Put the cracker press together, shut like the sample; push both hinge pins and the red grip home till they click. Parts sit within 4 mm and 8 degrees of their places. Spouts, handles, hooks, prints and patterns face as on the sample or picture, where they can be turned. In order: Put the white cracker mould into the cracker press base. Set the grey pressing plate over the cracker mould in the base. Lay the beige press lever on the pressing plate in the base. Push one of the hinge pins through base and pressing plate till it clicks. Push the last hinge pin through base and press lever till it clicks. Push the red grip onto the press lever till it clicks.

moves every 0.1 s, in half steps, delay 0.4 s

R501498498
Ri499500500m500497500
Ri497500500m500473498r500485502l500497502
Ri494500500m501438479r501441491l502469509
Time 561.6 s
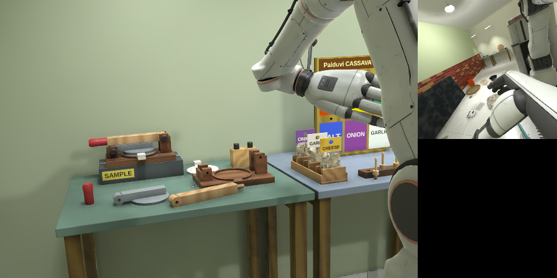C511 R602530472587547513521487403137t521485675i530648677m506649678r482650673l460647646e559468402

Ri493500499m502426446r502418458l509424494
Rm503449441r503434425l510416453
Rm502480461r502473443l505453435
Rm501496486r501495474l502490452
Rm500499491r501500496l500500485
Ri500501500m500500493r501500493l501500494
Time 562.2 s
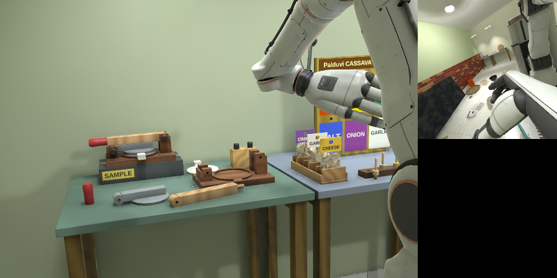C511 R602530472587547513521487403109t521484675i524647677m507581651r483584658l464604654e559468402

R501500498499500502500t500506501i500496500r500501494
R498502499496498505500t500511501i500490500
R496502501490496509500t500513501i500488500
R493504502484494516500t500513500i500489500
R491506501478492520500t500512500i500488500
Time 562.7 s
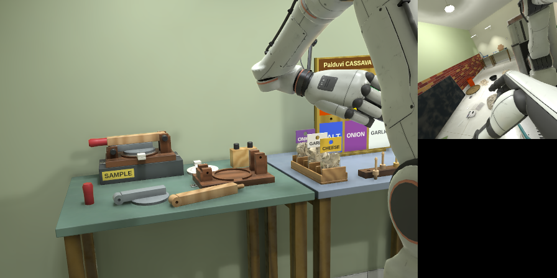C511 R602530472587547512521487403098t521484675i522643678m509562607r486557598l470554588e559468402

R491508503475492523500t500512500i500489500
R489508502475490525500t500512500i500489500
R487510502474490527500t500511500i500488500
R485508501477490526500t500510500i500488500
R484510503477488526500t500510500i500488500
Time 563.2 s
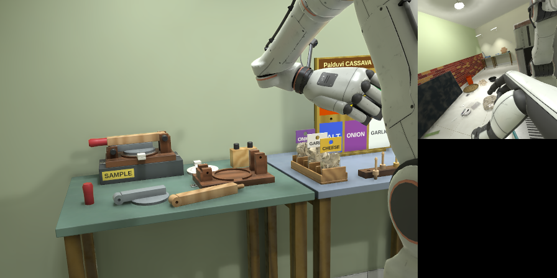C511 R601532472581558510527479406069t522504677i522625678m509562605r486557594l470555585e559468402

R482510502476486528500t500510500i500489500
R481508500476488528500t500510500i500495500
R481508500477488526500t500510500i500496500
R480510502477486526500t500503500i500493499m500500499r500500499l500500499
R478508501478484528500t501514497i502481496m500500496r500500496l500501497
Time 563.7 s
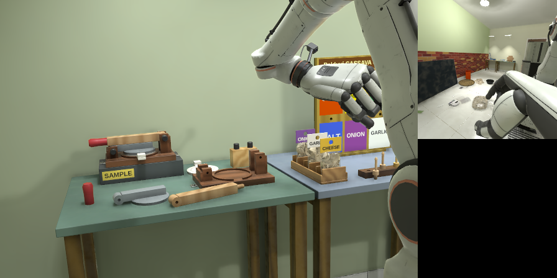C511 R596536473564577501542466416041t522522677i522606678m509562605r486557594l470555585e559468402

R479506499478486528500t500501500i499499500m500500501r500500499l501500500
R477506499480486529500t499499500i498507501m500500502r500500501l500500501
R477508501480484527500t499496501
R475506500480482527500l500500501
R473506499480482529500i500501500
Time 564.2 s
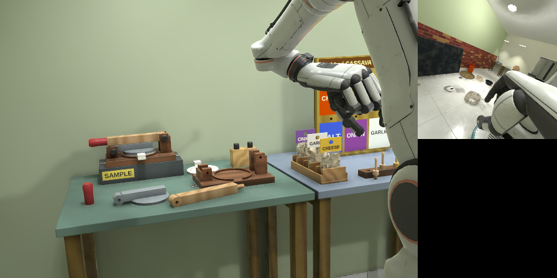C511 R589539473543589488562461432020t522535676i523591677m509562603r486557593l470556583e559468402

R475504498482484528500
R473504497482482530500
R473504499482482530500
R473502499482482528500
R473502497485482527500
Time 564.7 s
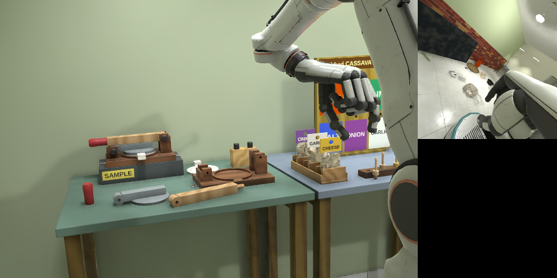C511 R581542472522594474580468450024t521535676i521598678m509562605r486557594l470556585e559469403

R473502497484480528500
R473500499484480528500
R473500499486480529500
R471498499486478529500
R471498499486478529500
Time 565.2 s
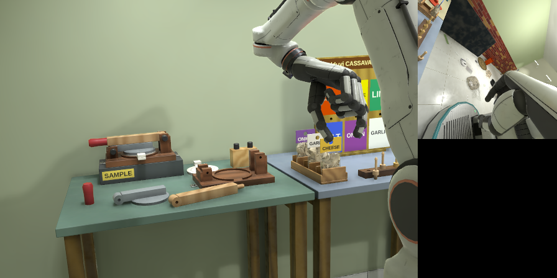C511 R572543471503591459594484469024t521535676i522598678m509562605r486557594l470556585e559469404

R471498499488478530500
R473498499488478530500
R475496500490480528500
R473496499490478528500
R475496500490478528500
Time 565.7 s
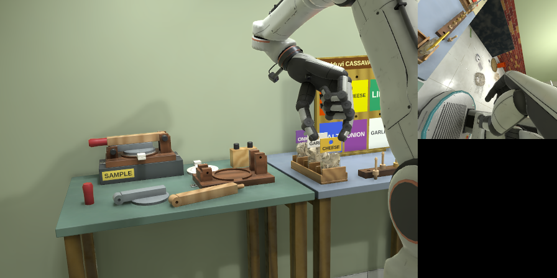C511 R564543471489583445599506490024t521535676i522598678m509562605r486557594l470556585e559470405

R475496500490476528500
R475496500492476529500
R475494500492476529500
R477494501492476529500
R476496502495476528500
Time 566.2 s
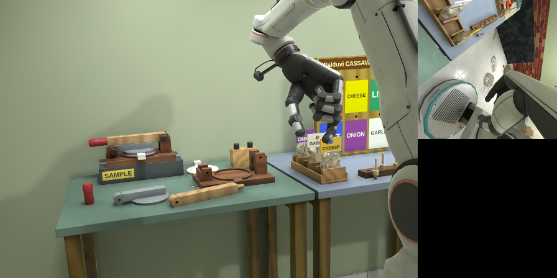C511 R556542470482571433594533509024t521535676i522598678m509562605r486557594l470556585e559471406

R476496502497476528500
R477494501497476528500
R478494501497476528500
R480496504497474528500
R479496506497476527500
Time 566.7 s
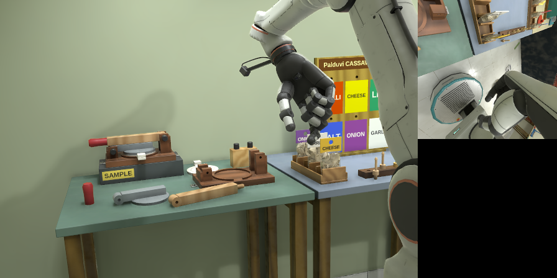C511 R549541470482560422578557526024t521535676i522598678m509562605r486557594l470556585e559472408

R479496506499476527500
R480496504499474527500
R482496504501474528500
R481496506501474528500
R483496507502474526500
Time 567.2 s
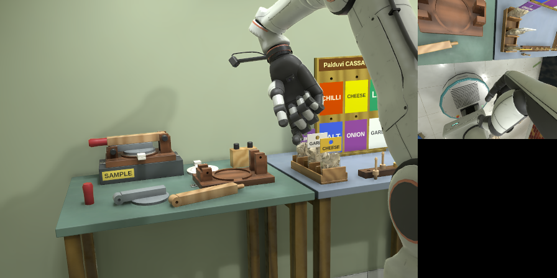C511 R543540471488552416552576539024t521535676i522598678m509562605r486557594l470556585e559473409

R482498509504474527500
R482500509506474527500
R482500509506474527500
R482500509506474527500
R484500511506474525500
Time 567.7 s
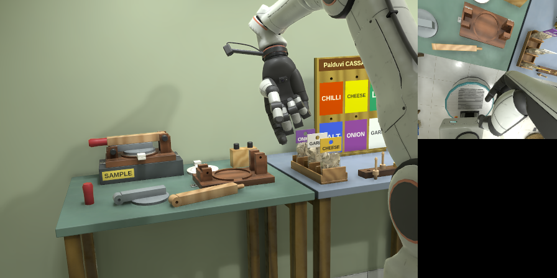C511 R538539473497550413520585548024t521535676i522598678m509562605r486557594l470556585e559474411

R485500512508474526500
R484500511508474526500
R483502513511474525500
R482504515511474525500
R484504516511474525500
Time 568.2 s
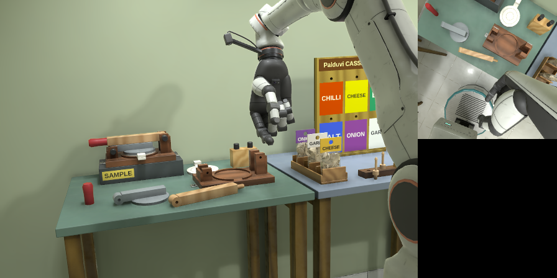C511 R533540476508554416485584552024t521535676i522598678m509562605r486557594l470556585e559475412

R484504516513474523500
R484504518513472523500
R484504518513474523500
R485506520515474524500
R485504520518474523500
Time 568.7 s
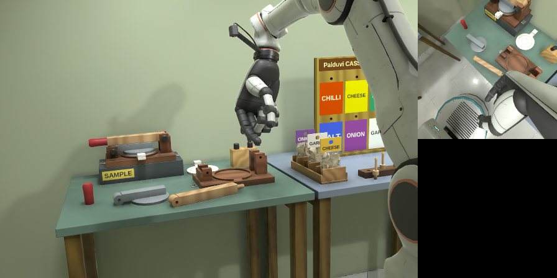C511 R529542481516563424453572551024t521535676i522598678m509562605r486557594l470556585e559476414

R482506521518476521500
R480506521518476521500
R482508523518474521500
R481506525520474522500
R481506525520476522500
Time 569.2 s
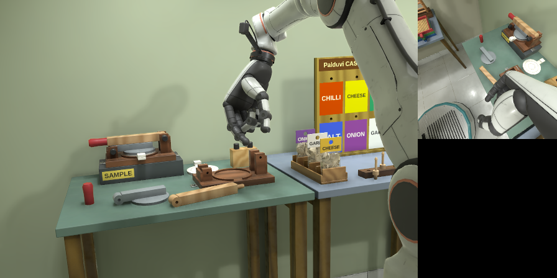C511 R524544488520576438427553542024t521535676i522598678m509562605r486557594l470556585e559477415

R481506525521476520500
R482506528523476520500
R487504521516482514500
R495502509508494507500
hold
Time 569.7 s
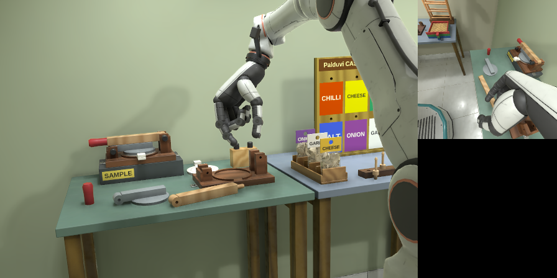C511 R519547496517589457409531529024t521535676i522598678m509562605r486557594l470556585e558478416

hold
R501498498500500500500
hold
R496500507507494504500
R487502519517484512500
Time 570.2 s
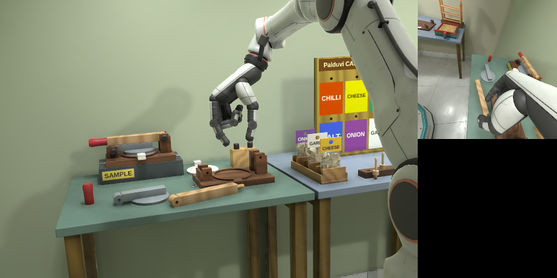C511 R515549501512595470404519520024t521535676i522598678m509562605r486557594l470556585e559479417

R480504527522478516500
R479504531526476517500
R478504533528478518500
R480502535528478516500
R480502535528478516500
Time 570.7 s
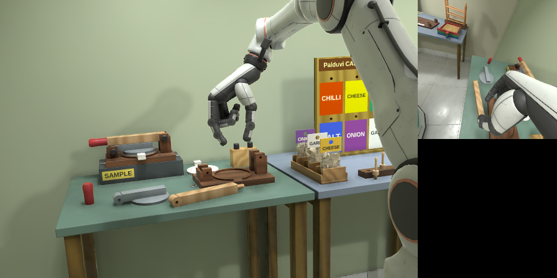C511 R513549505509597479402512513024t521535676i522598678m509562605r486557594l470556585e559479417

R478500535528480516500
R480500535531480515500
R479500537533480515500
R480498540533482513500
R480496540533484513500
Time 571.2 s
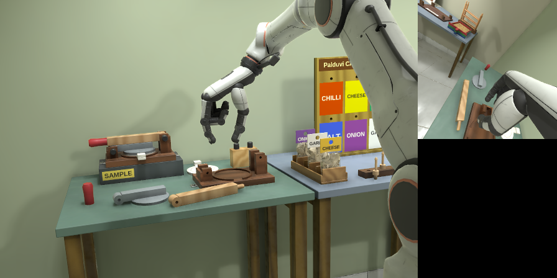C511 R506551516497600504400497492024t521535676i522598678m509562605r486557594l470556585e559481419

R482496536532484513500
R485496531527486509500
R490496524521490507500
R493496515515494505500
R497498508509496503500
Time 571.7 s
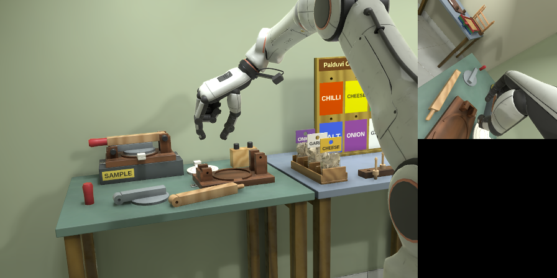C511 R499550528482593531404490472024t521535676i522598678m509562605r486557594l470556585e559482420

hold
hold
hold
hold
hold
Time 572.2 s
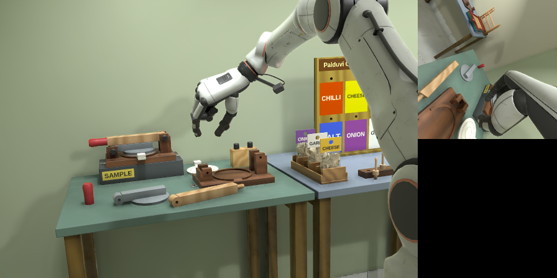C511 R496550533475587542407491463024t521535676i522598678m509562605r486557594l470556585e559483421

R501496496
hold
hold
R501498498
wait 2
B505499500
B518498500
B533496500
B546494500
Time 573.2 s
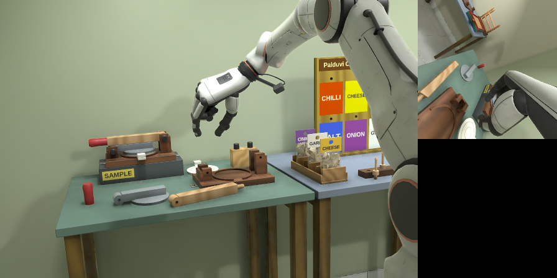C511 R497549533475587542407491464024t521535676i522598678m509562605r486557594l470556585e559483421

B551493501
B549493501
B540495500
B525497500
hold
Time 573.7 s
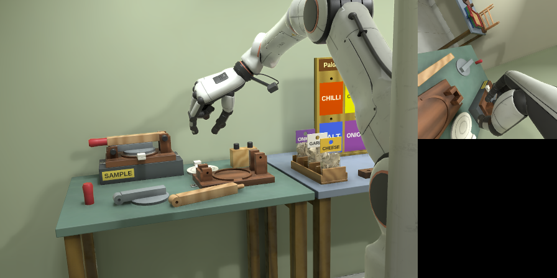C511 R494549545475587543407491464024t521535676i522598678m509562605r486557594l470556585e556483433

hold
hold
hold
hold
hold
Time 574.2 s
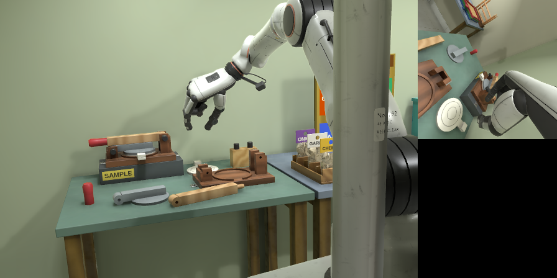C511 R489550563475587542407491463024t521535676i522598678m509562605r486557594l470556585e551482451

hold
R501506503
R501516509500502500500
R502534518500504500500
R502546524503504499500
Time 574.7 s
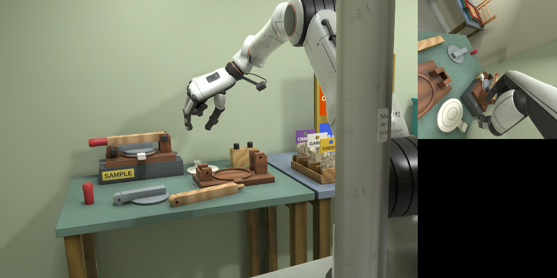C511 R489549562475587542407491463024t521535676i522598678m509562605r486557594l470556585e551483450

R504560531503504499500
R504564533502506501500
R504564533504506501500
R504554527504504499500
R502536518503504499500
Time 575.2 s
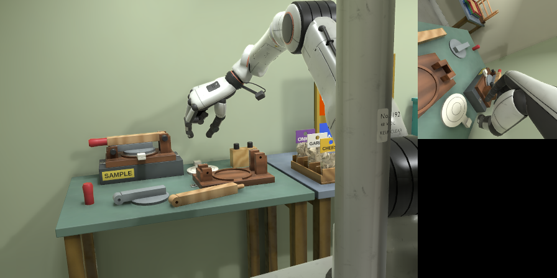C511 R489558567476587543407492465024t521535676i522598678m509562605r486557594l470556585e551486454

R502520511
R501508504
hold
hold
hold
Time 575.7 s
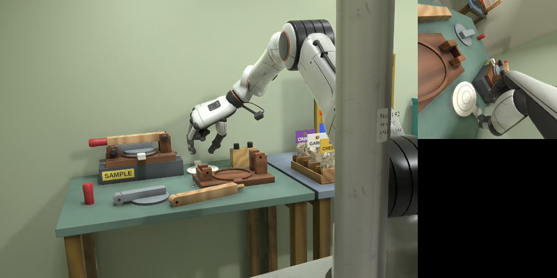C511 R490572575478587545405492469024t521535676i522598678m509562605r486557594l470556585e550494460

hold
R499504502502502501500
R497510508504504501500
R494522513504506501500
R494530517504506501500
R494530519504506501500
R494522517504504501500
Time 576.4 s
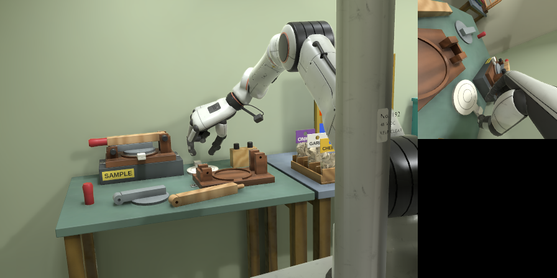C511 R490574576479586546405492470024t521535676i522598678m509562605r486557594l470556585e550495461

R496514511
R499512508t500502500i500498500
R501506504t500504500i500496500
R499504502t500504500i500501500
Rt500504500i500501500
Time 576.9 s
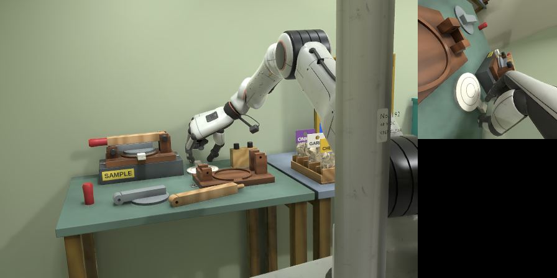C511 R488581581480585549404492474024t521535676i522598678m509562605r486557594l470556585e549499463

R498498499t500503500
Rt500503500
R499498497t500503500
Rt500503500
Rt500503500
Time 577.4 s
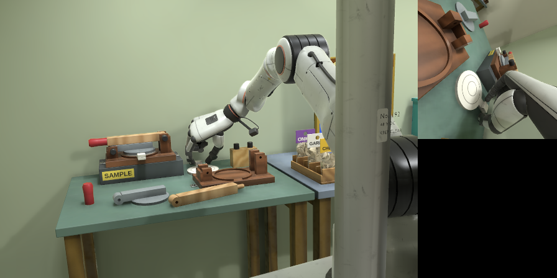C511 R488583582480585549404492474019t522540676i522597678m509562605r486557594l470556585e549501465

Rt499503500
Rt499503500
Rt500503500
Rt500503500
Rt500503500
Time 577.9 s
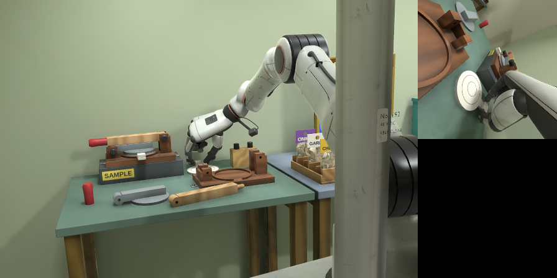C511 R487583582480585550404492474014t522545676i522597678m509562605r486557594l470556585e548501464

Rt500503500
Rt500503500
Rt500503500
Rt500503500
Rt500503500
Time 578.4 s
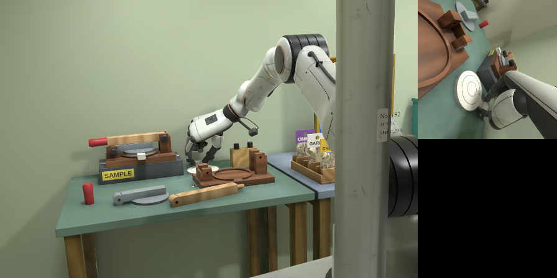C511 R487583582480585550404492474010t521549676i522597678m509562605r486557594l470556585e548501464

Rt500503500
Rt500499500
R501500498t501507497i501491498m500500498r500500498l501500498
Rt502517494i502481496m500499495r500500496l501500496
Rt503524491i503475493r500500496
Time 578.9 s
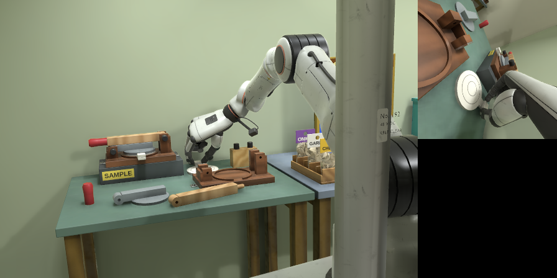C511 R487583582480585550404492474006t521553677i522598678m509562605r486557594l470556585e548501464

Rm500500495r500500496l501501496
Rt502524491m500500495r500500496l501501496
Rm500500496r500501496
Rm500500496r500501496l500501497
Rm500500496r500501496l500501497
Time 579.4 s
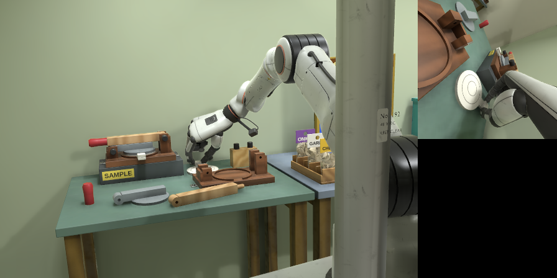C511 R487583582480585550404492474002t522555676i522595678m509561601r486557590l470556581e548501464

Rt503523491m500500496r500501496l500501497
Rm500501496r499501497l500501497
R501492498
R501486498i503476493m500502498r499502498l500501498
R501474496
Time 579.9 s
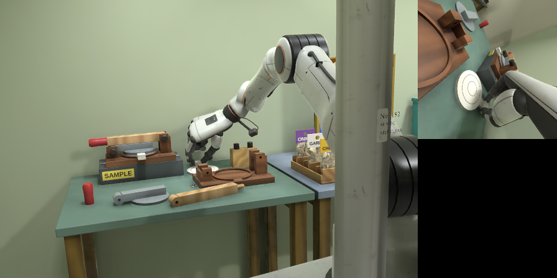C511 R487583582480585550404492474002t521555676i522595678m509561593r486558583l470558575e548501464

R502462494
R503450492r500502499
R501446490
R501450490
R503456492
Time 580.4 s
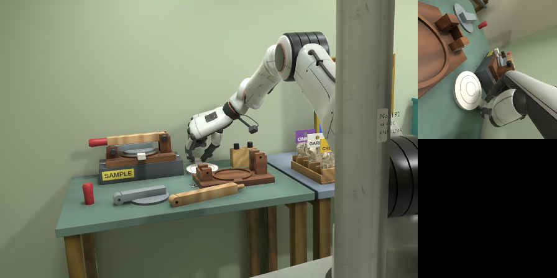C511 R488580581480584550404492474003t521555676i521595678m509564589r486560580l469559572e548500464

R502468494
R501478496
R501488498
Rt501513495i502488496
Rt498487505i498509504m500498512r500497510l501497509
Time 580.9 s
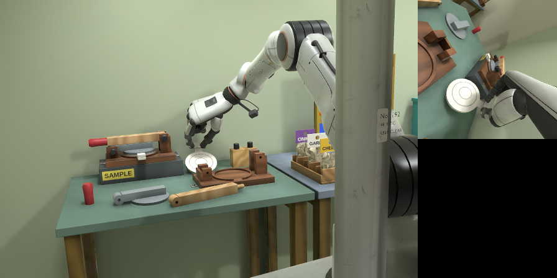C511 R488567580480584550404492474003t521555676i521594678m509564589r486561579l469559572e549495460

Rt499491504i499506503m499498517r500496515l501496513
Rt499494503i499503502
Rt500501501i500496500
Rm500501501r500500501
Ri500496500
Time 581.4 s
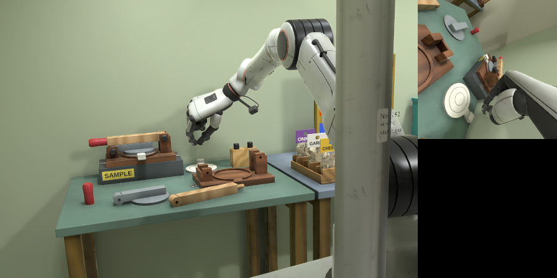C511 R488566579480585550404492474000t522561675i522587677m509561597r486559586l469557577e549494460

Ri500496500
Ri501496500
Rt500488500i500502500
R501502498502502501500t500482500i499509500
R502506501502504501500t500479500i498515500
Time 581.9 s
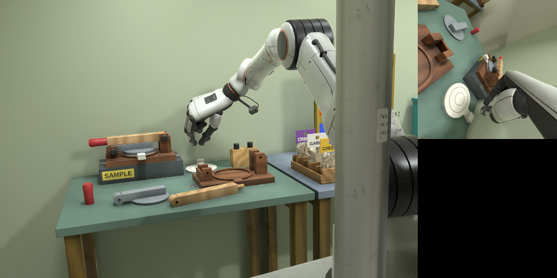C511 R488566579480585550404492474000t521560677i522584678m509562606r486557594l470555585e549494460

R502510501504506499500t500485500i499513500
R501514503506508500500t500492500
R501516503506508500500
R501518503506510500500
R501518503508510501500
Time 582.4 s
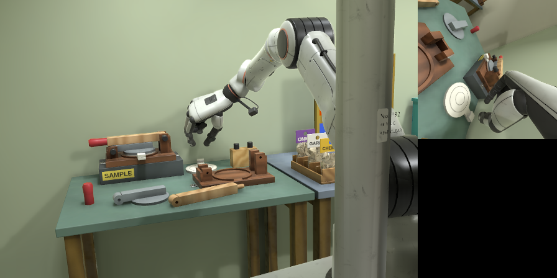C511 R488567580481584551403492476017t521540677i522593678m509562606r486557594l470555585e549493459

R503518503508510501500
R503518503508510501500
R503518503506510500500
R503518503506510500500
R503518503506510500500
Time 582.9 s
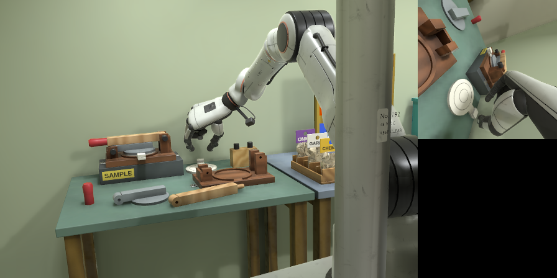C511 R488572581485581557401493484024t521535677i522598678m509562606r486557594l470555585e549490457

R502516501506508500500
R502510501506506500500
R502506501504504499500
hold
R501500498
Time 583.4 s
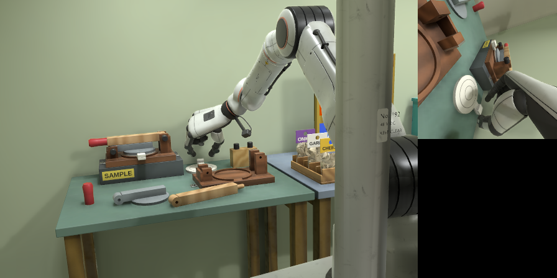C511 R489577583491577563400494493025t521535677i522598678m509562606r486557594l470555585e548488455

hold
hold
hold
hold
R500498500
R500500500
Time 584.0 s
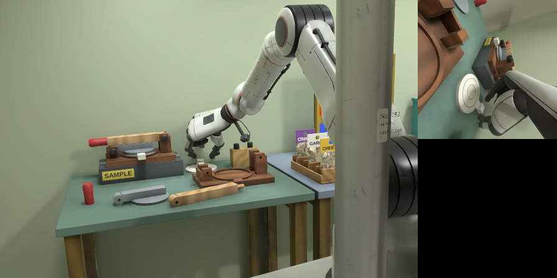C511 R490579583492576565400494495025t521535677i522598678m509562606r486557594l470555585e547488454

R499504502
R499506504
R497506503
R497506503502500501500
R496506505
R498508506
R499506504
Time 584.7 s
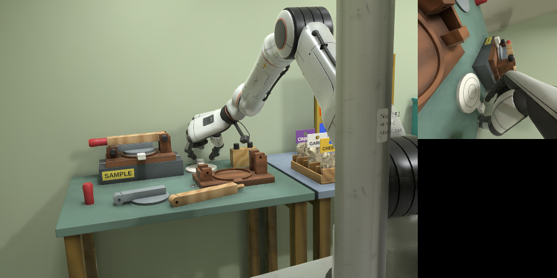C511 R489580584492576565400494495025t521535677i522598678m509562606r486557594l470555585e547489455

R499506502
R500504500
R501506498
R501504498
R500504500
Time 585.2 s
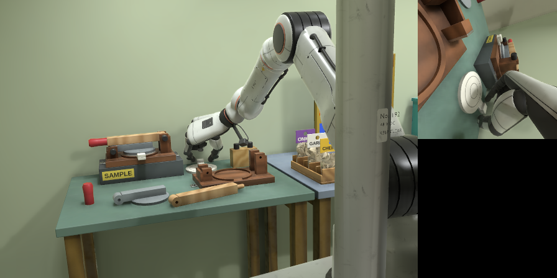C511 R488582586492575565400494495025t521535677i522598678m509562606r486557594l470555585e547491457

R501498498
hold
Rt501500500
hold
hold
hold
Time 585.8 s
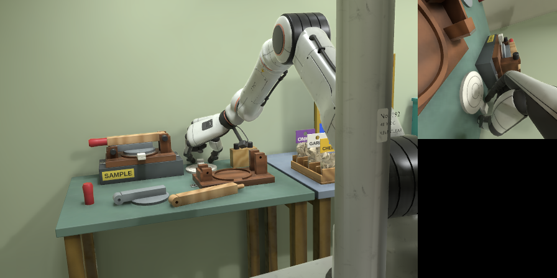C511 R488583586492575565400494495024t521535677i522598678m509562606r486557594l470555585e546491457

R501498504
R500498506t501503500i500498500
R501498504501500496500t500505500i499496500
R500498500500500494500i499496500
R498498499500500494500t500504500i500495500
R501498498500500494500t500504500i500495500
R501498498501500496500t500504500i500495500
Rt500504500i500495500
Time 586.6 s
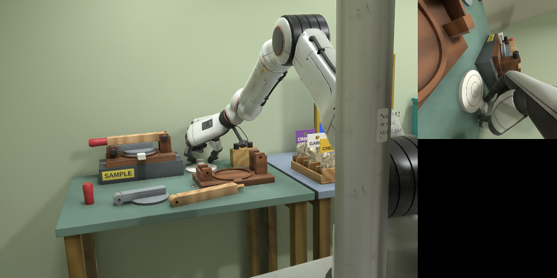C511 R488583587493575565400495495021t521537677i522596678m509562606r486557594l470555585e546492458

Rt500504500i501494500
Rt500504500i501494500
Rt500502499i500496499
Rt501508498i501492497m500500497r500500497l501501497
Rt501514496i502487495m500499495r500500496l501501496
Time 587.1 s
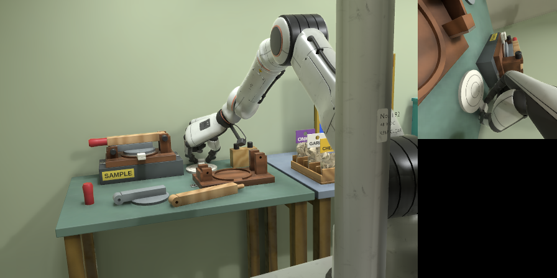C511 R488583587496575566400499495011t521544677i522589678m509562606r486557594l470555585e545492457

Rt501515496i502486496m500500495r500500496
Rt501515496i502486496m500500495r500500496l501501496
R503496497498504499500m500500496r500500496
R506496496496508501500m500500496r500501496l500501497
R508496494494516500500m500500496r500501496l500501497
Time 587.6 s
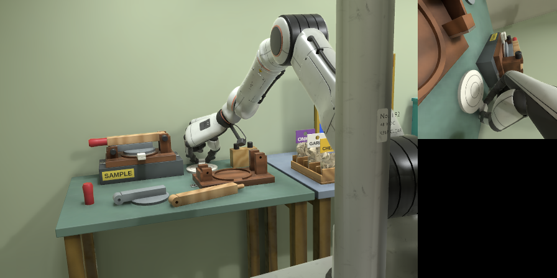C511 R488583587496575566400499495008t522545676i522586678m509562602r486557591l470556581e545492457

R511496491491522501500m500500496r500501496l500501497
R514492490487528502500m500500496r500501496l500501497
R516492489485532501500m500500496r500501497l500501497
R516492489487534502500m500501496r499501497
R518494491488534504500
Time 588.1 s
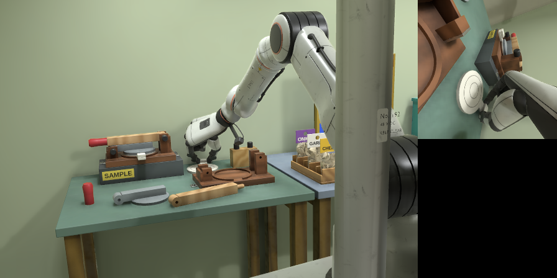C511 R490583586502578563400499504008t521545677i522585678m509562595r486558584l470558576e545490456

R518492491488534504500m500501498r499502499
R518496491488536504500
R515494492490536505500
R513494492492534504500
R511496491495532503500
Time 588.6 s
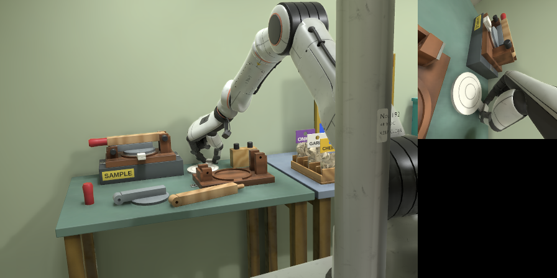C511 R495583583516586549406498534009t521545677i522585678m509564590r486559580l469559573e544486452

R511498491497530501500
R510498491497530501500
R509496492498530499500t503516496r500501499
R509496492498530499500
R508496490500532500500
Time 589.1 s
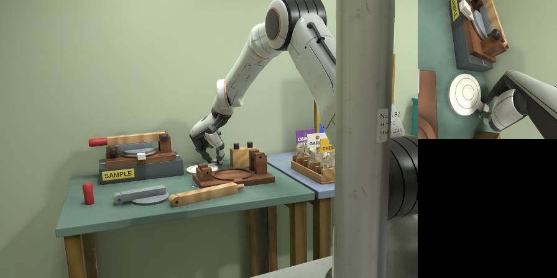C511 R499582580525590536421497562009t521545677i522585678m509564589r485560580l469559573e542484450

R508496488501534498500
R506498487501536496500
R506498489501538496500
R506498489501538496500
R504496487501538496500
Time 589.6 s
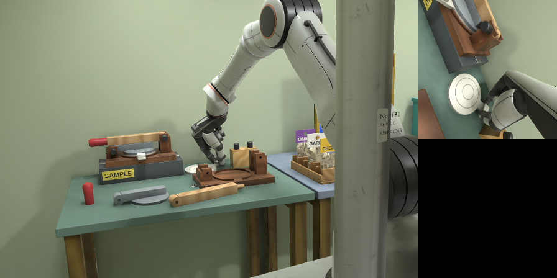C511 R502582578532591526442497582009t522545677i522586678m509564589r486561580l469559572e539483448

R503498486499538496500
R501500485499538496500
R501500484499540497500
R501498484499538497500
R501498485501538498500
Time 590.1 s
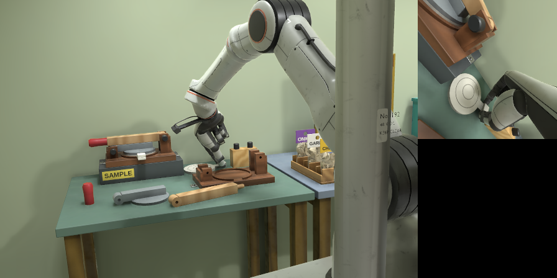C511 R503582574540590514473496596008t522545677i522586678m509564589r486561580l469559572e534485447

R499500485500538500500
R497498484499538504500
R497496484500538506500
R497498484501536509500
R497498484503534509500
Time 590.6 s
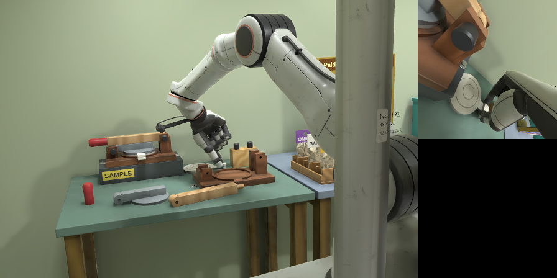C511 R503582570543591500509496600008t522546677i522586678m509564589r486561580l469559572e527491450

R494498485504534512500
R494498485506534513500
R494498485506534513500
R494496487508534513500
R492496487510532514500
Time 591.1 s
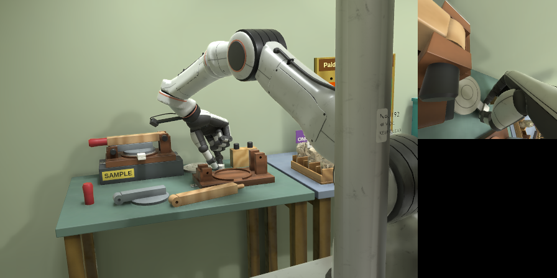C511 R501582566532594489542496591008t522546677i522586678m509564589r486561580l469559572e523498453

R492498487510532514500
R489498488511534512500
R489498490511532510500
R489498490511530510500
R491498490512526508500
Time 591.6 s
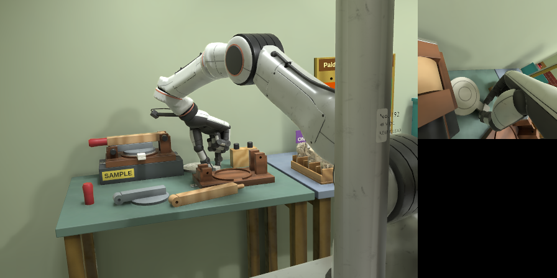C511 R498582562516598490568496573008t522546677i522586678m509564589r486561580l469559572e522500454

R494500492508520507500
R496498494505512504500
R499498497501506503500
hold
hold
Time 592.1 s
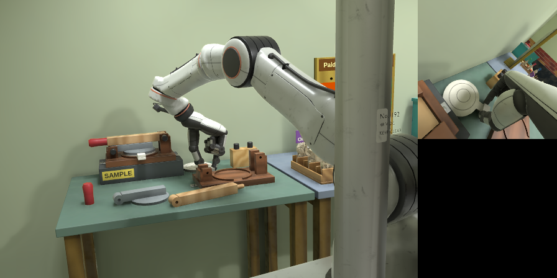C511 R494583561505600499586496551008t522546677i522586678m509564589r486561580l469559572e520501454

R503498499500500500500
Rt501514496i502488496
Rt501506498i501494498
Rt500499500i500501500
Rt500499500
Rt500499500i500501500
Rt500498500i499502500
Rt500496500i499504500
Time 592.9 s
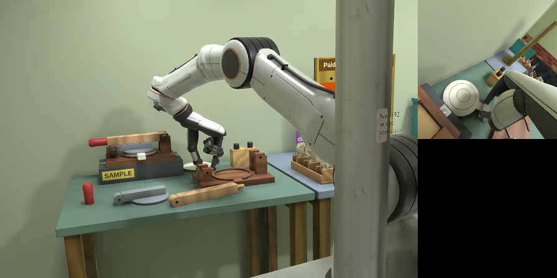C511 R494583560503600500588497547010t522544677i522587678m509564589r486561580l469559572e520502454

Rt500494500i499507500m500498507r500497504l501497504
Rt500496500m500499506r500497509l501497508
Rm500499510r500497509l501497507
Rr500500503l500500502
Rm499501506r500500503l500500502
Rm499500503r500500503l501500502
R501492498t499497500i500502500m500500503r500499504
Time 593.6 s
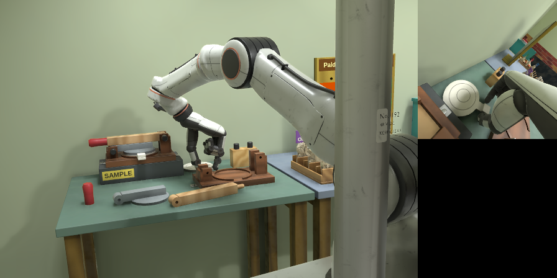C511 R494583560503600500588497547020t522538677i521595678m509562594r486558584l469556577e520502454

R501482498m500500503r500500503l501500503
R499470491t500498500m500500503
R496462482502500501500
R492466478l500500501
R494476481502498501500
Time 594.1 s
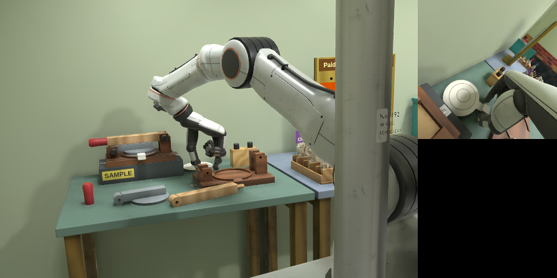C511 R494582560503600500588497547021t522537677i521597678m509562602r486557591l470556582e520502454

R496490486
hold
hold
hold
hold
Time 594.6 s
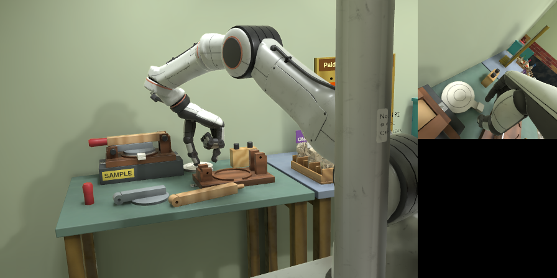C511 R492575557503600502588497548024t521535677i521598678m509561605r486557593l470555584e521496450

hold
Rt500499500i500501500
Rt500492502i501510502m499500510
Rt499476503i503526503m498509536
Rt500464501i507538500m497544563
Rt501463497i508535497m498576557
Rt501474496i509522496m500564529
Rm504537504
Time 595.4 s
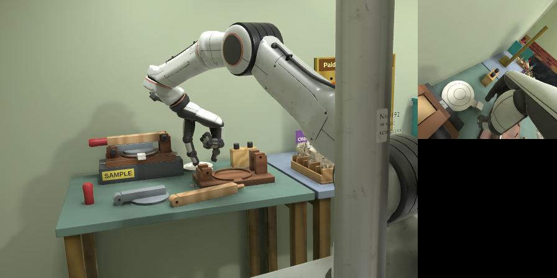C511 R492574556503600502588497548028t521533677i522602679m509561608r486557593l470555585e521495449

Rm503518499
hold
Rt500503501i500494501m501492500
Rt500509501i500488501m500487500
Rt500511501i500487500m500488500
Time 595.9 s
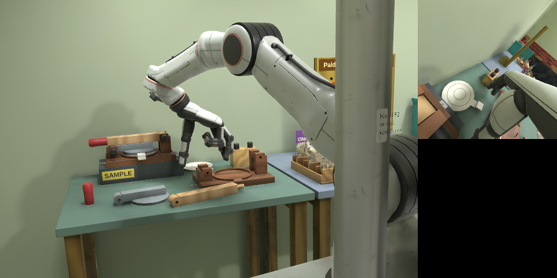C511 R492574556503600502588497548137t522486676i533648677m507639678r486557593l470555585e521495449

Rt499512500i500489500m500489500
Rt499511500i500488500m500488500
Rt500511500i500487500m500488500
Rt500511500i500488500m500488500
Rt500511500i500488500m500488500
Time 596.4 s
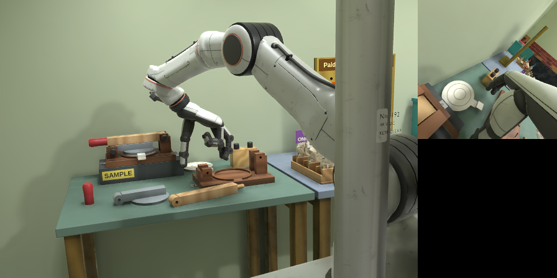C511 R492574556502600502588497548121t522494677i534636678m509635678r486557593l470555585e521495449

Rt500510500i500488500m500488500
Rt500510500i500488500m500488500
Rt500510500i500488500m500488500
Rt500510500i500489500m500490500
Rt500510500i500495500m500495500
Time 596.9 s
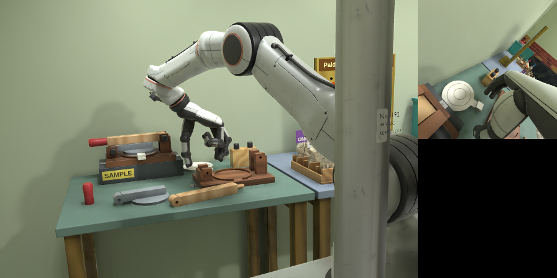C511 R492574556502600502588497548083t521512677i534616678m509615678r486557593l470555585e521495449

Rt500511500i500497500m500497500
Rt500501500i500497500
Rt500500499i500499500m500500501
Rt500501500i500499500m500501500
Rt501508499i500497499m500497499r500500499l501500499
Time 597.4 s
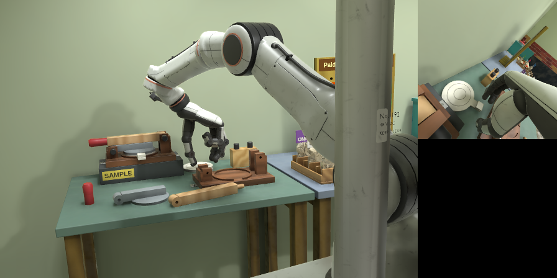C511 R492574556502600502588497548049t521528677i534598678m509598678r486557593l470555585e521495449

Rt500503500i500501500m500499500r500500501l501500500
Rt500502500i500499500m500499500r500499500
Ri500502500m500501500r500500501
Ri500501500m500501500
R502498501
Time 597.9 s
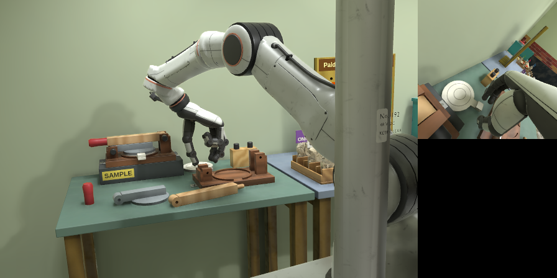C511 R492574556502600502588497548041t522534676i534595678m509597678r486557593l470555584e521495449

R504500501
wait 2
R502498501
R504500501
R504500501
R502500501
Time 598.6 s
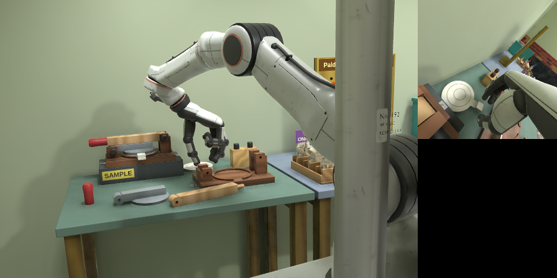C511 R492575556502600502588497548039t522536676i534597678m509597678r486557594l470555585e521495449

hold
R502500501
hold
R504500501
hold
hold
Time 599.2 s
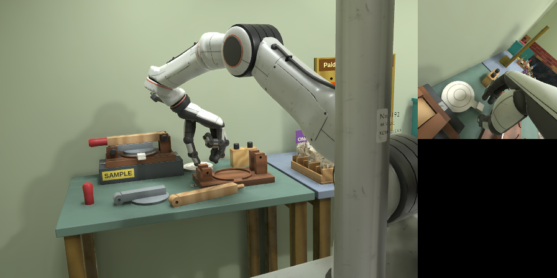C511 R492575557503600502588497548039t522536676i534597678m509597678r486557594l470555585e521496450

R502498501501500498500
R504500501
hold
hold
R502498501
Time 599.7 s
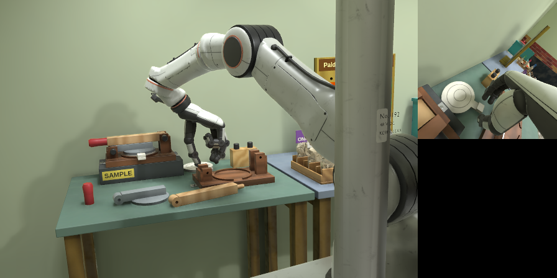C511 R493575557502600502588497548039t522536676i534597678m509597678r486557594l470555585e521496450

R504500501
R504500501
hold
R502498501
R504500501
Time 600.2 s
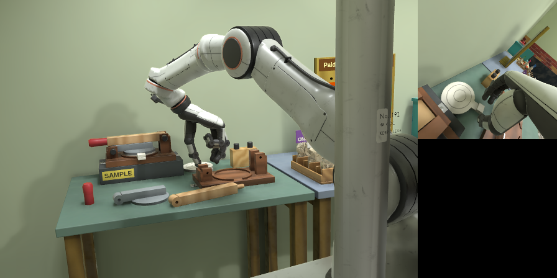C511 R493576558503600502588496548039t522536676i534597678m509597678r486557594l470555585e520497450

hold
R502500501
hold
R502500501
hold
R504500501
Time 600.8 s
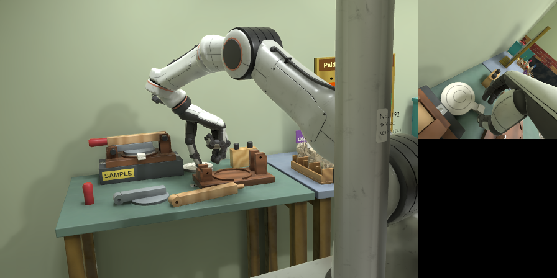C511 R493576558503600502588496548039t522536676i534597678m509597678r486557594l470555585e521497451

hold
hold
hold
hold
hold
hold
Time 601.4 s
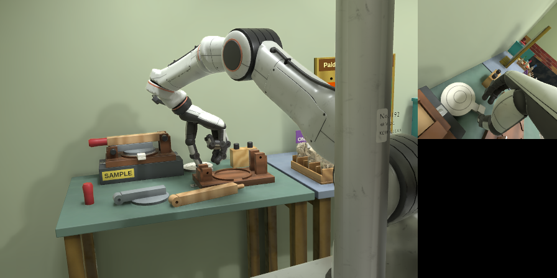C511 R494577559503600502588496548039t522536676i534597678m509597678r486557594l470555585e521498451

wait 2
R503504499
R503510499499500502500t500504500i500498500m500498500r500500499l500500499
R503516499t500502500l499500500
R503520499t500503500l500500499
R503518499t499499500l500500501
R503514499r500500501
R503508499t500499500
R503504499l501500500
hold
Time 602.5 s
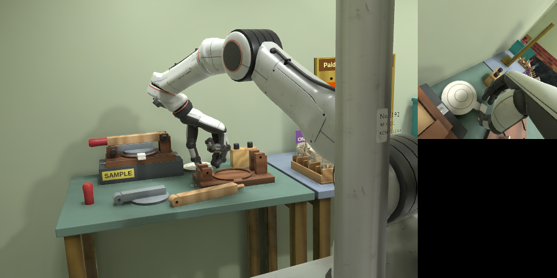C511 R494580559503600502588497548035t522539676i534595678m509595678r486557593l469555584e521498452

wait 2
Rt500505500i500495500m500495500
R500498500t500511500i500489500m500489500
Rt500511500i500488500m500488500
Rt500503500i500496500m500500499
Rt501511496i498497498m500497497r500500498l500500498
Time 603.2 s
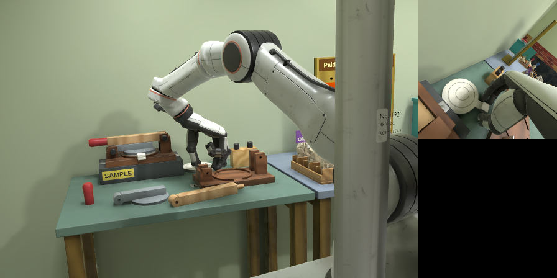C511 R494583559503600502588497548036t521538676i534595678m509595678r486557594l470555585e521499452

Rt503525490i497490495m499491494r500500496l500500496
Rt504534486i497484493m499485493r500500496l501501496
Rr500500496l501501496
Ri498482494m499484494r500500496l501501496
Rr500500496
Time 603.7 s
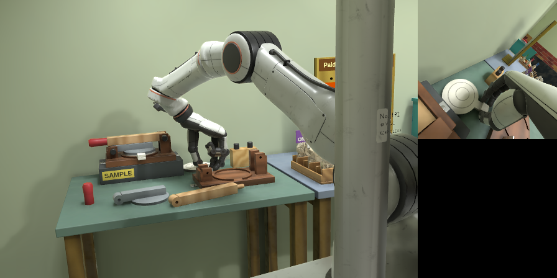C511 R494583559503600502588497548021t521545677i534587678m509588677r486557594l470555584e520499452

Rr500501496l500501497
Rr499501496l500501497
hold
Rr499501497l500501497
hold
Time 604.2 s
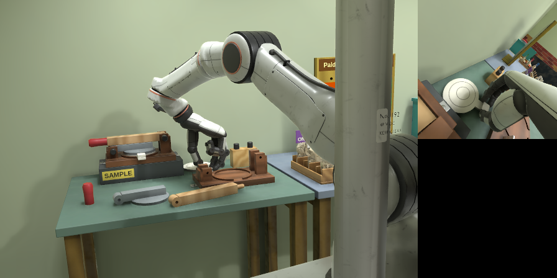C511 R494583559503600502588497548019t522547676i534587678m508587677r486557586l470557578e520499452

Rr500502498l500501498
hold
R503496499r500502498
R503492499
R504484499
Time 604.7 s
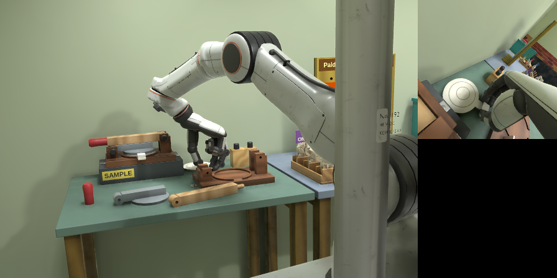C511 R494583559503600502588497548019t522547676i534587678m508587677r486558581l469559573e520499452

R504476499
R504470499
R504470501
R504474499
R504482499t502530488m500484493
R503488499
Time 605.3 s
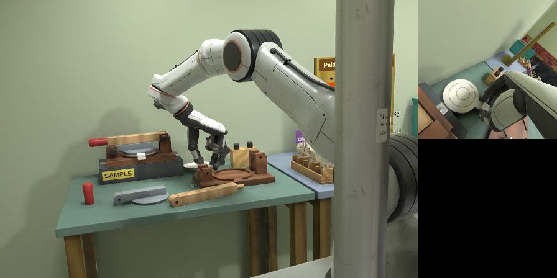C511 R494580559503600501588497548018t522548676i534587678m508586677r486560579l469559572e521498452

hold
hold
hold
hold
hold
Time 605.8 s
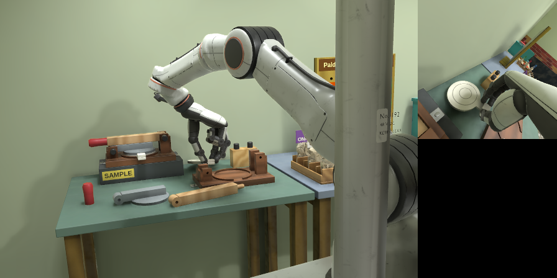C511 R495575559503600501588497548016t522549675i534585677m508587677r486560579l469559572e522497451

R501494496
R502492494503500499500
R502486488503502497500
R504484480504502493500
R511484474504502493500
R515484467504500493500
R524484460502500494500
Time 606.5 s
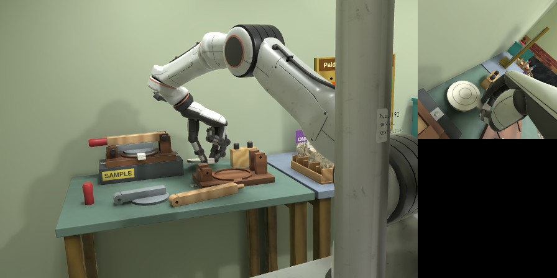C511 R495574558504600502588496548016t522549675i534585677m509587677r486560579l469559572e522496451

R530486455502500494500t501529489m499483492
R537490453
R538492450501502498500
R539494448500504500500
R535498446500504500500
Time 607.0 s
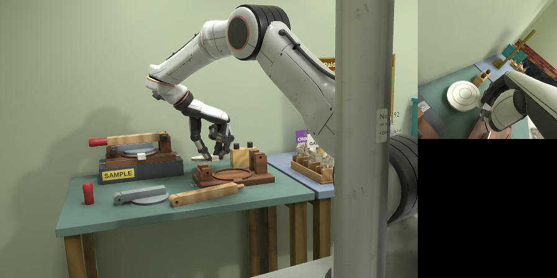C511 R499570550509599505588489547016t522549675i534585677m509587677r486560579l469559572e523488444

R532498443498506499500
R526498441498506499500
R523498438498506499500
R520500439
R520500441500504500500
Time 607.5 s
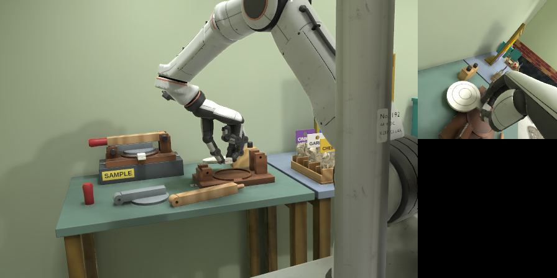C511 R508570536510599506589488545016t521549675i534584677m508587677r486560579l469559572e530476434

R518500447
R512498458
R509500467
R506500477
R505498485
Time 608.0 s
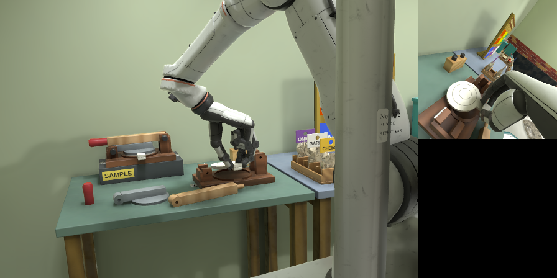C511 R514570520510599506590488541016t521549675i534584677m508587677r486560579l469559572e536468423

hold
R503498497498500499500
hold
hold
hold
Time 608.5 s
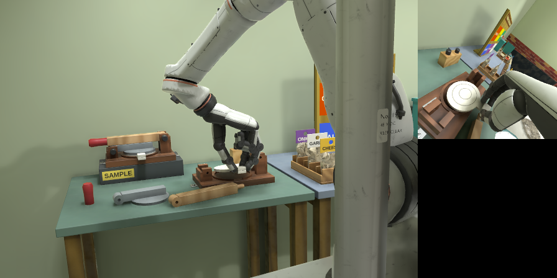C511 R516570514510599506590488541016t521549675i534584677m508587677r486560579l469559572e538465418

hold
R502502501502502501500
R503506505502504501500
R503510505499504502500
R501510504
R500508506502500501500
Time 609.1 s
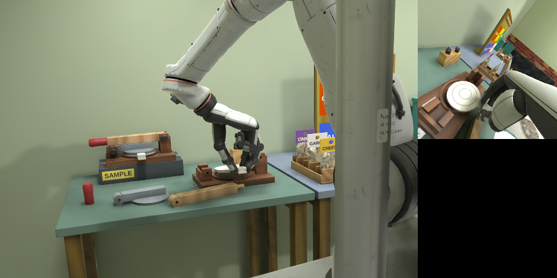C511 R516570513511599505590488541016t521549675i534584677m508587677r486560579l469559572e538465418

R500508506506500502500
R500508506508500503500
R499508504509500503500
R500512500510500501500
R502514494510500501500
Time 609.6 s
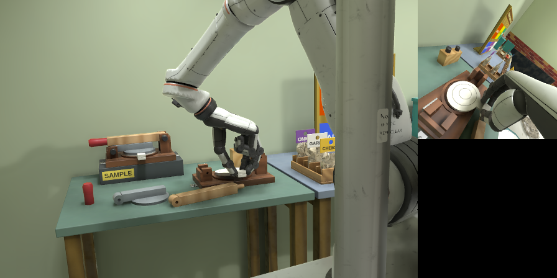C511 R516574515510599505591489539016t521549675i534584677m508587677r486560579l469559572e537466421

R502510494509500503500
R504506495
R503502497502500501500
hold
hold
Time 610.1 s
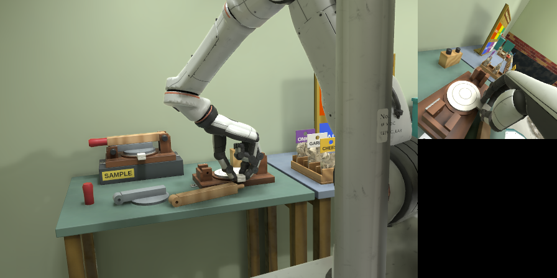C511 R515577516508599513591487538016t521549675i534584677m508587677r486560579l469559572e537466420

Rt501522493i497488496m500486494
Rt500508498i499496499m500495498
Rt500499500i500501500m500501500
Ri500502500
Rt500499500i500503500m500502500
Rt500498500i500503500m500502500
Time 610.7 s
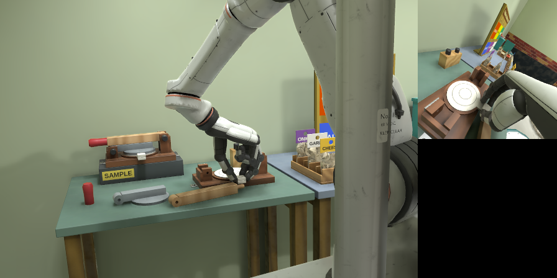C511 R515578516507599515592487538016t521549675i534584677m508587677r486560579l469559572e537466419

hold
Rt500497500i500502500
Ri500501500
hold
hold
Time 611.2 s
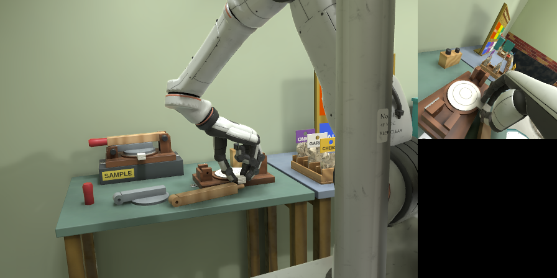C511 R515578516507599515592487538021t521547675i534587677m508590678r486560579l469559572e537466419

R501492498t500497500i500503500m500503500r500499502l500499502
R501482498t500493501i500507501m500506500r500496504
R494472498500494500500t500493501i500507501m501506500r500498508l501497507
R489464496497486501500r500499506l501499505
R479464493496478501500t501497501i500502500r500500504l502497505
R469466492496472501500r500500503l501498504
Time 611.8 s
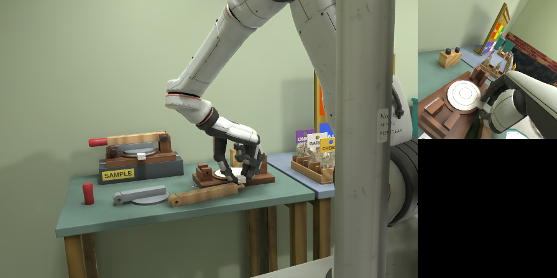C511 R515578516507599515592487538027t521543675i534590677m508592678r486560580l469559573e537466419

R461476491496468501500r500500503l501499504
R456482492496466501500r500500503
R454486491494466500500r500500503l500501502
R452488492494464500500r500500503l500501502
R452490492494464498500
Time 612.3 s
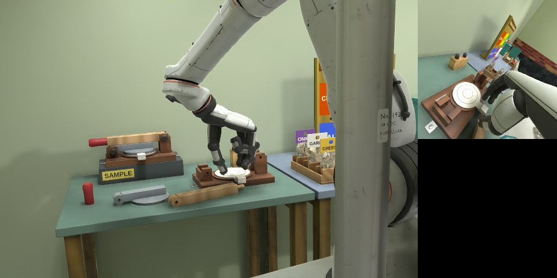C511 R510569515505599513585489552041t521535677i534597678m509597678r486557589l470555581e541463414

R454492491496464499500
R452494492496464501500
R452494492494466500500
R450494492494464498500
R450496492496464499500
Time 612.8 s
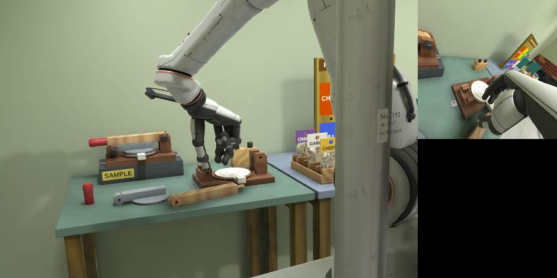C511 R497566512504600509563491577041t522535677i534597678m509597678r486557594l470556585e542461409

R452498492496464499500
R454500493497466497500
R452500492497464497500
R451502490497464497500
R451502490496464499500
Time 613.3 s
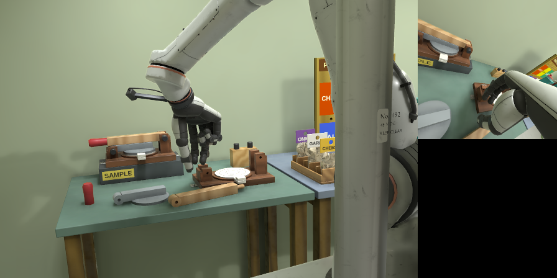C511 R483565510504600505533494594041t522535677i534597678m509597678r486557594l470556585e542461408

R452504492497464497500
R454506493499464497500
R454510491499466497500
R461512491499470497500
R469514492499474497500
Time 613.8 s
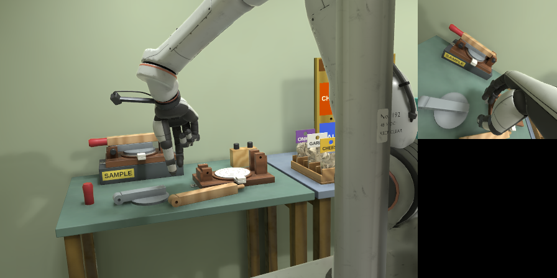C511 R470566508508600503500497600041t522535677i534597678m509598678r486557594l470556585e540462408

R479512495498480499500
R489508496499488502500
R498502499499496502500
hold
hold
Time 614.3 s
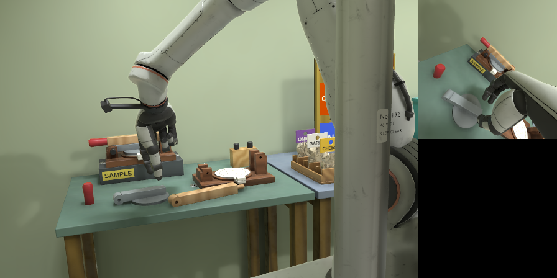C511 R458569506512599505470499595041t522535677i534597678m509598678r486557594l470556585e537463410

hold
hold
hold
hold
hold
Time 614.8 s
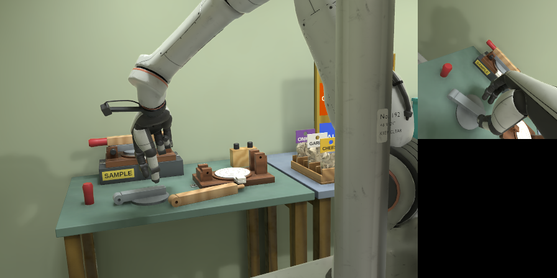C511 R457570506512599505465500594041t522535677i534597678m509598678r486557594l470556585e536463411

hold
R499506497
R492514493
R483528488501498498500
R477534486t500504500i500497500m500497500
R479534489t500510500i500491500m500492500
R484524492502500501500t500513500i500488500m500488500
R491514495t500512500i500488500m500488500
R495506496t500503498i499498499m500499499r500500499l500500499
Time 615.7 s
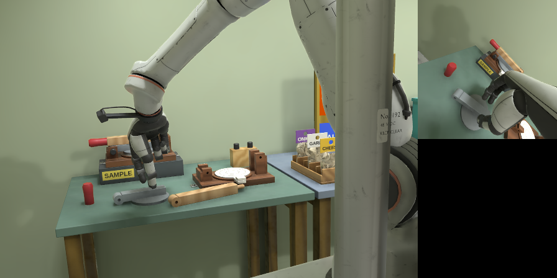C511 R454575504512599505464500593041t522535677i534597678m509597678r486557594l470556585e534464412

R499504496t502517494i498494497m500495496r500500497l500500497
Rt504531488i497488495m499489494r500500496l501500496
Rt505536486i497484494m499486493r500500496l501501496
Rt505534487r500500496l501501496
R502498501t505535487i498482494m499484494r500500496l501501497
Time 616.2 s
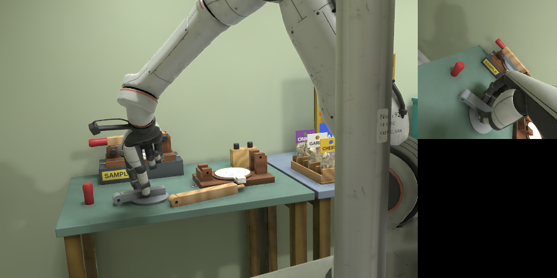C511 R450580503512599506464499593023t521544677i534587678m509588678r486557593l470556584e530466413

Rm499484494r500501496l501501497
Rr500501496l500501497
R503492499
R504482499t505535486r499501496l500501497
R511464506498502499500
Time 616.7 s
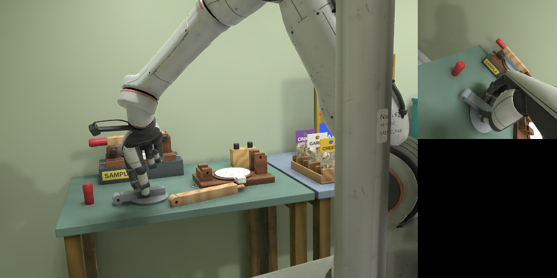C511 R450580502512599506464499593020t521546676i534587678m509588677r486557586l470557578e530466413

R521446511499504497500
R539430522499504497500r500502498l500501499
R556432529497504495500
R573440539497506495500
R583454543496506494500
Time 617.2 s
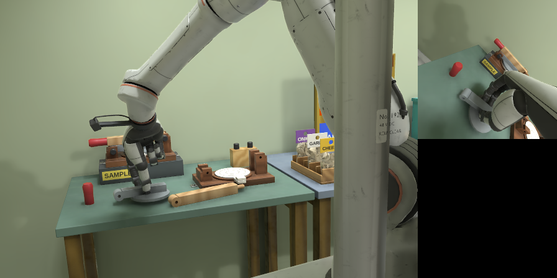C511 R452576503513599505465500594020t522547676i534588678m509588678r486559581l469559573e531466413

R590464545496506494500
R593470548498506493500
R593478548498508493500
R593484548496508492500
R595490549496506492500
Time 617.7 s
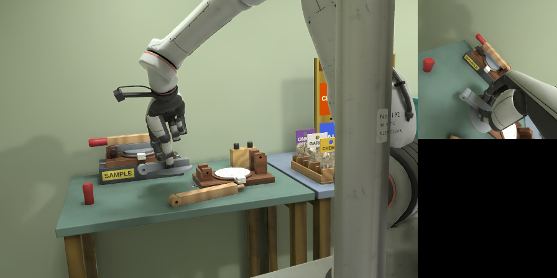C511 R470562512518598501470504595020t522547676i534588678m509588678r486560580l469560573e540462411

R590498545497506495500
R577506541497506495500
R561510531497504495500
R542510520499502496500
R522508510
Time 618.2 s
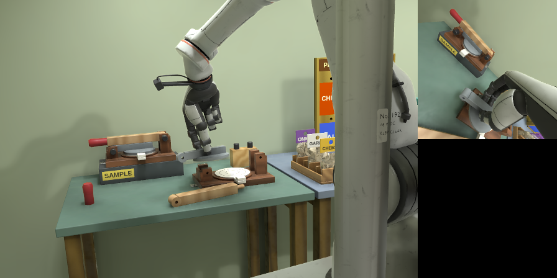C511 R496559525523597496476509597020t522547676i534588678m509588678r486560580l469560573e546462413

R508502503
hold
hold
hold
R500494500
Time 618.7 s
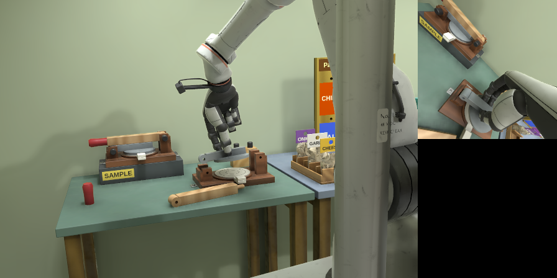C511 R508563532525596494479512597020t522547676i534588678m509588678r486560580l469560573e547462417

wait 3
R502496501
R503498503t504534487i496481493m499483492r499501499
R504500508502498501500
R504502508502496501500
R503504505
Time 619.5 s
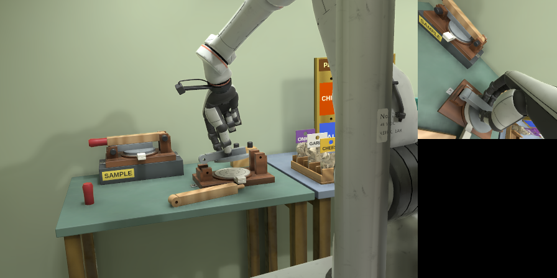C511 R508563532526596494479512597020t522547676i534588678m509588678r486560580l469560573e547463417

R501504504
R499504504
R499504504502500501500
R502502501506500502500
R503502497511498504500
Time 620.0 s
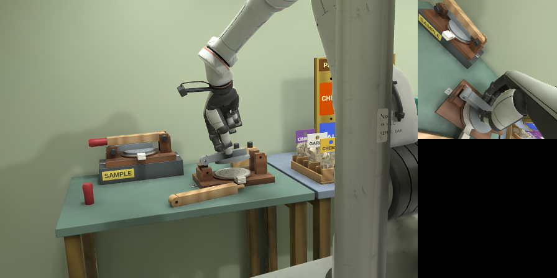C511 R508564534526597495477511597020t522547676i533588678m508588677r485561579l469560572e547463418

R504502495513498504500
R502504494511498506500
R502504494506498506500
R503506497504498506500
R505508497502498507500
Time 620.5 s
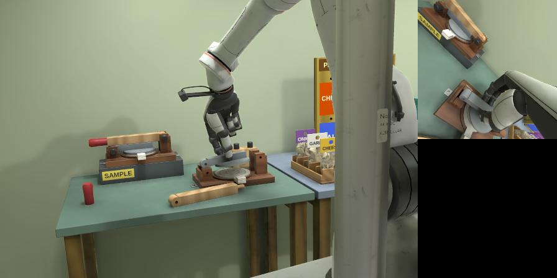C511 R508567534524597499476507597020t521547676i533587678m508588677r485561579l469560572e548463417

R504506499502498507500
R504504499501500509500
R504504499500500506500
R504504499501500504500
R503506499501500504500
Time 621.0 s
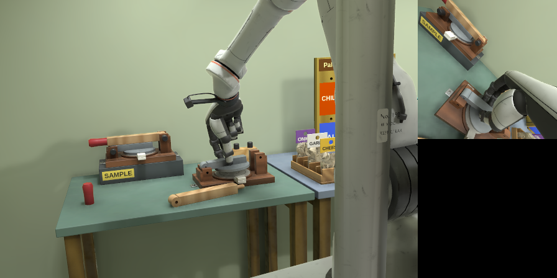C511 R508570534519598505474500596020t521547676i533588678m508588677r485561579l469560572e549462415

R503506499
R503504499499500502500
hold
hold
R501494498
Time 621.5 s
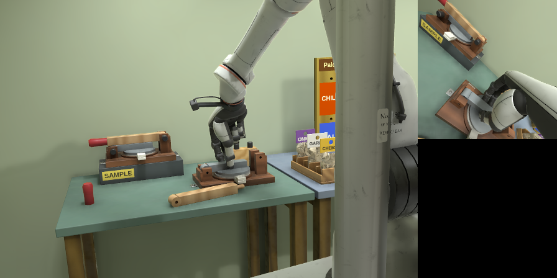C511 R509573534514599506473498596020t521547676i533588678m508588677r485561579l469560572e550462415

Rt503534487
hold
hold
Rt503532488i498482494m500485493
R503500499t501516495i499491497m500492497
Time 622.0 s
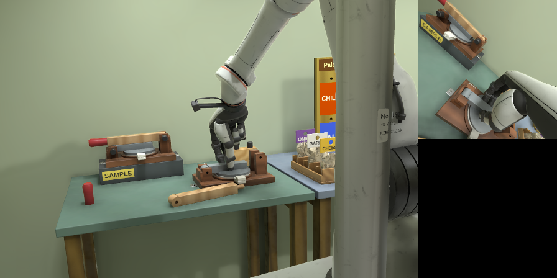C511 R509573534513599505473498596020t521547676i533588678m508588677r485561579l469560572e550462415

R503502499t500499500i499500500m499500500
R501504498i499501500m499501500
Rt500499500i500502500m500502500
Rt500499500i500502500m500502500
Rt500498500i500504500m500503500r501500500l499500500
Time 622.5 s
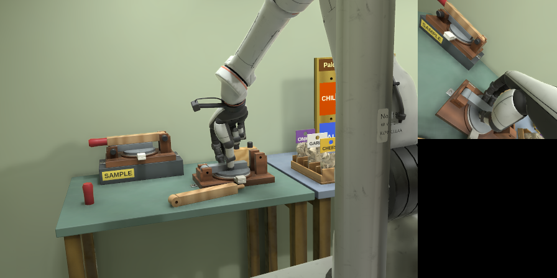C511 R509573534513599506473498596021t521546676i533588678m509588677r485561579l469560572e550462415

Ri500505501m500502500
hold
Ri501504501m500499500
Ri501504500r499500500l501500500
Ri501504500
hold
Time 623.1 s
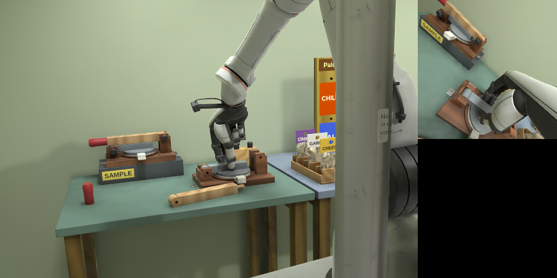C511 R509573534513599506473498596029t521542676i532591678m508592678r486561579l468560572e550462416

Rt501500500i501504501m501500500r500499503l501499503
Rt501506500i501496500m501495500r500496514l502496512
Rt501510500i501490500m501490500
Rt500499500i500489500m500496500r500499509
Rt501508498i499500500m500497498r500501502
Rt502523492i498496497m499491495r500501497l500500497
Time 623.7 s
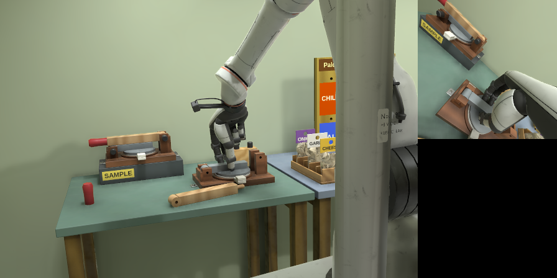C511 R509573534513599506473498596029t521542676i533594678m509591678r486560582l469559575e550462416

R503502497t504537486i498491495m499486493r500500496l501500496
Rt504537486i498487495m499484493r500500496l501501496
R500500500i498486495m499483492r500500496l501501496
R498500499r500501496
R496500499r500501496l500501497
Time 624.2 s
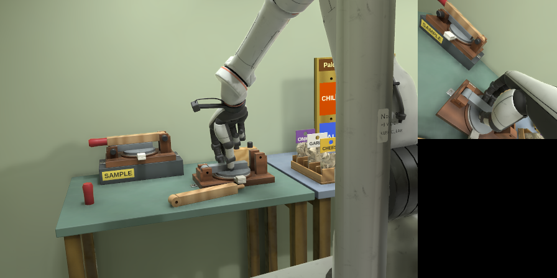C511 R509574534513599506473498596021t521545676i533588677m509587678r486558591l470556582e550462416

Rr500501496l500501497
hold
Rr500501496l500501497
hold
hold
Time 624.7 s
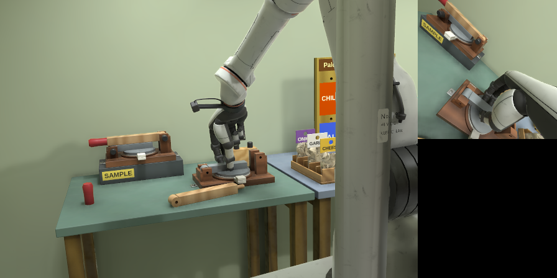C511 R508574534513599506473498596020t521546676i533588677m509587677r486558585l470557577e550462416

Rt503525491i499490497m499487495r499501499
Rt501507498i500497499m500496499r500500501
Rt500499500i500501500m500501500l500500501
Rt500499500i500502500
Rt500499500i500502500m500502500
Rt500498500i500502500m500502500
Ri500502500
Rt500498500i500502500
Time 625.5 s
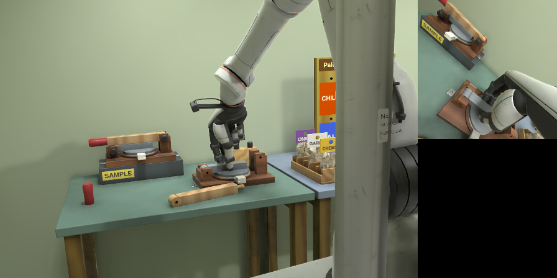C511 R508574534513599506473498596024t521544676i534589677m509589678r486559582l469559574e550462416

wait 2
R501498498t500498500i500502500m500501499
R501492498t500491500i500509501m500506500r500499503l501498503
R501484498500502500500t501490500i500510501m500506500r500499506l501498505
R499472497500506500500t501495501i500505501l500500505
R497468495500514500500i500499500m500502500l500500504
R494470492500522500500t500502500i500496500r499500503
R491476489501530498500l500500502
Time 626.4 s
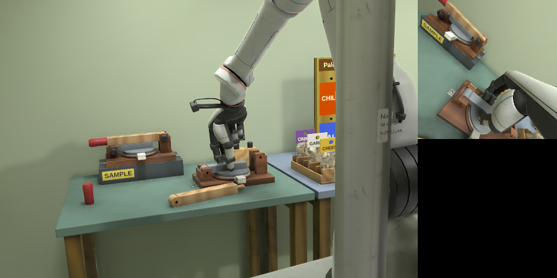C511 R508573534513599505473498596034t521539676i533595677m509593677r486558583l469558575e550462415

R488480485501536498500i500499500r500500503l500500502
R487486483499538497500r500500503
R486492480499538497500r500500503l501499501
R486494480499538497500l501499501
R487494481499538497500l501499501
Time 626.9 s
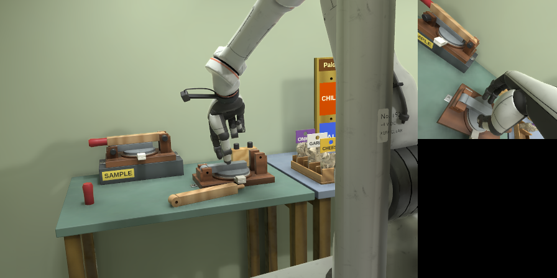C511 R507566532513599503489498599041t522535676i533597678m509598678r486558590l469557581e550461413

R486496480499538497500l501499501
R486498480499538497500r500500501
R486498480499538497500
R486498478499538497500
R486498478497538497500
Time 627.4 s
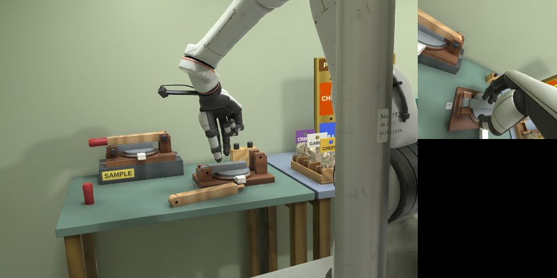C511 R503564527514599499525498597041t522536676i534598678m509598678r486558593l469556584e544462415

R487498481497538497500
R486500480498538499500
R486500478498538499500
R488500479496538499500
R488500479496538499500
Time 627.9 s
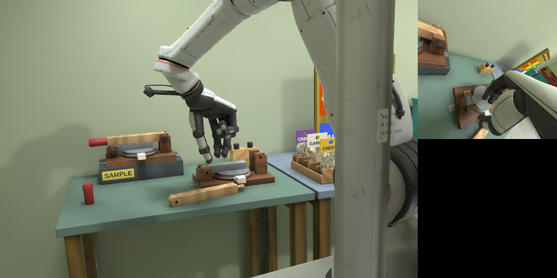C511 R499563522513599494558497582041t522536676i534598678m509598678r486557594l470555584e537466419

R488502479498538499500
R488502479498538499500
R488502479496538499500
R487502481496538499500
R488502479498538499500
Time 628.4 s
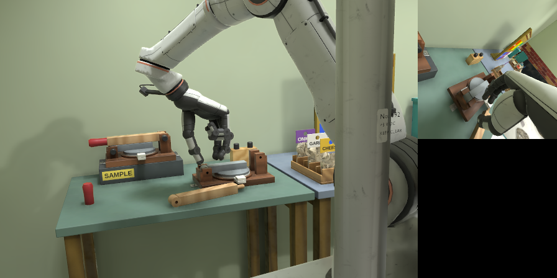C511 R495563516510599489583498556041t522536676i534598678m509598678r486557594l470555584e529472426

R488502479497538501500
R490502480497538501500
R490502480497538501500
R490502480497538501500
R490504480497538501500
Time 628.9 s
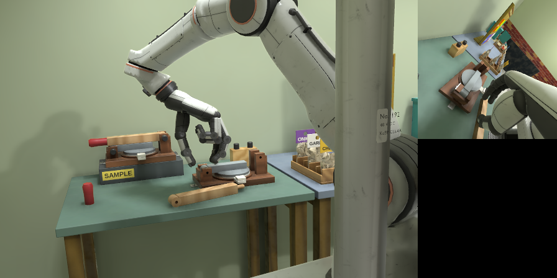C511 R491564511506599486597498523041t522536676i534598678m509598678r486557594l470555584e523478432

R490504480497538501500
R491504478497538501500
R491504478497538501500
R490504480497538501500
R490504480497538501500
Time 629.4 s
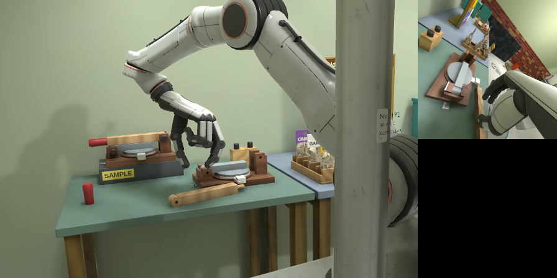C511 R487565505499599484599499487041t522536676i534598678m509598678r486557594l470555584e520484437

R491506478497538501500
R491506478497538501500
R492506478499538502500
R492508480499536502500
R492510480499538502500
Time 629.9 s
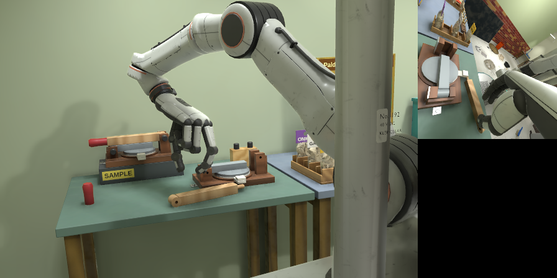C511 R483566500493599485588499453041t522536676i534598678m509598678r486557594l470555584e520487441

R494512481499538502500
R497512484499534504500
R500510487499528504500
R501508492499520502500
R501504496501512503500
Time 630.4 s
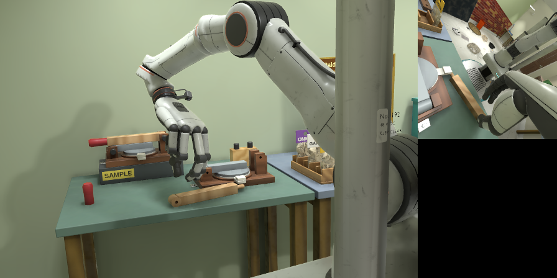C511 R480569495487599488566499425041t522536676i534598678m509598678r486557594l470555584e522486442

R503502499
R503498499499502502500
hold
hold
hold
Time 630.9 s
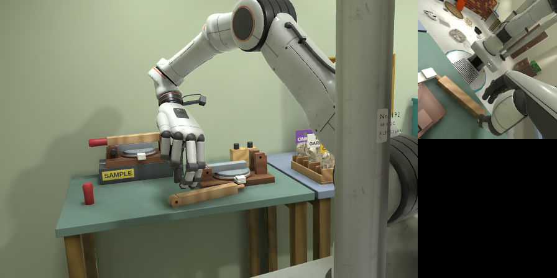C511 R479573492484598492546500411041t522536676i534598678m509598678r486557594l470555584e526484441

R508506503
R513516504
R523528508
R527534509501502503500t500502500i500498500m500498500
R526532511t500507500i500493500m500492500
R521524507t500511500i500489500m500489500
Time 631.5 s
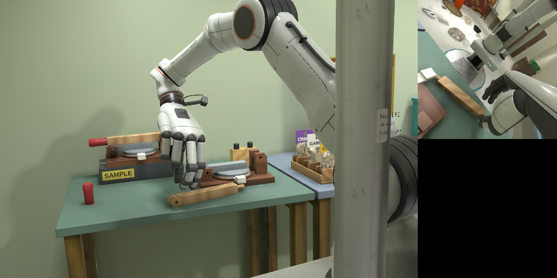C511 R479573492483598492545500411041t522536676i534598678m509598678r486557594l470555584e526484442

R513514504t500510500i500489500m500488500
R508508503m500498500
Rt501510496i499497498m500496497r500500498l500500499
Rt503525491i498492496m499491495r500500496l501500496
Rt504534486i497486494m499485493r500500496
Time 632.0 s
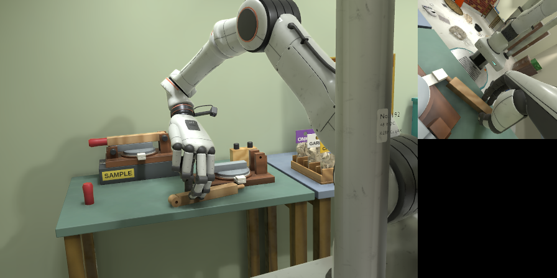C511 R485581495482598492545501411027t522542676i534591678m509590678r486557594l470555584e528484444

Rt504532488r500500496l501501496
Rt504532488i498482494m499483493r500500496l501501496
Rr500500496
Rt503532488r500501496l500501497
R502498494r500501496l500501497
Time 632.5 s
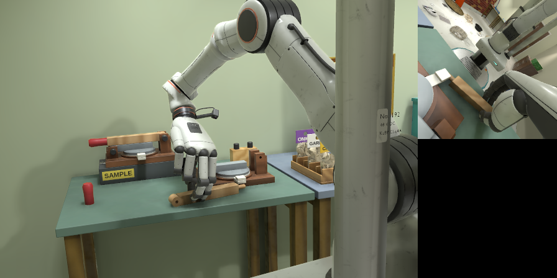C511 R485583495482598492545501411021t522547675i533588677m509588677r486557590l470555581e528485444

R501496490
R501490485500498500500r499501497l500501497
R501482484500496500500
R501472484502490501500r499502498l500501498
R500464487502484501500
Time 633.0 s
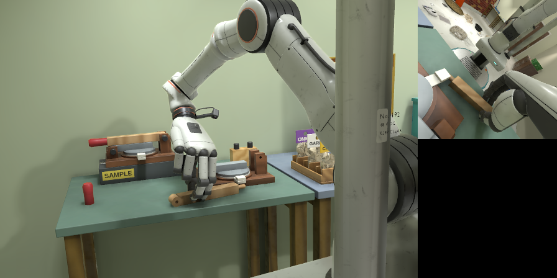C511 R486583495482598492545501411020t522546676i534587677m509587677r486558584l470557576e528485444

R500458494501476498500r500502498l500501499
R501458498501468498500
R501460503503464499500
R503460503503462499500
R503460503503462499500
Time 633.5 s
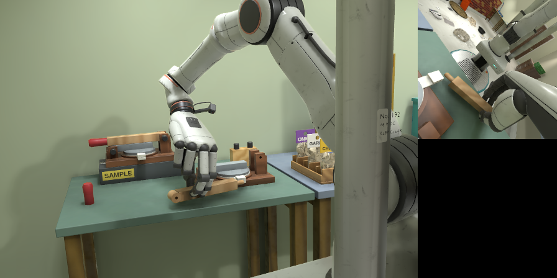C511 R485577491482598492551502414020t522546676i534588677m509587677r486560581l469559572e529481440

R503460503503462499500
R504460506503462499500
R506460506503462499500
R508460507502462501500
R508462509502462501500
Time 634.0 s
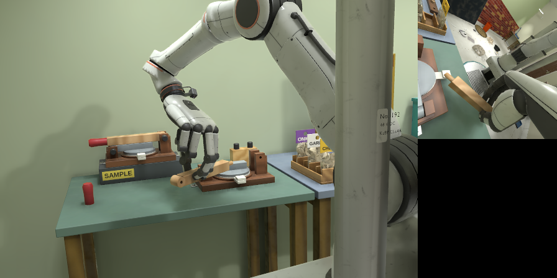C511 R486566491486598488576503436020t522546676i534588677m509587677r486561579l469560572e526479436

R509462511503462499500
R511462512503462499500
R512464515504462501500
R514464515504462501500
R515466518502462501500
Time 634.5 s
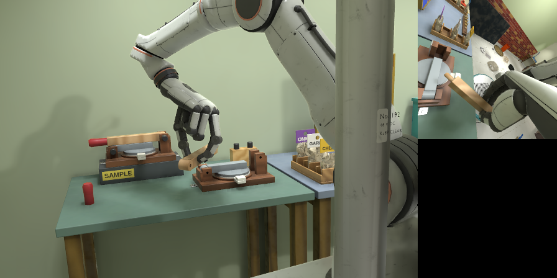C511 R487556493490598485594504467020t522546676i534588677m509587677r486561579l469560572e526476431

R516470520502462501500
R520474523504462501500
R521476524503464503500
R523478527503462503500
R525482527503462503500
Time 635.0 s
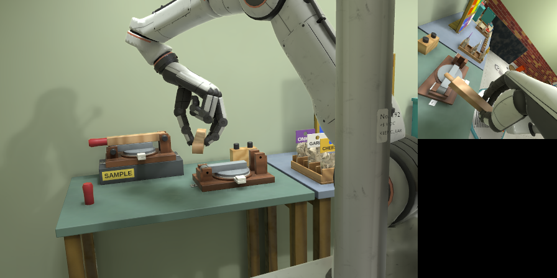C511 R490547498495599484600505502020t522546676i534588677m509587677r486561579l469560572e529471425

R525486527503462503500
R524490529503462503500
R524494529503464503500
R526498530503464503500
R525500527503464503500
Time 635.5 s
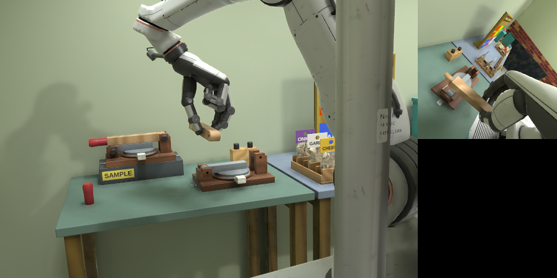C511 R496541505500599484592506538020t522546676i534588677m509587677r486561579l469560572e535467420

R525502527503462503500
R524504529503462503500
R524508529501464503500
R525512527501462503500
R525512527503464505500
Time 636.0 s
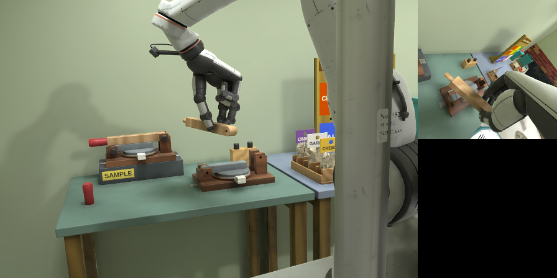C511 R502540513504599485573508568020t522546676i534588677m509587677r486561579l469560572e542463415

R523512527503464505500
R523514527501464503500
R523516525501462503500
R523518525501462504500
R521522524501462504500
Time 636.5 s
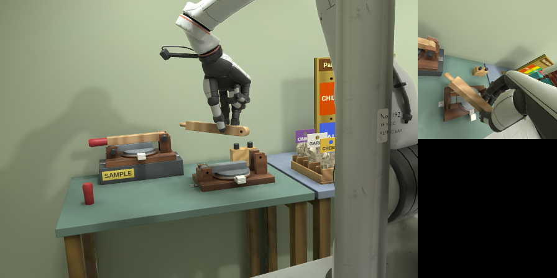C511 R509543521507599486544509589020t522546676i534588677m509587677r486561579l469560572e548461411

R520522523501464504500
R520524522501464504500
R518524521501464504500
R516526516501466504500
R511522512501472503500
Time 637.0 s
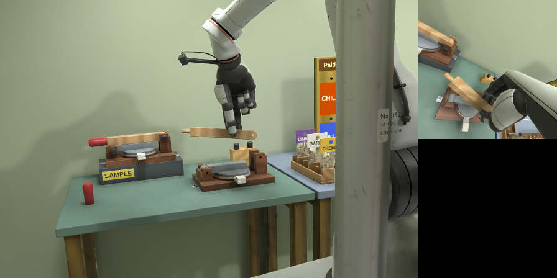C511 R515549529511599488509511599020t522546676i534588677m509587677r486561579l469560572e552460411

R508516507501480503500
R505510504501490503500
R502504501499496502500
hold
hold
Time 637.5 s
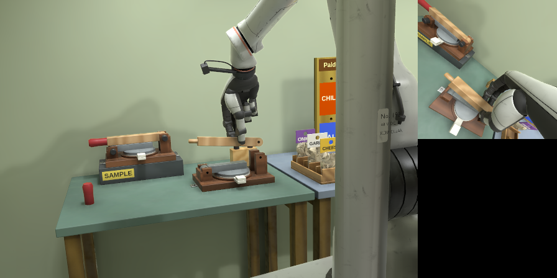C511 R519556534514599491477512596020t522546676i534588677m509587677r486561579l469560572e553461414

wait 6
R501498496
hold
hold
hold
R500500500502498501500
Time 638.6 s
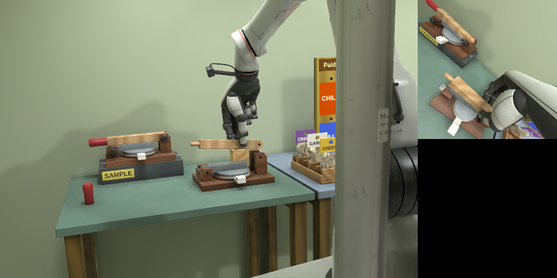C511 R519557535513599491472512595020t522546676i534588677m509587677r486561579l469560572e554461415

R501504503
R501506504502496501500
R501506504
R501506504
R501508504
R499508504502500501500
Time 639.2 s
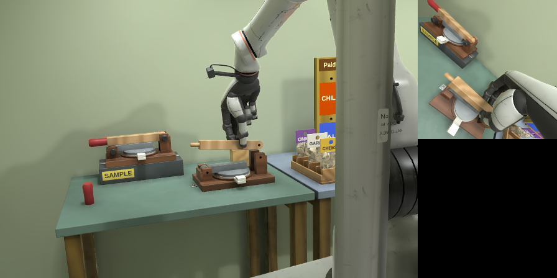C511 R519558535513599492471511595020t522546676i534588677m509587677r486561579l469560572e554461415

R500506500508500503500
R502504494511502504500
R504506493512504502500
R502508494511504499500
R500510494509502497500
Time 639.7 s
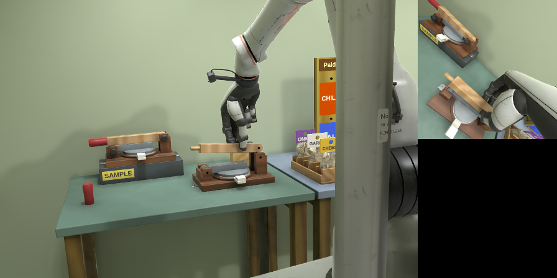C511 R519561537513599493469511595020t522546676i534588677m509587677r486561579l469560572e553462417

R498508493508502496500
R497510495506502496500
R497512495504502493500
R497510497504502493500
R497508497502502494500
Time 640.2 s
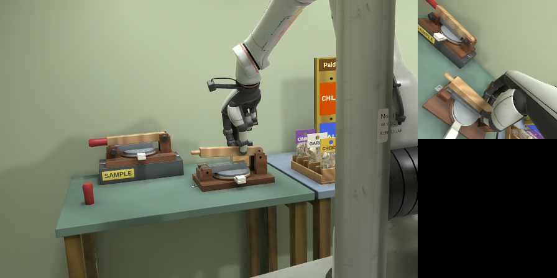C511 R519563536513599503471501596020t521546676i534587677m509587677r486561579l469560572e554460412

R499510497501500496500
R501510498
R501508498501500498500
R501502498t505533488
hold
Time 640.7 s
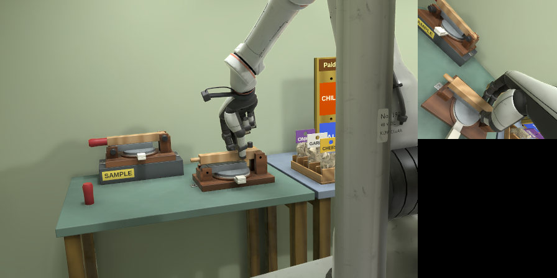C511 R518566536518598507473498596020t521546676i534587677m509587677r486561579l469560572e553460412

hold
R501502498t503524492i498488496m499488495
Rt501507498i499496499m500497499
R503502499t500499500i500501500m500501500
Rt500499500i500501500m500501500
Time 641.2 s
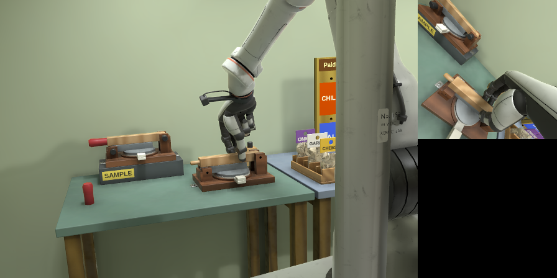C511 R518568536520598508473498596021t521546676i534587677m509587677r486561579l469560572e552461413

Rt500499500i500502500m500502500
Rt500498500i500502500m500502500
Rt500494500i500507500m500506500r500499502l500499502
Rt500492500i500507500m500507500r500499505l501498505
Rr500498505l501497508
Rr500498509l501499505
Rl500500502
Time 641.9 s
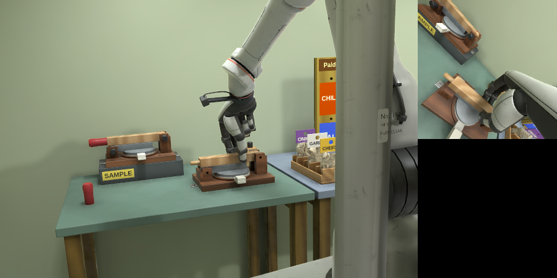C511 R518568536520598507473498596027t521543676i534590678m509590678r486561579l469560572e552461413

Rr500499506l500500502
Rl500500502
Rr500500503l501500502
Rl501500502
Rl500500502
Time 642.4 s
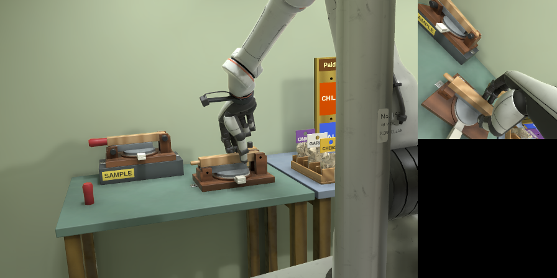C511 R518568536520598507473498596041t521535676i534597678m509597678r486557590l469557579e552461413

R501496498l500499502
R501486498
R499470497l501499501
R497450497
R497440497
R498446499
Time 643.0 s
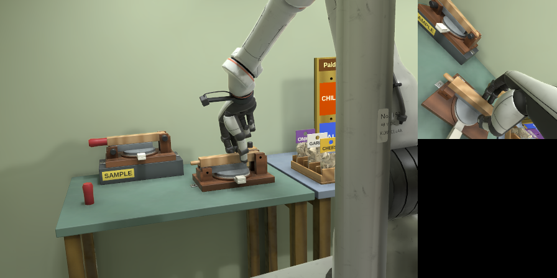C511 R518568536520598507473499596041t521535676i534597678m509597678r486557594l469556584e552461413

R499464497
R501484498
hold
hold
R500498500
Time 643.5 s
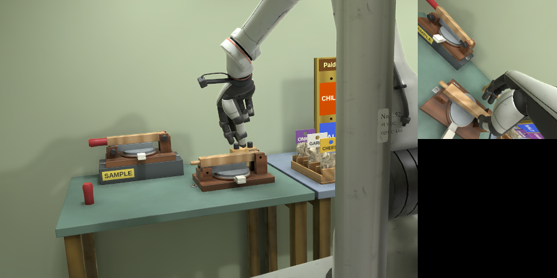C511 R517556535520598507473498596041t521535676i534597678m509597678r486557594l470555584e554459409

Ri500501501
Rt500494502i499509503m499494496
Rt500478504i496525504m498476479
Rt500464502i495539500m499465451
Rt501464498i491535496m501477447
Rt501473495i492523494m502493458
Ri494510497m501500480
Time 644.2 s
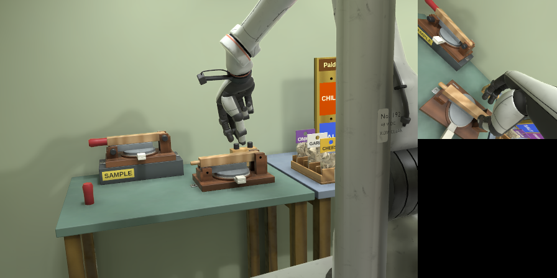C511 R517554535520598507473498596044t521533677i534601679m509595676r486557594l470555584e554459408

Rm500500490
hold
hold
hold
hold
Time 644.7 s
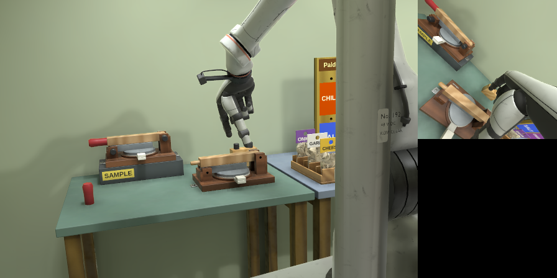C511 R517554535520598507473498596098t522486676i522648676m509562609r486557594l470555584e554459408

Rt500503501
R503494503501498496500t500512502i500495502
R505488510503496492500t500517502i500489502
R507484523504492487500t500513500i500489501
R511482535505490479500t500509499i500492499
R518486548509486473500t500510499i500495498
R521488558512484470500t500513500i500492499
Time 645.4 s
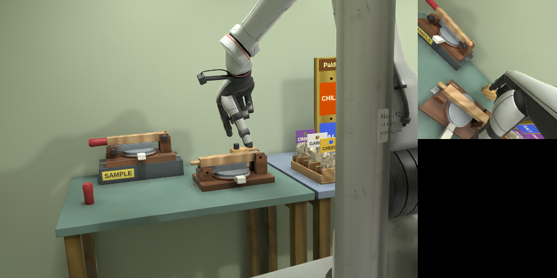C511 R518554536522597508472498596089t522493677i522644678m508562605r486557594l470555584e554459409

R524496561512484470500t500514500i500488500
R524500561512484470500t500512500i500487500
R524504561515484469500t500510500i500487500
R523506563518482470500t500508500i500488500
R524510561518482472500t500508500i500488500
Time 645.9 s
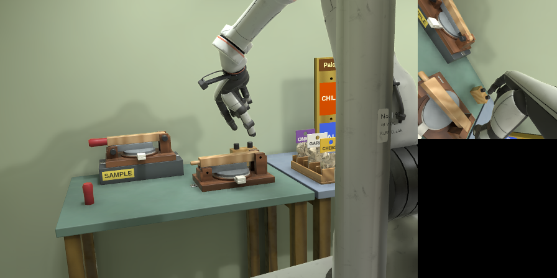C511 R522550549541590518461499592061t522513676i522627678m508562605r486557594l470555584e551461415

R524514559518482472500t500508500i500488500
R524518559520482473500t500498500i500499500
R521524556520484473500t500508499i500491499m500500498r500500498l500500499
R519528549519484475500t499501500i499498500m500500501r500500499l500500501
R513528538517486480500t500503500i500496500m500500501l500500501
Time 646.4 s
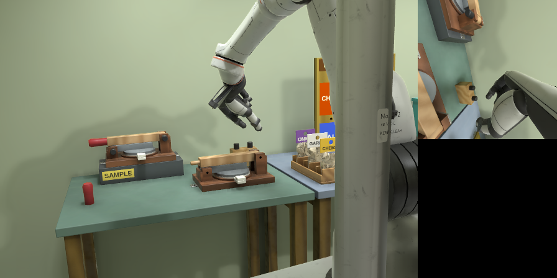C511 R530551567559572536448501585035t522529676i522606678m508562605r486557594l470555584e547466425

R509524524513488485500t500505499i500494499m500500501l501500500
R504518512510492491500t502520496i503479495m500500496r500501497l501501497
Rt500499500i499501500m500500501r500500501l501500500
Rt500507499i500493499m500500499r500500499l500500499
R501498498t499490502i498510502m500500502r500500502l500499502
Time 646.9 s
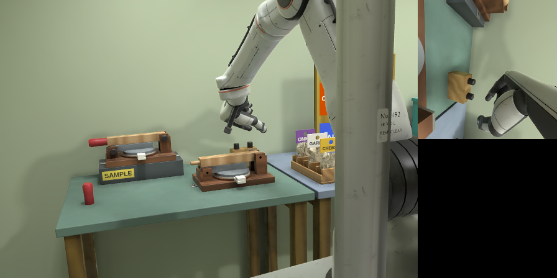C511 R534557581567552553437502578027t521533676i522600678m509562605r486557593l470555585e545471435

Rm500500501l500500501
hold
Rt500498501
hold
hold
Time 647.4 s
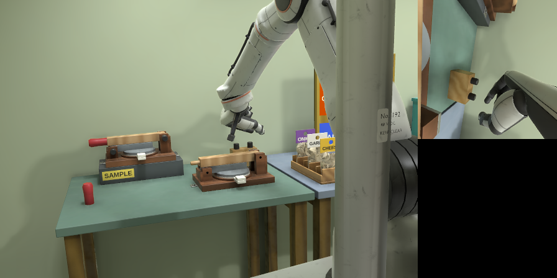C511 R535558582567548556435501576018t522539676i522593677m509562604r486557593l470555584e545473437

R497506497
R490514492t500504500i500499501
R482526485t500507500i500497501
R479534482i500496500
R480534483502500501500t500505500i500494500
R485526487t500505500i500494500
R491516490i500494500
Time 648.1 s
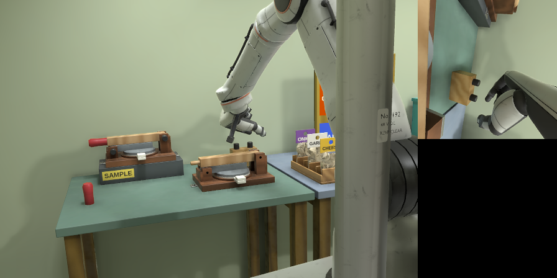C511 R534560582567548556435501576023t521536677i522598678m509562605r486557594l470556585e544473437

R496508494t500505500i500493500
Rt500505500i500494500
Rt500505500i501493500
Rt500501499i500497499
Rt500508497i501490497m500500498r500500498l500500498
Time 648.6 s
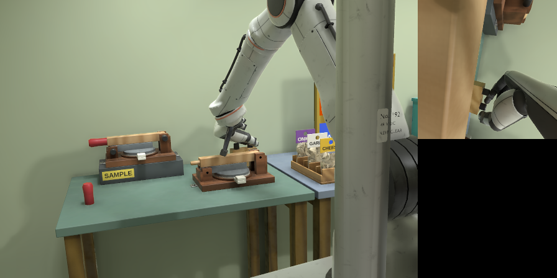C511 R529568578567548557435500576010t522545677i522590679m509562605r486557594l470556585e542475438

Rt501516494i502484494m500499495r500500496l501500496
Rt502521493i504480493m500500495r500500496
Rm500500495r500500496l501501496
Ri503481493m500500496r500500496l501501496
Rt501519494m500500496r499500496
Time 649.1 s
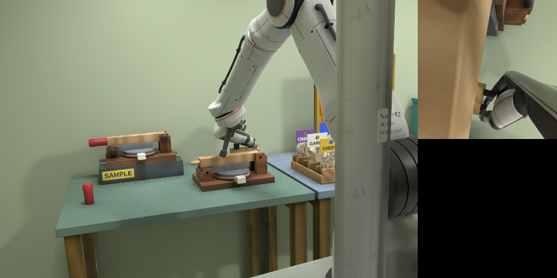C511 R528568578567548557435500576004t521548677i522584679m509562605r486557593l470556584e541475438

R501490498m500500496r499501496l500501497
R501478498m500500496r500501496l500501497
R501460498m500500496r500501496l500501497
R501448498499500502500m500500496r500501497l500501497
R501436498497502503500
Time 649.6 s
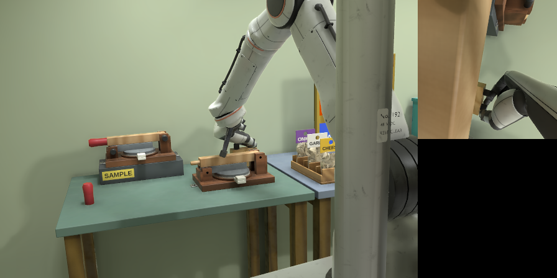C511 R528568578567548557435500576003t522549676i522584678m509562597r486557586l471557578e541475438

R501430498496508505500m500501497r499502498l500501499
R500432494493516508500
R496440488491520514500
R492448478490524518500
R489456469489528520500
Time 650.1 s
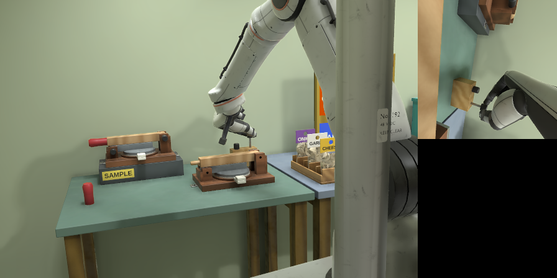C511 R528558578566549556435500576003t522549676i522583678m509562591r486558581l469559573e543471434

R487466462489530520500
R489474458489532520500
R488482454490532522500
R487486451490532522500
R489492452493530521500
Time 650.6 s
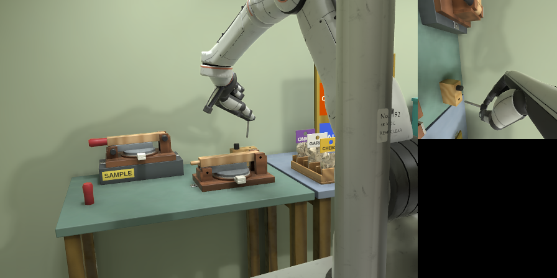C511 R527543572568562539451499587003t521549676i522583678m509563589r486560580l469559573e543469430

R489494450495530521500
R491498451497530522500
R491500451497532522500
R493502451497532522500
R491504451499530523500
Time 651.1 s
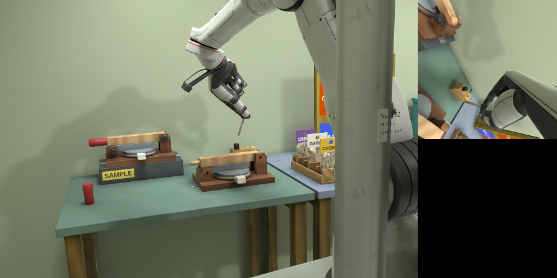C511 R523540559561578515478499597003t521549676i522583678m509563589r486560580l469559573e542468427

R492506449501530522500
R491508451501530522500
R491510451503532522500
R492510449505532523500
R491512446506530521500
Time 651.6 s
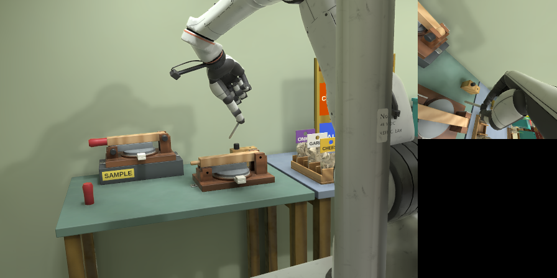C511 R519541545544590499505498600003t521549676i522583678m509563589r486560580l469559573e543465422

R492514449506530521500
R489516450508530522500
R489516450510530520500
R490518448511530518500
R490520448511530518500
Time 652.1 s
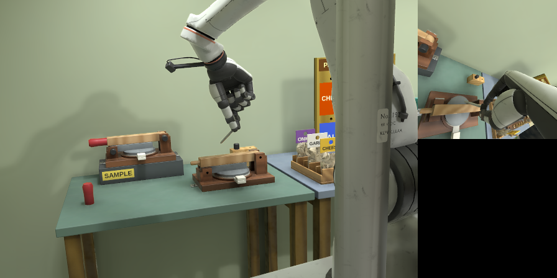C511 R515545531523597494533498594003t521549676i522583678m509563589r486560580l469559573e546462414

R489522450511528518500
R488524449513528517500
R487526451514530515500
R486526453514530515500
R486530455516530516500
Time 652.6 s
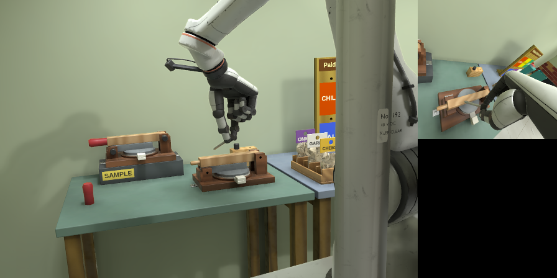C511 R511550518502600501559498581003t521549676i522583678m509563589r486560580l469559573e550459405

R485534457516528514500
R482540460516530514500t503519494m500501500r500502499
R482542466517530512500
R482544477518530510500
R481546487520528509500
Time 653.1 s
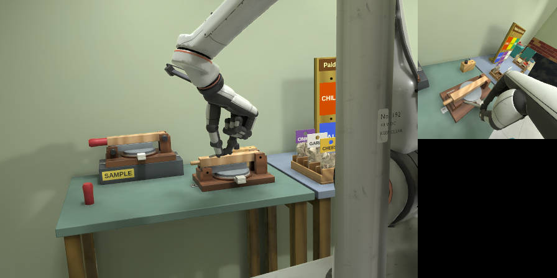C511 R506558506489598518579498562003t521549676i522583678m509563589r486560580l469559573e553458398

R484544497518526508500
R489536502515522507500
R494524506511516506500
R496514505506508502500
R499506502502504501500
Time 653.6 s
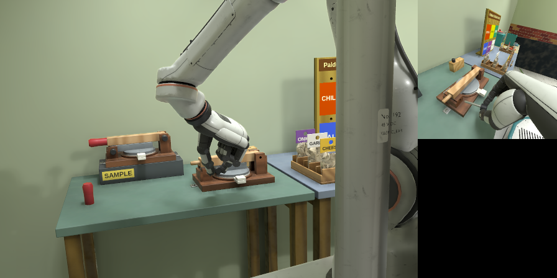C511 R500569500486591539593498537004t522549676i522583678m509564589r486561579l469559573e547459401

hold
hold
hold
hold
hold
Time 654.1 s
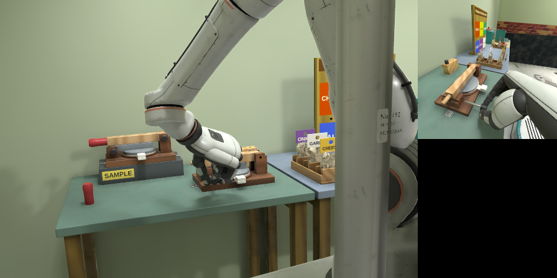C511 R498576501489587549597499525004t522549676i522583678m509564589r486561579l469559573e539461406

hold
hold
R502498501
hold
R502498501
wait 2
R502498501
R501498503
R500498506500502500500
R499498508
R501498509500502500500
R501498509
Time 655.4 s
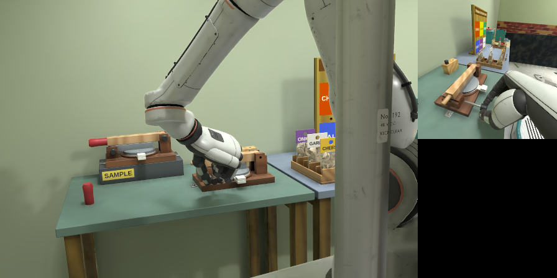C511 R498576501489587549597499525004t522549676i522583678m509564589r486561579l469559573e539461406

R501498511
R499498510
R499498508
R499498508
R499498508
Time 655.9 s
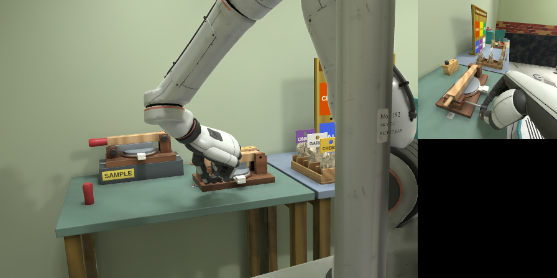C511 R497575504489587549597499524004t522549676i522583678m509564589r486561579l469559573e538462408

R499498510
R499498510
R499498510
R499498508
R499498508
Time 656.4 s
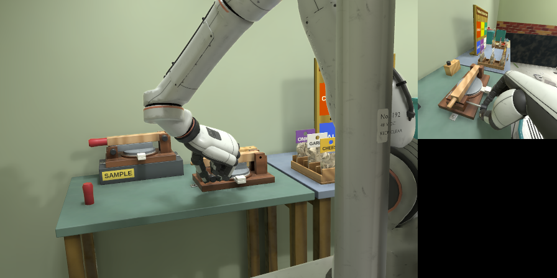C511 R497575506489587549597499524004t522549676i522583678m509564589r486561579l469559573e537463409

R499498508
R500498506
hold
R501498503
hold
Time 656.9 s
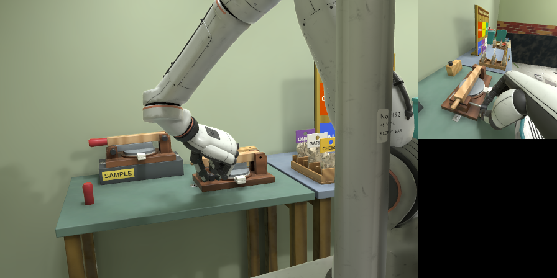C511 R496575509489587549597499524004t522549676i522583678m509564589r486561579l469559573e536463411

R502498501
hold
R501498503t504528490i505473489
R500498506t504530488i505470487
R497498514t505531488i506469487
R498500518
R497500520
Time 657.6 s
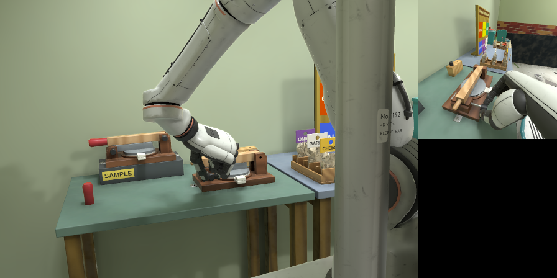C511 R496575510489587549597499524004t521549676i522583678m509564589r486561579l469559573e536464411

R494498523
R493498527
R494498525499500502500
R495498521
R497498520
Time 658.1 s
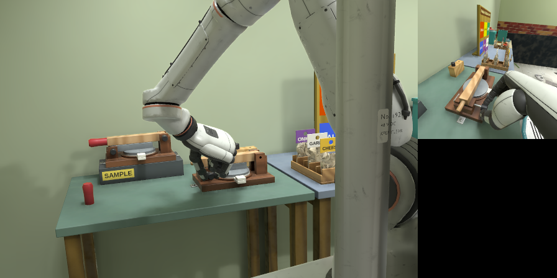C511 R495575514490587548597498524003t520550676i522583678m509564589r486561579l469559573e534465413

R497498516
R498498512
R498500512
hold
Rt510531489
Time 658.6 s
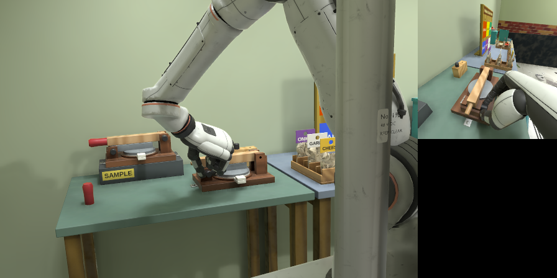C511 R494575519489587548597499523003t520550676i522583678m509564589r486561579l469559573e533466416

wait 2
R501500503
R503500499t507524492i504477491
R501500498t502508498i501492498
Rt499500500i500501500
Rt499499500i500501500
Rt500499500i500501500
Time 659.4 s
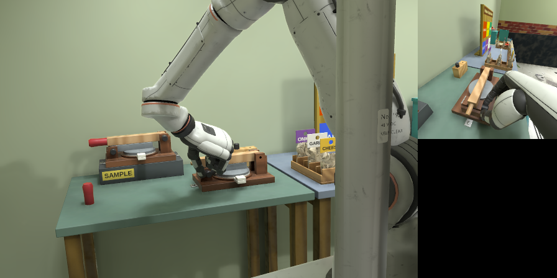C511 R494575519489587548597499523003t519550676i523583678m509564589r486561579l469559573e533466416

Rt500498499i500502499
R503500499t500495499i499505499m500499502r500499502l500499502
Rt502488500i499512500m500501505l500500504
Ri499511500m500500507r500497508l501497507
Rm499498511r500498505l501499504
Rr500496506l502497505
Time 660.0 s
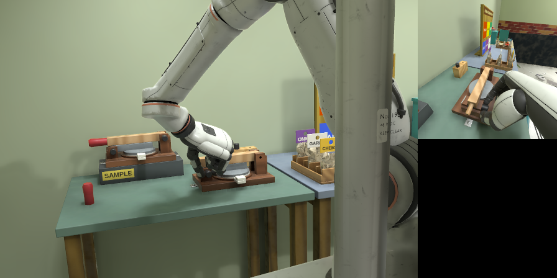C511 R494575519489587548597499523008t519546676i523586678m509564589r486561579l469559573e533466416

Rm500500503r500497505l501498504
Rm500500503
Rm500500503r500500503l500500502
Rr500501502l500501502
Rt501500500m500500502
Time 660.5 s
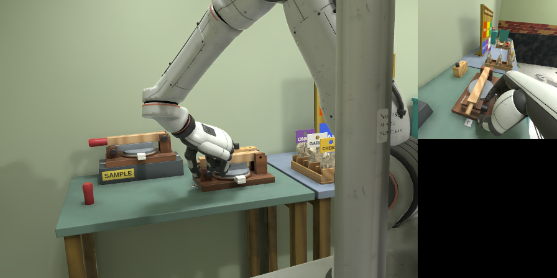C511 R494575519489587548597499524025t521535676i522599678m509562602r486556588l470556581e533466416

Rr500501502
hold
R504492495
R504486489500498500500
R505476485496494499500
R507466485492490497500
R511460491487482496500
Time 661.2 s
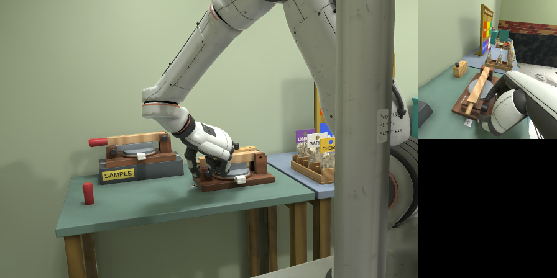C511 R494575519489587548597499524025t521535676i522599678m509561605r486557594l469556585e533466416

R511456498483476494500
R513456506481472494500
R514460515480472491500
R513464523480470489500
R513466530480468489500
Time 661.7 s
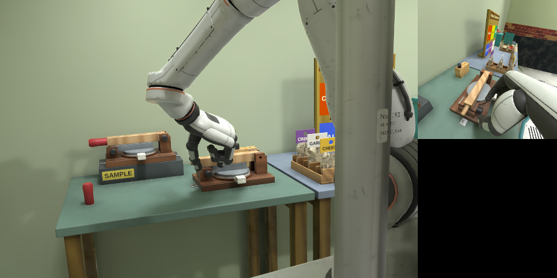C511 R495567516487591540594498534025t521535676i522599678m509562605r486557594l469556585e538463411

R516470533483470488500
R516474533484470486500
R515478537484470486500
R514482539485470487500
R514484539486470485500
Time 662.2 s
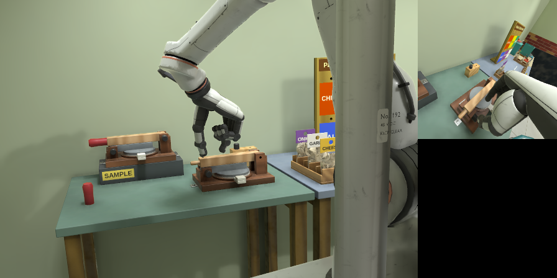C511 R499558520488597519581499559025t521535676i522599678m509562605r486557594l469556585e544461409

R515486537487470483500
R514488539489470482500
R514490541491470482500
R513492538491470482500
R513492538492468480500
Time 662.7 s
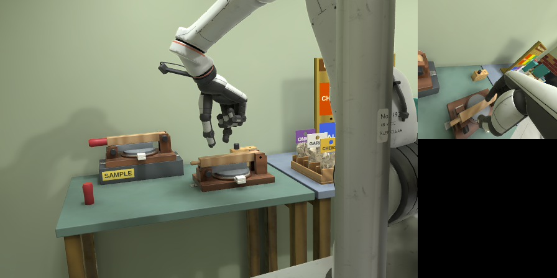C511 R504553529500600501561500579025t521535676i522599678m509562605r486557594l469556585e543463415

R513496538494470479500
R513496538496470480500
R513496538496470480500
R511498535496470480500
R511500535499470478500
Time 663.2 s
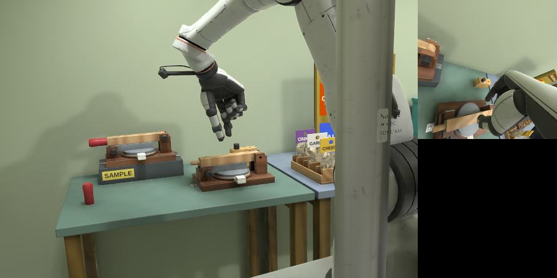C511 R508551540519598493536500593025t521535676i522599678m509562605r486557594l469556585e541467423

R511500535501470479500
R511500535501470479500
R514502534501470479500
R514504534503470478500
R514504532505470479500
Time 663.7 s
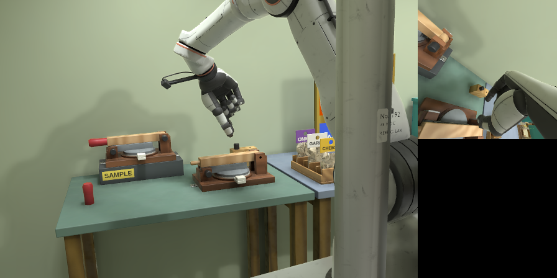C511 R512551551541591497508499600025t521535676i522599678m509562605r486557594l469556585e538470430

R513506532505468479500
R513506532507468479500
R513508532509470480500
R514508532508470482500
R517510531510470482500
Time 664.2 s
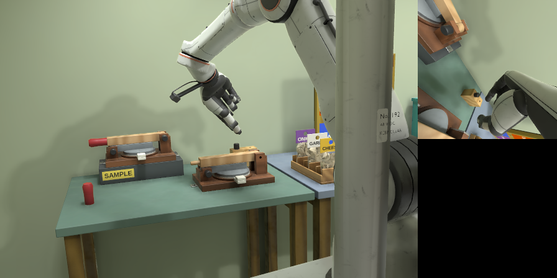C511 R516551561558580512480500598025t521535676i522599678m509562605r486557594l469556585e538472433

R517512531513468481500
R513516530513468481500
R514518528514470484500
R511520523513474485500
R509520516511476487500
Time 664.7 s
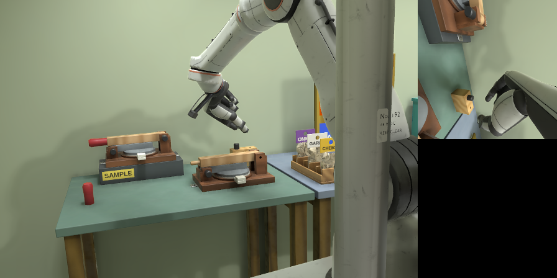C511 R520553571566566535453500588025t521535676i522599678m509562605r486557594l469556585e539472434

R507516511508482490500
R505510504506490496500
hold
R501500498502498501500
hold
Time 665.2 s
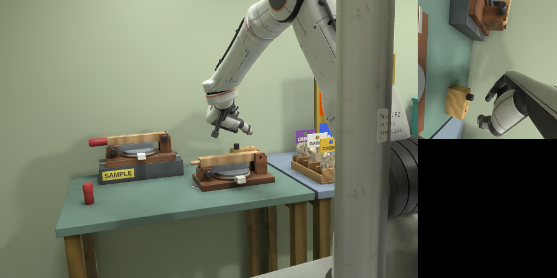C511 R523558579564551557433501574025t521535676i522599678m509562605r486557594l469556585e542472435

hold
hold
R497504495
R492514491t500502500i500499500
R484528484t500504500i500497500
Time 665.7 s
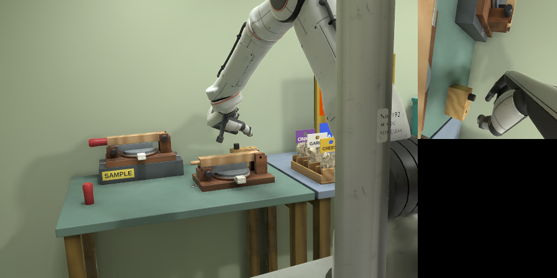C511 R523559580562549561430500571025t521535676i522599678m509562605r486557594l469556585e542472435

R477536480501500498500
R479534480t500503500i500496500
R485526487t500503500i500496500
R492514491t500503500
R496508492t500503500i500496500
Rt499503500i499496500
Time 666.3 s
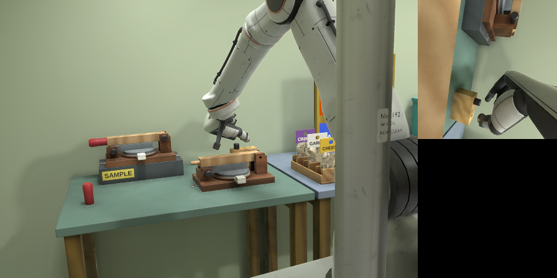C511 R519564577562549561430500572020t522538676i522597678m509562605r486557594l469556585e540473436

Rt500503500i500496500
Rt500503500i500496500
Rt500503500i500495500
Rt500503500i500495500
Rt500503500i501495500
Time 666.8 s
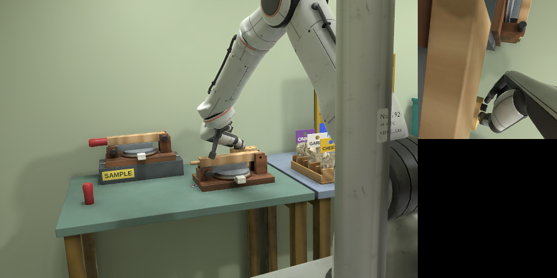C511 R517568575563549561430500572013t522543676i522592678m509562605r486557594l469556585e539474437

Rt500503500i501495500
Rt499500500i500499500
Rt500507498i501492497m500500498r500501498l501500498
R501490498t501515495i502485494m500499495r500500496l501501496
R501480498t502519494i503481493r500500496
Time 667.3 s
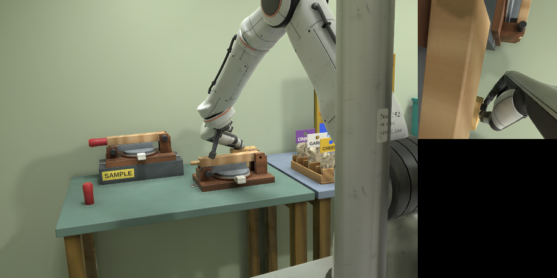C511 R517568575563549561430500572006t522547676i522585678m509562605r486557594l469556585e539474437

R501460498m500500495r500500496l501501496
R501446498m500500495r500500496l501501497
R501436498499504502500r500500496l500501497
R500434500496510505500m500500496r500501496l500500497
R503436499492516510500m500500496r500501496l500501497
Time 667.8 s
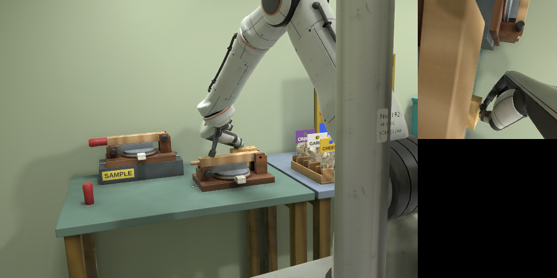C511 R517567575563549561430500572003t522549676i522583678m509561601r486557590l470557581e539474436

R504444495489520513500
R504450489489526515500m500500496r499501497l500501497
R506458481487530519500
R509468473487530519500m500501497r499502498l500501498
R512472470489530520500
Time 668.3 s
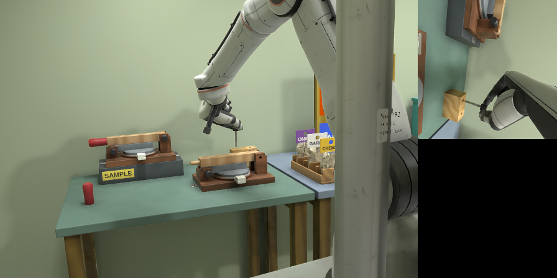C511 R517551574565553555435500576003t522549676i522583678m509562595r487558584l470558576e541470431

R513478467491532520500m500502498r500502498
R516482465490532522500
R517488463492532523500
R519494462495532521500
R519496462495532521500
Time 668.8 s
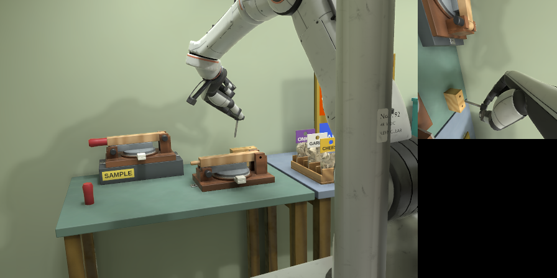C511 R519542568565569532457499590003t522549676i522583678m509563590r486559581l469560573e541470430

R519498462495532521500
R519500462497530522500
R520504460499530523500
R520504460501532522500
R520506460501532522500
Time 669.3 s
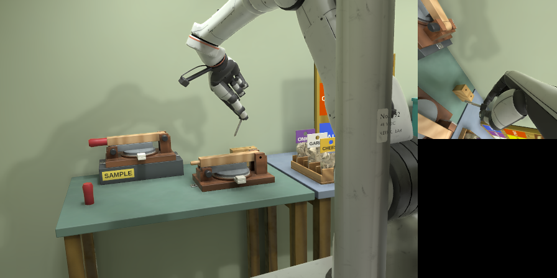C511 R523540557554583509485499599004t522549676i522583678m510564589r486560579l469560572e543468427

R520508460503530522500
R520508460503530522500
R518510458503530522500
R520512460506530521500
R520512460508530520500
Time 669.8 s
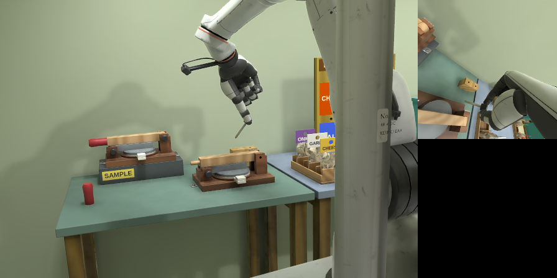C511 R527542546535593497514498599004t522549676i522583678m510564589r486560579l469560572e547464421

R518514458508530520500
R517516457510530520500
R516516459511530518500
R518518458511530516500
R518518458513530517500
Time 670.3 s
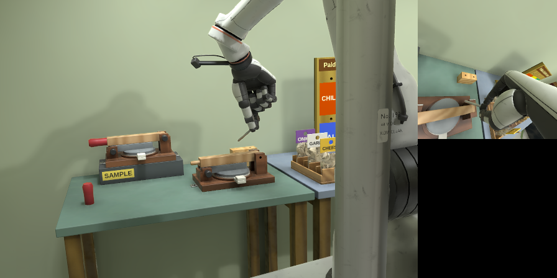C511 R530546535514599496541498591004t522549676i522583678m510564589r486560579l469560572e552460412

R516520459515530518500
R514522458516532516500
R514524458515530513500
R513526460516530514500
R513528462519530513500
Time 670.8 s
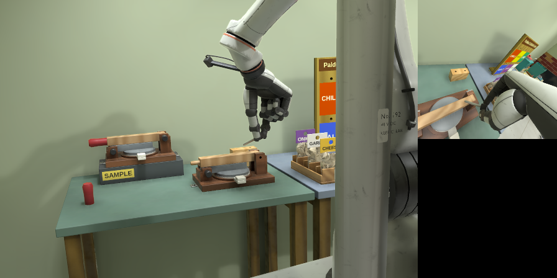C511 R534551525495600507565498576004t522549676i522583678m510564589r486560579l469560572e557458400

R511530466517530512500
R510534470518532510500
R508536475520532509500
R503536484518528508500
R502530494515522507500
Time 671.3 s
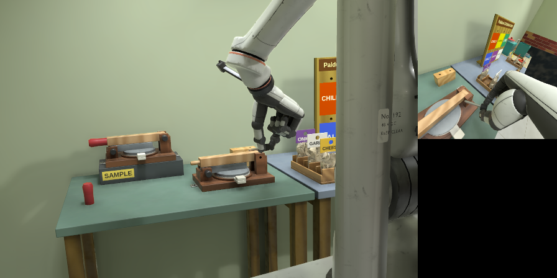C511 R536558515485595526584498554004t522549676i522583678m510564589r486560579l469560572e561457391

R501522498509516503500
R500514500506510502500
hold
hold
R500498500
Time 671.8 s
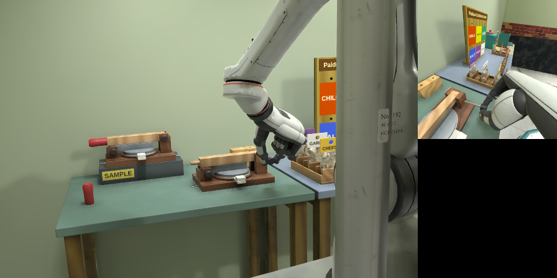C511 R538567511486588546595499530004t522549676i522583678m510564589r486560579l469560572e560457392

hold
hold
hold
hold
R502498501502502501500
R501498503
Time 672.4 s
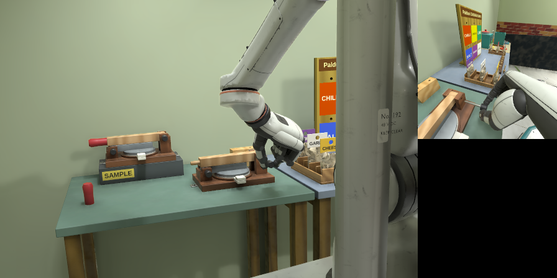C511 R537569511488586549596499526004t522549676i522583678m510564589r486560579l469560572e558457394

R500498506
R499498508498500499500
R501498509498502499500
R501498511
R499498510t503518494r499501500
R499498510
R499498510
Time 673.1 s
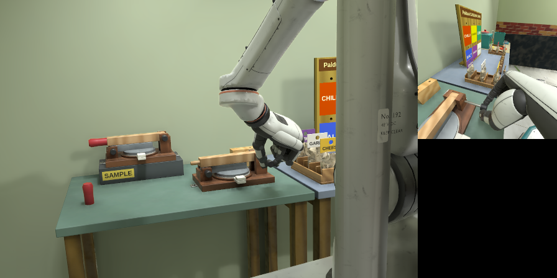C511 R537569512488586549597499525004t522549676i522583678m510564589r486560579l469560572e557457396

R497500509
R497500508
R499498508
R499498510
R499498510
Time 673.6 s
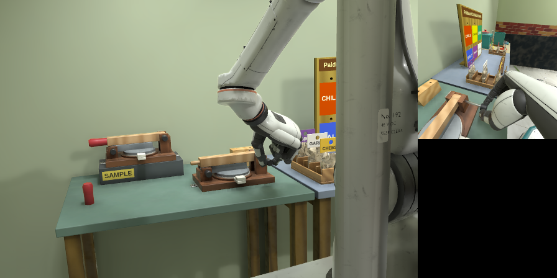C511 R537569515489586549597499524004t522549676i522583678m510564589r485561580l469560572e556457398

R499498510
R499498510
R497500508
R498498506
hold
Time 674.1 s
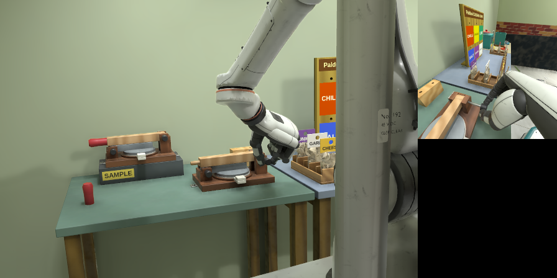C511 R536569518489586549597499525004t522549676i522583678m510564589r485561580l469560572e555458400

R502498501
hold
hold
R499498504t503522492i504479492
R499498510t503528490i505472489
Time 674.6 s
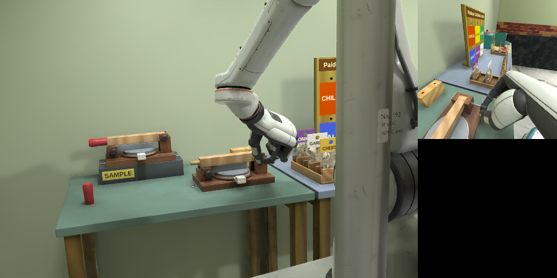C511 R536569520489586549597499524004t522549676i522583678m510564589r485561580l469560572e554458402

R496500518t503529489i505471488
R495498521t504529489i505470488
R495498521
R494498525
R494498525
R494498523
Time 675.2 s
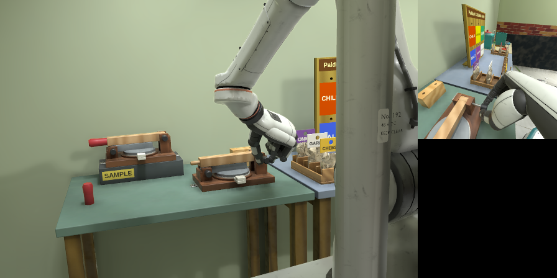C511 R535569522489586549597499524003t521550676i522583678m510564589r485561580l469560572e553458403

R495498521
R494498519
R495498515
R496498511
R496498511
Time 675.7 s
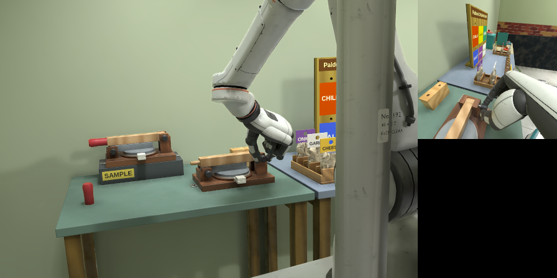C511 R534569527489587549597499524003t521550676i522583678m510564589r485561580l469560572e551459408

hold
Rt508529489
hold
R497498509
R499498504
R501498498t506522492i504477491
R501498498t502508498i501492498
Rt499500500i500501500
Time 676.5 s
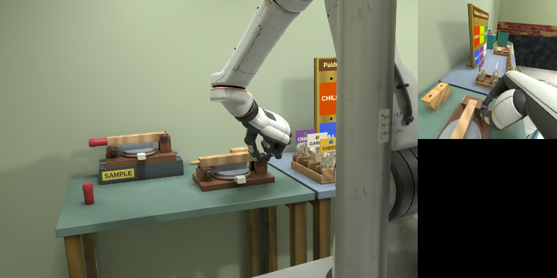C511 R534569529489587549597499524003t520550675i522583678m510564589r485561580l469560572e550460409

Rt499499500i500501500
Rt500499500i500501500
Rt500498500i500501500
Rt500494500i499506500m500499502r500499502l500499502
Rt501488500i499513499m500500503r500500505l500500504
Rm499498510r500498505l500498505
Ri500506500m499499506r501496506l501497508
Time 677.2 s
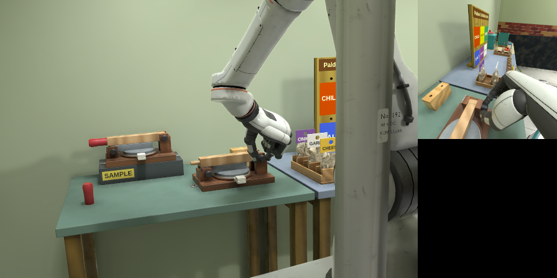C511 R534569529489586549597499524007t519548676i522586678m510564589r485561580l469560572e551460409

Rt501498501m500499509r501497506l502497505
Rm500500508r500498505l501498504
Ri500499500l501500502
Rr500500503l500500503
Rm500500501
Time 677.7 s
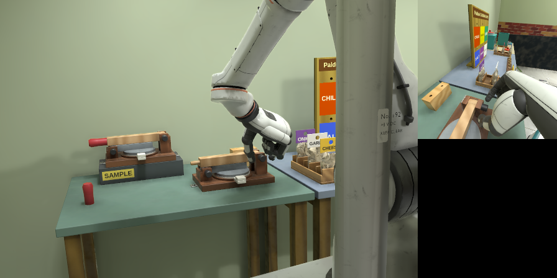C511 R534569529489586549597499524024t520536676i521599678m509562597r486558586l469557579e551460409

Rm500500501r500501502
Rl501500500
R501498498
R502492494
R500486487
R492472478500496500500
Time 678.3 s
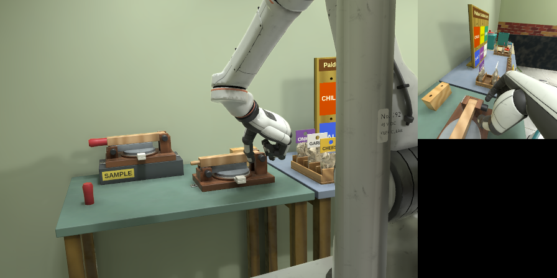C511 R534569529489586549597499524025t521535677i522599678m509562605r486557593l469556585e551460409

R480462472500492500500
R458456467501486503500
R436460466501480503500
R418468468502478501500
R408478471502478501500
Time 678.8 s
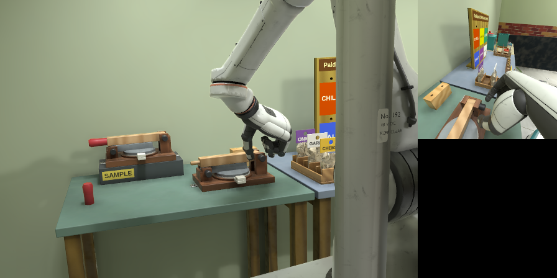C511 R532564526488586549596499526025t521535677i522599678m509562605r486557594l470556585e552459405

R401486473501476503500
R399492474501476503500
R397496474501476503500
R396498476501474504500
R400500477503474505500
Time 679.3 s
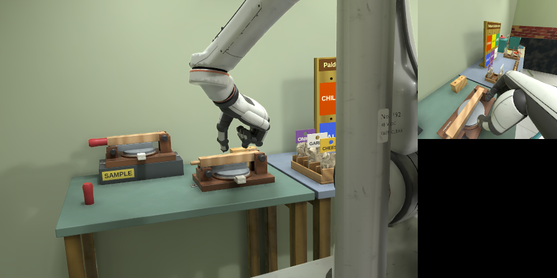C511 R511556517479585548590498543025t521535677i522599678m509562605r486557594l470556585e555457397

R398500476503474505500
R398502478501476504500
R398504478501476503500
R398508478501474503500
R398508478501474504500
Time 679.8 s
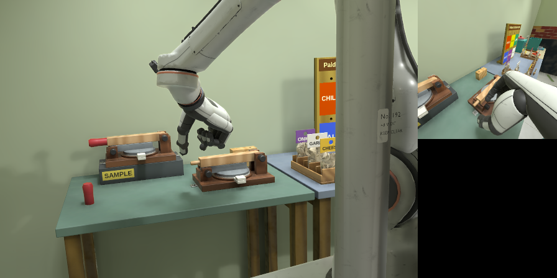C511 R483555510467584544578498562025t521535677i522599678m509562605r486557594l470556585e551458398

R397510480501474504500
R399512481501474504500
R397516480503474505500
R401518481503476505500
R412522485501478504500
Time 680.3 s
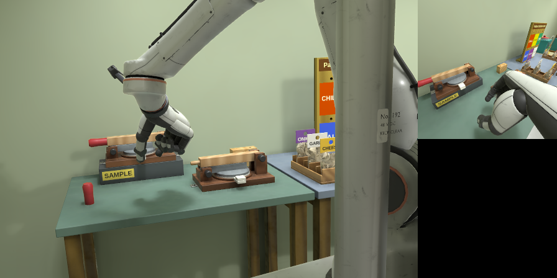C511 R454557504457583536563499578025t521535677i522599678m509562605r486557594l470556585e542460401

R426522488501482504500
R450518492501486504500
R470512496501490504500
R489506501
hold
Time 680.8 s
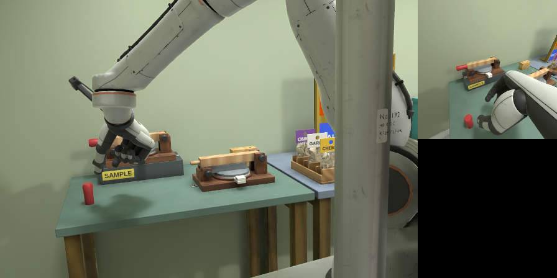C511 R427562498449582527545499589025t521535677i522599678m509562605r486557594l470556585e530464406

hold
R503498499500500500500
hold
hold
hold
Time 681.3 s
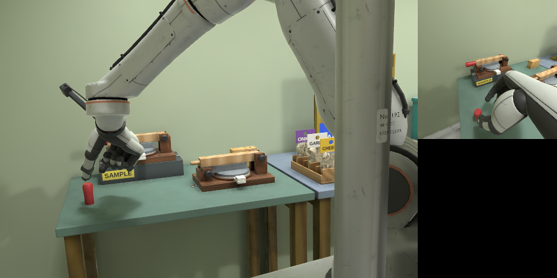C511 R421565498446581524540499592025t521535677i522599678m509562605r486557594l470556585e526466407

R497506501
R495518503
R489534502
R484544505500500500500
R479552506
R482550504t500504500i499497500
R486538504t500506500i499495500
R491528503t500506500i500495500
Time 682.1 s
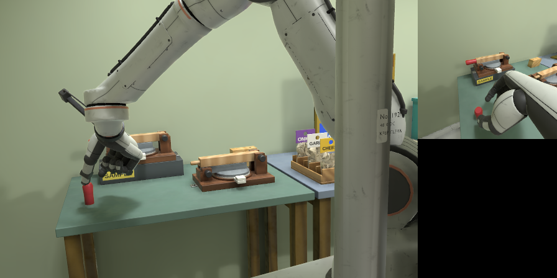C511 R420569498446581524540499592025t521535677i522599678m509562605r486557594l470556585e523468409

R496516501t500505500i500494500
R500508500t500505500i500494500
R500500500t500505500i500494500
Rt500505500i501494500
Rt500502500i501494500
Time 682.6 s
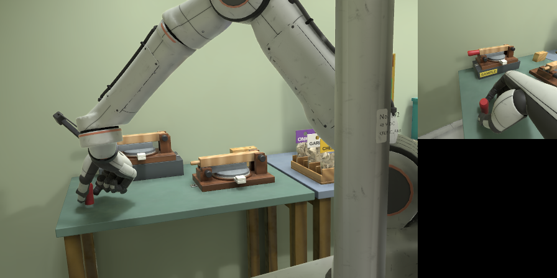C511 R415581500447581524540499592017t521540677i521595678m509562605r486557594l470556585e515474413

Rt500507498i501492498m500500499r500500499l500500499
Rt501515495i502486495m500500496r500500496l500500496
Rt502521493i503481493m500499495r500500496l501500496
Rm500500495r500500496l501501496
Rt502521494i503481494m500500495r500500496l501501496
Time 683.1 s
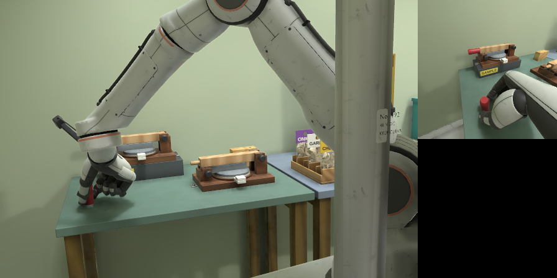C511 R414582500446581524540499592009t521545677i522588679m509562605r486557594l470556585e514474413

R503496499m500500496r500501496
R503490499m500500496r500501496l500501497
R504484501499498497500i503480493m500500496r499501496l500501497
R506474502498496493500m500500496r499501496l500501497
R511466506496494488500m500500496l500501497
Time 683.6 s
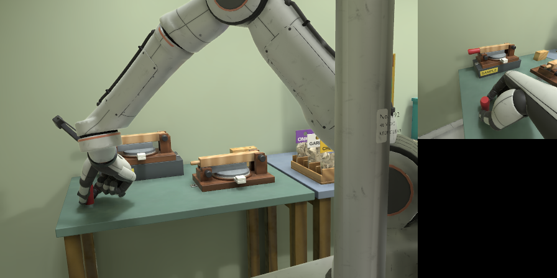C511 R414582500446581524540499592006t522547676i522586678m509562599r486557588l470557579e514474413

R520460511492492480500m500501496r500502498
R527458515489490475500
R532460519489486471500m500502498r500502499l500501499
R533466520489484469500
R537466521490484467500r499502499
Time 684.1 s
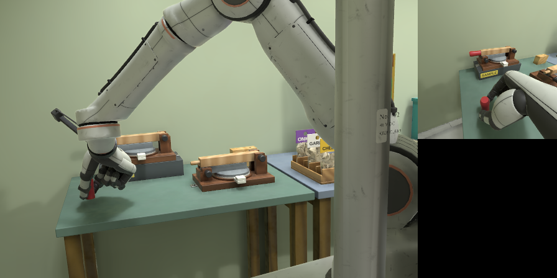C511 R415578500450584522538499593006t522547677i522586678m509562592r486558582l469558574e517473412

R538470519492486468500
R538472519492486468500
R538474519493484466500
R538476519494484466500
R540478520494486466500
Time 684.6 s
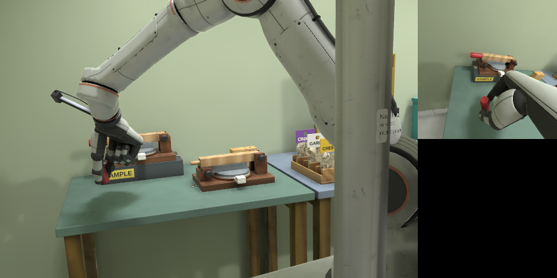C511 R425569505473596508527499596007t522547677i522586678m510564589r486561580l469560573e520471415

R540478518496486467500
R540478518496486467500
R540478518497486465500
R542482520499484466500
R540484518501484466500
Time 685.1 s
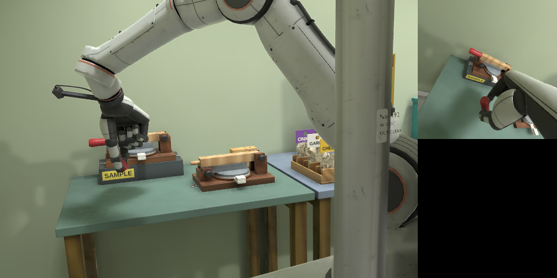C511 R437563510503600500514500599007t522547677i522586678m510564589r485561580l469560572e518474418

R542484518501486465500
R540486518501486465500
R540488518501486466500
R543486517503486467500
R544492515505486466500
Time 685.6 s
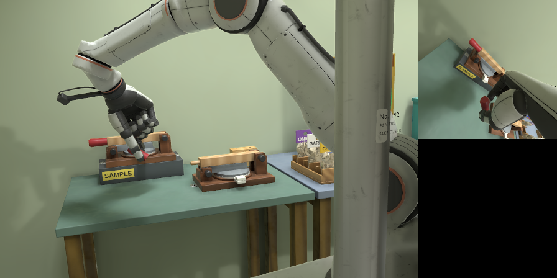C511 R449557515534594500500500600007t522547677i522586678m510564589r485561580l469560572e516477422

R544496515505486466500
R543498517505486466500
R540504513506486470500
R533508509506488475500
R523506506504492482500
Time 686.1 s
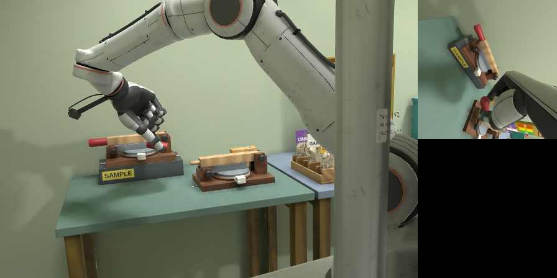C511 R462554520561579508487500599007t522547677i522586678m510564589r485561580l469560572e514479423

R513506504502496488500
R508504503502498494500
hold
hold
hold
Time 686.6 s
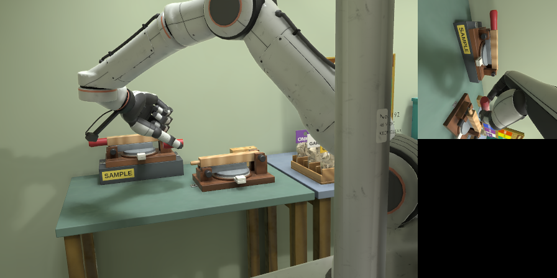C511 R472554524577561519476500597007t522547677i522586678m510564589r485561580l469560572e513479423

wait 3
R503504497
R503514497
R503526497500498500500
R506538496
R506542496499496502500
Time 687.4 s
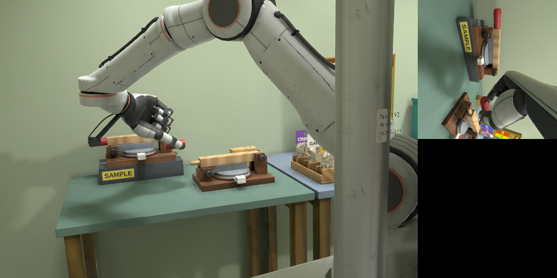C511 R472555524579558520475500597007t522547677i522586678m510564589r485561580l469560572e513480423

R508542496
R509534497
R509526499
R506516500
R506506500
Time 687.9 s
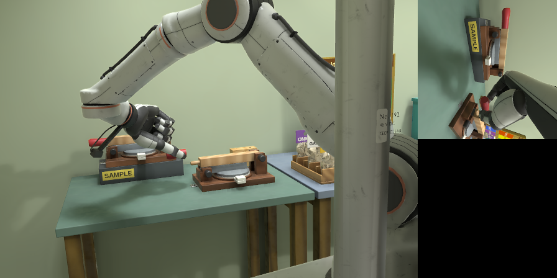C511 R473563524578558521474500596007t522547677i522586678m510564589r485561580l469560572e512480423

hold
R503498499
hold
hold
hold
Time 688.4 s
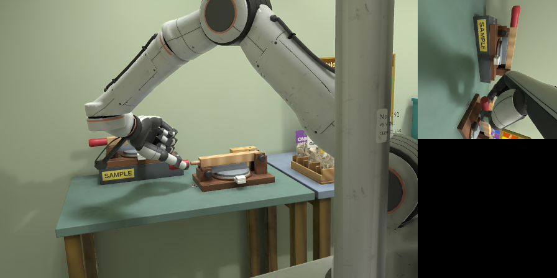C511 R474569524578559522473500596007t522547677i522586678m510564589r485561580l469560572e512481424

R504498499
R506498500
R509498503
R511498504
R512496502
R513496500
R512498502
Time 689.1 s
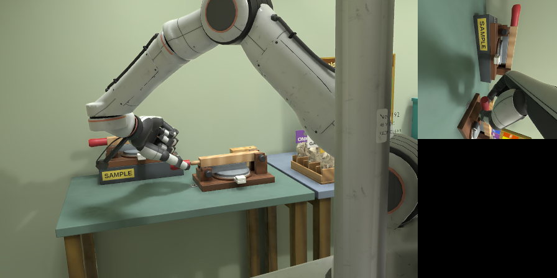C511 R475570524578559522473500596007t522547677i522586678m510564589r485561580l469560572e512481424

R512498502
R512498502
R512496502
R512498502
R512498502
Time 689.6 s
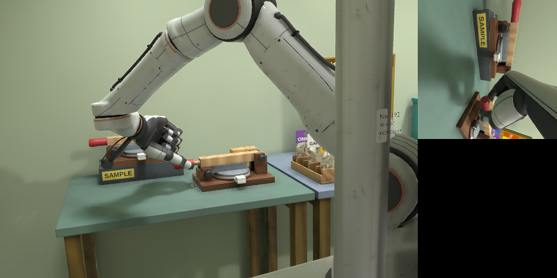C511 R478570525578559522473500596007t522547677i522586678m510564589r485561580l469560572e514480424

R512498502
R512498502
R512498502
R512498502
R510496501
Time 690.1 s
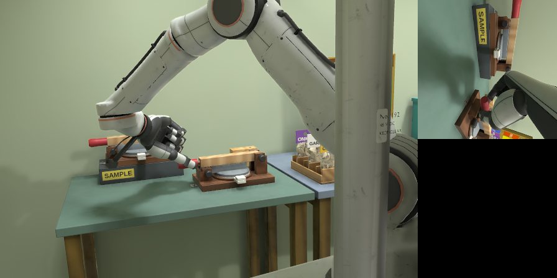C511 R481569525578559522473500596007t522547677i522586678m510564589r485561580l469560572e515479424

R510498501
R501498498
hold
hold
hold
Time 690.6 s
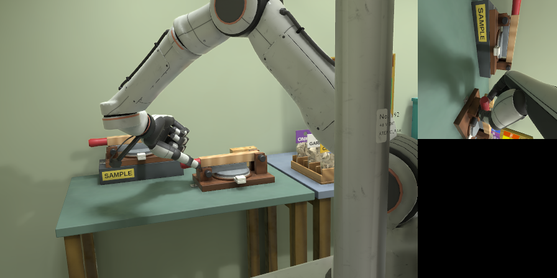C511 R482569526578559522473500596007t522547677i522586678m510564589r485561580l469560572e516478424

hold
Rt500521493i503481494
hold
R501498498
R499498497
hold
R498498499
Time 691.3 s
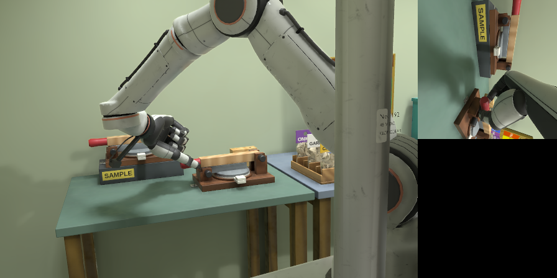C511 R482569526578559522473500596007t522547677i522586678m510564589r485561580l469560572e516478424

hold
hold
hold
R499496502
R498496506t501515495i502485495
Rt500505499i501495499
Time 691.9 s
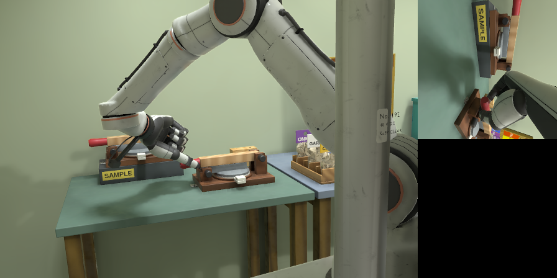C511 R482570526578559522473500596007t521548677i522586678m510564589r485561580l469560572e516478424

Rt500499500i500501500
Rt500499500i500501500
Rt500499500i500502500
Rt500498500i500502500
Rt500494500i499505500m500499502r500499502l500499502
Rt500489500i499509500m500500503r500500505l500500504
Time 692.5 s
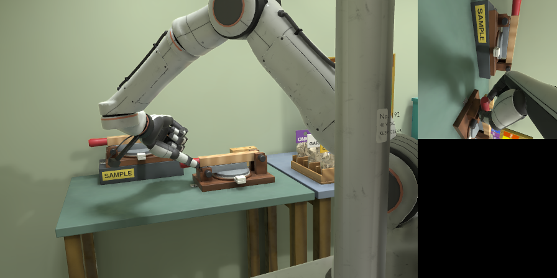C511 R481569527578559521473500596009t521546677i522588679m510564589r485561580l469560572e515479425

Rt500492500m499500507r500497508l501498505
Rm500496509r500499504l502497508
Rm500498510r501496506l501497505
Rm500502505r500498505l501498504
Rm499502505l500500503
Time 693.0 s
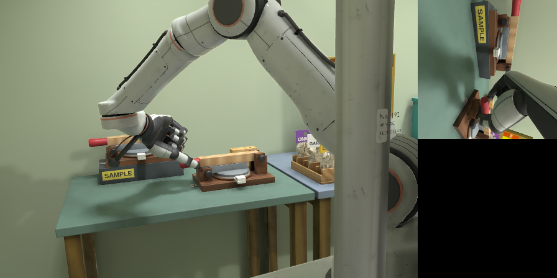C511 R481569527578559522473500596022t521537677i521596679m510564591r486560584l468559576e515479425

Rr500500503
Rr500501502
Rm500499502l501500501
hold
hold
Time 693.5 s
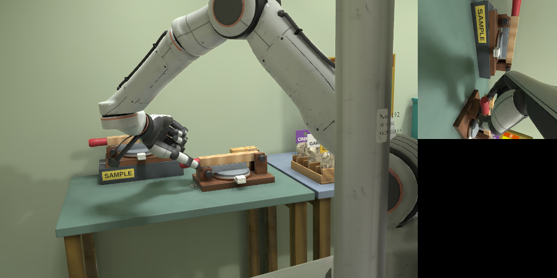C511 R481569527578559522473500596025t521535677i521599679m509563603r486557592l469556584e515479425

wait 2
R500498500
R496490499
R489480496
R477464492
R466452489
R462446487
R460444488
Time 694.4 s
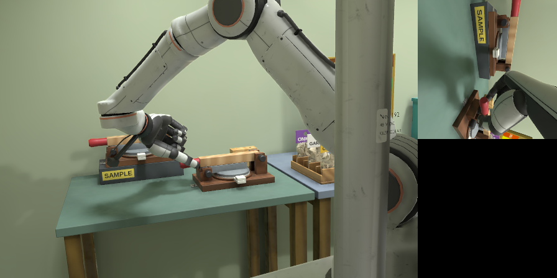C511 R481568527578559521473500596025t521535677i521599679m509561606r486557594l470556585e515479425

R461446489
R463446490
R473460491
R483474494
R494488498
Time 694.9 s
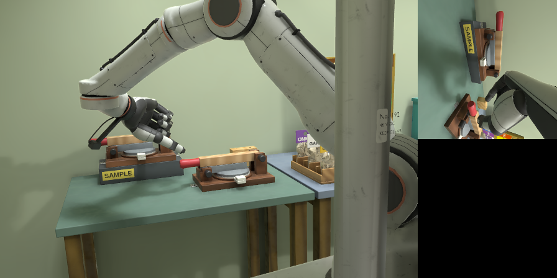C511 R470555524578559522473500596025t521535677i521599679m509561606r486557594l470556585e513479423

hold
hold
hold
hold
hold
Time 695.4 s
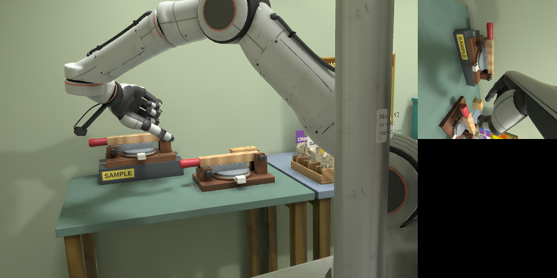C511 R465548522578559521473500596025t521535677i521599679m509561606r486557594l470556585e511481422

hold
hold
hold
hold
hold
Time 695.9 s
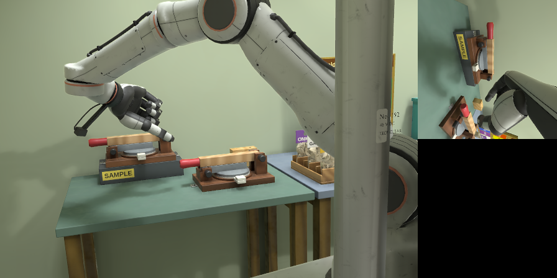C511 R465548522578559521473500596025t521535677i521599679m509561606r486557594l470556585e511481422

hold
hold
hold
hold
hold
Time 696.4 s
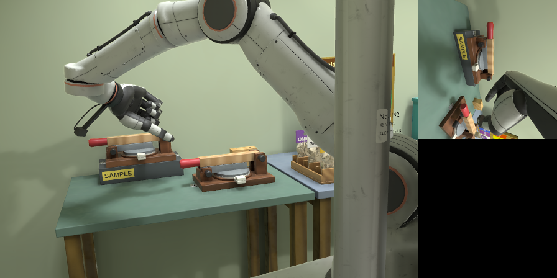C511 R465548522578559521473500596025t521535677i521599679m509561606r486557594l470556585e511481422

done
